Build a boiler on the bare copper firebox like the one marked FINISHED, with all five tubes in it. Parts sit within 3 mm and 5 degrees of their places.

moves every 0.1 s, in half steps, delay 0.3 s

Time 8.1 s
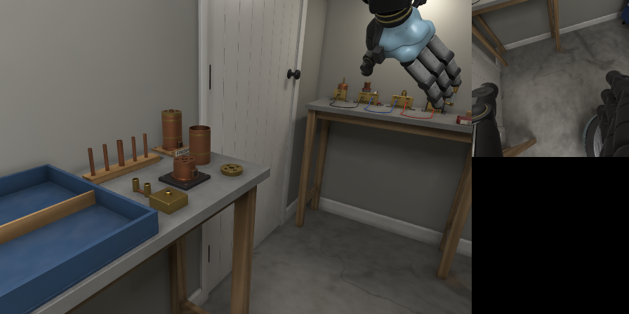C520 R594517433551567553562514423152t500408676i530590678m500590678r470590678e525366360

hold
Ri500503499r500503499
Ri500513494r500513494
Ri500520490r500520490
Ri500528483r500528483
Ri500521485r500521485
Ri500511491r500511491
Ri500505496r500505496
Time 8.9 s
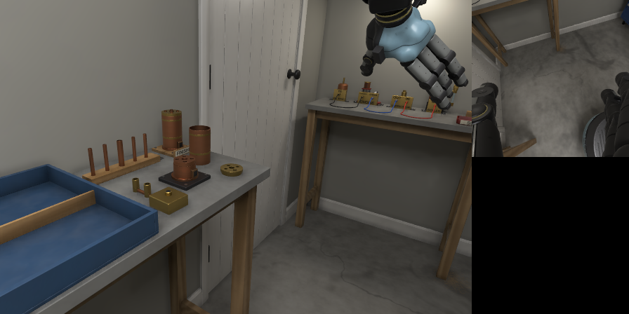C520 R594517433551567553562514423152t500408676i530611668m500590678r470611668e525366360

hold
Ri500507494r500507494
R501502498501504503500t500504500m500497500
R503504495504510509500t500507500m500493500
R505506492507520516500t500510500m500490500
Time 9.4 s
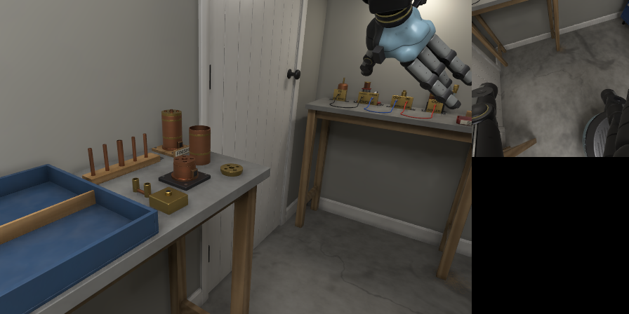C520 R594517433551567553562514423152t500407676i530621661m500590678r470621661e526366360

R506508487508526521500t500510499m500490499
R504506486507530523500t500510499m500490499
R502504485507530523500t500508500m500490500
R501500487507532523500t500506500m500490500
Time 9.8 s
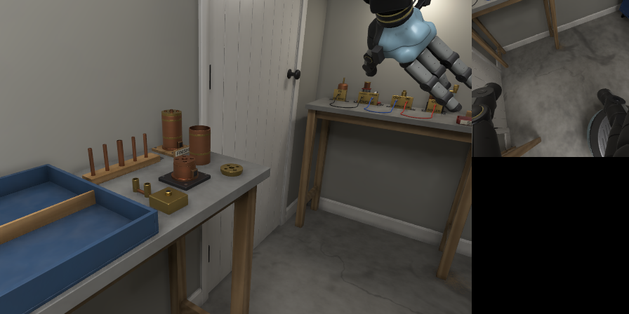C520 R594518432551569551553521418141t500416676i530625657m500581679r470625657e528364362

R500500486507532523500t500506500m500489500
R500500486507532523500t500507500m500489500
R498502485505530522500t500508500m500489500
R495500485506532520500t500508499m500489500
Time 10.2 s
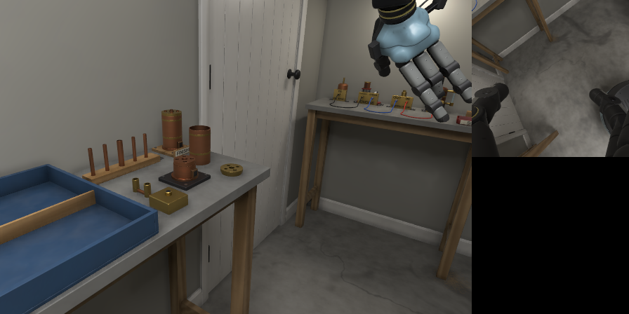C520 R594519428550575544529533410119t500425676i530625657m500568678r470625657e532359366

R495502485506532520500t500508500m500488500
R494504487506532520500t500508500m500489500
R492504486506532520500t500509500m500495500
R490506486506534520500t500510500m500496500
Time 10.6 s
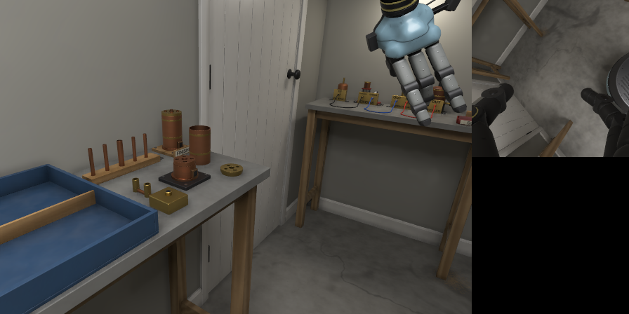C520 R593519425547580537503540408097t500434676i530625657m500555678r470625657e537355368

R490506486505534519500t500510500
R488508485505534519500t500509500
R490508486505534519500t500502500m500493500
R486510484505534519500t500511499i500497503m500478496r500497503
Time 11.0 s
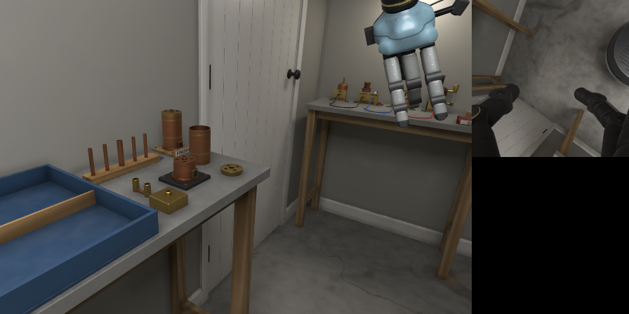C520 R592520422543585530476543413080t500444676i530625657m500547678r470625657e541351371

R485510486505534519500t500502500i500500499m500501500r500500499
R484510488503534518500t500505499i500500499m500501500r500500499
R484510488503534518500t500499500i500502498m500512502r500502498
R484510488503534518500
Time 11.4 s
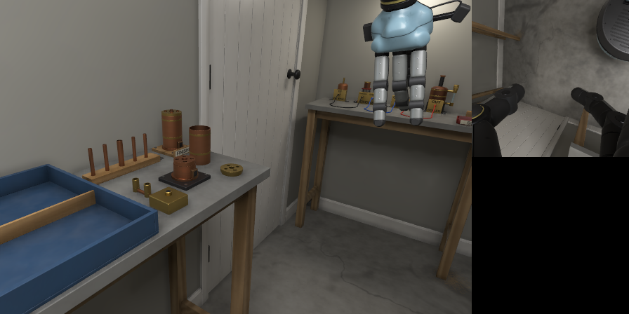C520 R588522419538589524450541424058t500452676i530623658m500534676r470623658e545349375

R483510485503534518500
R481508486502536515500
R482508487502536515500
R481510488501536517500
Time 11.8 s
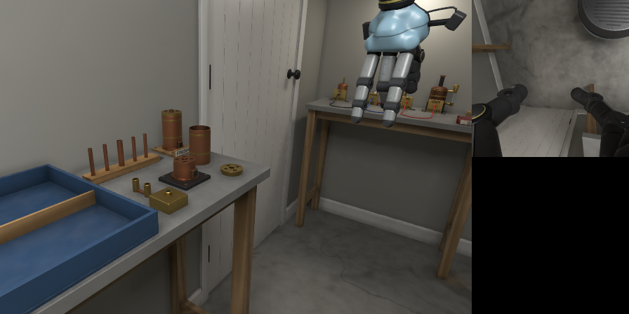C520 R585524417531593518429535440068t500453676i530625656m500544678r470625657e550347379

R480510487499536516500
R475508487499536516500
R473508486499536516500
R469510481497534517500
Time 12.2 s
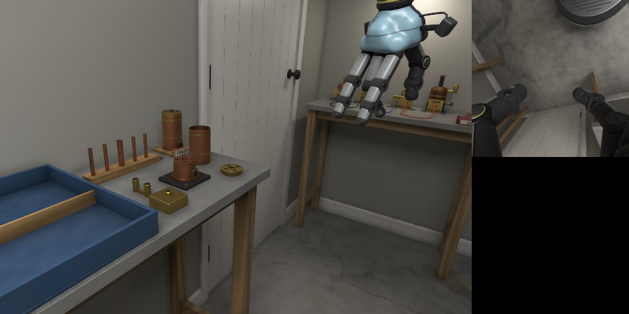C520 R581526414525596512412527461069t500452676i530625657m500545678r470625657e557346384

R465510476493534519500
R461510476492532521500
R458508474489532521500
R455508470489532521500
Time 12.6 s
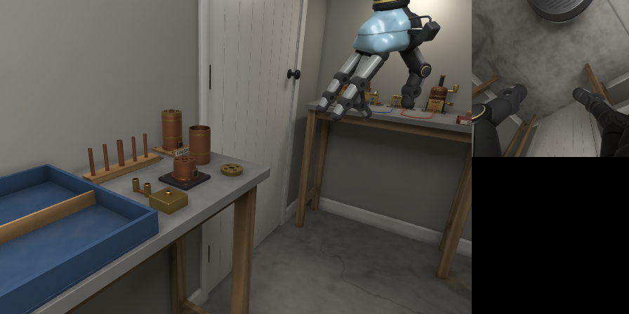C520 R575528410516598506403517484069t500452676i530625657m500545678r470625657e564345391

R455508470487532520500
R456506473487532520500
R456502475486534519500
R460500477488534516500
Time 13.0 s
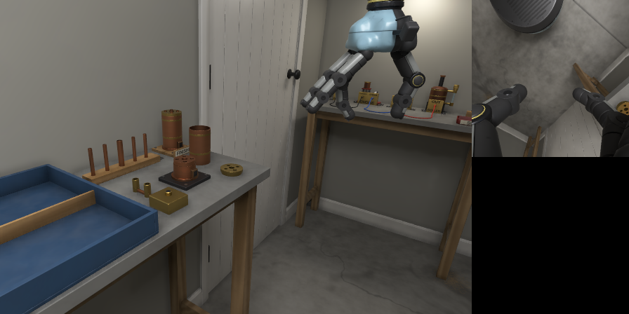C520 R565530405503600497400503507069t500452676i530625657m500545678r470625657e576346399

R467502482487536513500
R470504488489536510500
R476504497492538509500
R479504503496540507500
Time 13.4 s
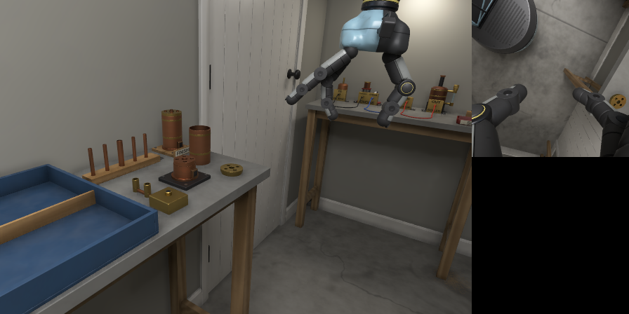C520 R557530400490599490405493530069t500452676i530625657m500545678r470625657e587348407

R481502507497540505500
R482500514500538504500
R485498521501538506500
R484498525501538506500
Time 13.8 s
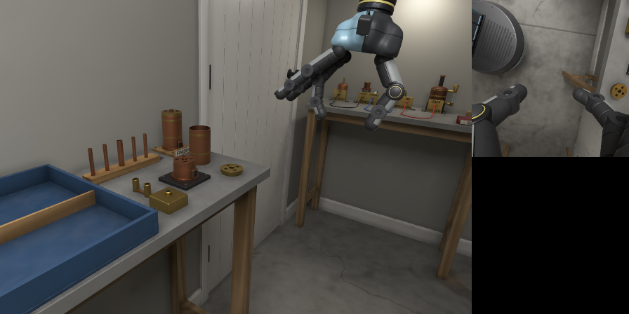C520 R551531399482598489417491556069t500452676i530625657m500545678r470625657e590350410

R486498527504540505500
R487496529504538505500
R488496528504538505500
R488496530503538507500
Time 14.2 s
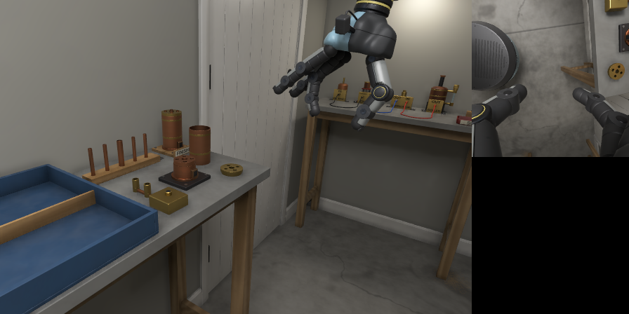C520 R548530404477597495436488576069t500452676i530625657m500545678r470625657e590350410

R487496529502538508500
R480494528503538511500
R474492524500536514500
R465490518500532519500e531514522
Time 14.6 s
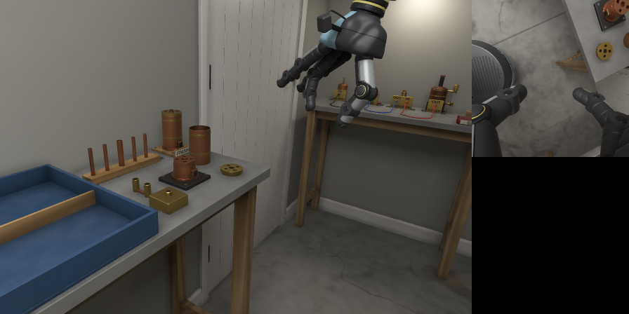C520 R545530410473596504459485590069t500452676i530625657m500545678r470625657e589350409

R460488520499530525500e547522531
R451486519496528528500e558530539
R448484519497526531500e569538545
R446480518497524531500e575544546
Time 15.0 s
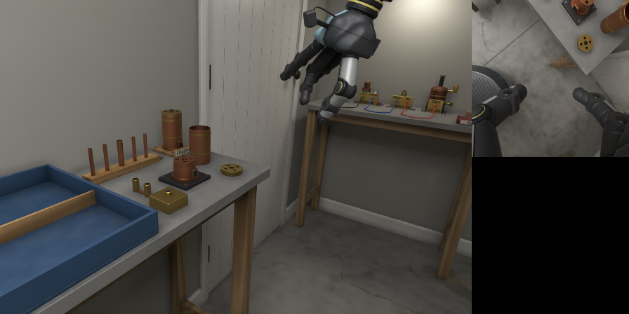C520 R539528415465593512484482597069t500452676i530625657m500545678r470625657e595352413

R446478518498522534500e581552548
R446476518497520536500
R448472519496520537500
R449468518496518537500
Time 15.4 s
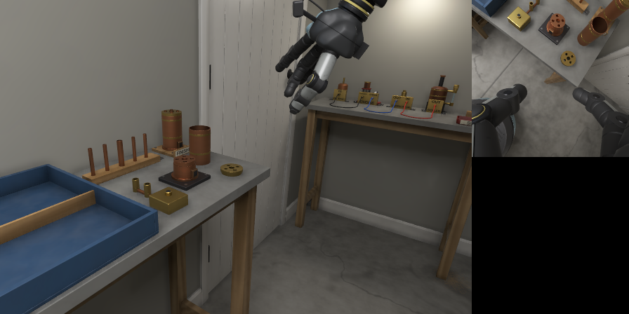C520 R528524419450584518506483598069t500452676i530625657m500545678r470625657e608360421

R452464517496516537500
R457466513495512535500
R465470511495510530500
R474476508497508524500
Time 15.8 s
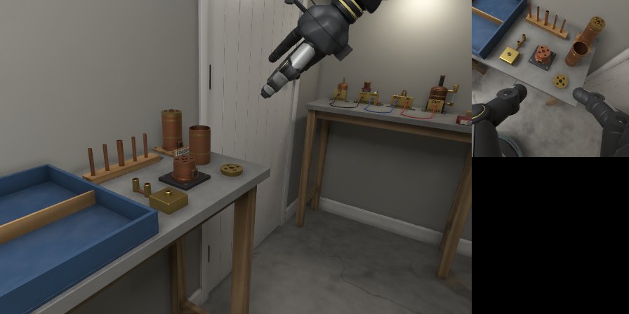C520 R518518423434571524523489597069t500452676i530625657m500545678r470625657e623372429

R483482504497504517500
R490490501498502511500
hold
hold
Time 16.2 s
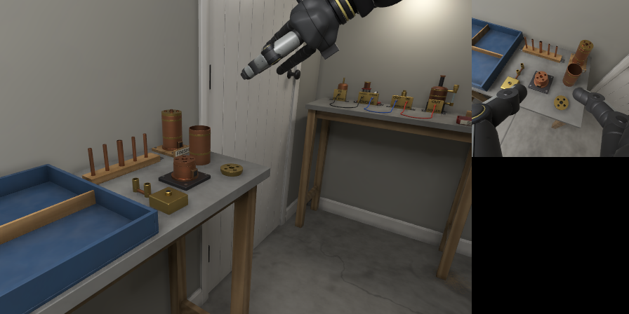C520 R511512426424559527532497595069t500452676i530625657m500545678r470625657e633382432

hold
hold
B502500500
B511500500
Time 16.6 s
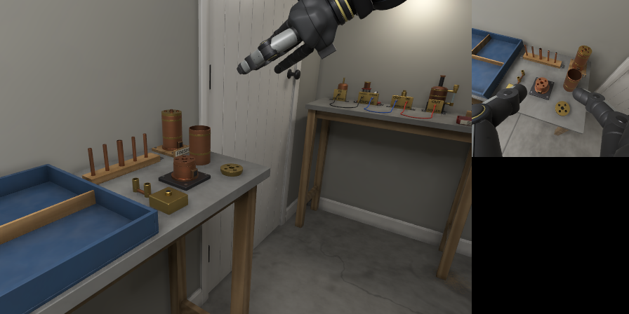C520 R510511426422556527532499595069t500452676i530625657m500545678r470625657e635384433

B526500500
B541500500
B550500499
B549500499
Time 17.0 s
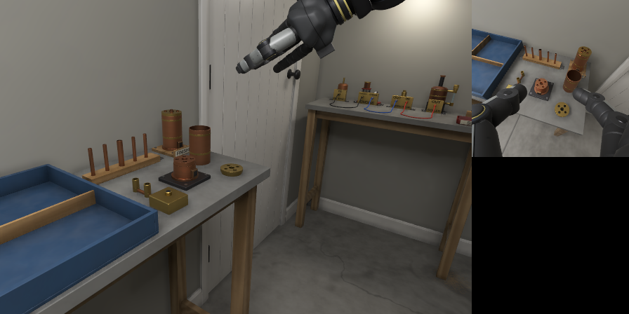C520 R508510429422556528532498595069t500452676i530625657m500545678r470625657e632384436

B539500500
B522500500
hold
hold
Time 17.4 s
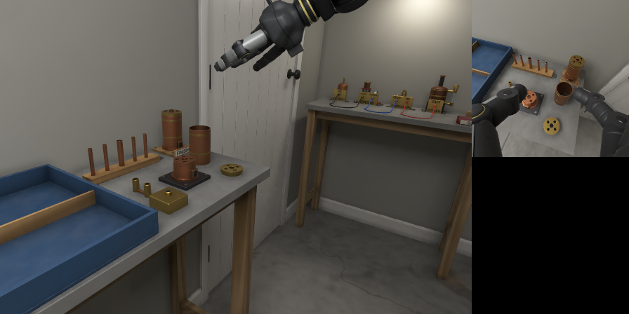C520 R496511445422557527532499595069t500452676i530625657m500545678r470625657e620384451

hold
R499500502
hold
hold
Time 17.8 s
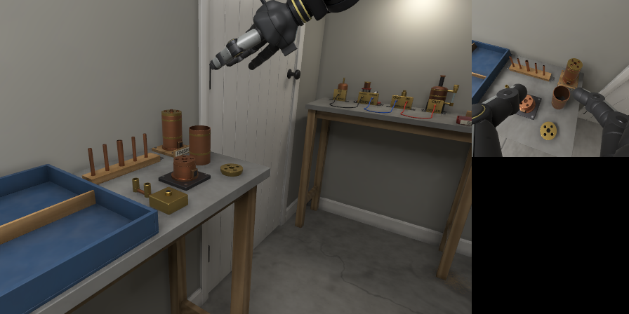C520 R495511446422556527532498595069t500452676i530625657m500545678r470625657e619384452

hold
hold
R497502501500502500500t500501500m500499500
R490506501500508500500t500504500m500496500
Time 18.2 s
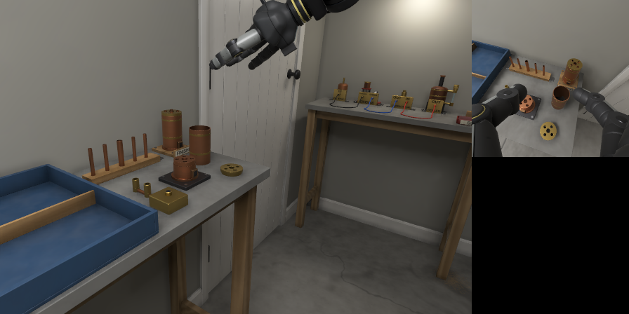C520 R495511446422556527532498595069t500452676i530625657m500545678r470625657e619383452

R478516501499516497500t500507500m500493500
R463526503499526497500t500510500m500490500
R450534504499534497500t500512500m500489500
R446538504499540497500t500512500m500488500
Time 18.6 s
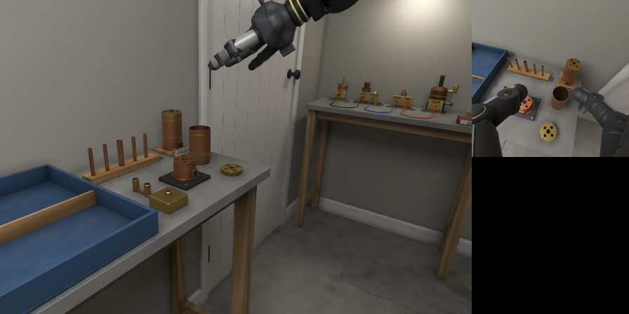C520 R493512446424557531537499593063t500455676i530625657m500542678r470625657e615384453

R445538506499542497500t500512500m500488500
R444538503499542497500t500512500m500488500
R443538505499540494500t500505500m500494500
R443538505499540494500t500505500m500495500
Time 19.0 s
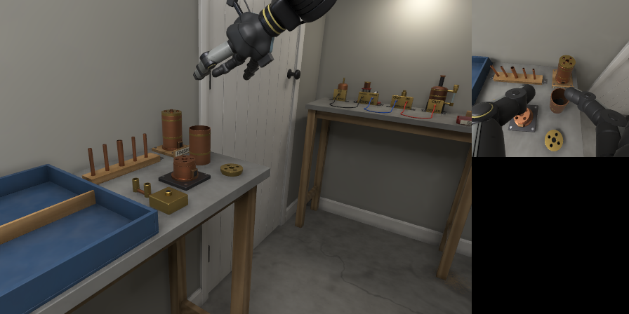C520 R483519448435558548559499581037t500468676i530625657m500528678r470625657e593392453

R443538505499542497500t500502499m500495498
R443538505498542499500t500508498i500495504m500487496r500495504
R444538507498542499500t500502500i500500501m500499500r500500501e411566473
R444538507497542498500t500503499i500499501m500497499r500499501e417568470
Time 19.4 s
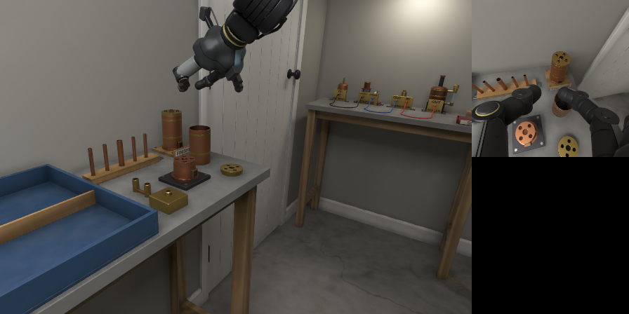C520 R472527449452560563579499561022t500475676i530625657m500520678r470625657e573402450

R444538507498540496500t500499501i500503498m500506502r500503498e421570465
R442538506497540498500
R442536506498540499500
R441534508498540499500
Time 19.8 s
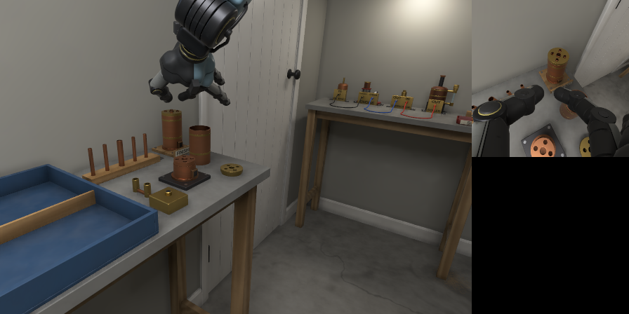C520 R461535451472562573593499537014t500478675i530624658m500516677r470624658e556415445

R444538507498540499500
R443538509497540501500
R444538510497538501500
R450536509497534501500
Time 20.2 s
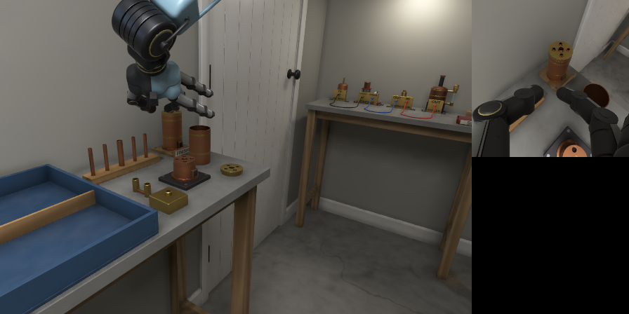C520 R450543453494564577600498509019t500477676i530625657m500519678r470625657e540429435

R458534507499528502500
R472532504499518502500
R486528503500508500500
R497518501500502500500
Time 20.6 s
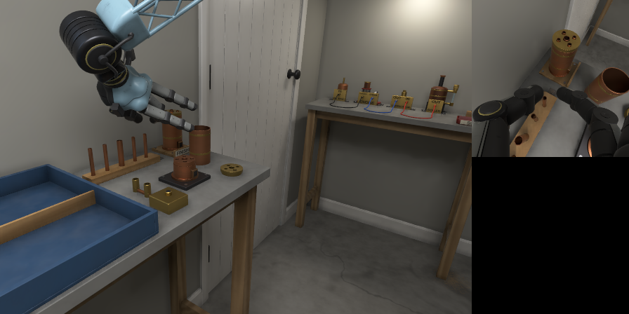C520 R441551455513566574599498484019t500477676i530625657m500520678r470625657e527443423

hold
hold
hold
hold
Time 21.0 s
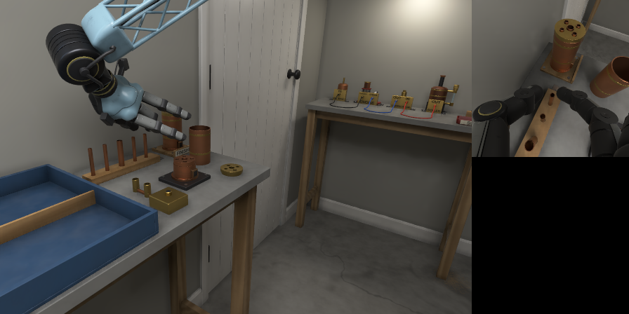C520 R439555455517566573598498480019t500477676i530625657m500520678r470625657e524447419

R503514502
R506528501
R506534501
R502526501502500501500
R502516501
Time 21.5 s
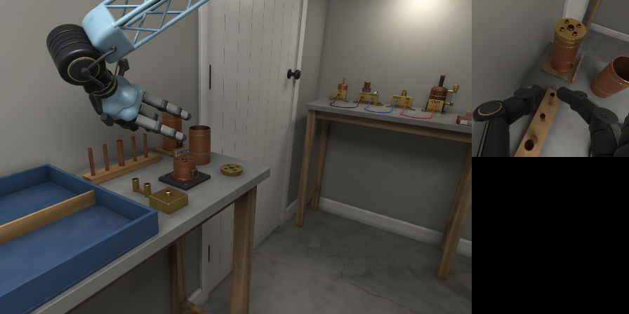C520 R439556455516566573598498480019t500477676i530625657m500520678r470625657e524449419

hold
hold
hold
Rt500503500m500497500
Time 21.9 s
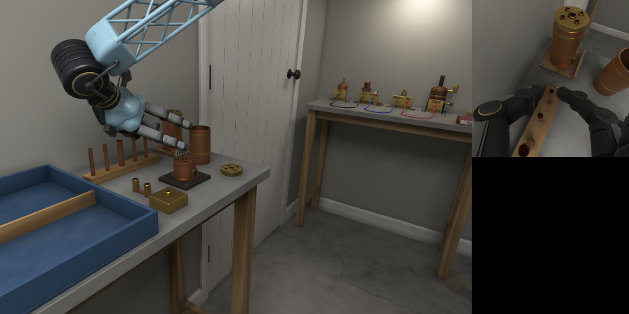C520 R440561455516566574598498480019t500477676i530625657m500520678r470625657e524451417

Rt500505500m500495500
Rm500495500
Rt500505500m500495500
Rt500505500m500495500
Rt500505500m500495500
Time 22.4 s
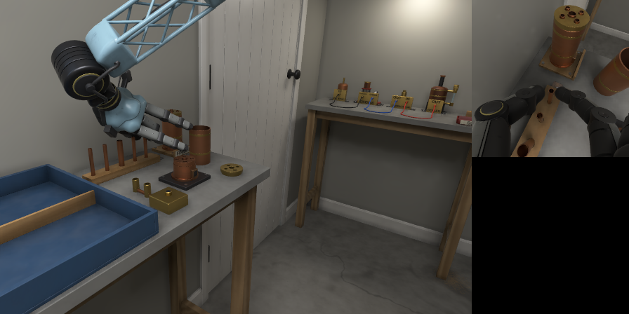C520 R440561455516566574598498480011t500481676i530625657m500516678r470625657e524451417

Rt500501500m500498499
Rt500505498i500498502m500491496r500498502
Rt500509495i500494505m500484492r500494505
Rt500513494i500492507m500480490r500492507
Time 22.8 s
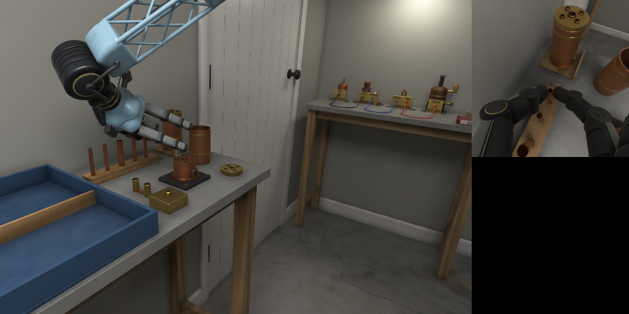C520 R440561455516566574598498480006t500484676i530625657m500513679r470625657e524451417

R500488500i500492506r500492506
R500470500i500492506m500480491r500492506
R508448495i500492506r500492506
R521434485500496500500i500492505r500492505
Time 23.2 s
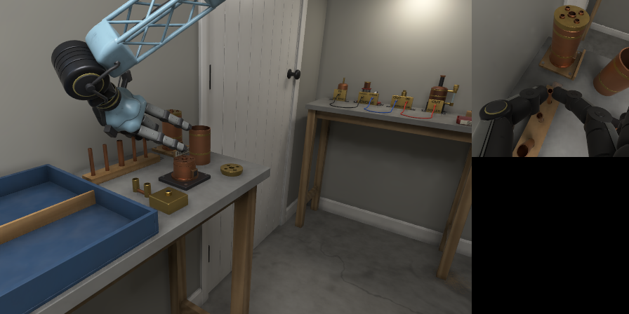C520 R440561455516565574598498480003t500485675i530618663m500512677r470618663e524451418

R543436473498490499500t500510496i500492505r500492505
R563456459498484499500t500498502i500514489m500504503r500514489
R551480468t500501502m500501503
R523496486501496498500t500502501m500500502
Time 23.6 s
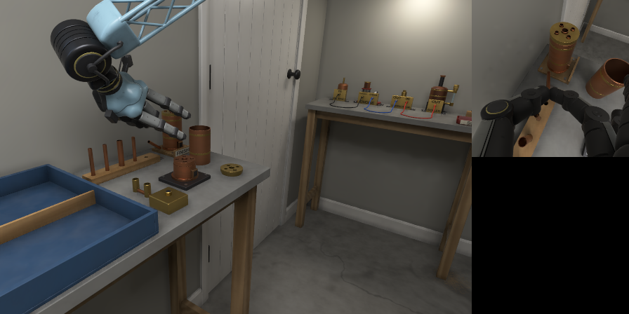C520 R444549452513566574599499484000t500488674i530607670m500506675r470607670e529440425

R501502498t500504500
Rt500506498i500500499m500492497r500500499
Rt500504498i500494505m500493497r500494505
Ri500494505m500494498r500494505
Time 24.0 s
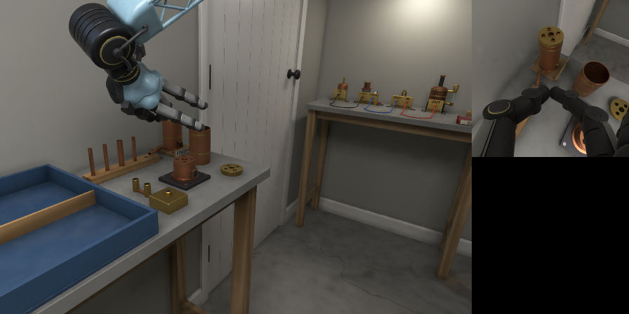C520 R450547448510565575599498489000t500488676i530624658m500509679r470624658e533435429

R502492501500496500500t500497500i500497503m500501499r500497503
R508482503500490500500t500480501i500502499m500520501r500502499
R516480508500480500500t500471501i500505495m500536501r500505495
R526488511502470501500t500466500i500505495m500537500r500505495
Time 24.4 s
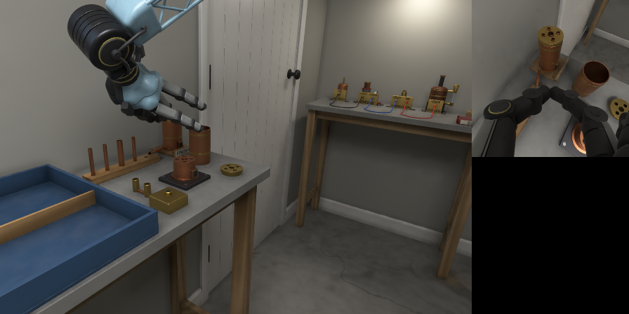C520 R450546448509565575599498490000t500488676i530619662m500508678r470619662e533435429

R528496512502464501500t500475499
R529500513502462501500i500503497r500503497
R531500515500462500500
R531500515500462500500i500503497r500503497
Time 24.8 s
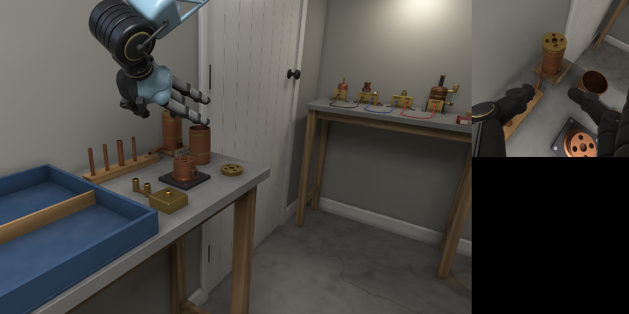C520 R454544450495564576600498508065t500456677i530620661m500545679r470620661e540427435

R529500513500462500500i500503497r500506494
R529500513500462500500i500503497
R531500515500460500500i500503497
R530500516502460501500
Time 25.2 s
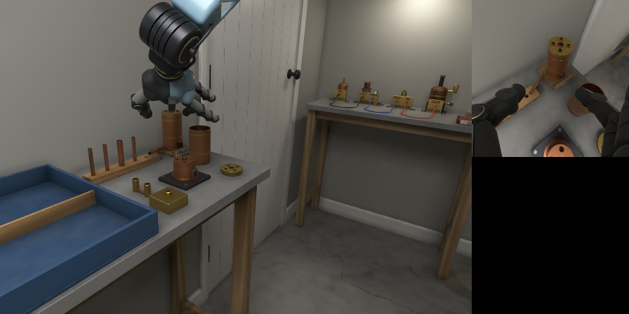C520 R459544453475564573594498534076t500449676i530618663m500548678r470618663e551420442

R530500516501462503500i500505495
R528500515499462502500i500506495r500506495
R530500516499462502500
R530500516500460500500r500504497
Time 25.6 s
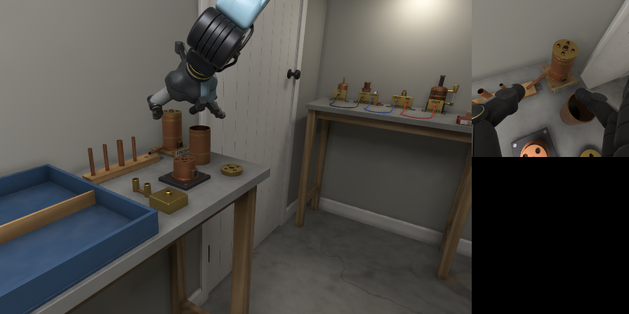C520 R464544455455563564581498559076t500449676i530615665m500549678r470619662e563413448

R529500518499460502500i500505496r500502498
R528500520499460502500i500505496
R529500518501462503500i500505496
R526500519501462503500i500504496r500501499
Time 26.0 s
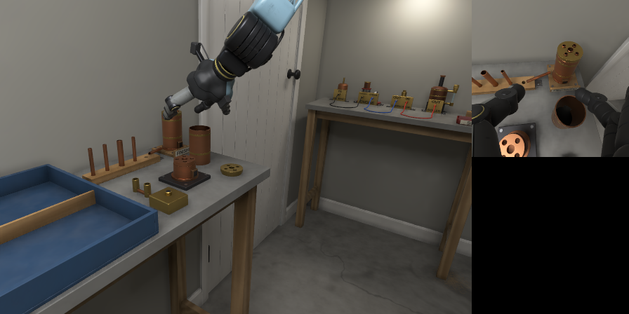C520 R470544458440563549562498578076t500449676i530618663m500549678r470623658e577409452

R524504518499462502500i500503497
R523508519499464502500
R523518516499468502500
R518528513499476502500
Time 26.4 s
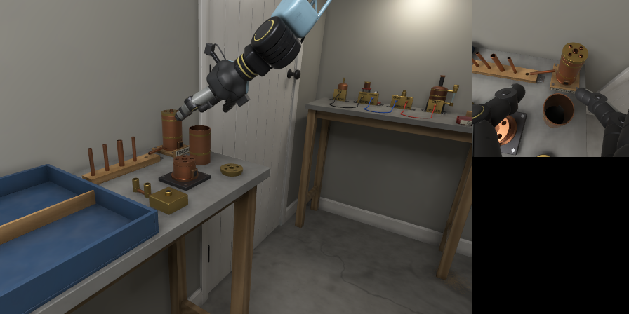C520 R475544461428562532539498592076t500449676i530623658m500549678r470624657e593409456

R509530508499486502500
R501528503
R497518501
R499508502
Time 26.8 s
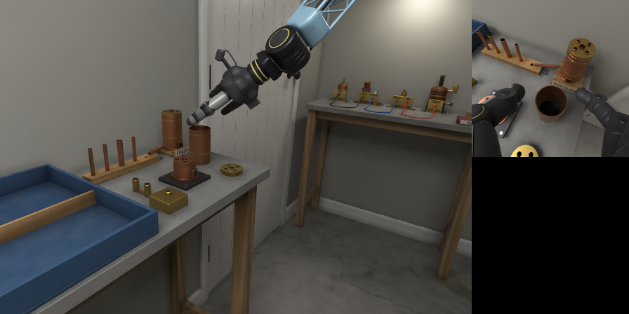C520 R479549463424562519523498597076t500449676i530624657m500549678r470625657e606418458

hold
hold
hold
R500512500t500501500m500499500
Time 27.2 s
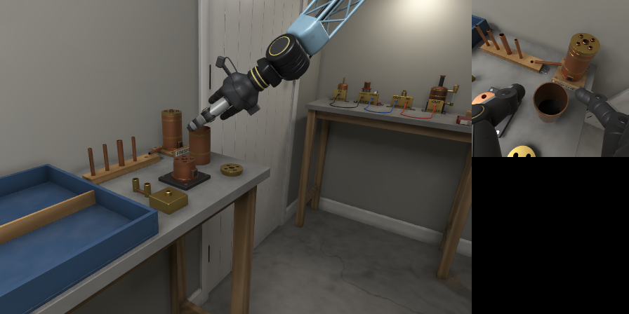C520 R478551463423561519522498597076t500449676i530624657m500549678r470625657e607421458

R500526500t500504499i500498502m500494499r500497502
R500536500t500501500i500501500m500499500r500500499
R499536502r500501499
R501530503
R502522501
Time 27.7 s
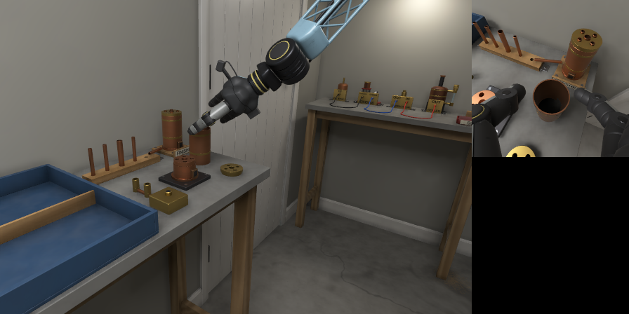C520 R478555463423562518522498597071t500451676i530624657m500545678r470623658e607425458

hold
R500504500
hold
hold
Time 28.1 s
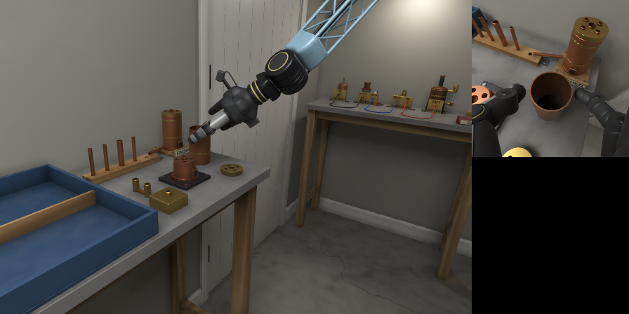C520 R478560464423561518522499597074t500450676i530624658m500547678r470625656e608430458

hold
Rt500503500m500496500
Rt500505500m500495500
Rm500495500
Rt500505500m500495500
Rt500505500m500495500
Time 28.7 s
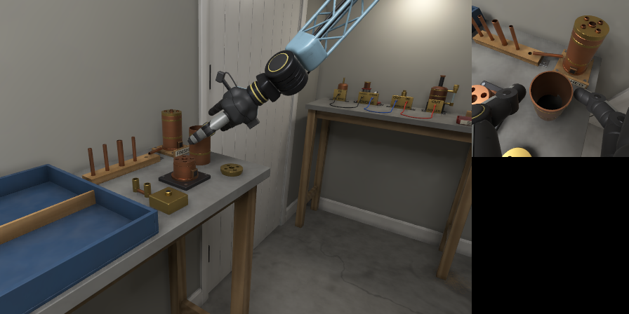C520 R478560464423562519522498597069t500452676i530624658m500545678r470625656e607430458

Rt500505500m500495500
Rt500505500m500495500
Rt500505500m500500499
Rt500501500m500499500
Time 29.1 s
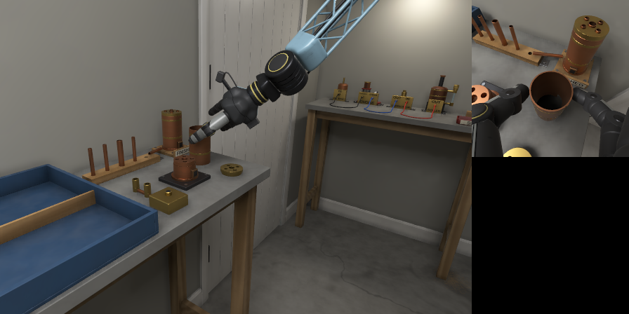C520 R478560464423562519522498597059t500457676i530624658m500540678r470625656e607430458

Rt500507498i500499501m500488497r500497503
Rt500514496i500495504m500475494r500493506
Rt500520495i500491507m500468491r500493506
R501492498i500492507r500492506
R501480498500504500500t500520495i500492506m500469491r500492506
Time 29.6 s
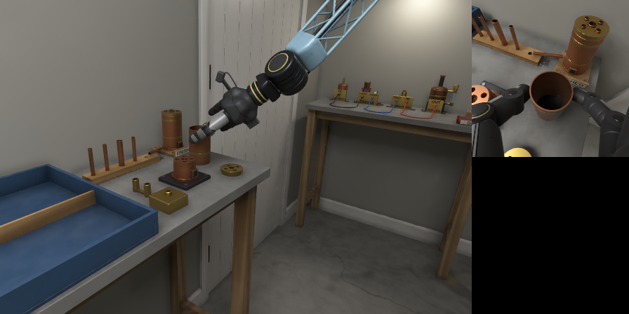C520 R478560464423562519522498597054t500460676i530622659m500538678r470622659e607430458

R503474499500512500500i500492506r500492506
R507480497500524500500i500492505r500492505
R509488494500532500500i500492505r500492505
R510494492500536500500i500494504r500492505
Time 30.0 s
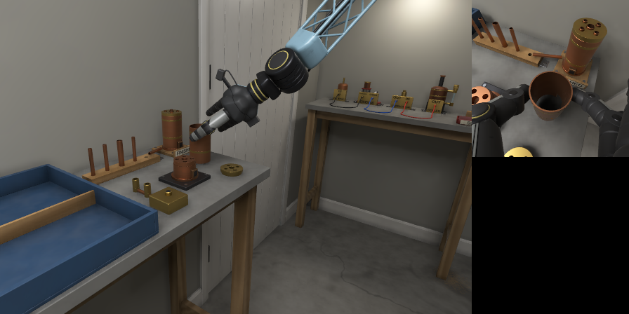C520 R479558464424562521526499597053t500461676i530612667m500537678r470613666e606427458

R510496495502538501500i500493504r500492505
R510498495502538501500i500496502r500492504
R510500495501538498500
R510500495501540498500i500498501r500496502
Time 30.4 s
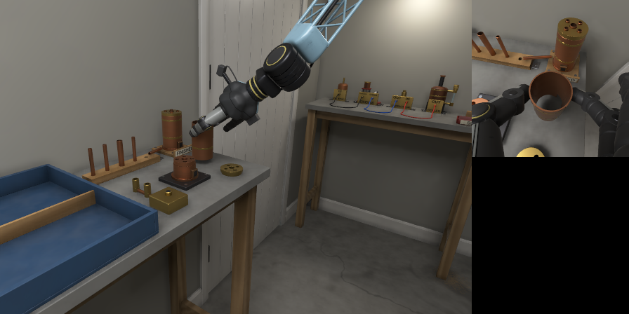C520 R481556463431561538548499588053t500461676i530604673m500537678r470603673e597423457

R510500495500540500500i500497501r500496501
R510500495500540500500
R509498496500538500500i500497501r500498501
R506498494501538498500i500496501
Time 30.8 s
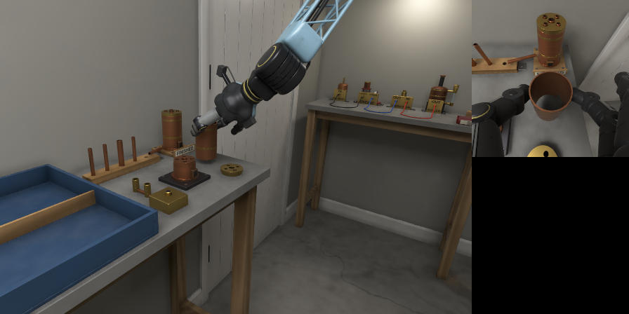C520 R483556462444561555569499572053t500461676i530600674m500537678r470596676e590425456

R508498495503540499500
R508498495503540499500
R509500496500538500500
R507498497500538500500e476538490
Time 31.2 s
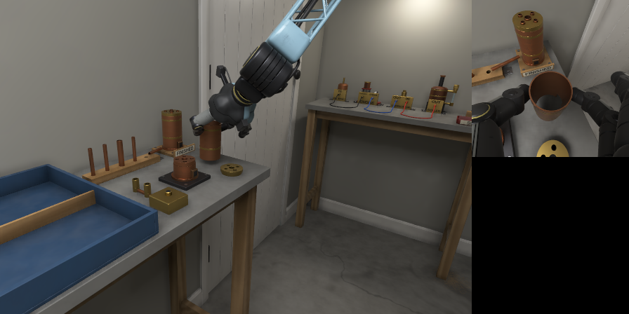C520 R486556462460561568586499551053t500461676i530594676m500537678r470595676e583430455

R507500497500536500500
R507502497501534498500
R504506498503526499500
R501512498502518501500
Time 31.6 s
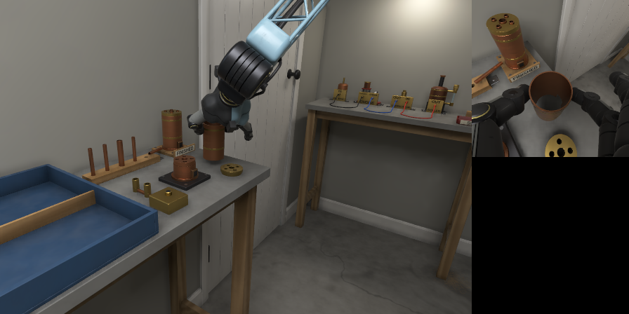C520 R488556462479562576596499527053t500461676i530594676m500537678r470594676e577437453

R503518499500510500500
R502516501500504500500
R501510498
hold
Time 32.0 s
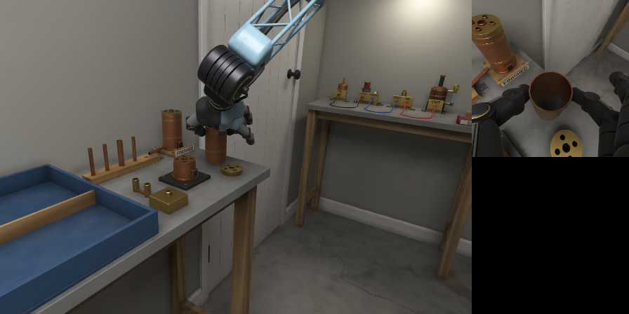C520 R489559461491561578599499513053t500461676i530594676m500537678r470594676e574443451

R501500498
R500500500
hold
hold
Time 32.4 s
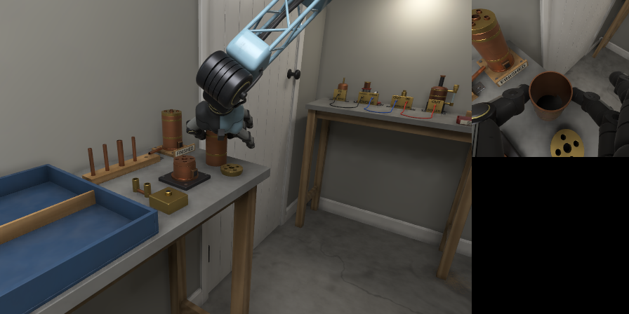C520 R489560461491561579599499513053t500461676i530594676m500537678r470594676e573444450

hold
R500502500
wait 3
R500500500
Rt500515497m500477494
Rt500505499m500492499
Rt500499500m500500501
Rm500501500
Rt500499500
Rm500500499
Rt500497500i500502499m500502500r500502499
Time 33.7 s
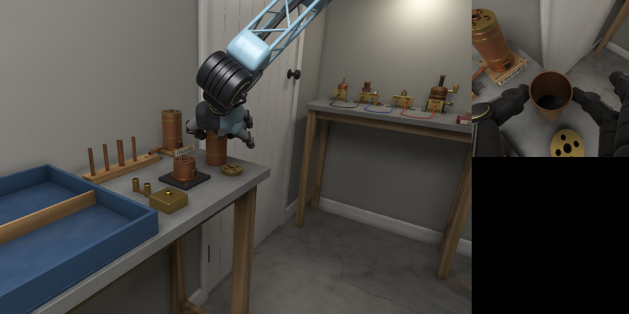C520 R489561461491561579599499513058t500458676i530594676m500540678r470594676e573444450

Rt500493500i500511495m500507500r500511494
Rt500491500i500520489m500508500r500517491
Rt500494500m500505500r500517490
Rt500498500i500515490r500516489
Ri500511492r500514490
R500496500i500510493r500510492
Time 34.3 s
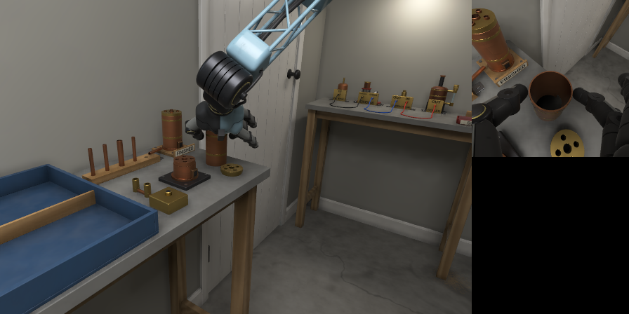C520 R489561461491561579599499513071t500451676i530611667m500546678r470610669e573444450

R500480500i500506495r500506495
R500460500t500502500i500504497m500498500
R498446499t500505500m500495500
R493442500498502499500t500509500m500491500
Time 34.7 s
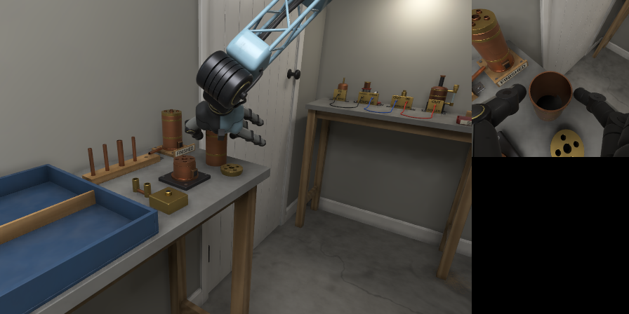C520 R489559461491561579599499513072t500451676i530623659m500546678r470623658e573443450

R476452501497506498500t500511500m500489500
R456466506493512496500t500512500m500489500e478492494
R442484506490514496500t500512500m500489500
R437496506489516495500t500512500m500488500
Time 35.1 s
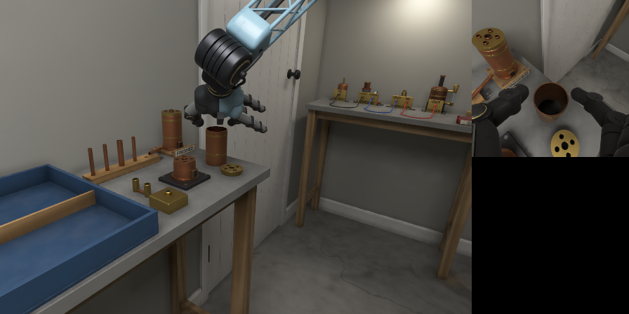C520 R487549461492562578599498511057t500458676i530625657m500539678r470624657e573435452

R435500507489516495500t500512500m500488500
R433500506489516498500t500505500m500497500
R435498507489516498500t500506499i500498501m500492498r500498501
R437498506489516498500t500501500i500499500m500498500r500501499
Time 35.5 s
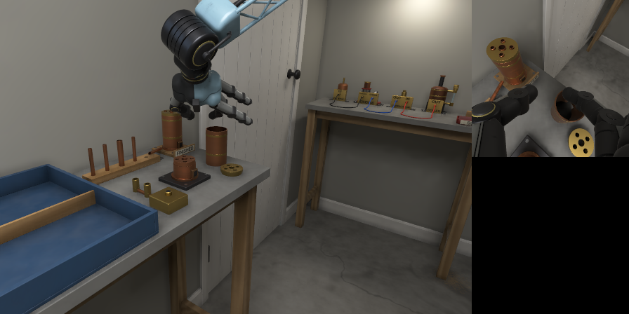C520 R475547463503568573600495501030t500472676i530625657m500525678r470624657e564438448

R436498508489516498500t500504500i500501499m500496500r500501499
R435500507489516498500t500504499i500501500m500495499r500501500
R436506508489514498500t500512496i500496504m500483493r500494505
R443512509488512500500t500501500i500499500m500500501r500501500
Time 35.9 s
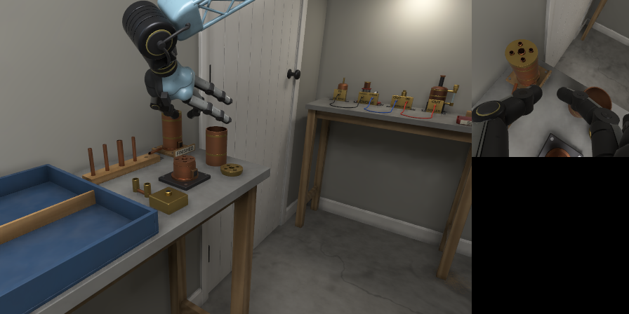C520 R462547464512573567599493489021t500476676i530624657m500520678r470624657e553441442

R451522510490510501500t500502500i500499500m500498500r500500499
R462530512491508499500t500497502i500505496m500508504r500503497
R470538510494506499500i500505496
R475538513496502500500
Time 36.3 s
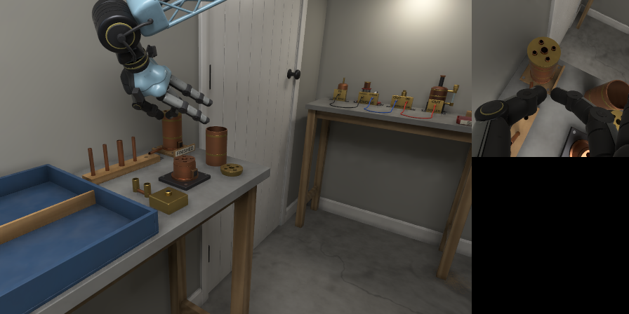C520 R451549466519578559598491480009t500481674i530619662m500514677r470623658e542446434

R482542510496500500500i500503497
R485542512496500500500m500501500
R488540509
R491536506500500500500i500501499
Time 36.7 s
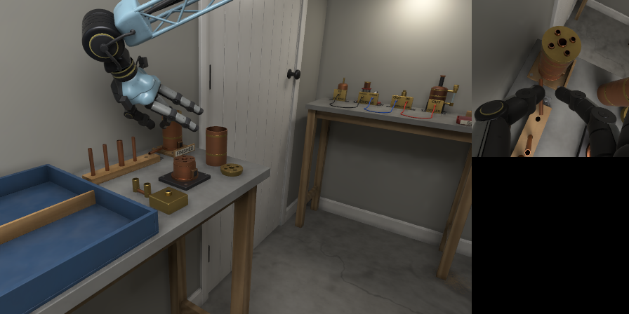C520 R446558468522580555597488478015t500480676i530624658m500518678r470624657e535452427

R496530502500500500500
R500524500
R500514500
hold
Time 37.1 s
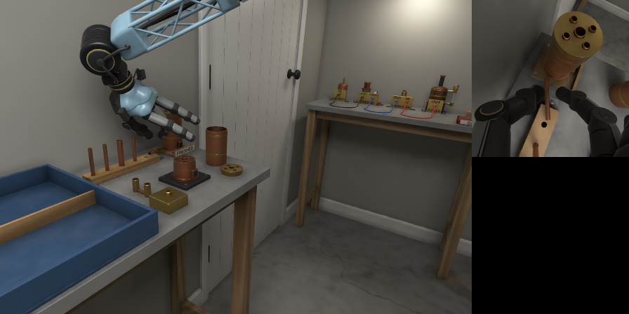C520 R444565469523581554597487477015t500480676i530624657m500518678r470624657e531458422

hold
hold
R501512498e496502488
R501524498500498500500
R499530497
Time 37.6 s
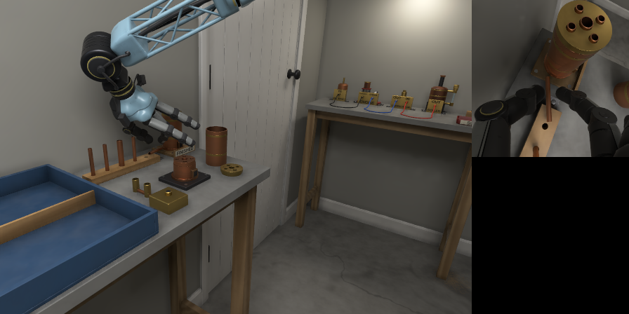C520 R444567469523581554597488477015t500480676i530624657m500518678r470624657e531459421

R501528498500498500500
R500522500
R502518501
R501512498
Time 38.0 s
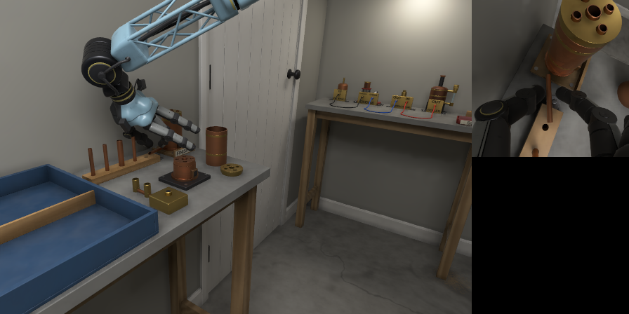C520 R444572469523581554597487478015t500480676i530624657m500518678r470624657e529462418

hold
hold
hold
hold
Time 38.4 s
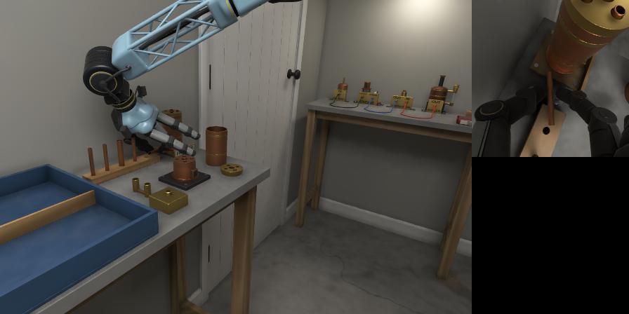C520 R444575469522581554597487479015t500480676i530624657m500518678r470624657e529463417

Rt500501500m500498500
Rt500504500m500495500
Rm500495500
Rt500504500m500495500
Rt500504500m500494500
Rt500504500m500494500
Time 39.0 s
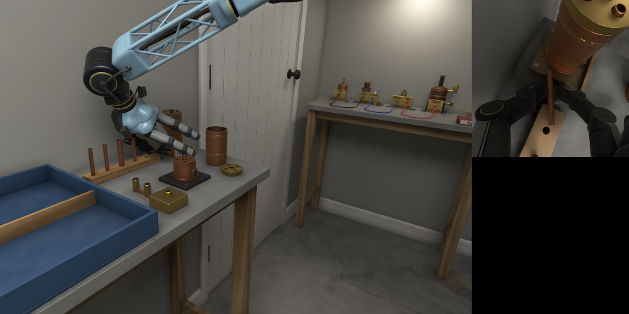C520 R444575469522581554597487479011t500481676i530624657m500516678r470624657e529463417

Rt500502499i500500501m500495498r500500501
Rt500507497i500494505m500488494r500497503
Rt500511495i500493506m500481490r500493506
Rt500513494i500490508m500481490r500493506
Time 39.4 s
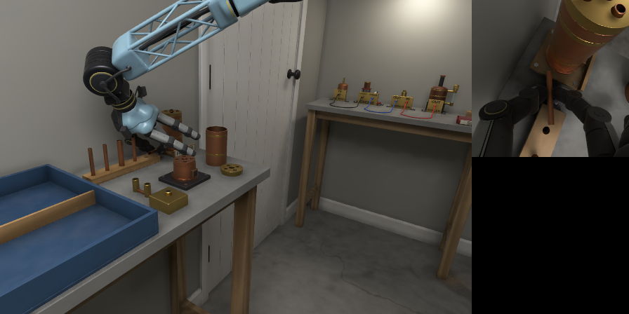C520 R444575469522581554597487479005t500484676i530625657m500512679r470624657e529463417

R500496500t500514494i500494505m500480490r500492506
R500486500i500496503r500492506
R500472500t500513495i500498502r500492506
R504462498i500498502r500492505
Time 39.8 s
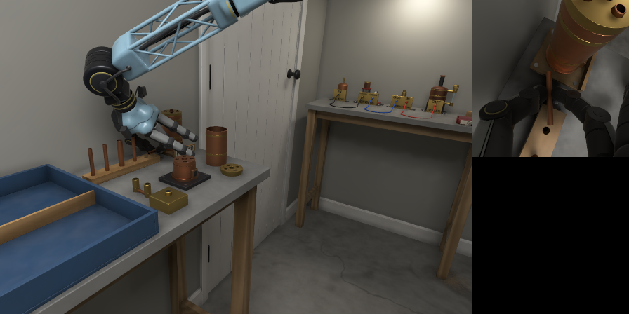C520 R444575469522581554597487479002t500485675i530613667m500511678r470618662e529463417

R508460495m500480491r500492505
R508464495r500492505
R509472494i500497502r500492505
R505484496i500496503r500493504
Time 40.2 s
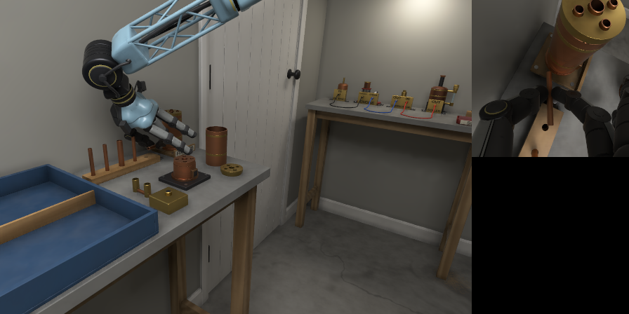C520 R444569469522581554597488479002t500485675i530609670m500511678r470608669e531458421

hold
R500500500i500499500
Ri500502498
hold
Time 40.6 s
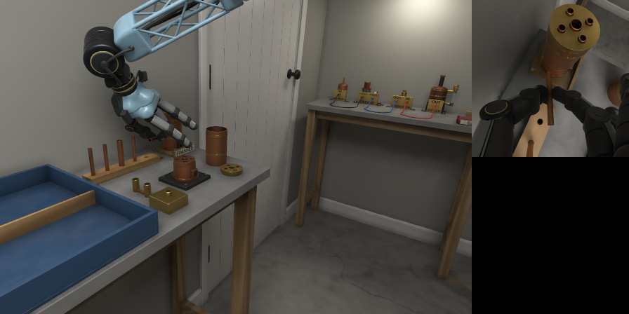C520 R445564468522581554597488479002t500485675i530606672m500511678r470599675e533455424

hold
hold
Re488480497
Re480466495
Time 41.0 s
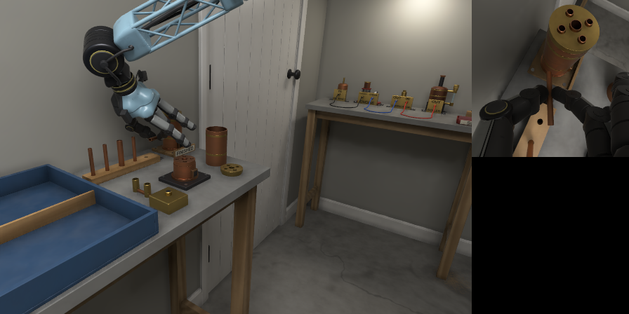C520 R445565468522581554597487479002t500485675i530602674m500511678r470598675e533455424

Re476462492
Re479464492
Re479462489
Re475466487
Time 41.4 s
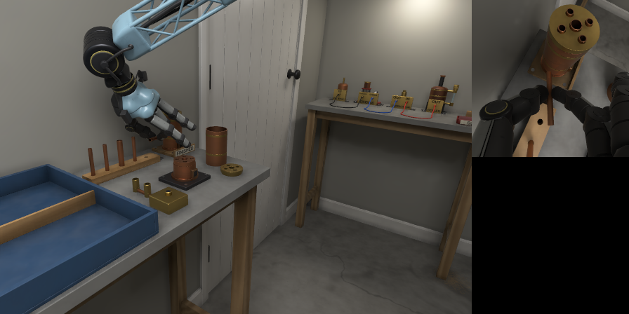C520 R445565468522581554597488479002t500485675i530602674m500511678r470598675e530450423

Re478468486
Re477468484
Re476468482
R501496498e478466482
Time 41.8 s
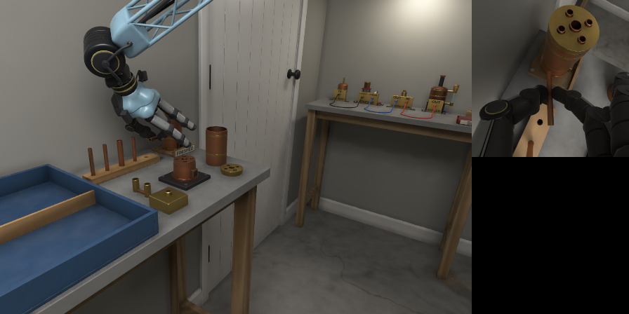C520 R445565468522581554597488479002t500485675i530602674m500511678r470598675e525443420

R506486494494506501500e492468497
R512474489487510502500
R523460481479516503500
R531452477474522508500
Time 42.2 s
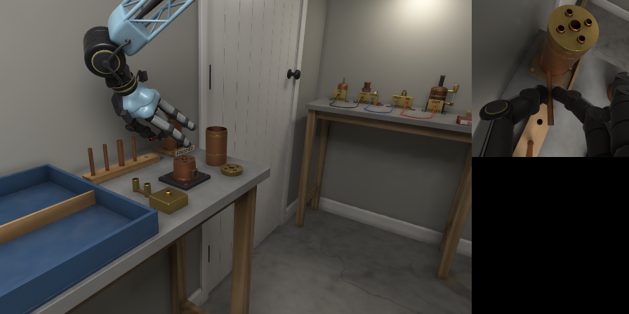C520 R445564467522582553597488478002t500485675i530602674m500511678r470598675e521437418

R530450474470526510500
R527460475468526510500
R524470477469526512500
R524478480469528512500
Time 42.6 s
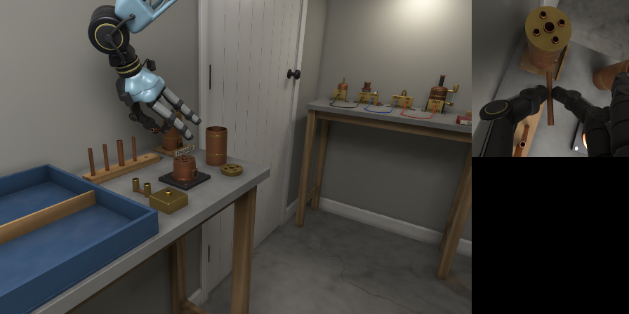C520 R451555462524590536594488467002t500485675i530601674m500511678r470598675e529428426

R524482480470528514500
R523484481471526517500
R522488480472526518500
R522490480472526518500
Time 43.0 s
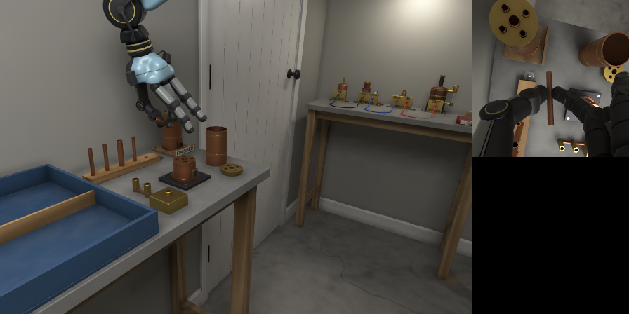C520 R455550457520597513587488452002t500485675i530601674m500511678r470598675e540424435

R520492479472526518500
R522494480473526521500
R522496480475526522500
R522496480476526523500
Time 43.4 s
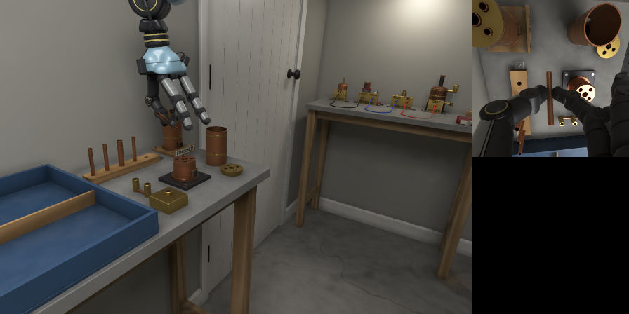C520 R459548453508599493579489439002t500485675i530601674m500511678r470598675e555425444

R523494479478526524500
R521494478477526526500
R523496479479526527500
R523496479479526527500
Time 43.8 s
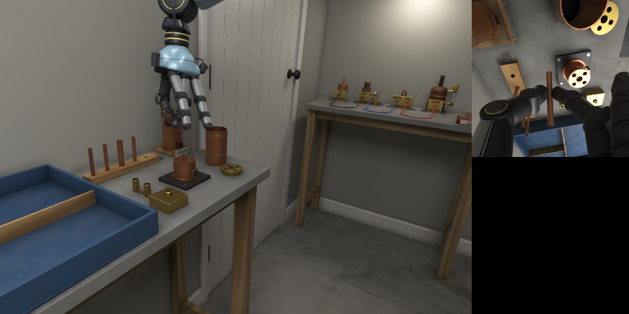C520 R463547448490597478568490427002t500485675i530601674m500511678r470598675e572427451

R522496476480526528500
R522496476482526529500
R522498476485524528500
R521498478485524528500
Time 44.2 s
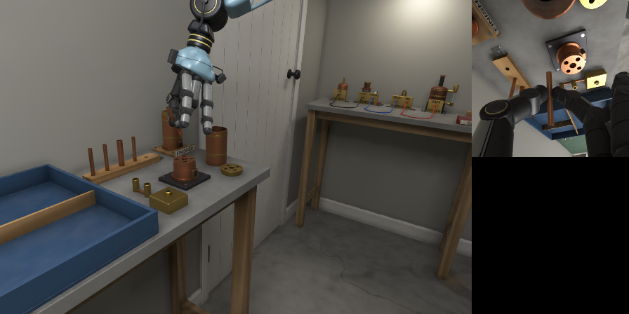C520 R466547443469590469555491417002t500485675i530601674m500511678r470598675e592433456

R521508478487524529500
R520516479487524529500
R516530482490518524500
R512542489493514519500
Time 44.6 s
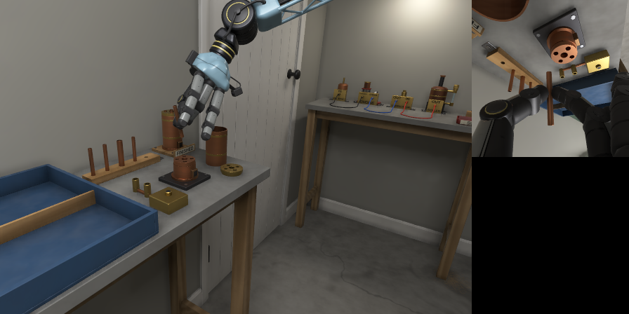C520 R470547439447579468542492410002t500485675i530601674m500511678r470598675e611441457

R506542494497508512500
R504532498
R501516498
hold
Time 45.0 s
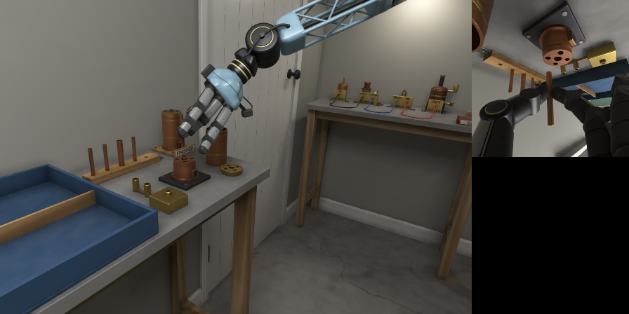C520 R472554436433569471533492406002t500485675i530601674m500511678r470598675e622454454

hold
hold
R501504503
R501510506e498504499
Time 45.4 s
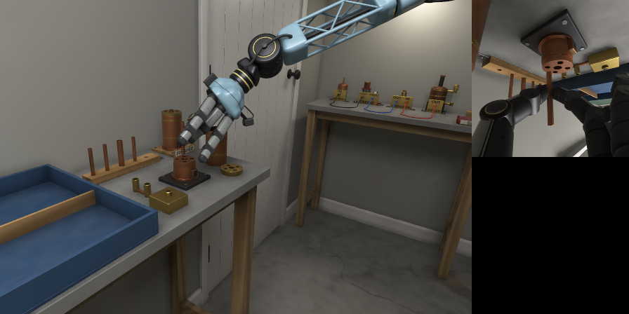C520 R472556436433568471533493406002t500485675i530601674m500511678r470598675e622456453

Re498502499
hold
hold
hold
R500502500
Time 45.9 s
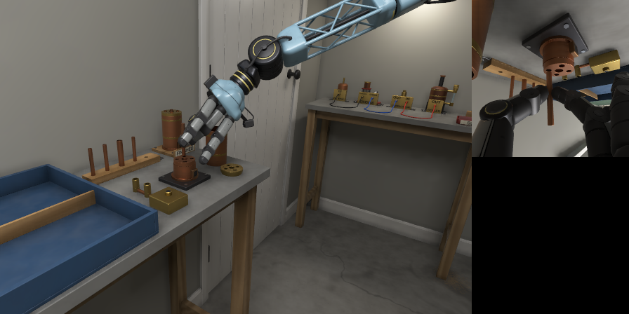C520 R473557437433568471533493406002t500485675i530601674m500511678r470598675e622456453

R500506500
R502508501e497502501
R502506501e496496502
R500506500e496492502
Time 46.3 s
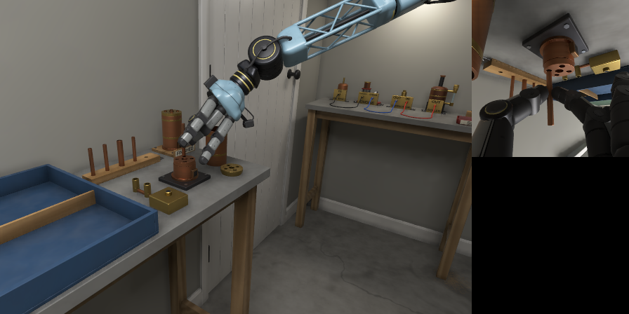C520 R473558437433568471533493406002t500485675i530601674m500511678r470598675e622457453

R501506498e496500500
R501508498e498504499
R500508500e498506499
Re498506499
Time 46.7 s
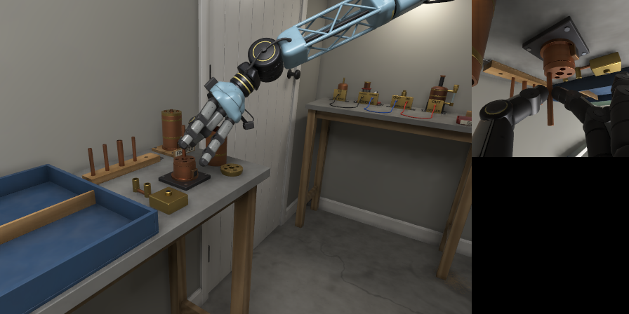C520 R473558437433568471533493406002t500485675i530601674m500511678r470598675e621456453

R498506499e498504499
Re498502499
R501506498500498500500e498502499
hold
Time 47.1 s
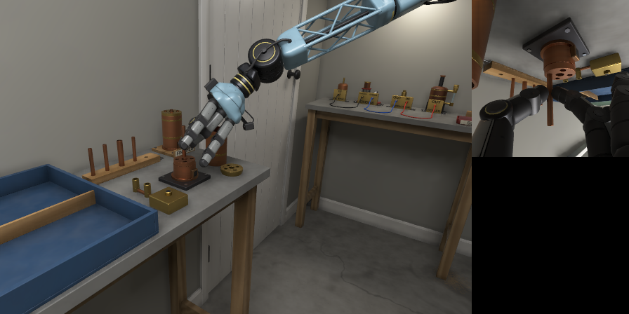C520 R473559437433568471533493406002t500485675i530601674m500511678r470598675e621457453

R501506498500500500500
hold
hold
R498500499
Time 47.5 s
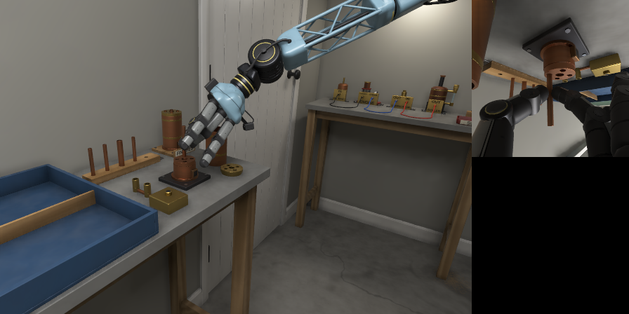C520 R473559437433568471534493406002t500485675i530601674m500511678r470598675e621457453

R498496499
hold
hold
hold
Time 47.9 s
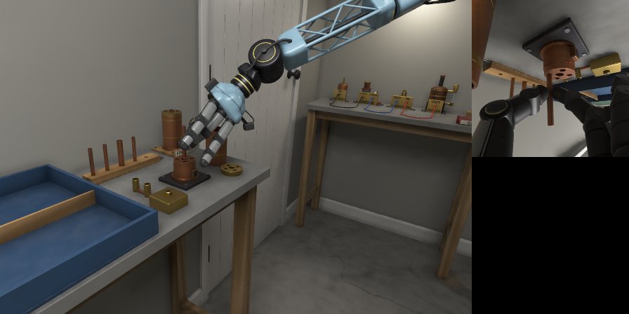C520 R473559437433568471533493406002t500485675i530601674m500511678r470598675e621456453

hold
R501500498t500510496i500505497m500485493r500499500
Rt500503499i500502499m500495498
Rt500499500i500501500m500501500r500501500
Ri500499500r500501500
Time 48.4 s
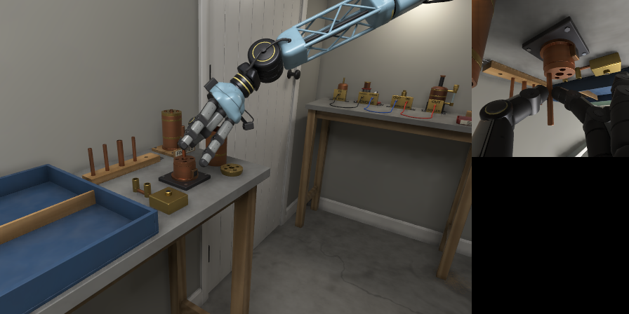C520 R473559437433568471533493406002t500485675i530602674m500511678r470598675e621456453

Rt500499500
Rt500499500m500500499
Rt500497500i500505497m500504500r500505497
Rt500493500i500511493m500508500r500512493
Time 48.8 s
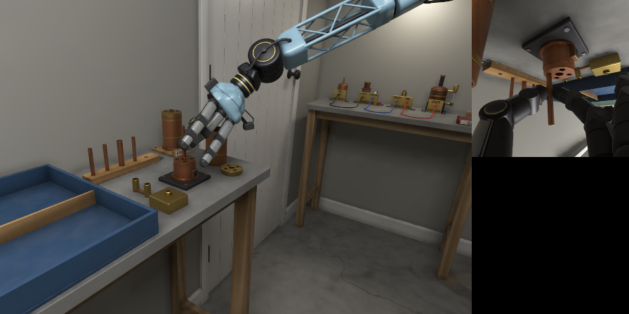C520 R473559437433568471533493406006t500484676i530601674m500513679r470599675e621456453

Ri500515490m500507500r500518488
Rt500497500i500515489m500503500r500515490
R502498501i500512490m500501500r500513490
R510482504t500498500i500508493m500503500r500509493
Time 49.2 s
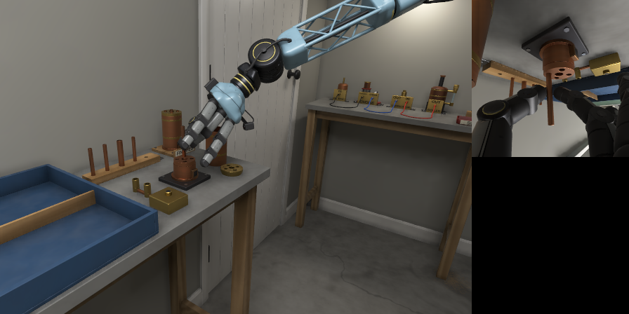C520 R473559437433568471534493406015t500479676i530608670m500518678r470606671e621456453

R519464507i500505496r500506495
R525444509i500503498r500503497
R521434508i500501499r500501499
R504428505503494492500r500502498
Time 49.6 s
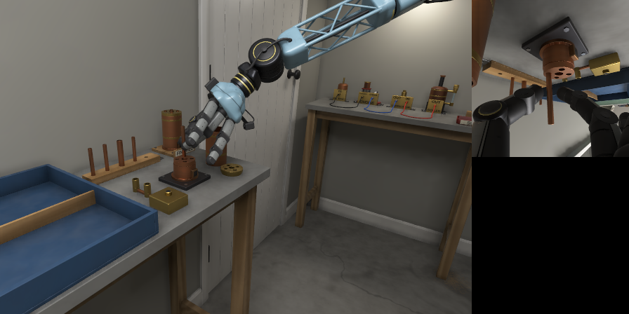C520 R474556437433568471533493406021t500477676i530622659m500521678r470622659e623453454

R487432502507488485500i500501499r500504496
R471454501510482476500i500504496
R464480501513478471500
R460496501515476469500i500503497r500504496
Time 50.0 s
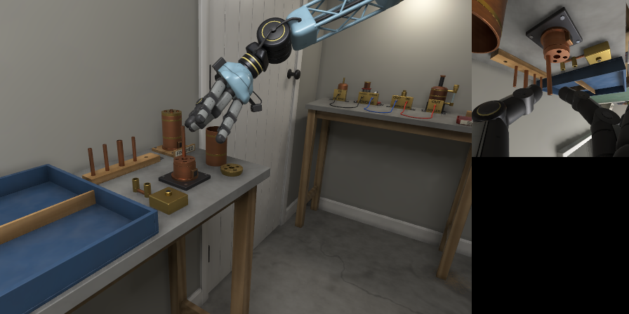C520 R477543438435570471535493407024t500475676i530621660m500523678r470622659e623438457

R460502501517478468500i500504497
R461502499519478469500
R462502500521478470500i500502498
R462506500521478470500
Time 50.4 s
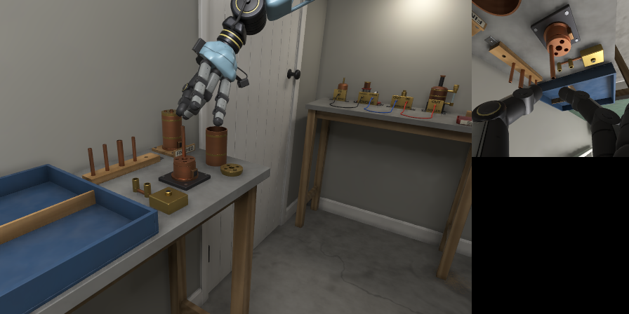C520 R470540439455584469548493412024t500475676i530622659m500523678r470622660e601425458

R462506500522478472500
R462506497524478473500
R463506496526478474500
R463506496526478474500
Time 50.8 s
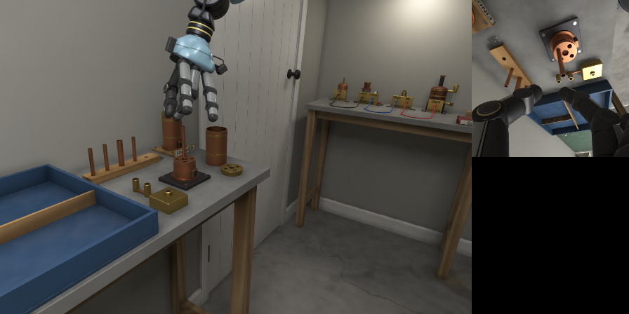C520 R463541439477594476559494420024t500475676i530625657m500523678r470622660e577417453

R463508498527478475500
R464508497527478475500
R464508497528478477500
R464508497530480478500
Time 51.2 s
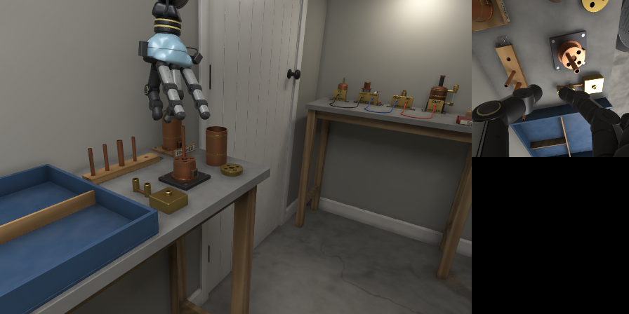C520 R456542439498599490570494429024t500475676i530625657m500523678r470622660e554413444

R464510497532480480500
R465510495532478480500
R466510493532478482500
R467510496534478483500
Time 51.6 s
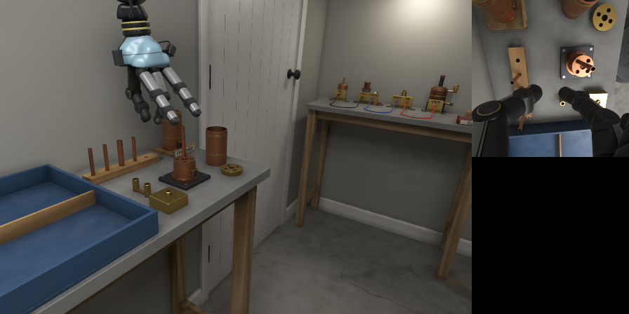C520 R449543439514599510579495439024t500475676i530625657m500523678r470622660e535413431

R467512496533478485500
R468512494533478485500
R470514495535478486500
R470514495535478489500
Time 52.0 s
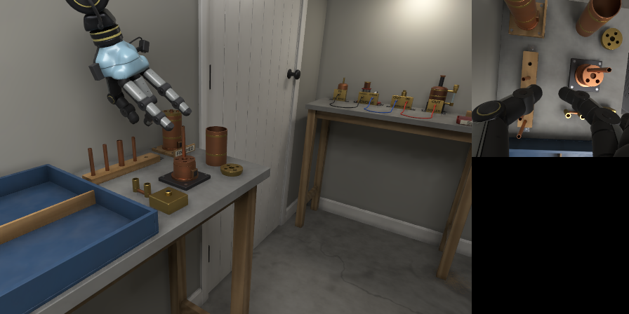C520 R442545439523592533587496451024t500475676i530625657m500523678r470622660e520415417

R470514495535478489500
R469518497534478491500
R472526496533480492500
R476534497532482494500
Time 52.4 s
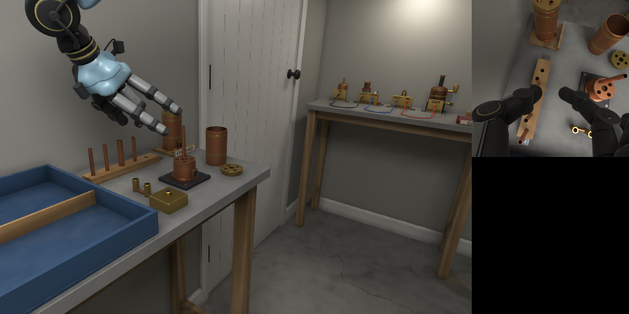C520 R436547438524579556593497464024t500475676i530625657m500523678r470622660e508420403

R482542498526484495500
R491546499517490499500
R497546501507494500500
R501540503
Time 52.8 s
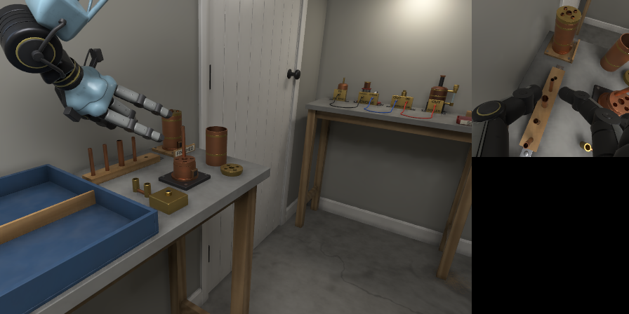C520 R430551438520564575597498476024t500475676i530625657m500523678r470622660e501431390

R502532501
R503520499
R500508500502500501500
hold
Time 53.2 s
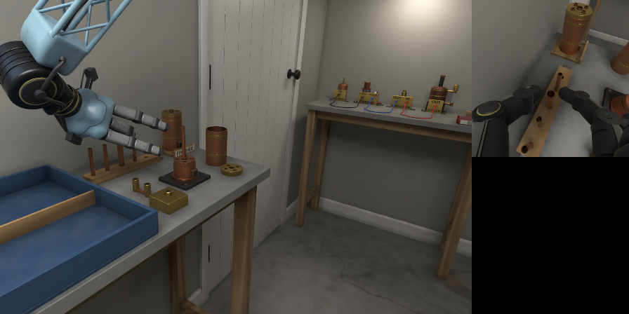C520 R429560438517559579598498480024t500475676i530625657m500523678r470622660e501439387

hold
hold
R503500502
Rt500502500m500498500r500503497
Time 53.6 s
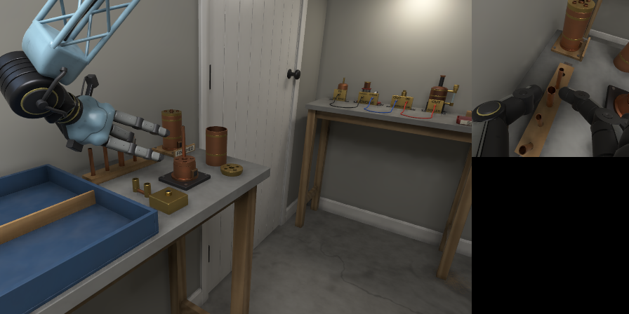C520 R429561438517559579598499480024t500475676i530625657m500523678r470622660e500440386

Rt500505500m500495500
Rt500505500m500495500
Rt500505500m500495500
Rt500505500m500494500
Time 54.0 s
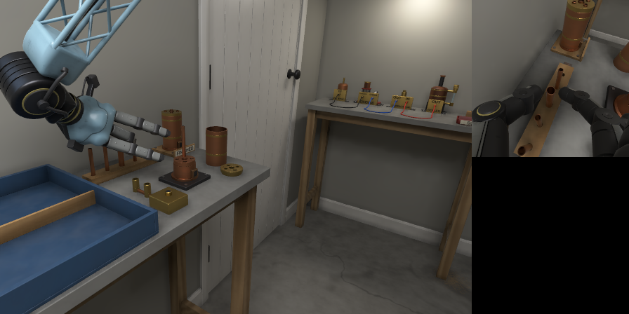C520 R429561438517559579598499480022t500476676i530625657m500522678r470621660e501440386

Rt500505500m500495500
Rt500501500m500499500
Rt500505498i500498502m500492496r500503498
Rt500509496i500493506m500484493r500499501
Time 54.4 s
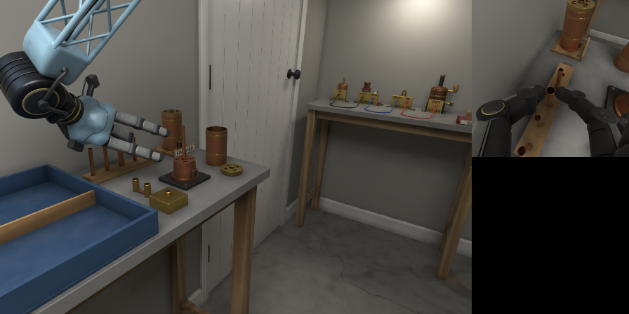C520 R429561438517559579598499480011t500482676i530625657m500516679r470621661e501440386

Rt500513494m500479490r500494504
R500496500i500492506m500480491r500492506
R500478500t500513494i500492506m500480491r500492506
R502456501t500513495i500492506r500492505
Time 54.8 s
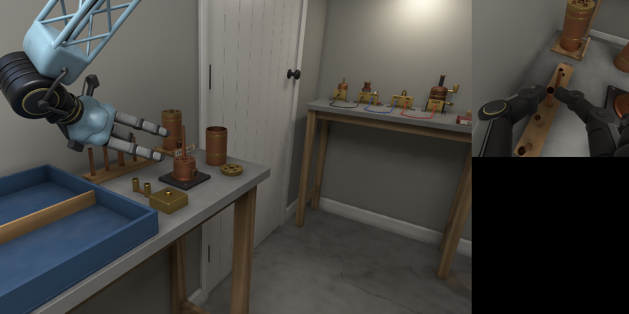C520 R429561438517559579598499480008t500483676i530621660m500515678r470621660e501440386

R502426501i500492505r500492505
R502406501i500492505r500492505
R500390500i500492505r500492505
R503386499498500499500i500492505r500492505
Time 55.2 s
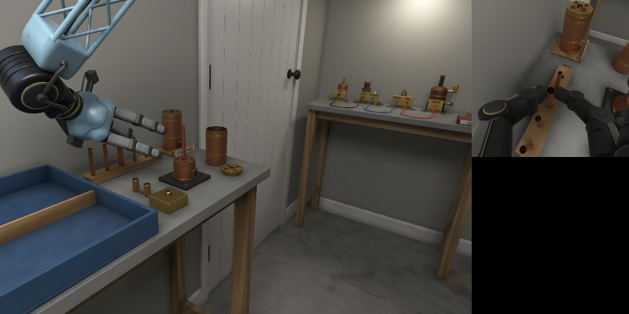C520 R429556438517559579598499480008t500484675i530612667m500515678r470610668e501432389

R517388496498494499500i500492504r500493504
R532396494501488498500
R552418492501480498500
R566440489499472497500i500496501
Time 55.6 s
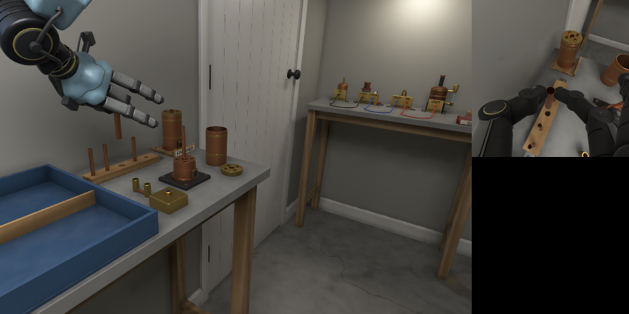C520 R429534438516559579598499481008t500484675i530602673m500515678r470601674e503411394

R578462487499468497500
R587478485500464500500
R590492483500462500500
R592498484499462497500
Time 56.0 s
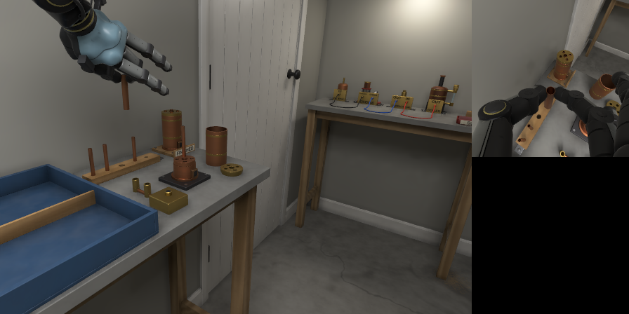C520 R440519436503559581600498498008t500484675i530596676m500515678r470598675e512387399

R589504485499462497500
R591510486499462497500
R581532487499466497500
R563560490501474498500
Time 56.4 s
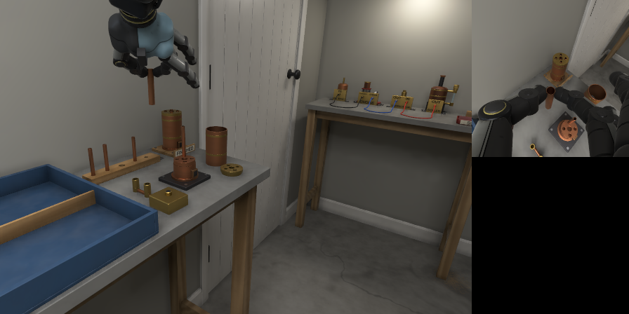C520 R457517433481559579597498525008t500484675i530594676m500515678r470598675e521373404

R539584494500482500500
R517592496
R504582498
R500566500
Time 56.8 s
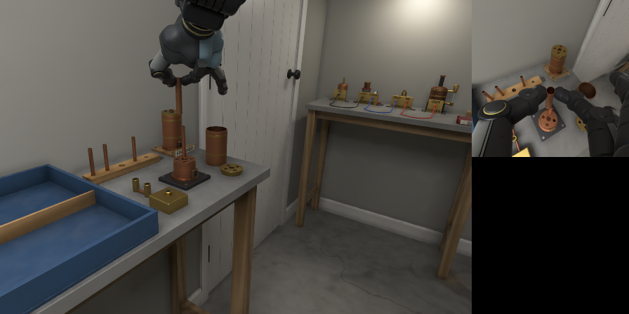C520 R471525430464559573589497546008t500484675i530594676m500515678r470598675e523378410

R500548500
R500536500
R501524498
R500510500
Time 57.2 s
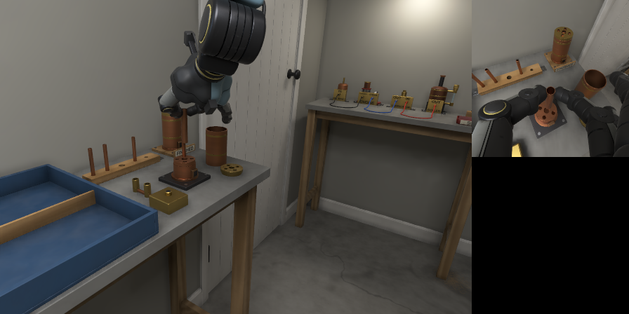C520 R472541430463559572588497548008t500484675i530594676m500515678r470598675e520392412

hold
hold
hold
hold
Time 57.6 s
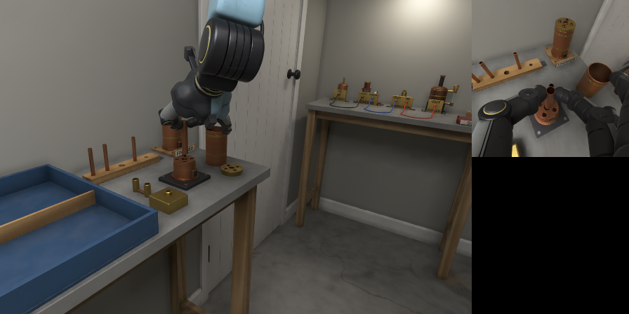C520 R472545429463559572588497548008t500484675i530594676m500515678r470598675e519395412

R498502499
R497504501
R497508501
R500510500
R501512498
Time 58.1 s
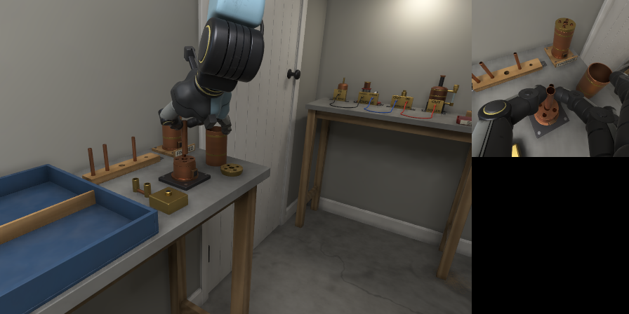C520 R472545429463559572588497548008t500484675i530594676m500515678r470598675e519395412

R500512500
R500510500
R500510500
R502508501
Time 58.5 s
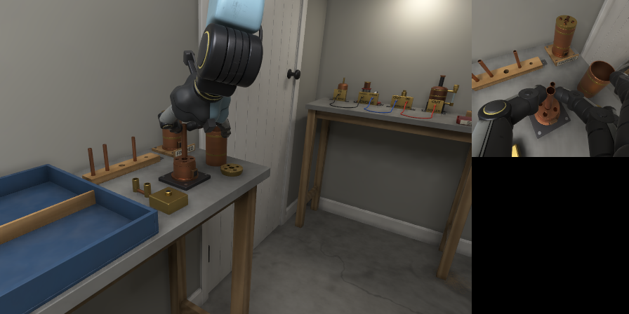C520 R472548429463559572588497548008t500484675i530594676m500515678r470598675e518398412

R502508501
R502508501
R500508500
hold
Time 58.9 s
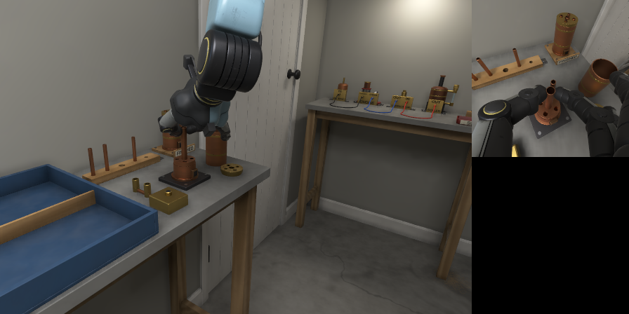C520 R472549429463559572588497548008t500484675i530594676m500515678r470598675e518399413

R500506500500500500500
hold
hold
R502504501
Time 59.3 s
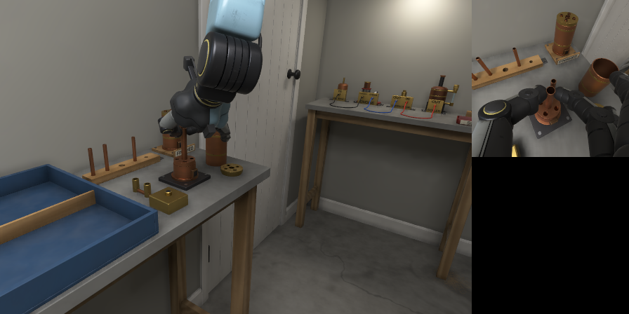C520 R472550429463558572588498548007t500484675i530594676m500515678r470598675e518400412

R503502499
R501500498
R501498498
hold
Rt500506497m500490496
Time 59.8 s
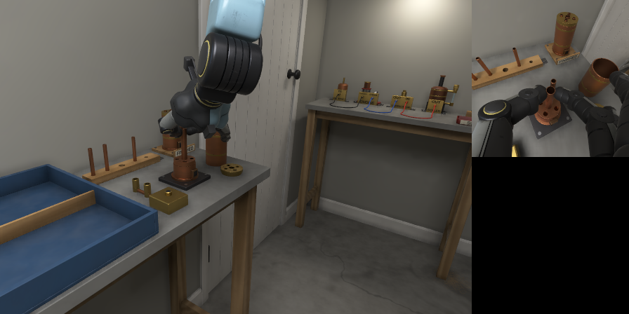C520 R472550429463558572588498548007t500484675i530594676m500515678r470598675e518400412

Rt500501500m500499500
Rt500499500m500501500
hold
Rt500499500m500500499
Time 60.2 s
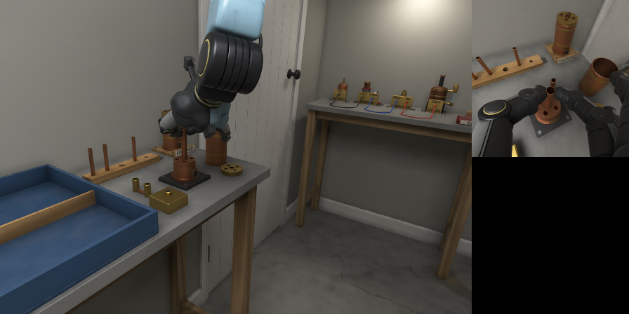C520 R472550429463558572588497548009t500483676i530594676m500515678r470598675e518400412

Rt500499500i500502499m500501500r500502499
Rt500496500i500504498m500504500r500503498
Rt500495500m500504500
Rt500496500i500507497r500506496
Rt500498500i500513493r500515491
R500490500t500498500i500520488m500501500r500518488
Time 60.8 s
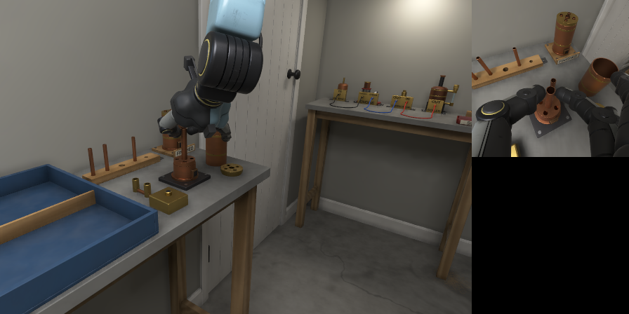C520 R472549429463558572588497548017t500479676i530597674m500520678r470600674e518400412

R500472500i500518488m500501500r500515489
R492458505497500498500i500514490r500511492
R479454511489500495500i500508494r500507494
R460468522480498490500
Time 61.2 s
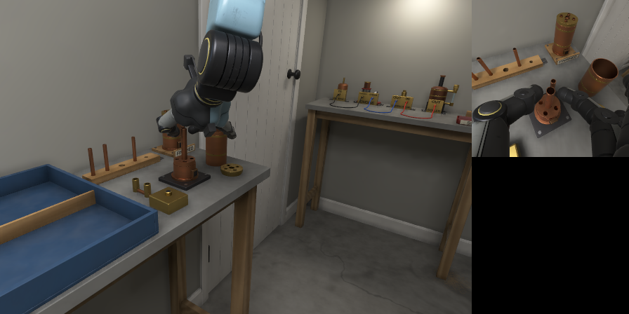C520 R472547429463558572588497548021t500476676i530616664m500521678r470617663e518397412

R445492532475496484500i500502498r500502498
R436512535469494481500
R430518537468494480500
R436516535468494483500
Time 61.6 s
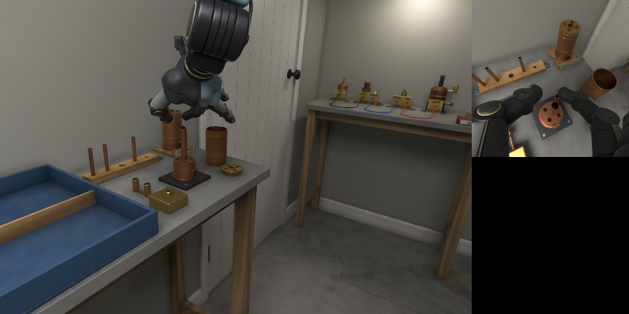C520 R465541433466568565587497549022t500476676i530624658m500522678r470624657e523386414

R444512529472494485500
R453512527476496485500e491506492
R455510524480496487500e497518505
R457512523481496488500e508530521
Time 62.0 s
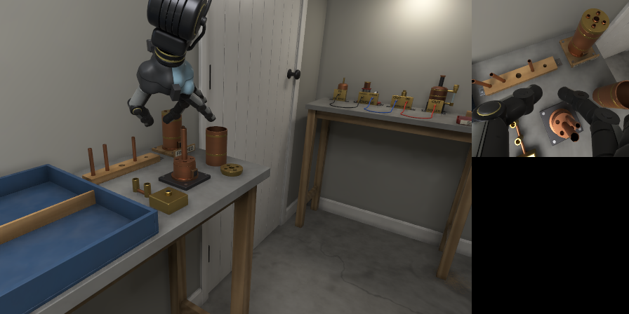C520 R453546440474584548585497553022t500476676i530625657m500522678r470624657e523384413

R460510522483496489500e513540532
R461514521483496489500e524554545
R457520523481496488500
R456532525480496487500
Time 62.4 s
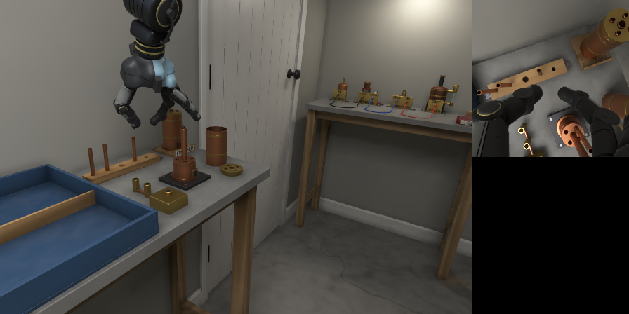C520 R444548444480591535584497555022t500476676i530625657m500522678r470624657e524390415

R467540519483496489500
R482542510
R496538502
R498530499499500502500
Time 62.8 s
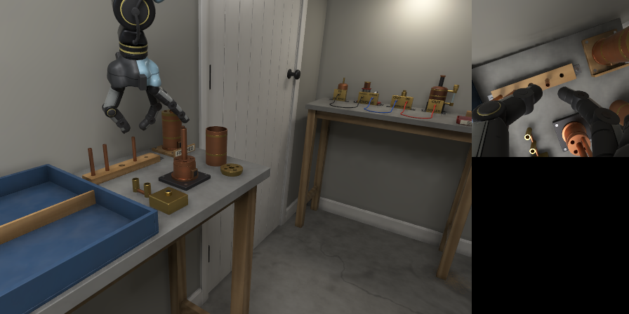C520 R436554449488597522582497557022t500476676i530625657m500522678r470624657e528407424

R500520500
hold
hold
hold
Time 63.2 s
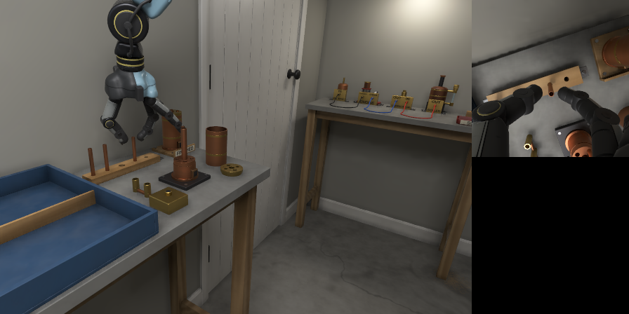C520 R435561449488597521582498557022t500476676i530625657m500522678r470624657e527414425

hold
R501500498
Rt500502500m500498500
Rt500505500m500495500
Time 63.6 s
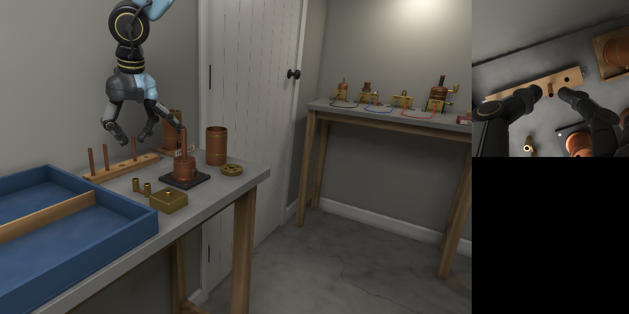C520 R435561449488597521582498557022t500476676i530625657m500522678r470624657e527414425

Rt500505500
Rt500505500m500495500
Rt500505500m500495500
Rt500505500m500495500
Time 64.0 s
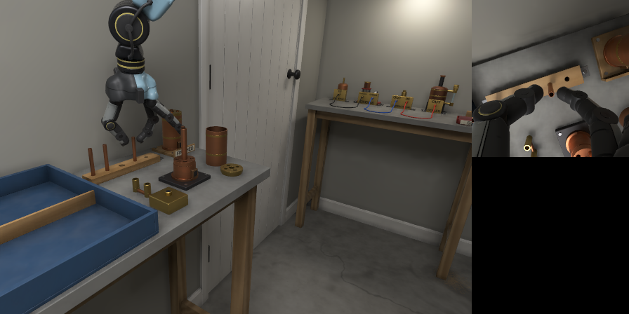C520 R435561449488597521582498557015t500479676i530625657m500518678r470624657e527414425

Rt500505500m500495500
Rt500502500m500498500
Rt500504498i500498502m500492497r500498502
Rt500509496i500493506m500485493r500494505
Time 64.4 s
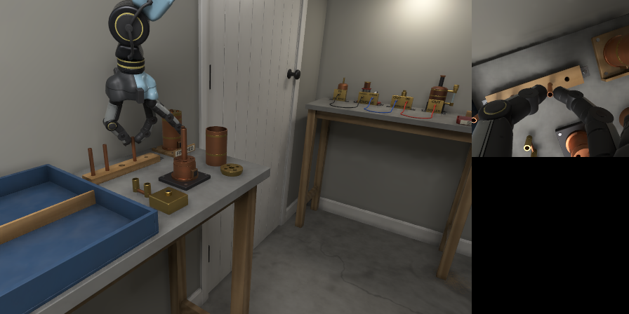C520 R435561449488597521582498557006t500484676i530625657m500514678r470624657e527414425

R500496500t500513494i500493506m500479490r500493506
R500478500i500492506r500492506
R503458499500498500500t500513495i500492506r500492506
R510440495500490500500i500492506r500492506
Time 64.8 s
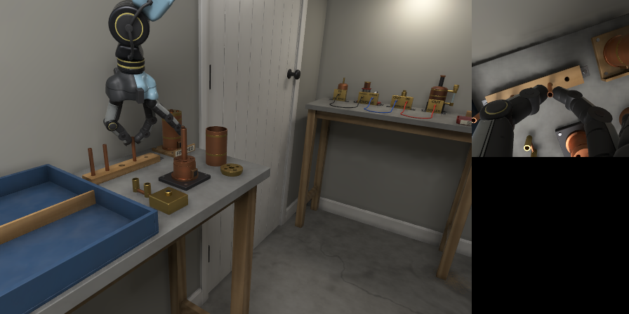C520 R435560449488597521582498557003t500485676i530620661m500512678r470620661e527413425

R518438490500482500500i500492505r500492505
R527454486500472500500i500492505r500492505
R537476483499464497500i500492505r500492505
R539488479499460497500i500492505r500492505
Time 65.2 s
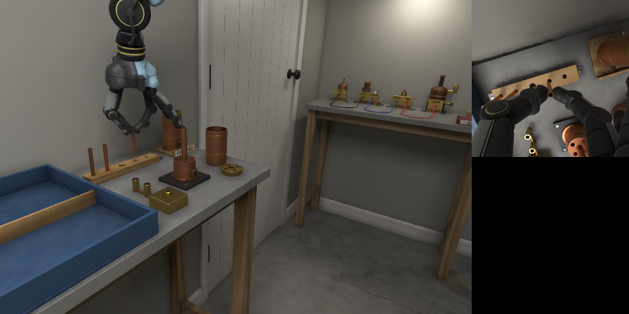C520 R437550448486597521578498563003t500486676i530610668m500512678r470610668e531404426

R538490481500458500500i500492504r500492504
R538490481500460500500
R540490480498460499500i500496502r500495502e537476520
R539490479498460499500i500496502r500496502e537480520
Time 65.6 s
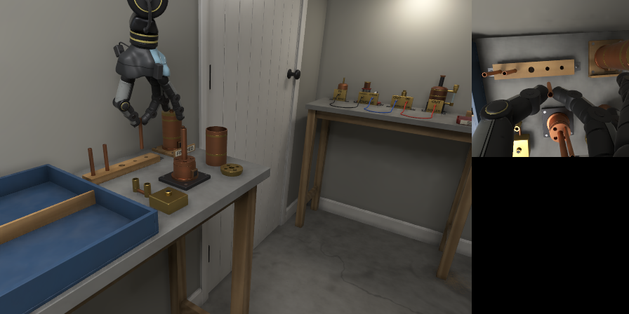C520 R444546444482597517558497581003t500486676i530600674m500512678r470600674e538397431

R539490479500460500500
R540490480500460500500
R538490481498458499500
R538490481499458497500
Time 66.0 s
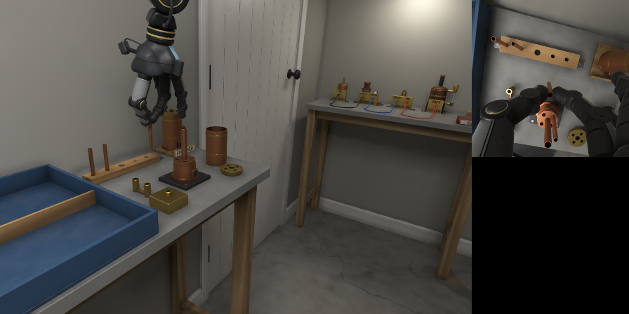C520 R452544439478597511533496594003t500486676i530595676m500512678r470595676e545392435

R538492481501460498500
R536490480500460500500
R538490481500460500500
R536494484498464499500
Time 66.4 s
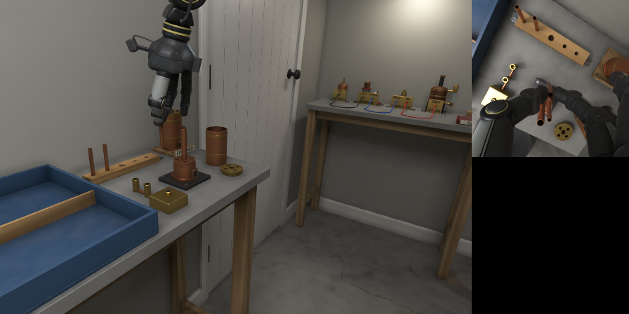C520 R459542435477597505504496600003t500486676i530595677m500512678r470594677e554390439

R528498485498470499500
R519510488498480499500
R510518492500488500500
R506518499
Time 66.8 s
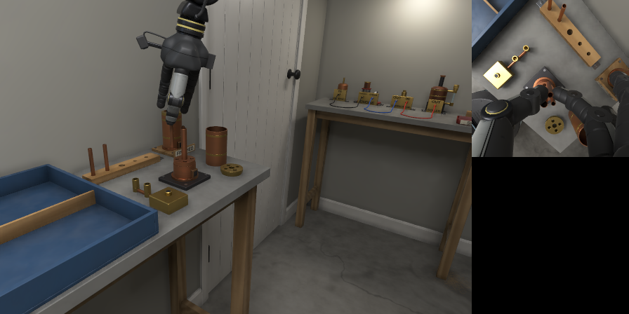C520 R466541432476597499479496598003t500486676i530595677m500512678r470594677e562390443

hold
hold
hold
R501502498499500502500
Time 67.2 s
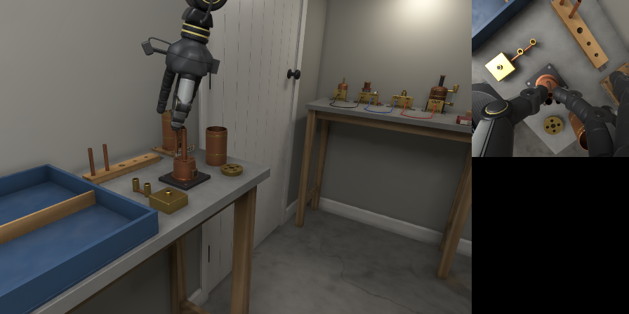C520 R467544431476597498474496596003t500486676i530595677m500512678r470594677e563392444

R503504499
R503508499
R500510500
R498512499
R500512500
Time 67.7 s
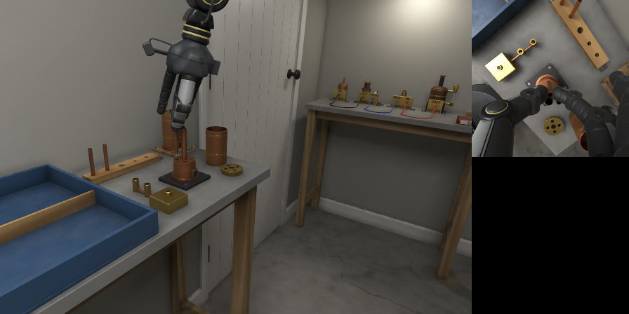C520 R468544431476597498474496596003t500486676i530595677m500512678r470594677e563393445

R502510501
R502510501
R500508500
R500508500
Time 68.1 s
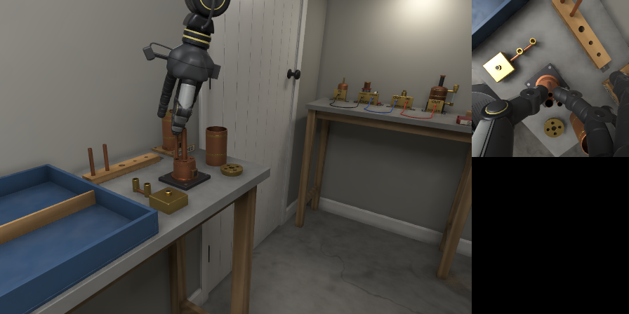C520 R468547431476597497474496596003t500486676i530595677m500512678r470594677e563395445

R500508500
hold
hold
hold
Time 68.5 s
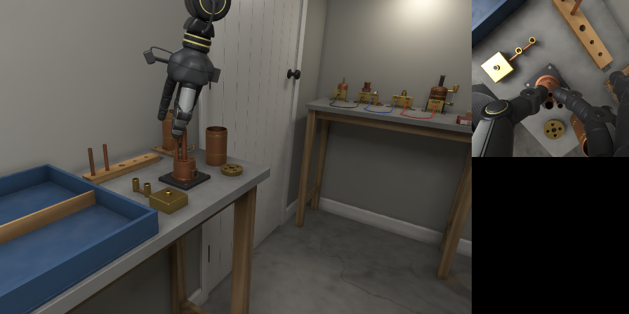C520 R468548431476597498474496596003t500486676i530595677m500512678r470594677e562396445

R503500499
R503496499
R500496500
R500496500
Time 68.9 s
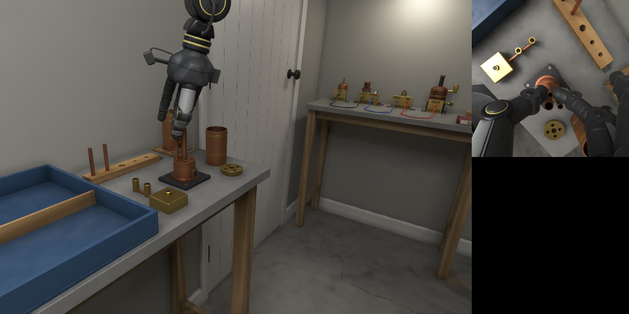C520 R468549431476597498474496596003t500486676i530595677m500512678r470594677e562396445

hold
hold
R500500500
R500504500
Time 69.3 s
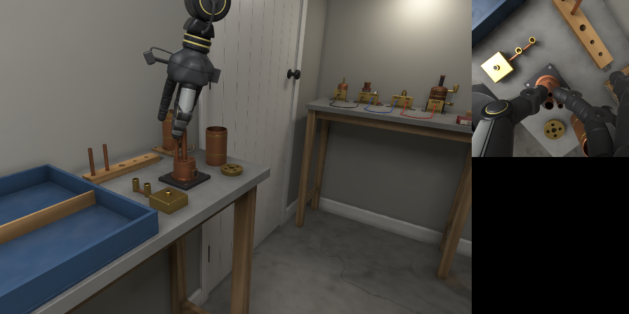C520 R468548431476597498474496596003t500486676i530595677m500512678r470594677e562396445

R500508500
hold
R503508499
hold
hold
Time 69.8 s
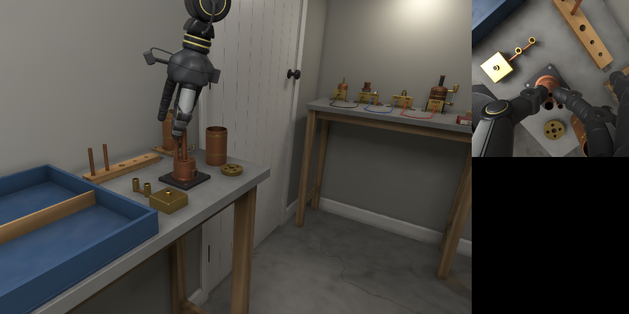C520 R467549431475597498474496596003t500486676i530595677m500512678r470594677e562396445

hold
R500502500
R498498499
hold
Rt500509496m500485494
Rt500503499m500495498
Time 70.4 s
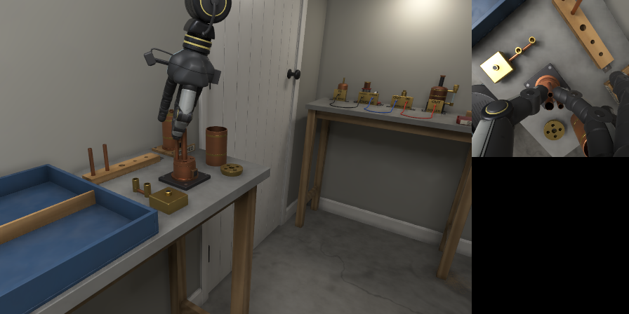C520 R468549431475597498474496596003t500486676i530595677m500512678r470594677e562396445

Rt500499500m500501500
hold
Rt500499500
Rt500499500m500500499
Rt500497500m500502500
Rt500495499m500504499
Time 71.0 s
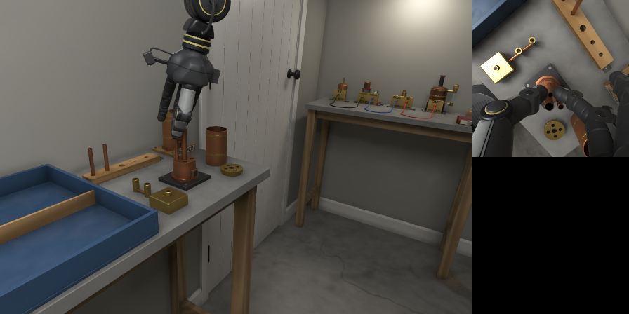C520 R467549431476597498474496596008t500483676i530595677m500514678r470594677e562396445

Rt500496500m500504500
Rt500498500i500512493r500513494
R500496500t500498500i500519490m500502500r500519489
R500480500t500498500i500523486m500502500r500522486
R500462500i500516489r500517487
R489454498499508506500r500512491
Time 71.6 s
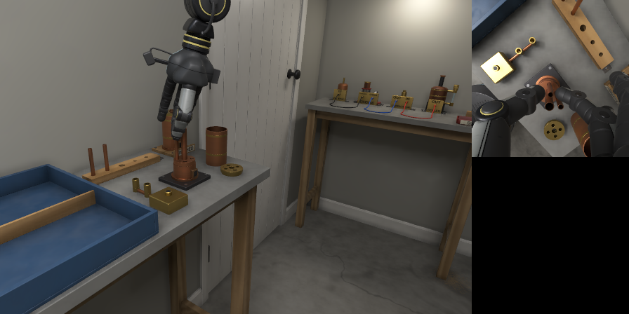C520 R467549431476597498474496596015t500480676i530600674m500518678r470601674e562396445

R477458495496516510500i500505496r500507494
R466478493496524514500i500505496r500504497
R460498492497528517500i500505496e475486484
R461510490497528517500i500504496e482514496
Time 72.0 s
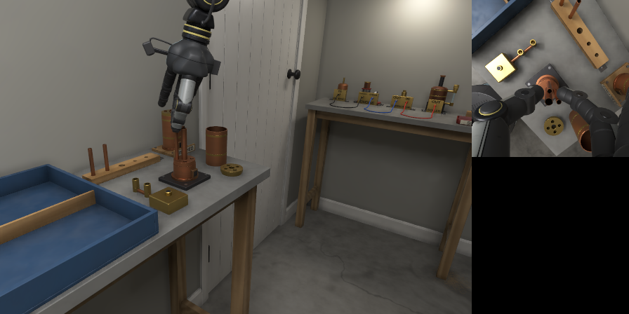C520 R466542431473596498478496597018t500478676i530618663m500520678r470622659e563390444

R464514490498526515500e500540512
R465512492499528516500i500503497e524560526
R460512489502530520500i500503497
R455514489502532523500
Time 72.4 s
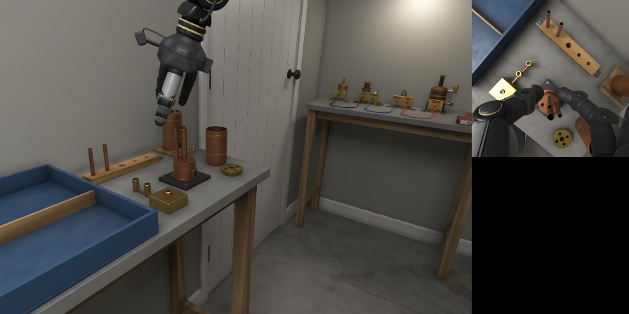C520 R458541429463593502497497600019t500478676i530622660m500520678r470625657e560392443

R451514488502534523500
R451514491503534521500i500503497
R451514488506534520500
R451516488508534521500
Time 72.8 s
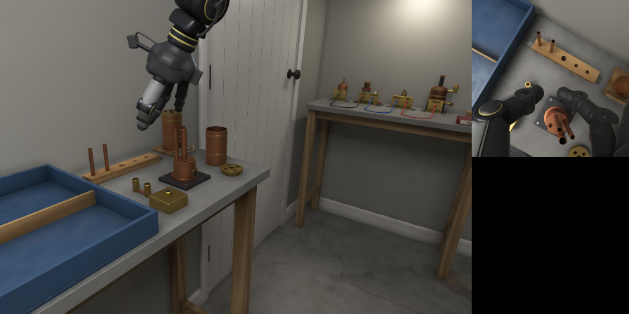C520 R450544427453587511518497598019t500478676i530620661m500520678r470625657e565409449

R451516488510536522500i500503497
R451516488511536521500
R450516486512534519500i500503497e464598471
R449516487512534519500i500506494e453590462
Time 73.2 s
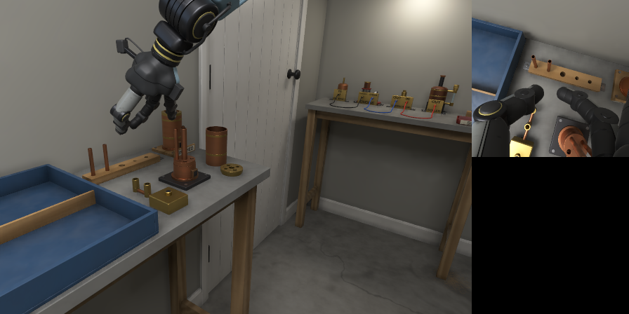C520 R439546426446580526541498591019t500478676i530619662m500520678r470625657e564430448

R452518487513534517500e444582454
R451518488516534517500e435572446
R454526488515532514500e434570440
R460532489513528513500e438560440
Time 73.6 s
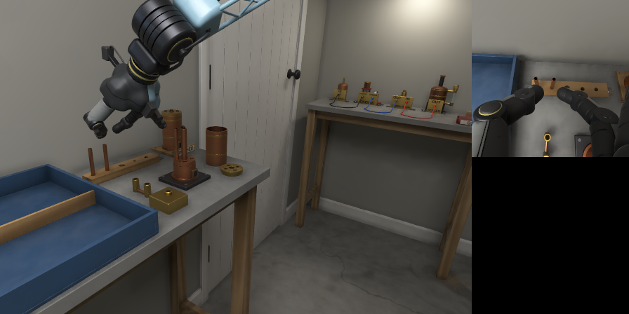C520 R429549424445570545562498579019t500478676i530618663m500520678r470625657e555447441

R476540492509520508500
R490542496507510504500
R498538499
R500530500
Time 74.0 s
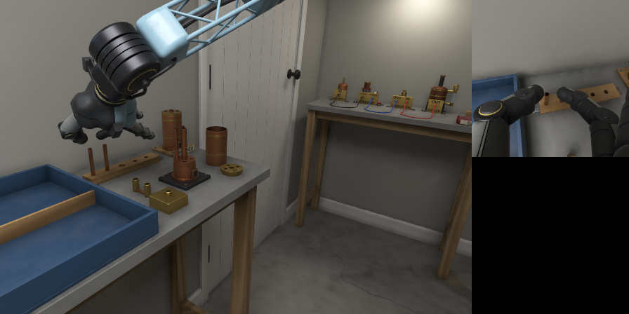C520 R420554422450561561577499564019t500478676i530619662m500520678r470625657e543459430

R500516500
hold
hold
hold
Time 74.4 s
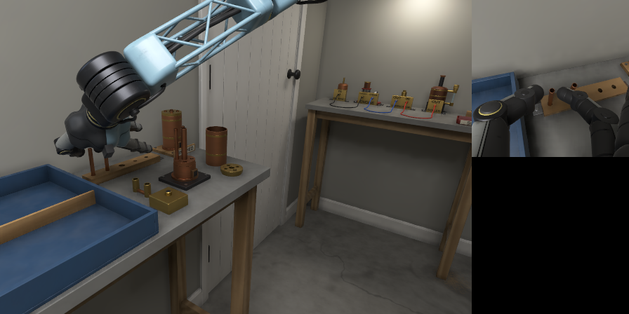C520 R420561422451559564578498562019t500478676i530619662m500520678r470625657e541463427

R501500503
R501500506t500501500m500499500
Rt500505500m500496500
R501498503
Rt500505500m500496500
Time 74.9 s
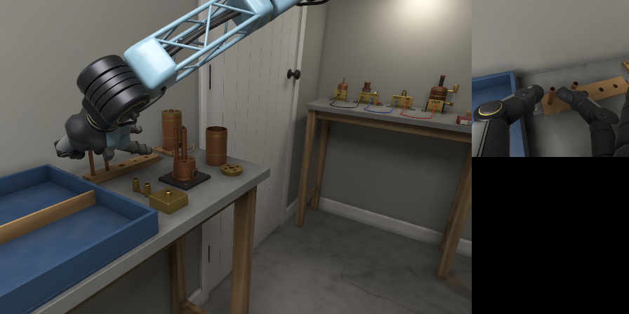C520 R420561422451559564578498562019t500478676i530619662m500520678r470625657e541463428

Rt500505500m500496500
Rt500505500m500496500
Rt500505500m500496500
Rt500501499m500497499
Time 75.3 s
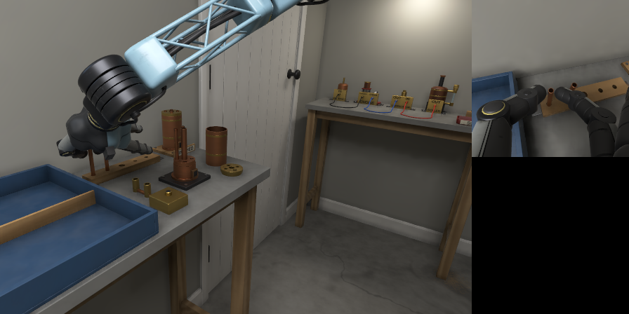C520 R420561422451559564578498562010t500483676i530619662m500516678r470625657e541462428

Rt500506497i500503497m500489495r500497502
Rt500510495i500499501m500482492r500493506
R500498500t500512494i500496503m500481491r500493506
R500480500t500512495i500494504r500492506
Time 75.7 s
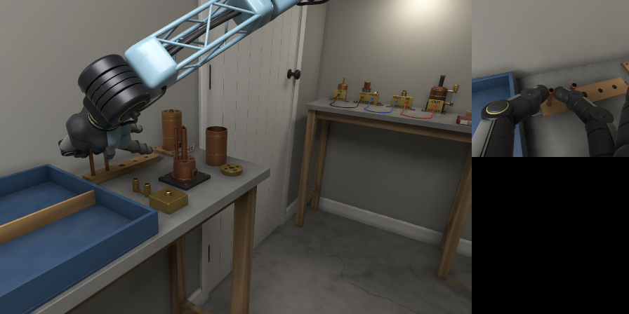C520 R420561422451559564578498562005t500485676i530619662m500514678r470624657e541462428

R500456500i500494504r500492506
R502428501i500492505m500481492r500492506e510462522
R502408501i500492505r500492505e512450526
R502392501i500492505r500492505e511440528
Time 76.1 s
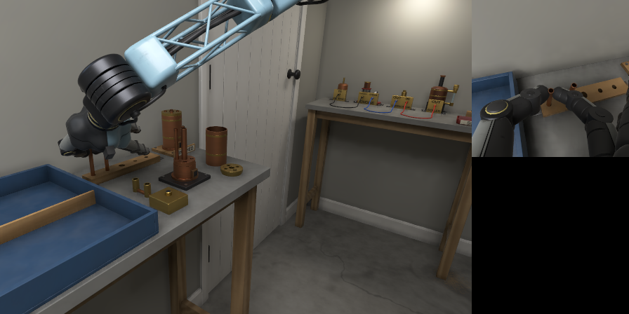C520 R420559422451559564578498562003t500486675i530613667m500513677r470615665e542460429

R502384501i500493504e509432527
R515388502500504500500i500494503r500494503e515434528
R531392503500508500500e521440527
R561414505500512500500i500496502r500495502
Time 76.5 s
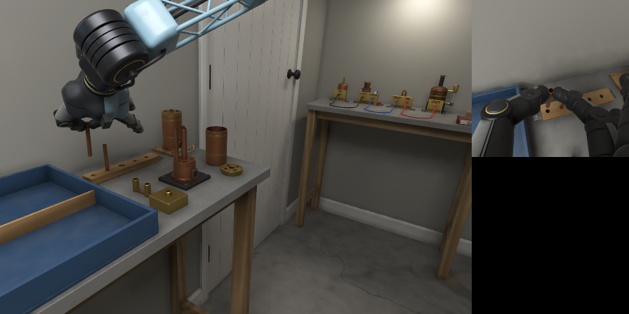C520 R420540422450559564578499562003t500486675i530604672m500512677r470606671e544449435

R584436505501516498500i500496501r500495502
R605466506501520498500i500497501r500495502
R612484506501522498500i500497501r500496502e545498526
R613498507501524498500e546510524
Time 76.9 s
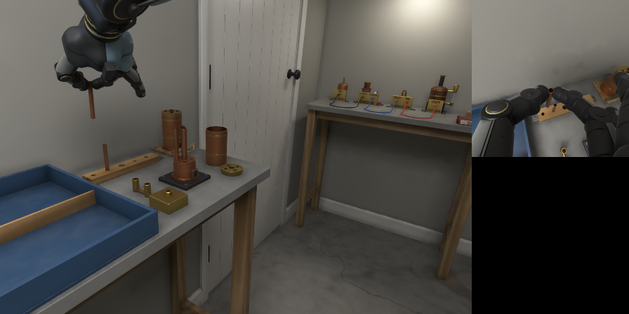C520 R429520423454559566582499558003t500486675i530598675m500512677r470599674e551438441

R613502507501524498500e546514521
R613508507501524498500e544522516
R609520506502522497500
R586548506501518498500
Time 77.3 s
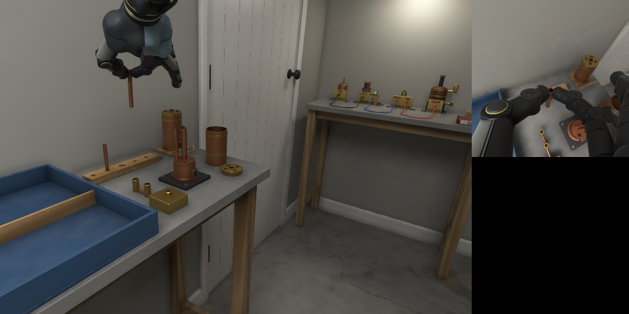C520 R451516424464559572589498546003t500486675i530595676m500512677r470595676e561439446

R556574504501514498500
R528592501
R510590499e493556484
R503576499
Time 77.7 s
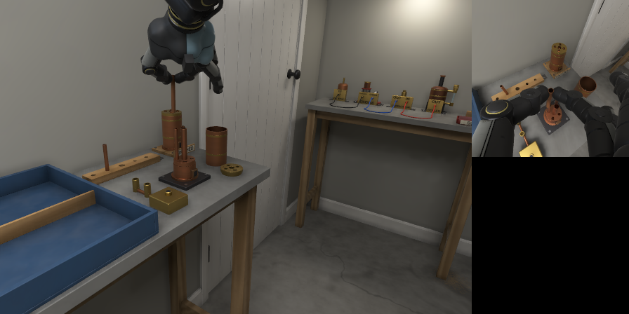C520 R471522425474559576594498534003t500486675i530595676m500512677r470595676e568445448

R500558500
R500542500
R501532498
R501518498
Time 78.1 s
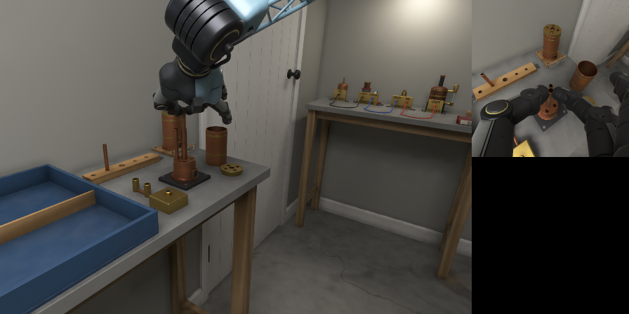C520 R473539425476559577595497531003t500486675i530595676m500512677r470595676e567454445

R501506498500500500500
R500500500
hold
hold
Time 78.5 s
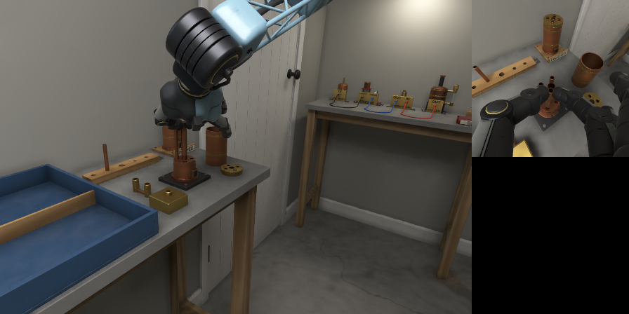C520 R473545425476559577595497531003t500486675i530595676m500512677r470595676e566456444

R501502498503500499500
R499504497504500498500
R499508497
R500510500
R502510501
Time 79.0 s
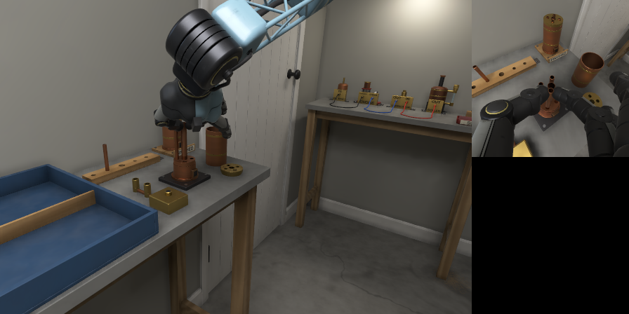C520 R473545425477558578595496531003t500486675i530595676m500512677r470595676e565457444

R500510500
R500510500
R500510500
R500508500
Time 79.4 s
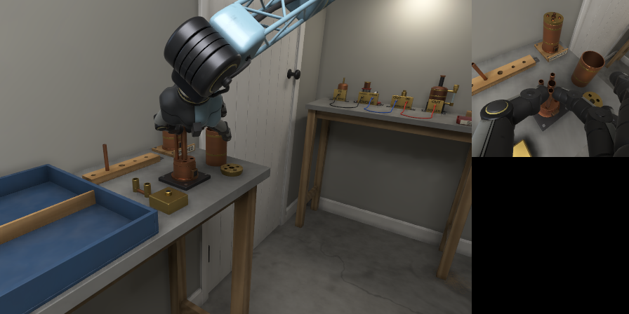C520 R473547425477558578595495531003t500486675i530595676m500512677r470595676e564458443

R500508500
R500506500
R500508500
R500506500500500500500
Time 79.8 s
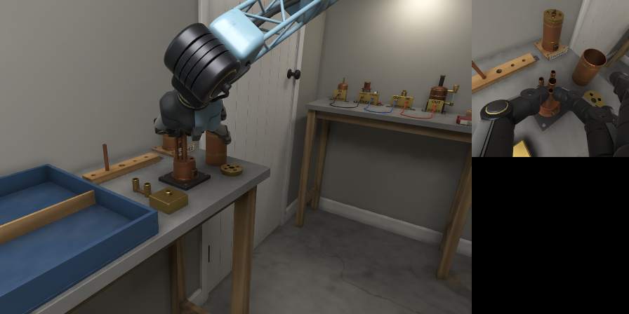C520 R473549425477558578595495531002t500486675i530595676m500512677r470595676e564459443

hold
hold
R502502501
R502500501t500509497m500486494
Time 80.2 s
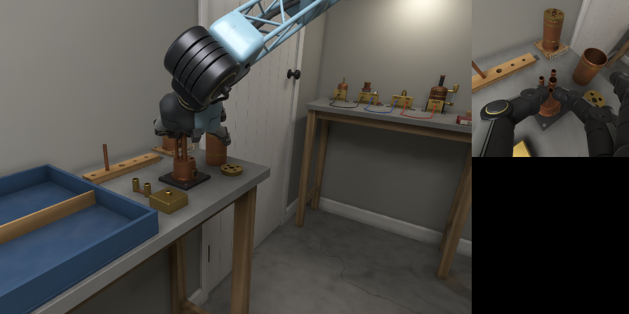C520 R473549425477557579595495531002t500486675i530595676m500512677r470595676e564459442

Rt500503499m500495498
R499500502t500499500m500501500
hold
Rt500499500
Rt500499500m500500499
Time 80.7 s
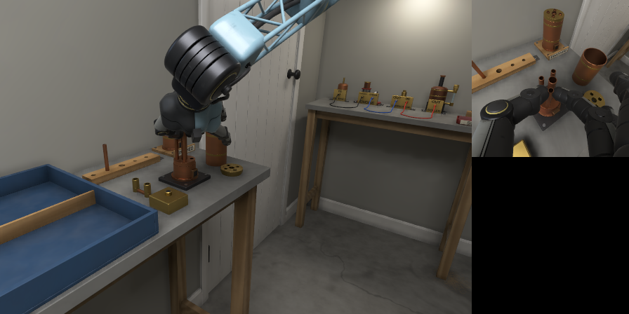C520 R473549425477557579595495531005t500486675i530595676m500514678r470595676e564459443

Rt500497500m500502500
Rt500496500m500503500
Rm500503500
Ri500514493r500514493
R500496500t500498500i500517491r500517491
R500478500t500495500i500517490m500504500r500517490
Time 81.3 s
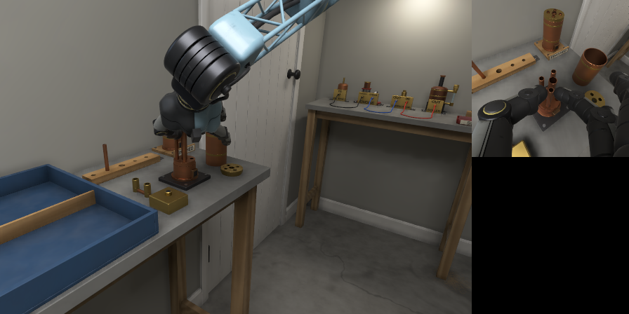C520 R473549425477558578595495531011t500482676i530595676m500517678r470595676e564459443

R498458499i500516489r500514490
R485442502498492499500i500513490r500513490e508464514
R466442505496484500500i500509492r500510492
R443460509494474499500i500505496r500506495
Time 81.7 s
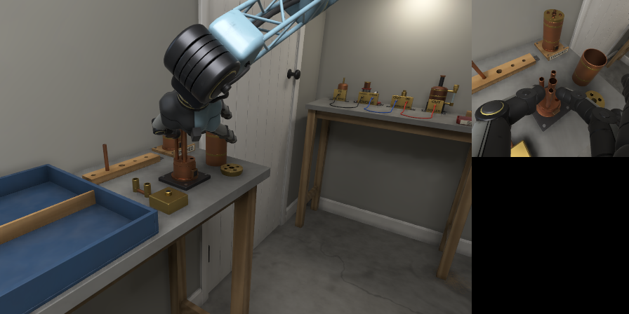C520 R473547425477557579595495531017t500479676i530612667m500519678r470612667e564456443

R425482510492466497500i500503497
R414494513490462496500
R413498512489460495500r500501499
R414498513489458495500e508464510
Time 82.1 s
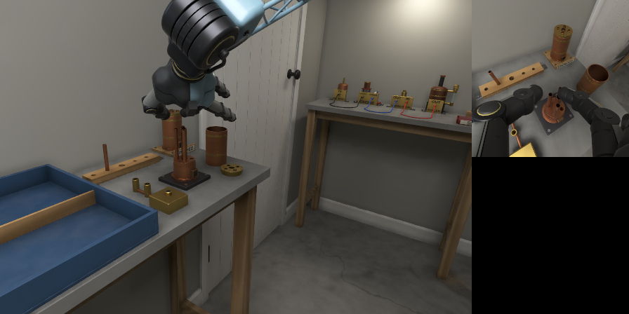C520 R464537426468560573590495543022t500476676i530624658m500521678r470623658e565447446

R413498512489458495500
R413500512489458495500
R413504512490460494500
R420526512492462495500
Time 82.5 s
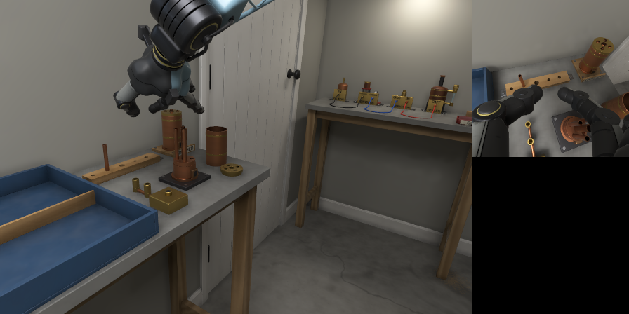C520 R446537428452566558575496566022t500476676i530624657m500521678r470624657e565439447

R432550512493468496500
R460574508495478497500e482540487
R482584503
R498580499
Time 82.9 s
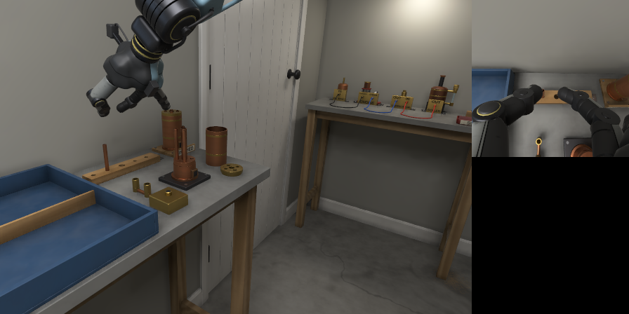C520 R429540431442571540555497583022t500476676i530624657m500521678r470625657e560435446

R503562499
R501546498
R503534499
R501518498
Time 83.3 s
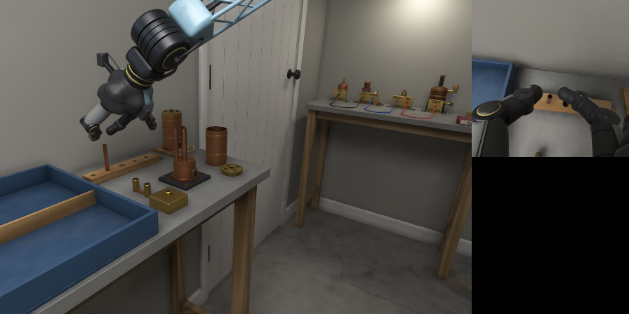C520 R425555431441572535549498587022t500476676i530624657m500522678r470625657e558445443

R502508501
hold
hold
hold
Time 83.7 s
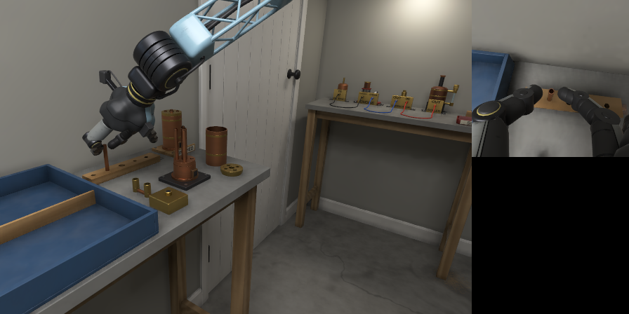C520 R425561431440572535549498587022t500476676i530624657m500522678r470625657e557448442

Rt500503500m500498500
Rt500504500m500496500
Rt500504500
Rt500504500m500496500
Rt500504500m500496500
Rt500504500m500496500
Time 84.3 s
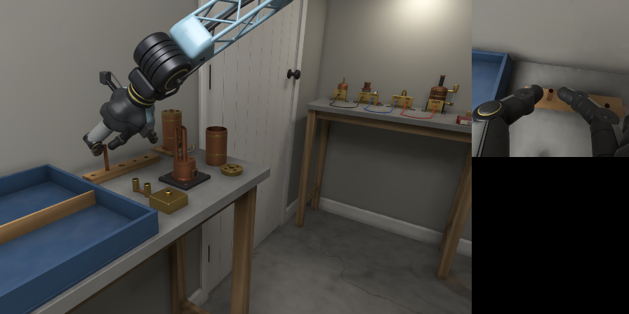C520 R425561431440572535549498587017t500479676i530624657m500519678r470625657e557448442

Rt500504500m500496500
Rt500504500m500496500
Rt500504500m500496500
Rt500502499i500500501m500496498
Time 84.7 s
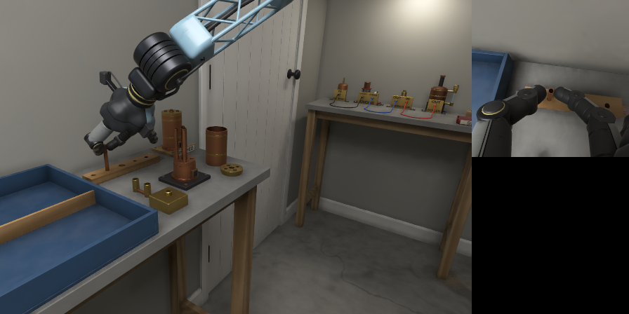C520 R425561431441572535549498587008t500483676i530624657m500515678r470625657e557448442

Rt500506497i500497503m500489495r500495504
Rt500511495i500493506m500482491r500493506
R500488500t500512494i500493506m500481491r500493506
R500470500t500512495i500492506r500492506
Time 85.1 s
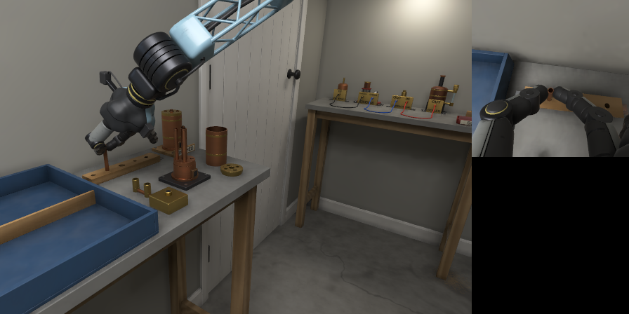C520 R425561431440572535549498587005t500485676i530625657m500513678r470624657e557448442

R500442500i500492506r500492506e507464511
R500420500i500492506r500492506
R500400500i500492505r500492505
R500390500i500492505r500492505e511420516
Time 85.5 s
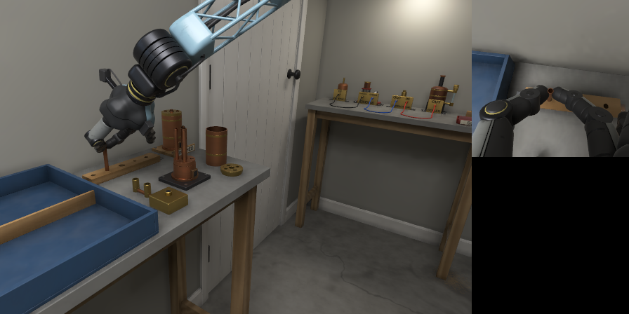C520 R425558431440572535549498587003t500486675i530616664m500512677r470615665e558444444

R504388500500498500500i500492505r500493504
R515388502500494500500i500492505r500493504
R536396503500486500500
R561410505501476498500e575404528
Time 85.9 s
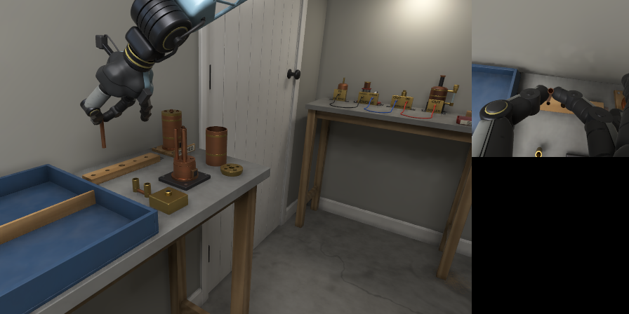C520 R425537431440572535549498587002t500486675i530606671m500512677r470606671e561429447

R583436507501468498500i500498501r500497501e599418531
R596462508498462499500e610430528
R599482507498460499500r500497501
R599494507498460499500i500499500r500497501
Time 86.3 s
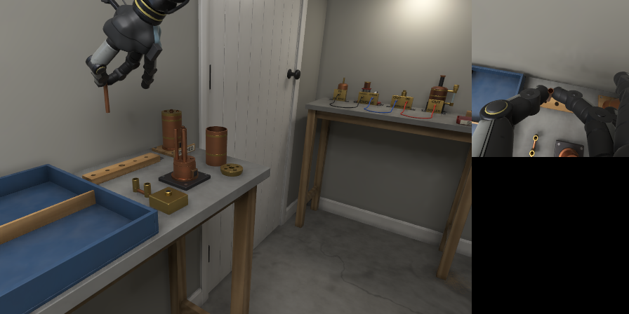C520 R434518431437572529539497592002t500486675i530599675m500512677r470600674e574410452

R600500506500460500500
R601502508498460499500
R599510507498460499500i500497501
R594524509498460499500
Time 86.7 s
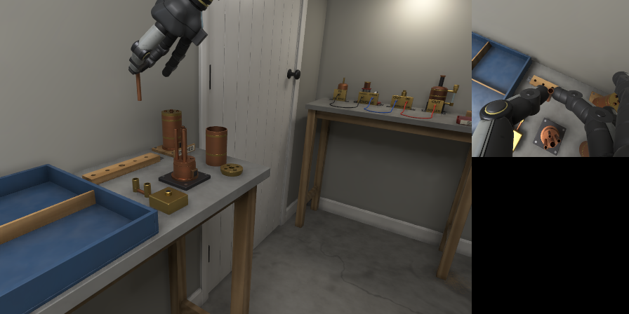C520 R453514432432572511513497599002t500486675i530598675m500512677r470596676e595398455

R577550505498466499500
R552574504500478500500
R527590502500488500500
R509594501
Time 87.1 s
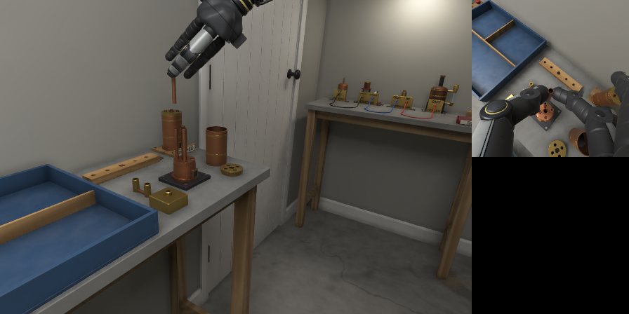C520 R472517433431572493486497599002t500486675i530595676m500512677r470595676e606390454

R503582499
R501564498
R500544500
R500534500
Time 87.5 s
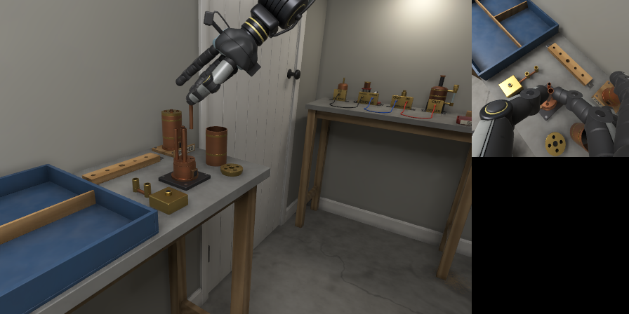C520 R478535433432572487478497597002t500486675i530595676m500512677r470595676e607406457

R501524498
R500512500
hold
hold
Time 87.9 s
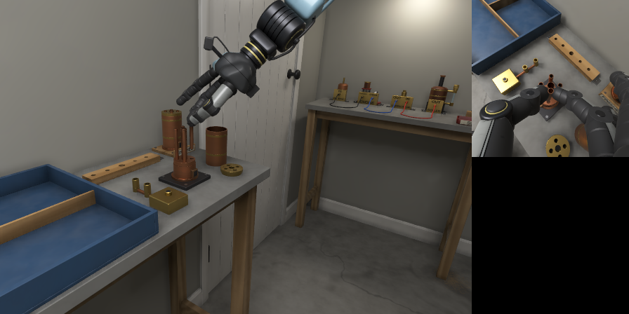C520 R477544433432572487478497598002t500486675i530595676m500512677r470595676e607414458

R502502501501500503500
R501504503501500506500
R502510504
R501510503
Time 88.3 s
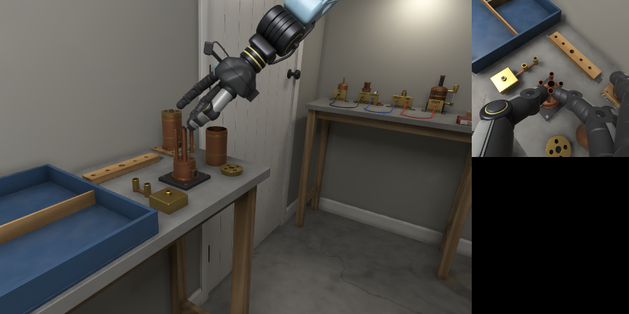C520 R477544433432572487478497598002t500486675i530595676m500512677r470595676e608415458

R498514499
R498514499
R500512500
R502510501
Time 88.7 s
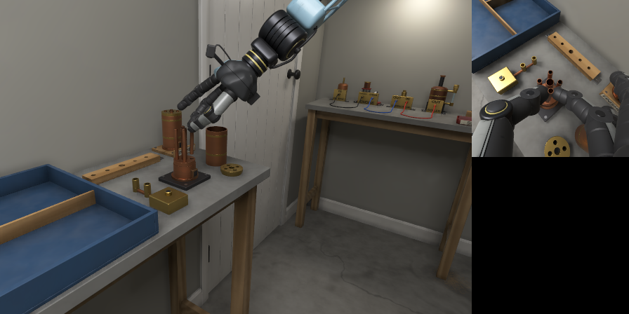C520 R478546434430571488478496598002t500486675i530595676m500512677r470595676e610420458

R500508500
R500508500
R500506500
R500508500
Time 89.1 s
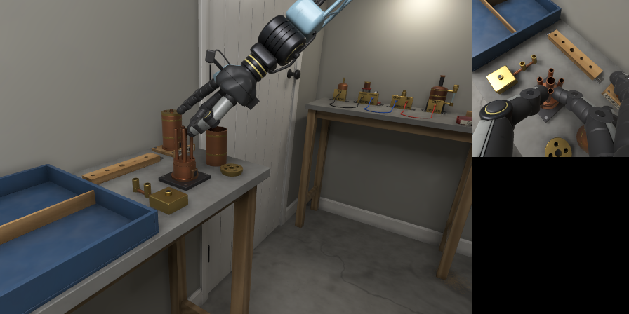C520 R478549433430571488478496598002t500486675i530595676m500512677r470595676e610422458

hold
R500506500
hold
hold
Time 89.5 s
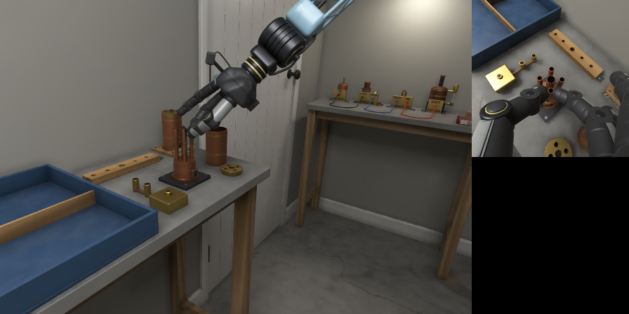C520 R478550434430571488478495598002t500486675i530595676m500512677r470595676e610423458

R500502500
R501498498
hold
Rt500508497m500486494
Rt500503499m500495498
Rt500499500m500501500
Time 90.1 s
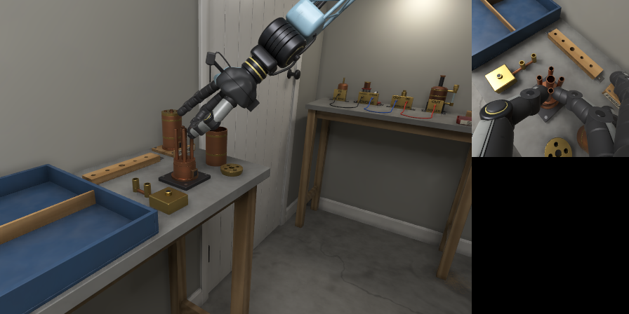C520 R478549433430571488478496598002t500486675i530595676m500512677r470595676e610422458

hold
Rt500499500
Rt500499500m500500499
Rt500497500m500502500
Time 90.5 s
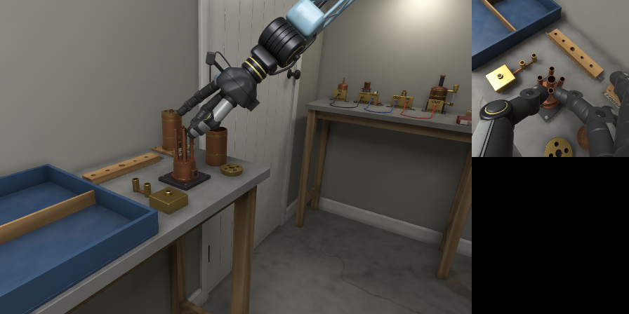C520 R478549433430571488478496598006t500485675i530595676m500514678r470595676e610422458

Rm500503500
Rm500502500
Rt500498500i500513493m500502500r500513493
R500498500t500498500i500520489r500517491
R500484500i500522486r500517490
R501468503t500497501i500516489m500503501r500515489
R504460512499502502500t500494501i500510492m500506501r500513490
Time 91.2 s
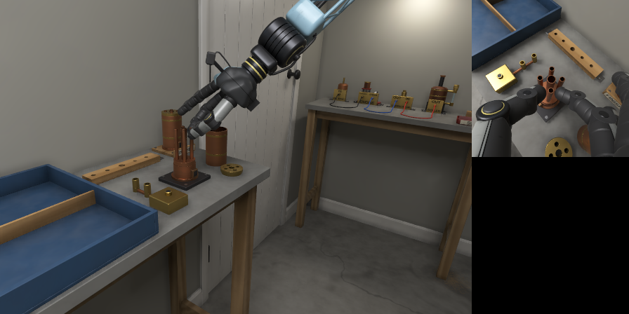C520 R478549433430571488478496598013t500481675i530606671m500517677r470605671e610422458

R512466526497504505500t500491500i500506495m500509500
R526490554496508510500t500489500m500511500r500506496
R537512581495510511500t500488500i500504496m500511500r500503498
R543524595494512513500t500488500m500512500
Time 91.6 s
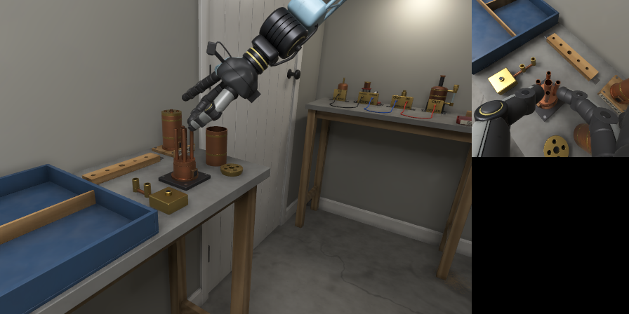C520 R479543436429570488480496598023t500476676i530621660m500522678r470622659e613417458

R541524594495512516500t500488500i500505496m500512500
R537524581496512514500t500488500i500503497m500512500
R531520568497510512500t500487500i500503497m500512500
R519522545i500501499
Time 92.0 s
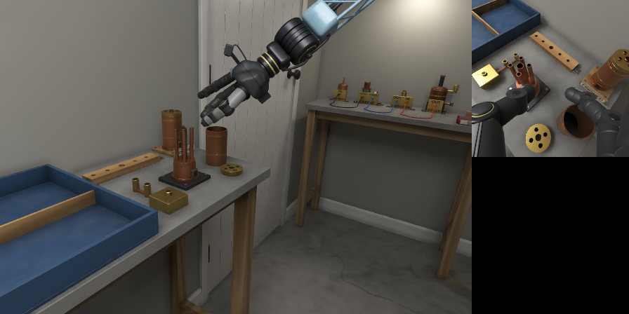C520 R486546453423563492488498599051t500462676i530622660m500536678r470625657e629428457

R509524520501504503500
R501516506
hold
hold
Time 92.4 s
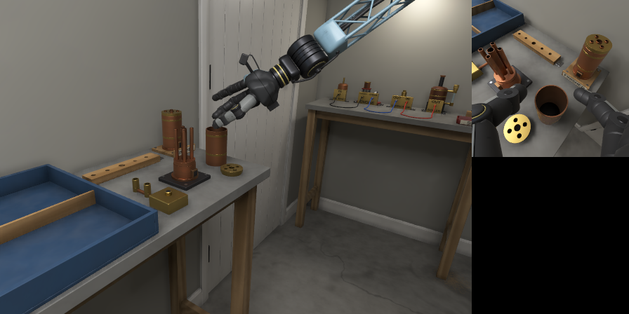C520 R491550463419559494492499600073t500451676i530625657m500548678r470625657e636436455

hold
hold
R500512500500502500500t500501500m500499500
R498526499499504502500
R499538497499506502500
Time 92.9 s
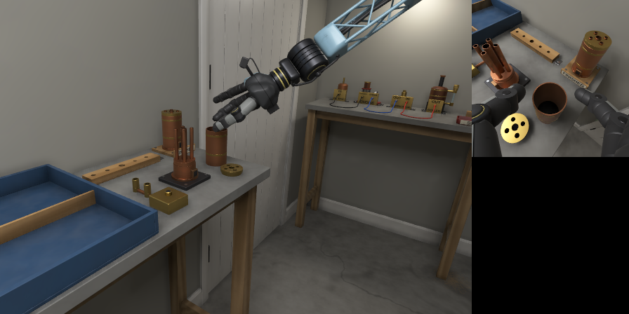C520 R491551464419559495493498600075t500450676i530625657m500548678r470625657e636438455

R498538499500506500500
R498532496
R497524498500504500500
hold
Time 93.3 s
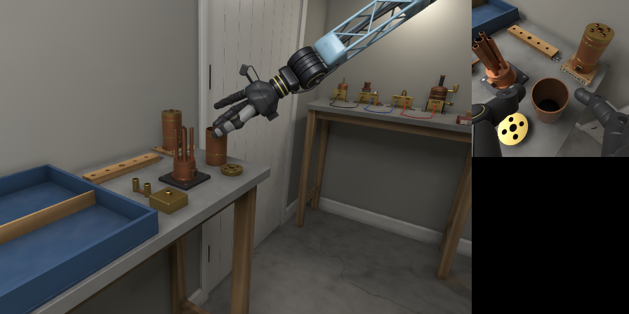C520 R491558463419558498496499600074t500450676i530625657m500547678r470625657e638446453

hold
hold
hold
Rt500502500m500498500
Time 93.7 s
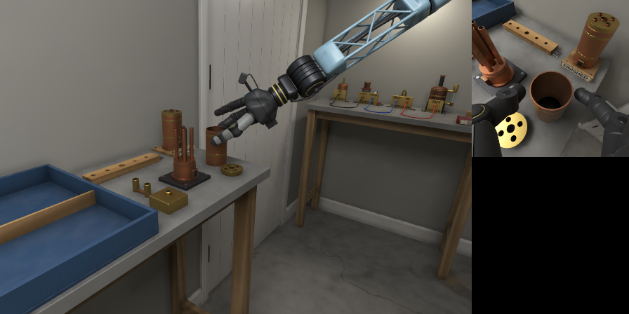C520 R491561463419558499498499600074t500450676i530625657m500547678r470625657e638449452

R500500500t500505500m500495500
hold
Rt500505500m500495500
Rt500505500m500495500
Rt500505500m500495500
Rt500505500m500495500
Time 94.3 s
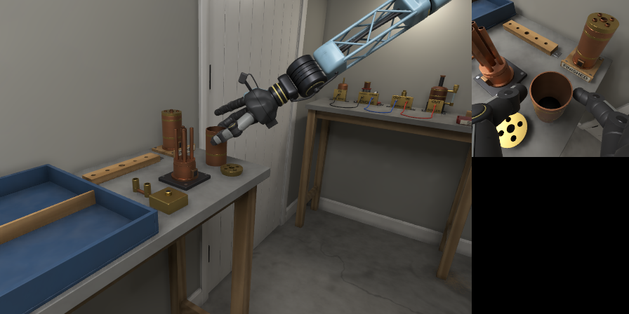C520 R490561463419558499498499600066t500454676i530625657m500543678r470625657e638449452

Rt500505500m500499500
Rt500501500
Rt500507499i500497502m500489498r500498501
Rt500514496i500493506m500477494r500495504
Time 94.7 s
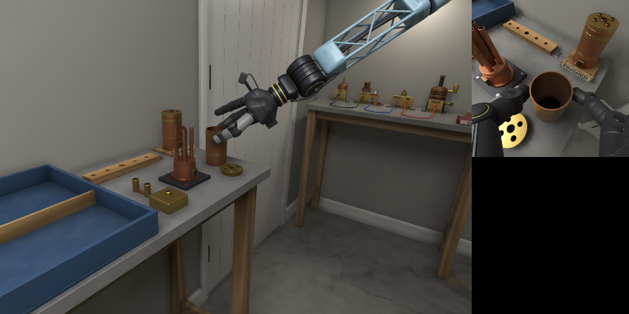C520 R490561463419558499498499600057t500459676i530625657m500539678r470625657e638449452

Rt500520494i500493506m500468490r500492507
Ri500492506m500470491r500493506
Rt500520495i500492506m500469491r500494504
Ri500492506r500494504
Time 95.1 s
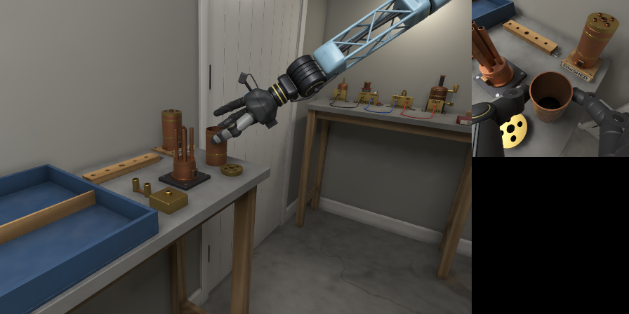C520 R490561463419558499498499600053t500461676i530619661m500538678r470617664e638449452

Ri500492505r500495503
Ri500492505r500493504
Ri500492505r500493504
Ri500492505r500493504
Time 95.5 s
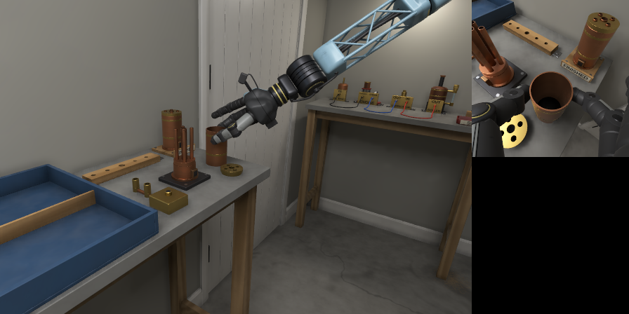C520 R490561463419558499498499600053t500461676i530610668m500538678r470609669e638449452

R501500498i500493504r500494503e504506498
Re507506497
Rr500496502
R502500501i500498501r500496502
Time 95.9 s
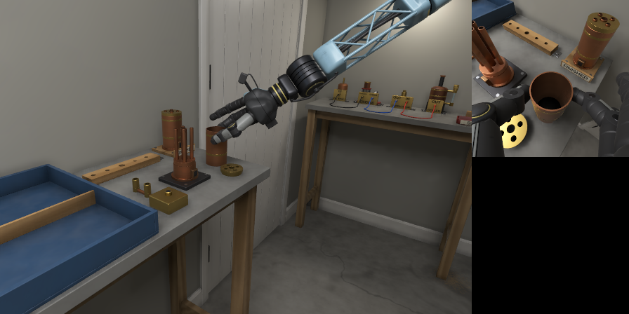C520 R490561463419558499498499600053t500461676i530600674m500538678r470601674e638450452

hold
Re503502499
hold
Re504506498
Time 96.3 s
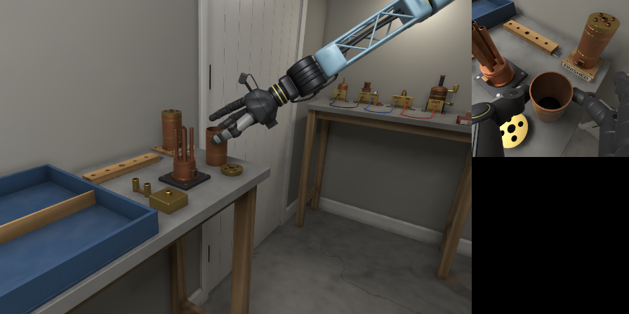C520 R490561463419558499498499600053t500461676i530598675m500538678r470597676e638450452

hold
hold
Re503502499
R500488500
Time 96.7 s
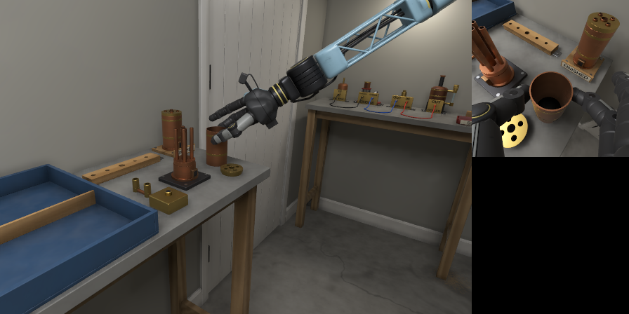C520 R490561463419558499498499600053t500461676i530597676m500538678r470596676e639451452

R500464500
R500430500
R501402498501500498500
R497396493501506498500e481378519
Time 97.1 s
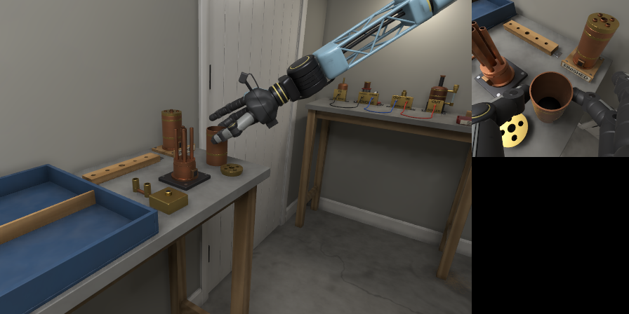C520 R490558463419558499498499600053t500461676i530597676m500538678r470596676e639448452

R492410483500516500500e463368517
R486422473499524502500
R482432468499530502500
R480452464500536500500
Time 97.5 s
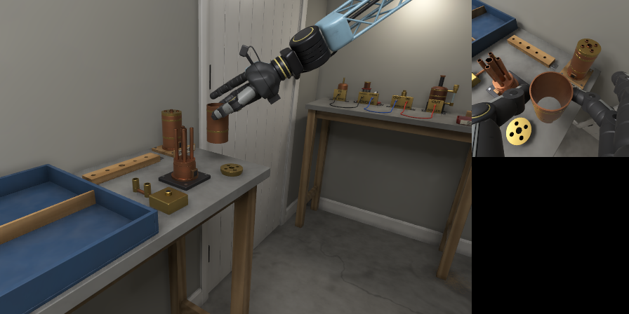C520 R490540462419559503503498600053t500461676i530597676m500538678r470596676e636426456

R480466460500540500500
R479476459500540500500
R479482459501540498500
R479486459501540498500
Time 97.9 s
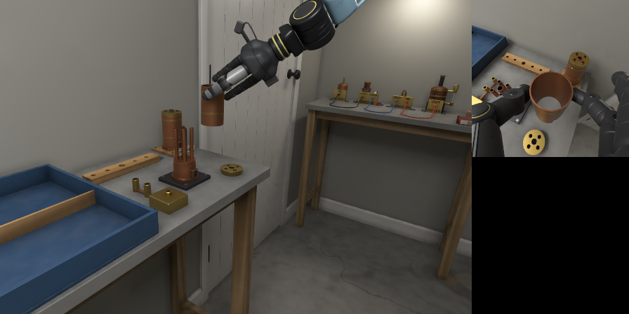C520 R486529455421558522527499596053t500461676i530597676m500538678r470596676e619405457

R478490460501542498500
R478494460500542500500
R478496460500542500500e415538492
R476496459501542498500e415548489
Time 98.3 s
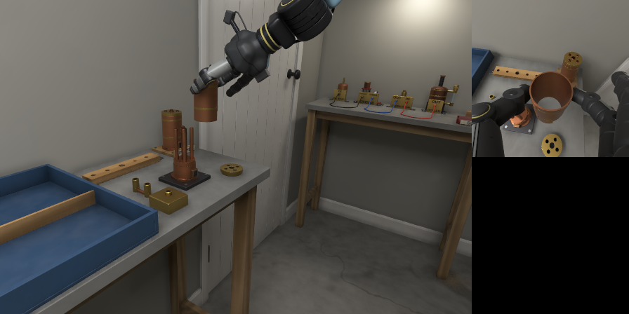C520 R482526448431558543552499585053t500461676i530597676m500538678r470596676e600401456

R476496459501540498500e409548484
R474496458503540499500e408548481
R476496459502542501500
R476498459500542500500
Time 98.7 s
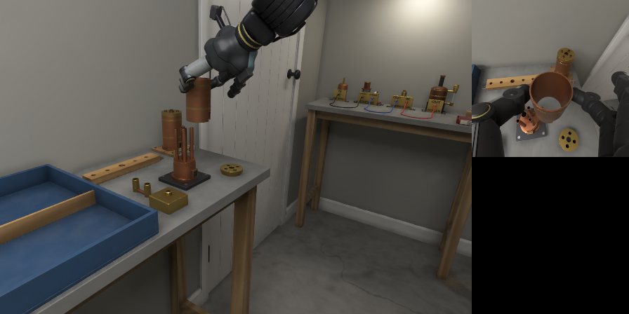C520 R478524441446558561574499567053t500461676i530597676m500538678r470596676e583408454

R477494465500538500500
R480496468501532498500
R486502477501524498500
R491510485500516500500
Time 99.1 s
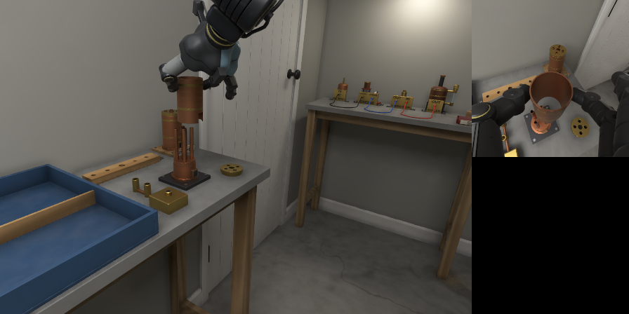C520 R474523433464558573590499544053t500461676i530597676m500538678r470596676e567418450

R497510493500508500500
hold
hold
R497514501502500501500
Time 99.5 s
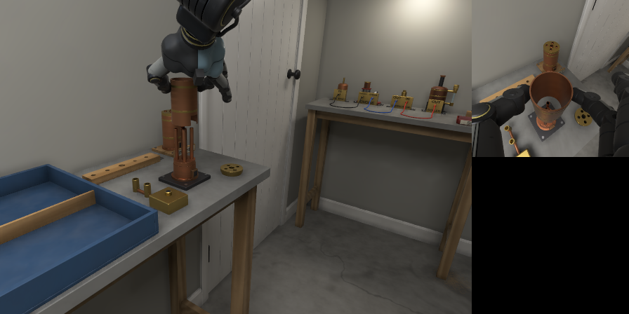C520 R472525430474558577595499532053t500461676i530597676m500538678r470596676e559423446

R494532501
R497552501
R500558500
R501562498e494546494
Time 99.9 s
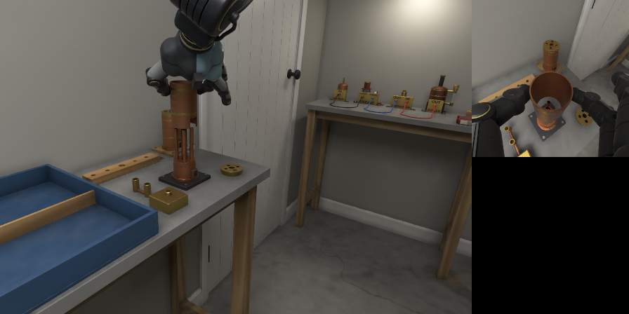C520 R472528430474557578595499532053t500461676i530597676m500538678r470596676e558426446

R501560498e494548491
R501548498
R500532500
R502514501
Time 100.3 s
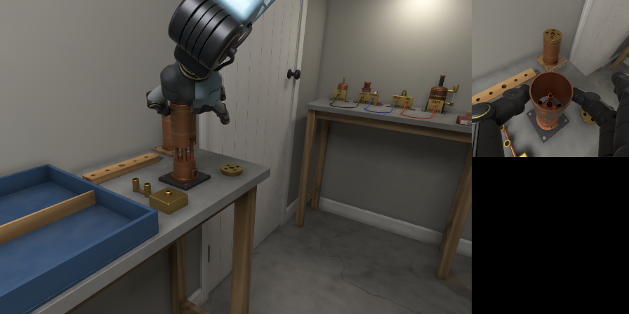C520 R471540430474557578595499532053t500461676i530597676m500538678r470596676e556435444

R501504498
R501498498
hold
hold
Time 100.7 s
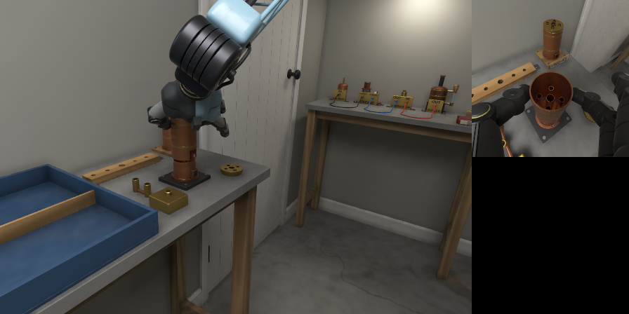C520 R471545430474557578595499532053t500461676i530597676m500538678r470596676e555437443

hold
R500500500
R501504498498500499500
R501508498
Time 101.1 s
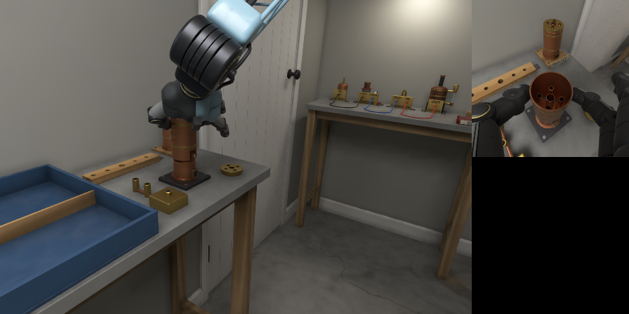C520 R472545430474557578595499532053t500461676i530597676m500538678r470596676e556437443

R501510498
R500510500
R500508500
R500508500
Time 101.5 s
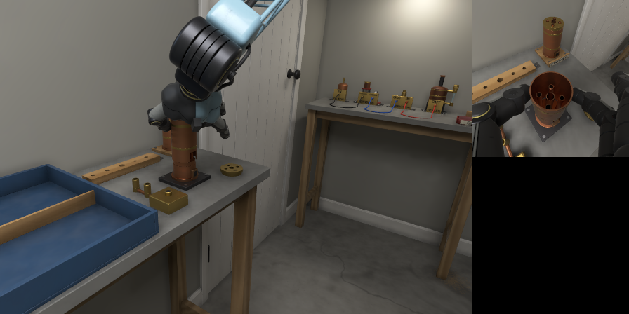C520 R472547430474558577595499532053t500461676i530597676m500538678r470596676e555438443

R501510498
R501510498
R500508500
R502508501
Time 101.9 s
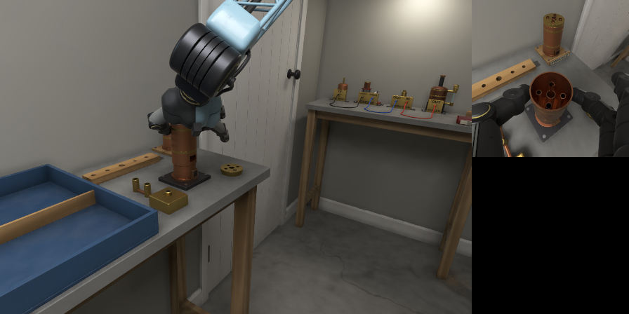C520 R472549430474558577595499532053t500461676i530597676m500538678r470596676e555440443

R503510499
R501510498
R501510498
R500508500
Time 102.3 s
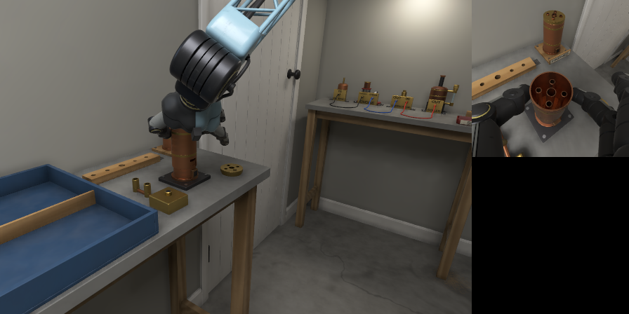C520 R472551430474558577595499532053t500461676i530597676m500538678r470596676e555441442

R502510501
R500508500
R501510498
R500508500
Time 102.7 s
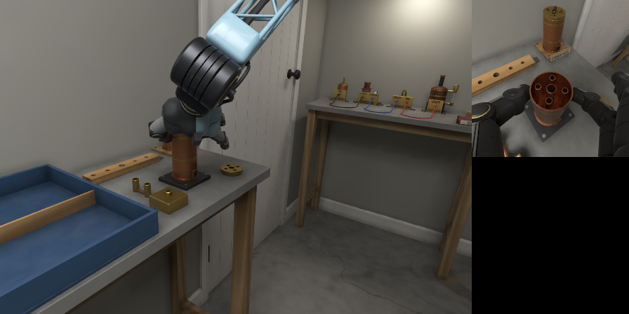C520 R472553430474558577595499532053t500461676i530597676m500538678r470596676e554443442

R502508501
R500508500
R501510498
R501510498
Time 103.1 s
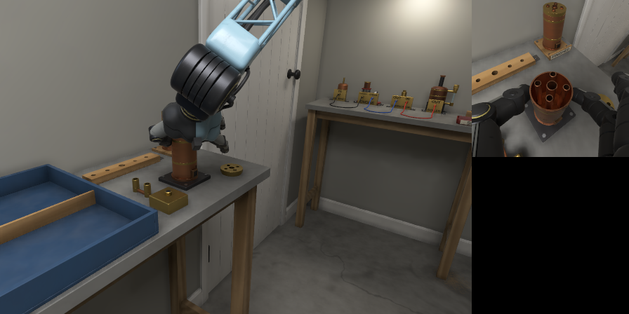C520 R472556430474558577595499532053t500461676i530597676m500538678r470596676e554444441

R503508499
R500498500
hold
hold
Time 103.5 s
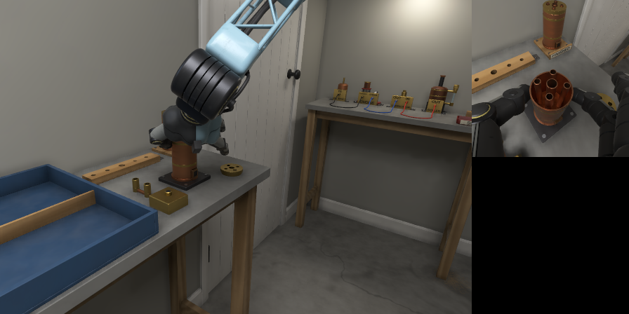C520 R472557430474557578595499532053t500461676i530597676m500538678r470596676e554445441

hold
hold
hold
Rt500514498i500499500m500475496r500499500
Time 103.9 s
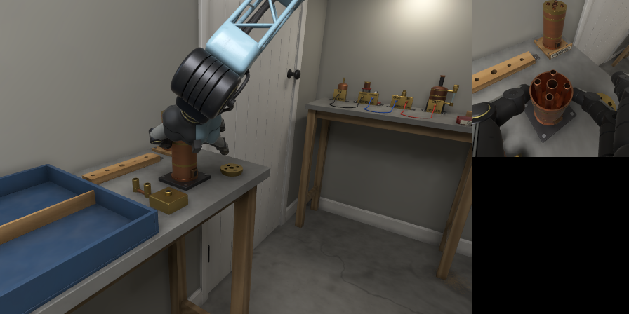C520 R472556430474558577595499532053t500461676i530597676m500538678r470596676e554445441

Rt500498505i500498501m500491502r500498501
Rt500473506i500496501m500518505r500497501
Rt500455502i500495502m500542502r500496502
R499502502t500453496
Rm500530496
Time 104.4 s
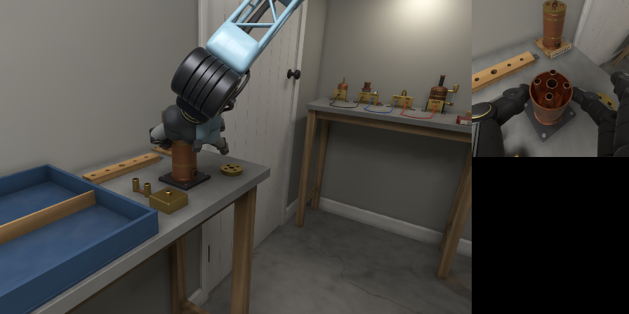C520 R472556430474558577595499532061t500455680i530595676m500540681r470594677e554445441

Rm500517495r500499500
Ri500499500m500512497
Rt500497499
R501488498t500501499i500496500m500497499r500497500
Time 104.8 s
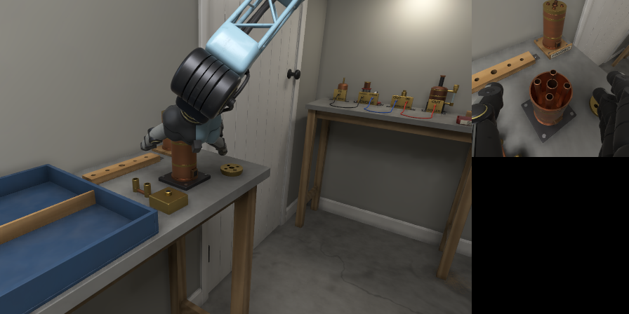C520 R472556430474558577595499532149t500411677i530591678m500583680r470591678e554445441

R501468498t500505500i500493500m500491500r500493500
R500438500t500509500i500491500m500489500r500490500
R501410503t500510500i500490500m500490500r500490500
R507396504495502497500t500509500i500490500m500490500r500490500
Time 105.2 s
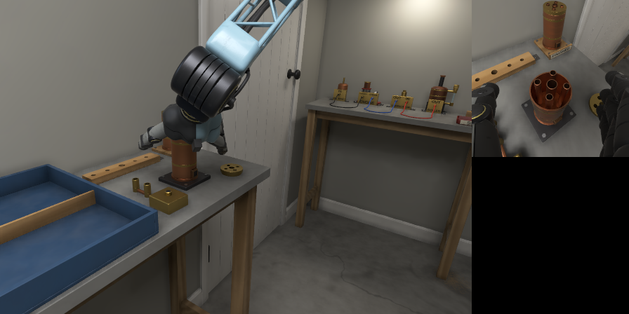C520 R472554430474558577595499532149t500411676i530586678m500584679r470587678e554443442

R517396511485502493500t500508499i500490499m500490499r500490499e551422532
R527414517475504491500t500507499i500490499m500490499r500490499e573426538
R536440522467506489500t500507500i500489500m500490500r500490500
R539464524463506487500t500507500i500489500m500490500r500489500
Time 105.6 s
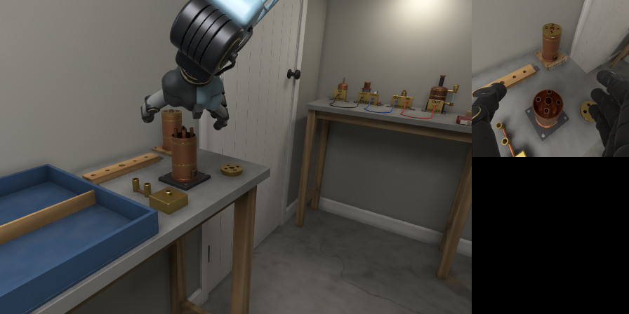C520 R473535431476561575595498532125t500422677i530573678m500571679r470573678e560428446

R536474525463506487500t500508500i500489500m500489500r500489500
R538484526462506488500t500509500i500489500m500488500r500488500e587480526
R538492526461506490500t500509499i500489500m500488500r500489500
R540498527460506489500t500510499i500489500m500495500r500489500
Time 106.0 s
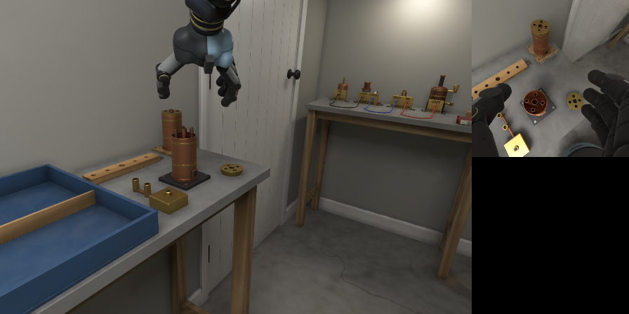C520 R481526435484579559596498529105t500430676i530560678m500558678r470560678e576417453

R538500526460506489500t500510500i500495500m500495500r500495500
R538506526461506490500t500511500i500496500m500497500r500496500
R538512526461506490500t500510500
R538526526461504490500t500501500i500498500m500498500r500498500e559532508
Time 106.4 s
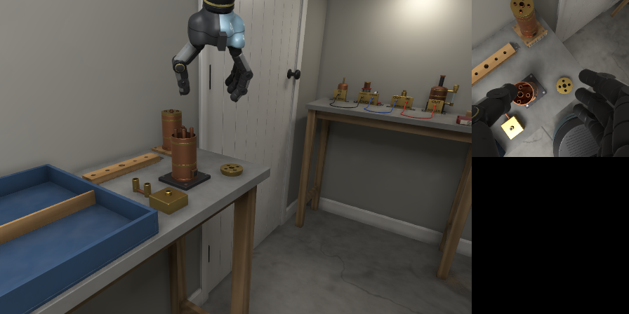C520 R489525439492593537597498525084t500441676i530548678m500549678r470548678e592415457

R538542526462504493500t500506500i500494500m500495500r500494500e555550506
R533562523468504494500t500502500i500499500m500499500r500499500e538562503
R523580516479504496500i500499500m500499500r500499500e517566499
R510592506488502497500t500503500i500502500m500502500r500502500e498564496
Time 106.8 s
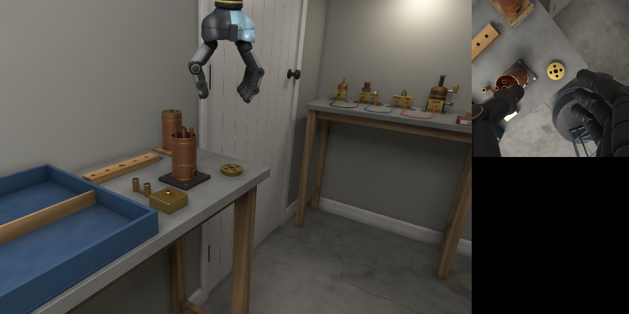C520 R497530444499599511597499522074t500448676i530545678m500545678r470545678e604421458

R503594502e487560494
R502594501e485558493
R500594500e486558492
R500588500e485554491
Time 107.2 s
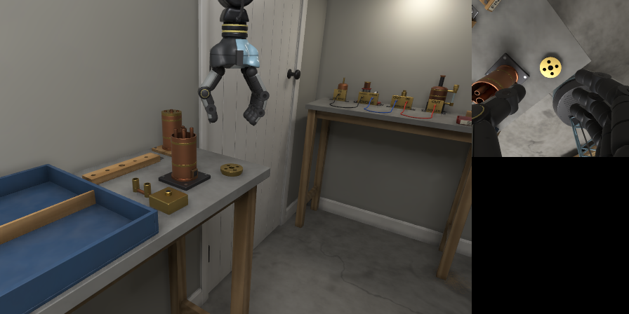C520 R500548446502600500598499521070t500451676i530545678m500545678r470545678e605434457

R500576500e485546491
R502560501e491536492
R501546498e494526494
R500528500e493518496
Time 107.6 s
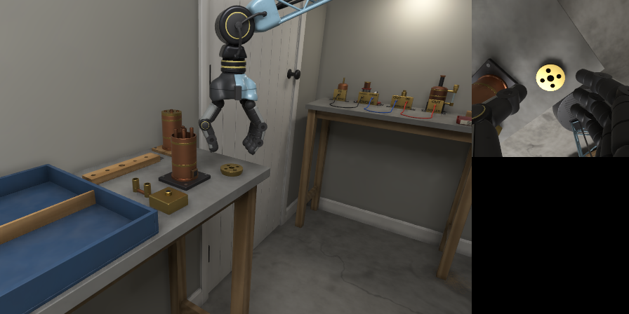C520 R500565446502600500598498521070t500452676i530545678m500545678r470545678e602445456

R500512500e501508498
Re500502500
hold
hold
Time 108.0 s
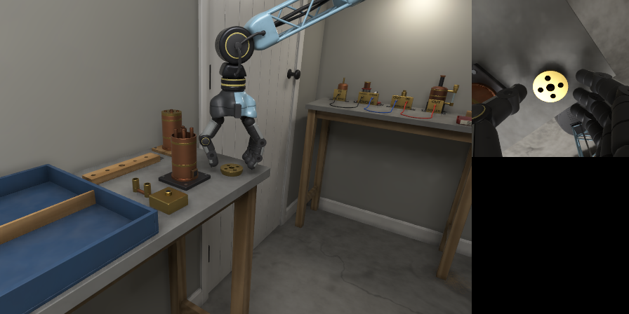C520 R500572446501600500598499521070t500452676i530545678m500545678r470545678e601449455

hold
R500504500
R499508497
R499514497
R500514500
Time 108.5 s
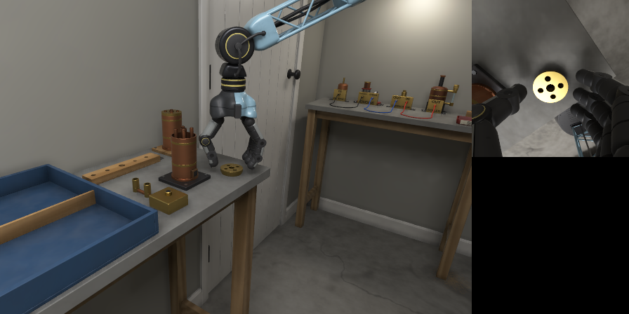C520 R500572446501600500598499521070t500452676i530545678m500545678r470545678e601449455

R500514500
R500512500
R500512500
R502508501
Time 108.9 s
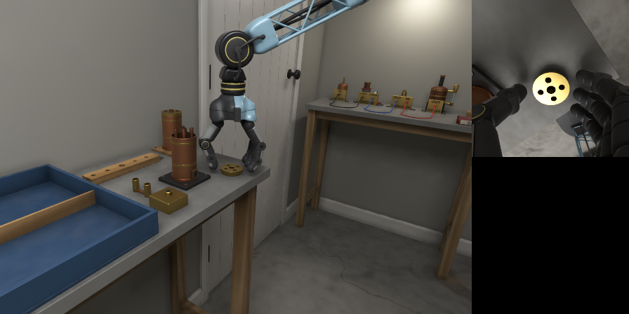C520 R500575446501600500598499521070t500452676i530545678m500545678r470545678e601450454

hold
hold
R500502500
hold
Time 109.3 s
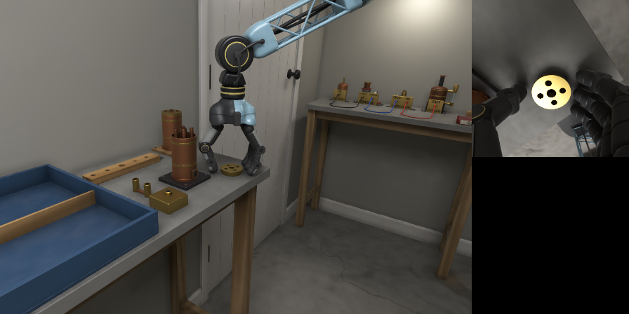C520 R500577446501600500598499521070t500452676i530545678m500545678r470545678e600451454

hold
Rt500503500i500497500m500496500r500497500
Rt500505500i500495500m500495500r500495500
hold
Rt500505500i500495500m500495500r500495500
Rt500505500i500495500m500495500r500495500
Rt500505500i500495500m500495500r500495500
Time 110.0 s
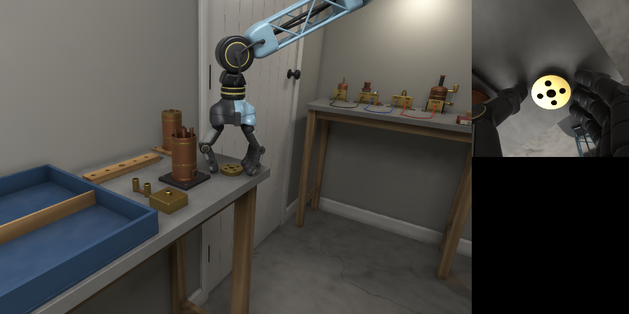C520 R500577446501600500598499521064t500455676i530542678m500542678r470542678e600451454

Rt500505500i500495500m500499500r500495500
Rt500505500i500495500m500501500r500495500
Rt500505500i500495500r500495500
Rt500500499i500495500r500495500
Rt500499500i500495500r500495500
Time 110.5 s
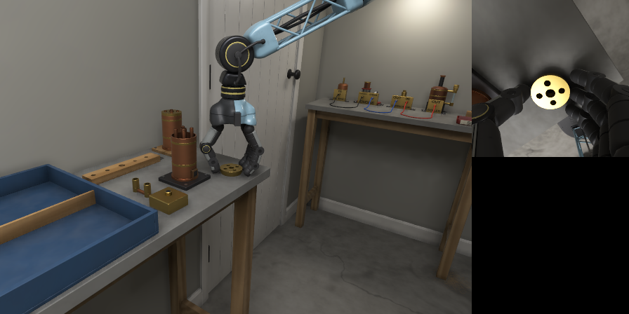C520 R500577446501600500598499521058t500458676i530535678m500540678r470535678e600451454

Ri500495500r500495500
Ri500495500r500495500
Ri500495500r500495500
Ri500495500r500495500
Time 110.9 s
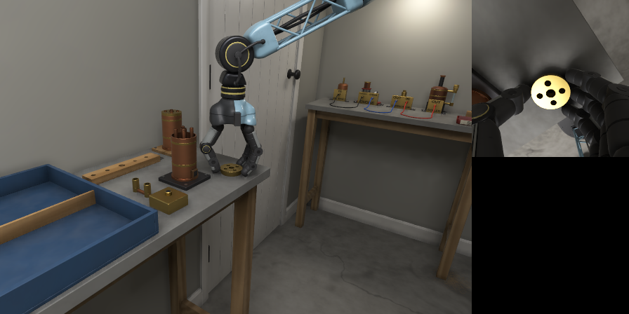C520 R500577446501600500598499521058t500459676i530529678m500540678r470529678e600451454

Ri500495500r500495500
Rt500504500i500499500m500498500r500499500
Rt500512497i500497498m500494499r500496498
Rt500520495i500493497m500490498r500493497
Rt500520495i500492497m500491498r500491497
Rt500520495i500490497m500489498r500491497
hold
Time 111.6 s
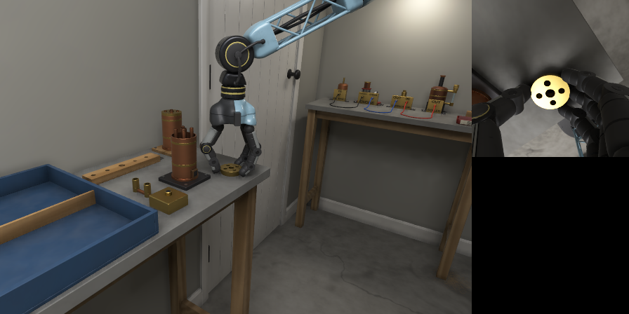C520 R500577446501600500598499521054t500461675i530524677m500539678r470523677e600451454

hold
R501480498r500492498
R501454498e510474506
R497420501e514454511
R494398499500502500500e513442513
R480390490500506500500e498440511
R465394481500510500500e484444507
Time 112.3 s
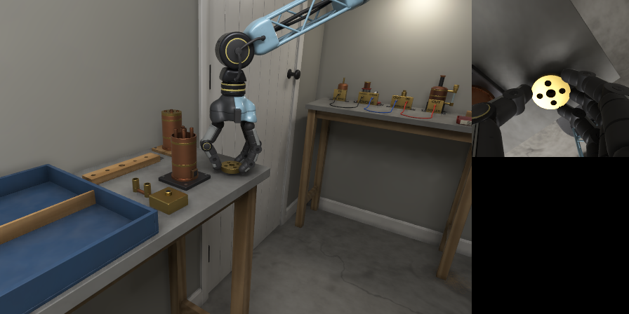C520 R500571446501600500598499521054t500462675i530524677m500539678r470523677e602447455

R445408471500514500500e461454502
R431420464500518500500e441468496
R417434460500522500500
R414444456501524498500
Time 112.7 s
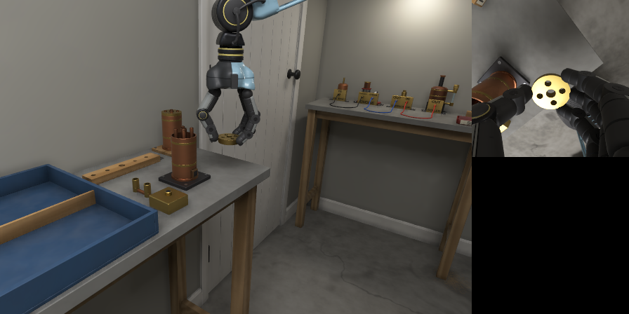C520 R495550443501600501599499516054t500462675i530524677m500539678r470523678e600435457

R418456458500524500500
R431466464500520500500e438496485
R457492478500512500500
R483514489
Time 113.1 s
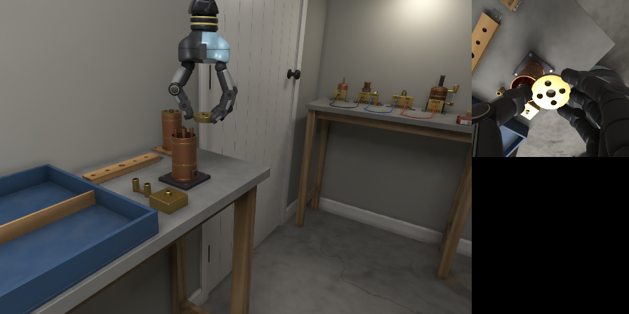C520 R479537435502600501600498500054t500462675i530524677m500539678r470523678e584431455

R497516498
hold
hold
hold
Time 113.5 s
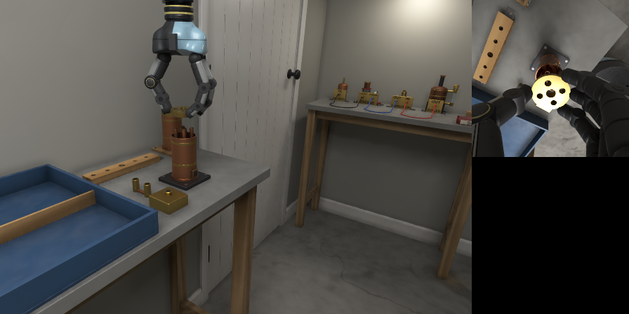C520 R471537431502600501600498493054t500462675i530524677m500539678r470523678e578433453

R501510503
R501522503498500499500
R501528503
R500524500
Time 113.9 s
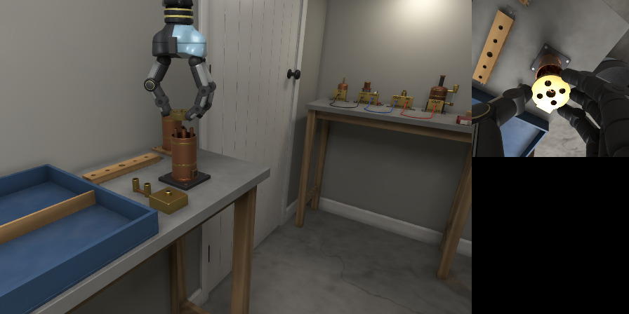C520 R471538431501600501600499493054t500462675i530524677m500539678r470523678e578433453

hold
hold
R500498500
hold
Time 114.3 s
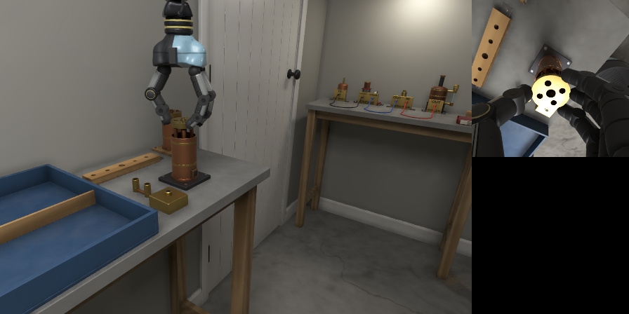C520 R471543431502600500600498493054t500462675i530524677m500539678r470523678e577436452

hold
hold
hold
hold
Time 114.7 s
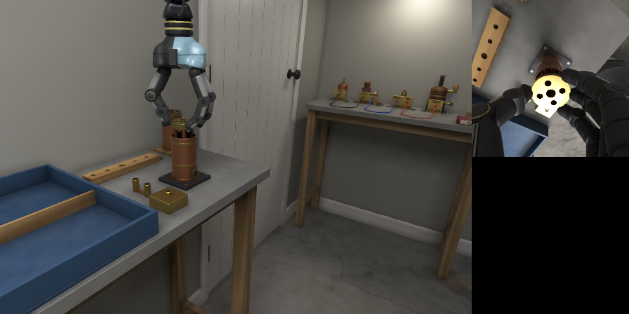C520 R471543431502600500600498493054t500462675i530524677m500539678r470523678e577436452

R500502500500502500500
R500506500
R500508500
R499508502
R501510503500502500500
R502510501500504500500
R500510500500504500500
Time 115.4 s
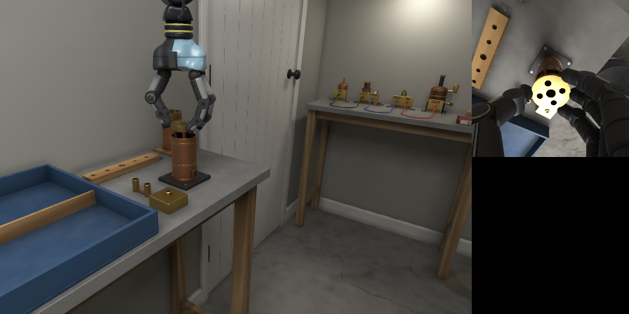C520 R471544432502600500600498492054t500462675i530524677m500539678r470523678e577437452

R500508500500504500500
R500510500
R502510501
R500510500
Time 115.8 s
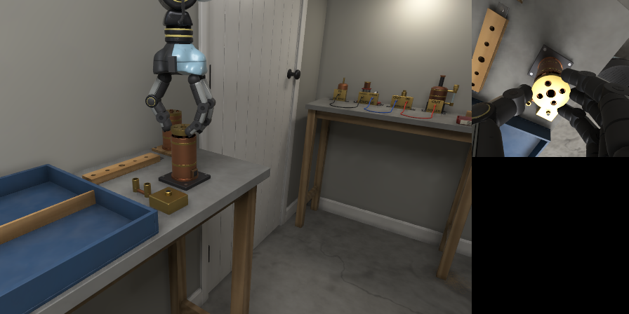C520 R471547432502600500599498489054t500462675i530524677m500539678r470523678e577438452

R500508500
R500508500
hold
R500498500
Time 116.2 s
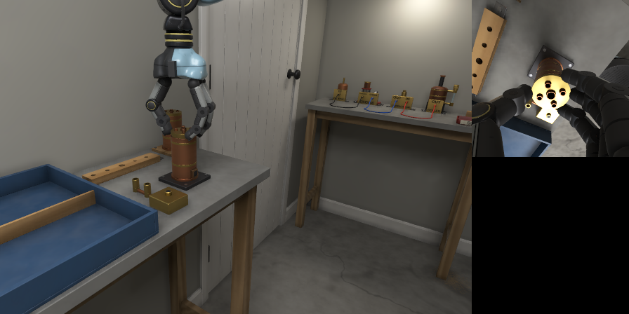C520 R471549432502600500599498489053t500462675i530524677m500539678r470523678e576439452

hold
hold
hold
hold
hold
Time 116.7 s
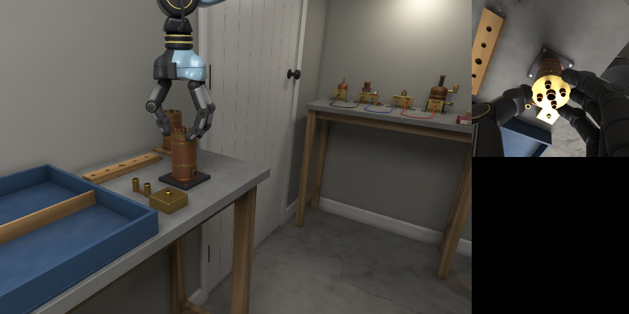C520 R471549432502600500599498489053t500462675i530524677m500539678r470523678e576439452

R500500500t500517496i500491498m500490498
Rt500508499i500496499m500495499r500497499
Rt500499500i500500499m500500501r500501500
Ri500501500m500501500
hold
Rt500499500i500501500m500501500r500501500
Rt500498500i500502500m500502500r500502500
Rt500494500i500507500m500506500r500507500
Rt500490500i500516500m500509500r500516500
Rt500492500i500518500m500507500r500520500
Rt500496500i500512500m500503500r500514500
Rr500506500
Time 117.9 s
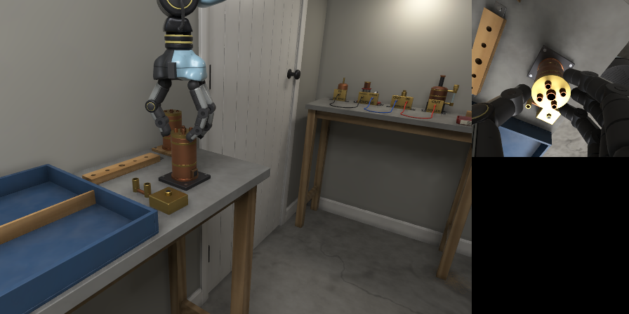C520 R471549432502600500599498489064t500457675i530530678m500544678r470529678e576439452

Rt500501500i500501500m500499500r500500501
R501484498t500503500i500499500m500496500r500499500
R501464498503500499500t500501500i500499500m500499500
R497452498510494499500t500506500i500497500m500497500r500497500
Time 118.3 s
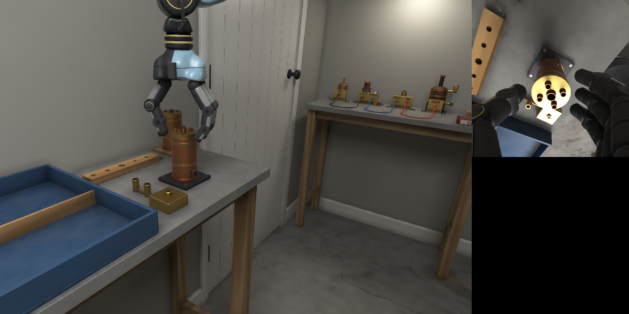C520 R471549432502600500599498489074t500451675i530544678m500549678r470545678e576439452

R492458495522486499500t500502500i500499500r500499500
R486470492529480499500t500503500i500499500r500499500
R485480491533478499500t500499500i500501500m500498500r500501500
R486486492533478499500
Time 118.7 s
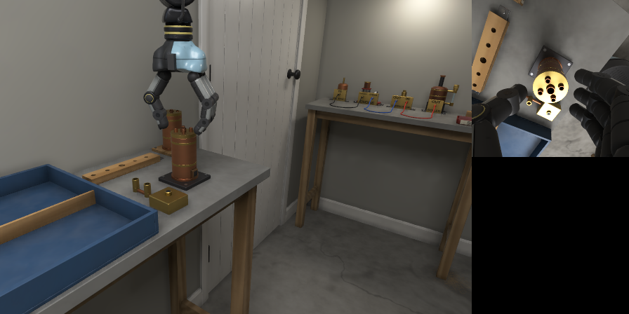C520 R471542432502600505600498491068t500454675i530543678m500546678r470543678e574432452

R488490493535478501500
R488492493534476502500
R486492492533476504500e465482485
R488492493534478507500
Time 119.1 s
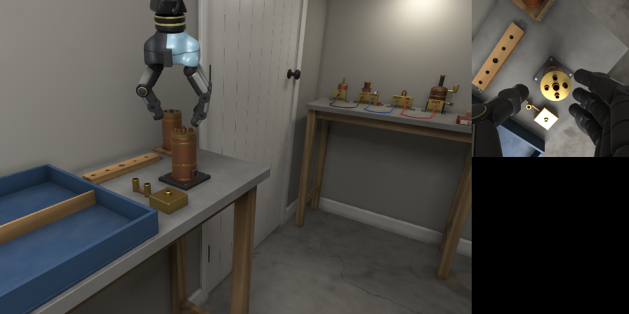C520 R468539431500596527600498506066t500455675i530543678m500544678r470543678e565423449

R490494494532478508500
R488494493532478508500
R490494494531478510500
R490492494533478511500
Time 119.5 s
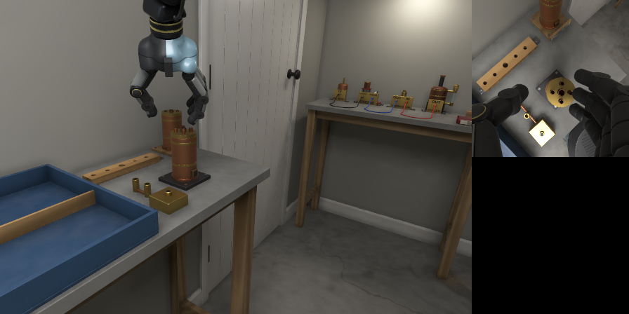C520 R465537430491587548598498522066t500454675i530543678m500544678r470543678e558419446

R492494495532478513500
R490498494529478513500
R492502497525482513500
R495506497518486509500
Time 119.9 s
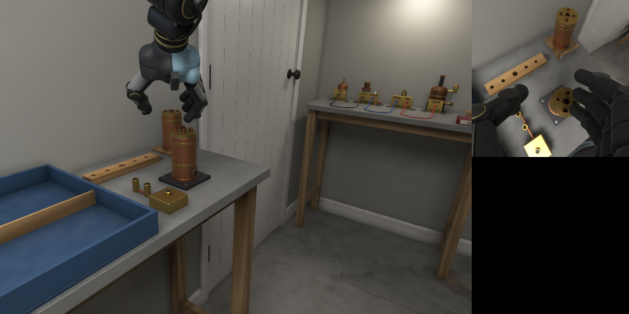C520 R462535429476573564593498537066t500454675i530543678m500544678r470543678e552417443

R497514498511492505500e492522497
R498514499505496503500e497520498
hold
hold
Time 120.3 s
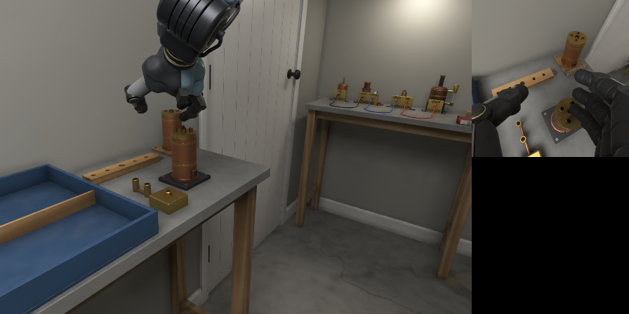C520 R460535428463560571588498547066t500454675i530543678m500544678r470543678e549420441

hold
hold
R502504501
R501506503
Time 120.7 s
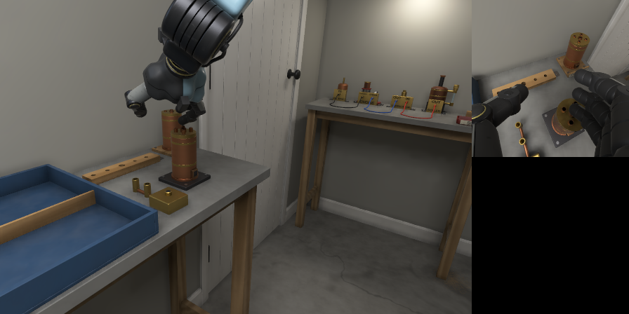C520 R460537428462559571588498548066t500454675i530543678m500544678r470543678e549421441

R499510502
R500510500
R501516498
R500522500
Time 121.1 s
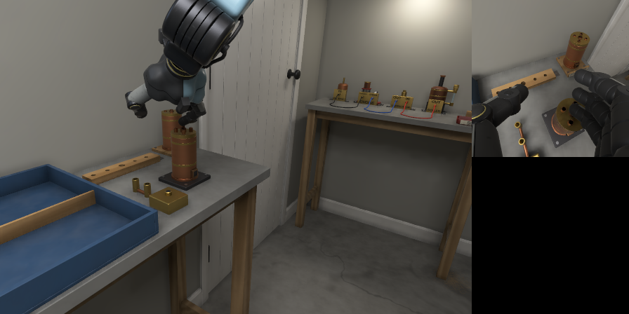C520 R460538429462559571588498548066t500454675i530543678m500544678r470543678e549421441

R501526498
R501530498500500500500
R501526498
Rr500501501
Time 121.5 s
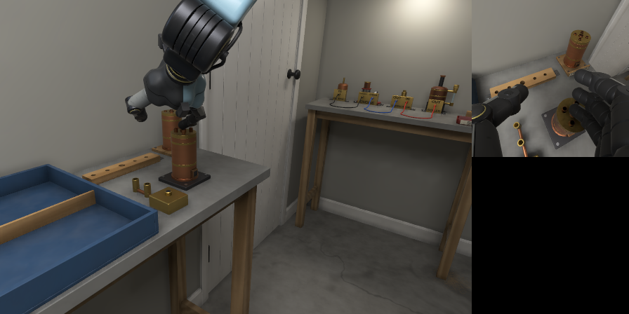C520 R460540429462559572588498548066t500454675i530543678m500544678r470543678e548424441

hold
Rr500502502
hold
R501520498
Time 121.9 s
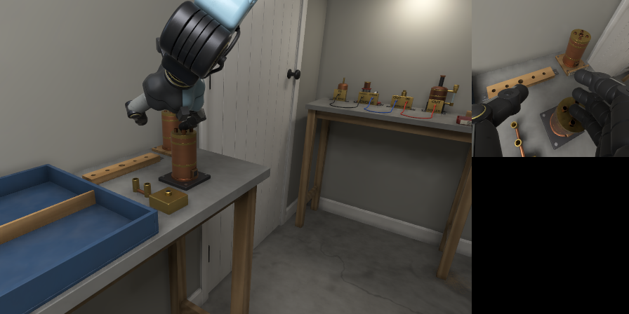C520 R460541429463558573587495548066t500454675i530543678m500544678r470543677e547424440

R500524500
R502526501r500502502
R503526499
Rr500502503
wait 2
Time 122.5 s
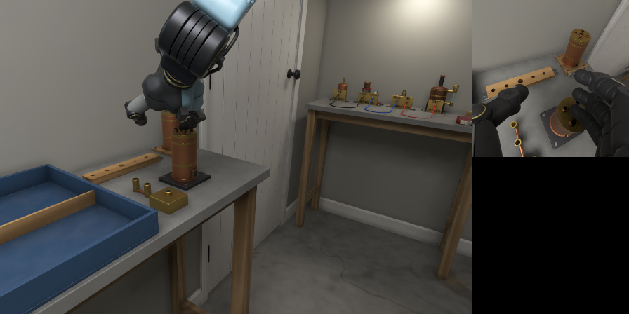C520 R460541429464558573587494548066t500454675i530543678m500544678r470543677e546424439

R502510501
R502496501
R502492501
R502488501
R501486503
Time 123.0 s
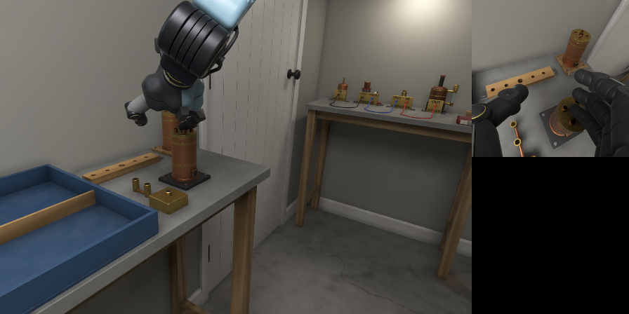C520 R460541428464559572587494548066t500454675i530543678m500544678r470544679e547423440

R497486508r500500499
R496492518r500499498
R495496527
R496504521r500499499
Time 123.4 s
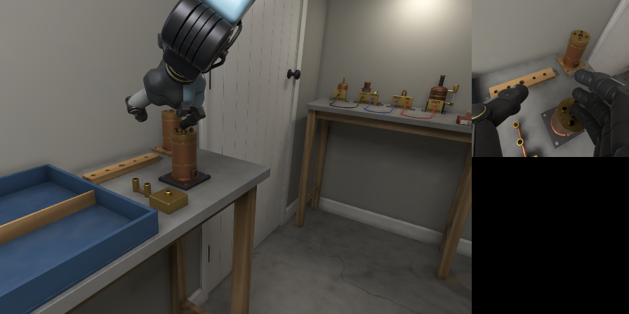C520 R460539429462559572588498548066t500454675i530543678m500544678r470545680e549421441

R499510509
R500516500
R500520500
R500528500e502526501
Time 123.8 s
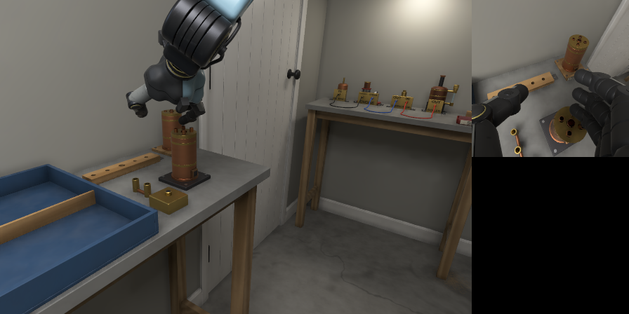C520 R459539433462559571588498548066t500454675i530543678m500544678r470544678e550421442

R500534500
R501530498r500501501
hold
hold
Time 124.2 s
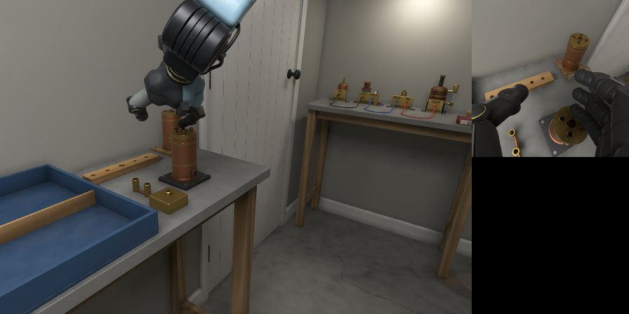C520 R459541433463558572588497548066t500454675i530543678m500544678r470543677e549424441

Rr500502503
Rr500503503
R500516500
R502502501r500503503
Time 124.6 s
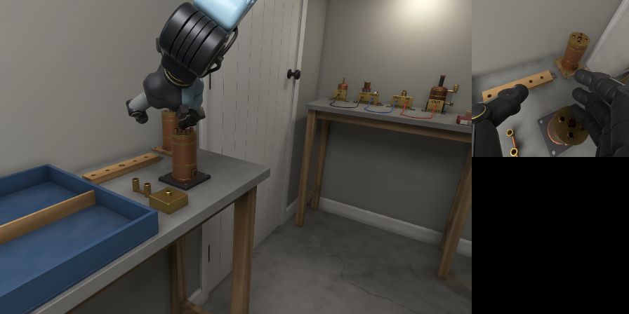C520 R459541433464558573588494548066t500454675i530543678m500544678r470542676e548423440

R502494501r500503503
R502490501
R498486499
R496486495r500499499
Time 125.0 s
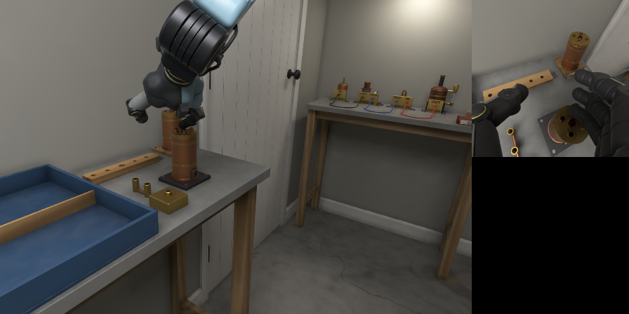C520 R459541433463559572588496548066t500454675i530543678m500544678r470544679e549423441

R489488484
R482494472r500498498
R481502470
R488510481
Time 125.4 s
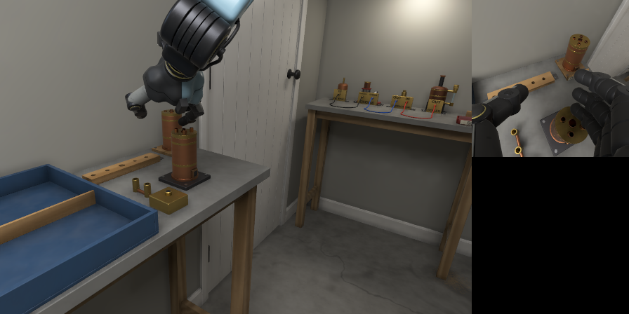C520 R458538432462559572588498548066t500454675i530543678m500544678r470544679e549421441

R496516495
R501520503
R502524501
R501532498r500501501
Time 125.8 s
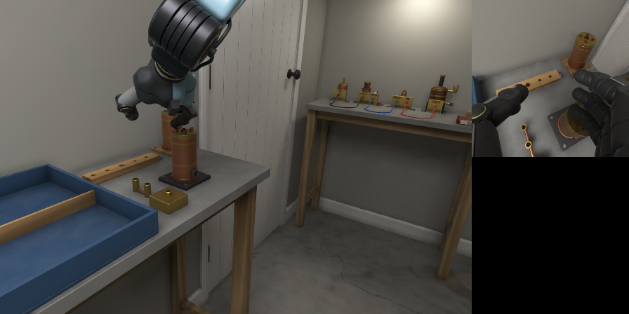C520 R455539428462559572588498548066t500454675i530543678m500544678r470543678e545423439

R501530498r500502501
hold
Rr500502502
hold
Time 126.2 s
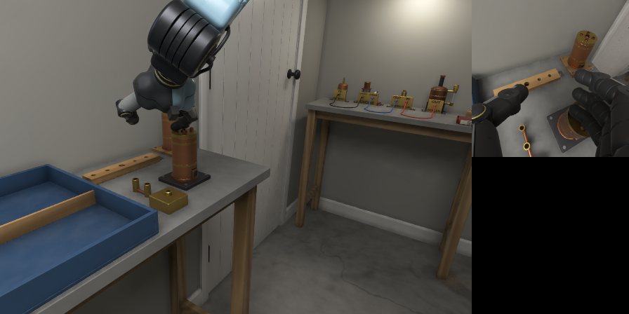C520 R455541428463558572588496548066t500454675i530543678m500544678r470543677e544425438

Rr500502503
R503522502
R503510502r500503503
R502498501r500503503
R502492501r500504503
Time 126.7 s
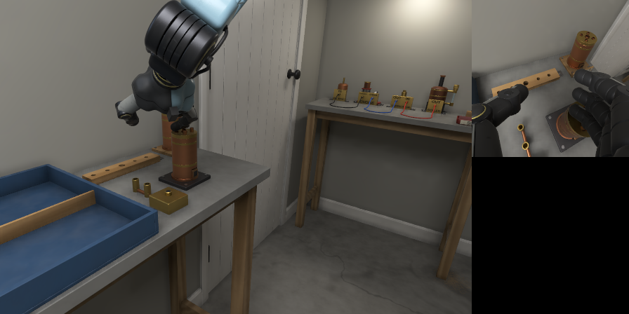C520 R455541428464558573587494548066t500454675i530543678m500544678r470542677e543424438

R502488501
R506486499
R510486495r500499498e511494509
R523492486r500498498e511498509
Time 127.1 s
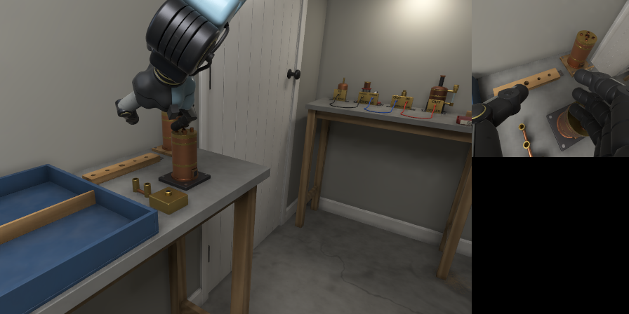C520 R456540428463559572588497548066t500454675i530543678m500544678r470545680e545423439

R532498480r500498498e510506506
R525504483e502506504
R509510494e498506499
R500516500e495510497
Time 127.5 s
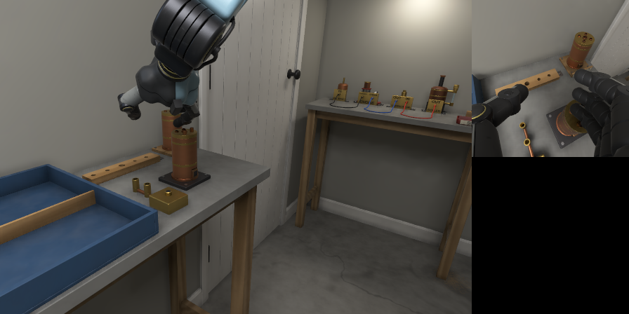C520 R459538426462559571588498548066t500454675i530543678m500544678r470544679e547422440

R500522500e498518499
R503530499
R500534500
R500530500
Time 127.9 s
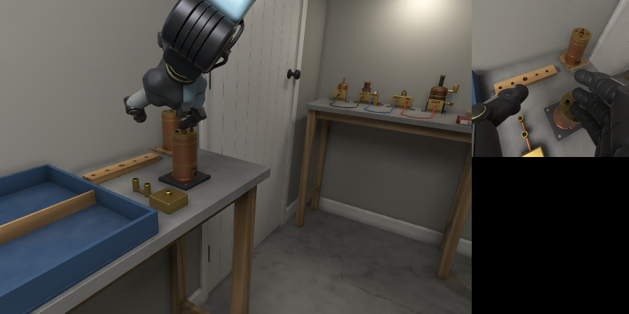C520 R461539424462558572588498548066t500454675i530543678m500544678r470543678e547424440

Rr500502502
hold
Rr500502503
hold
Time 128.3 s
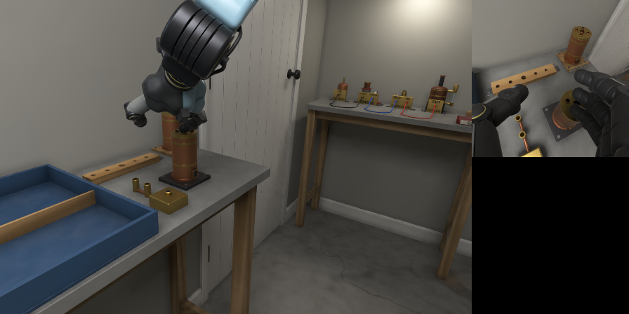C520 R461541424463558573587495548066t500454675i530543678m500544678r470543676e545425439

R503516499r500503503
R502504501r500503503
R502494501
R502490501r500504502
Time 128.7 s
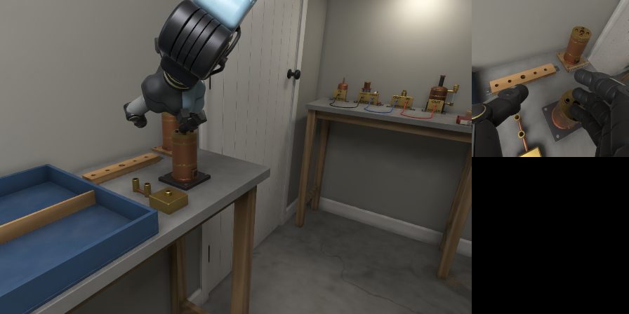C520 R461541424464558573587494548066t500454675i530543678m500544678r470542677e545425439

R502488504
R503486507r500500499
R509488515r500498498
R518494528
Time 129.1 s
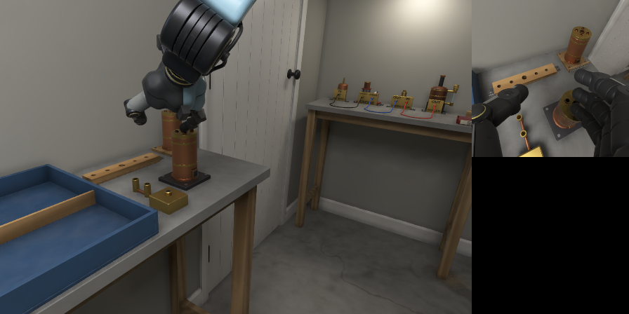C520 R461539424462559572588497548066t500454675i530543678m500544678r470546680e547423440

R522500530
R512506519
R502514504
R499520497
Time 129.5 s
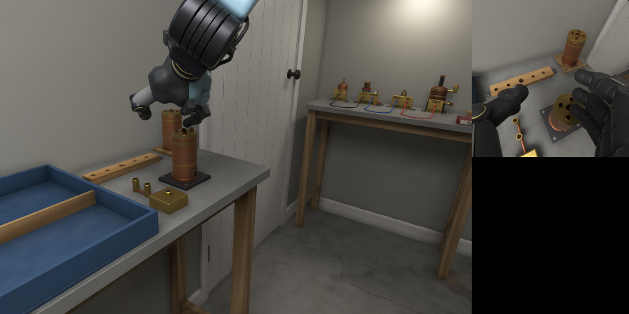C520 R464538429462559572588498548066t500454675i530543678m500544678r470544678e551421442

R501524498
R500532500
R500532500
R501526498
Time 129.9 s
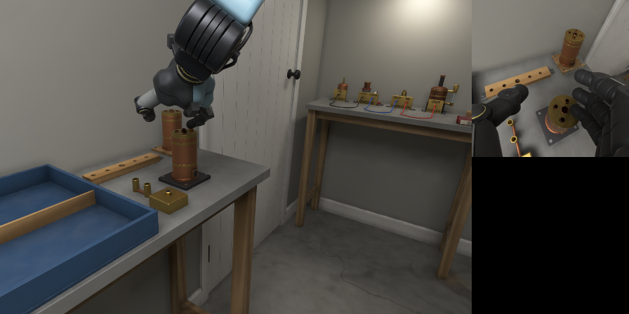C520 R464540430462558572588497548066t500454675i530543678m500544678r470543677e550422442

Rr500500502
hold
Rr500501503
R503522499
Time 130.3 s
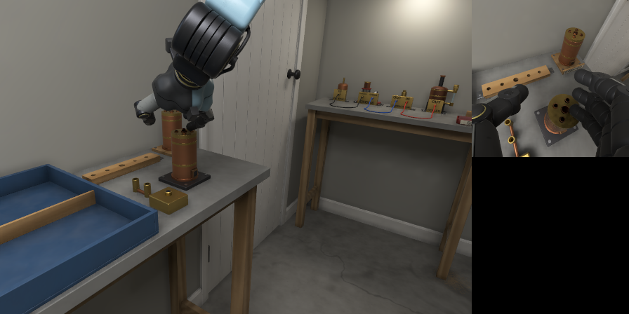C520 R464541430463558573587495548066t500454675i530543678m500544678r470543676e549423441

R502510501
R502496501r500502503
R500490500
R502486501t500498500i500502500m500501500r500504501
R505476496t500495500i500506500m500505500r500506500
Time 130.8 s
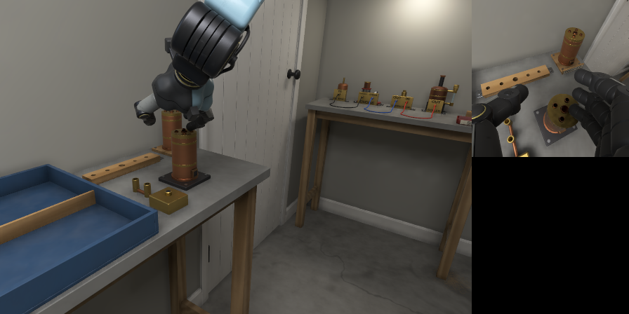C520 R464541429464559572587495548066t500454675i530543678m500544678r470542678e549422441

R512470489t500491501i500509500m500508500r500508499e515482509
R530478467t500489500i500510500m500510500r500509498e510492506
R550494449t500492500e503508502
R561504436r500504499e498518499
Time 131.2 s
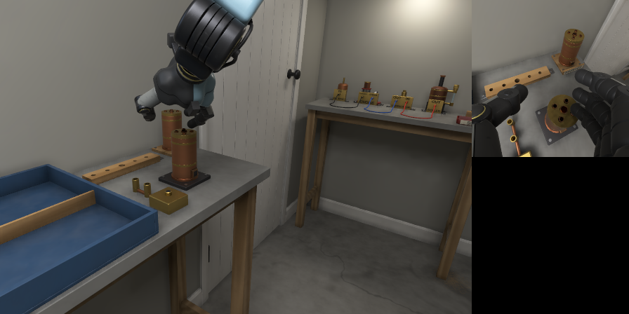C520 R465537429462559572588498548071t500452675i530546678m500547678r470548680e552419443

R561504436i500502500
R556504443
R547502451
R534504464
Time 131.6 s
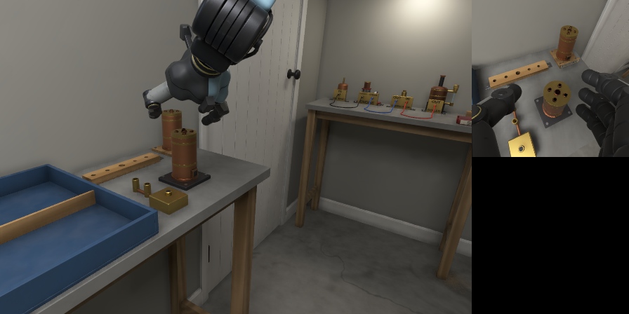C520 R475536418462559571587498548088t500443676i530554678m500555678r470555678e552422443

R522504476
R511502490
hold
hold
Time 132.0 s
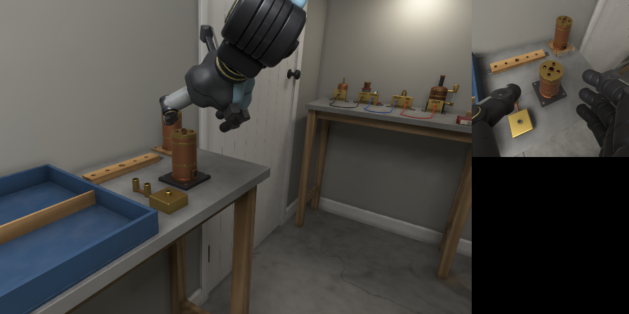C520 R483536409462559571587498548089t500443676i530555678m500555678r470555678e550424442

hold
hold
hold
hold
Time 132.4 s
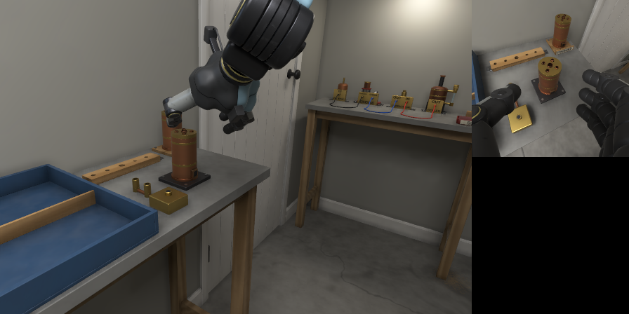C520 R484536409462559572588498548089t500443676i530555678m500555678r470555678e550425442

hold
hold
hold
hold
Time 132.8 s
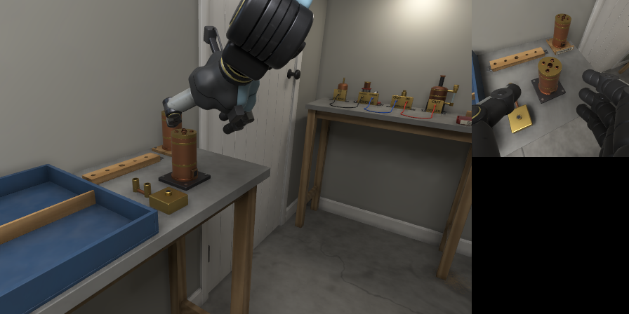C520 R484536409462559572588498548089t500443676i530555678m500555678r470555678e550425442

hold
hold
hold
hold
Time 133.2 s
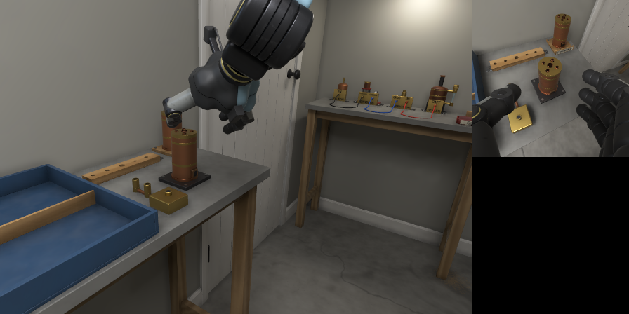C520 R484536409462559572588498548089t500443676i530555678m500555678r470555678e550425442

done
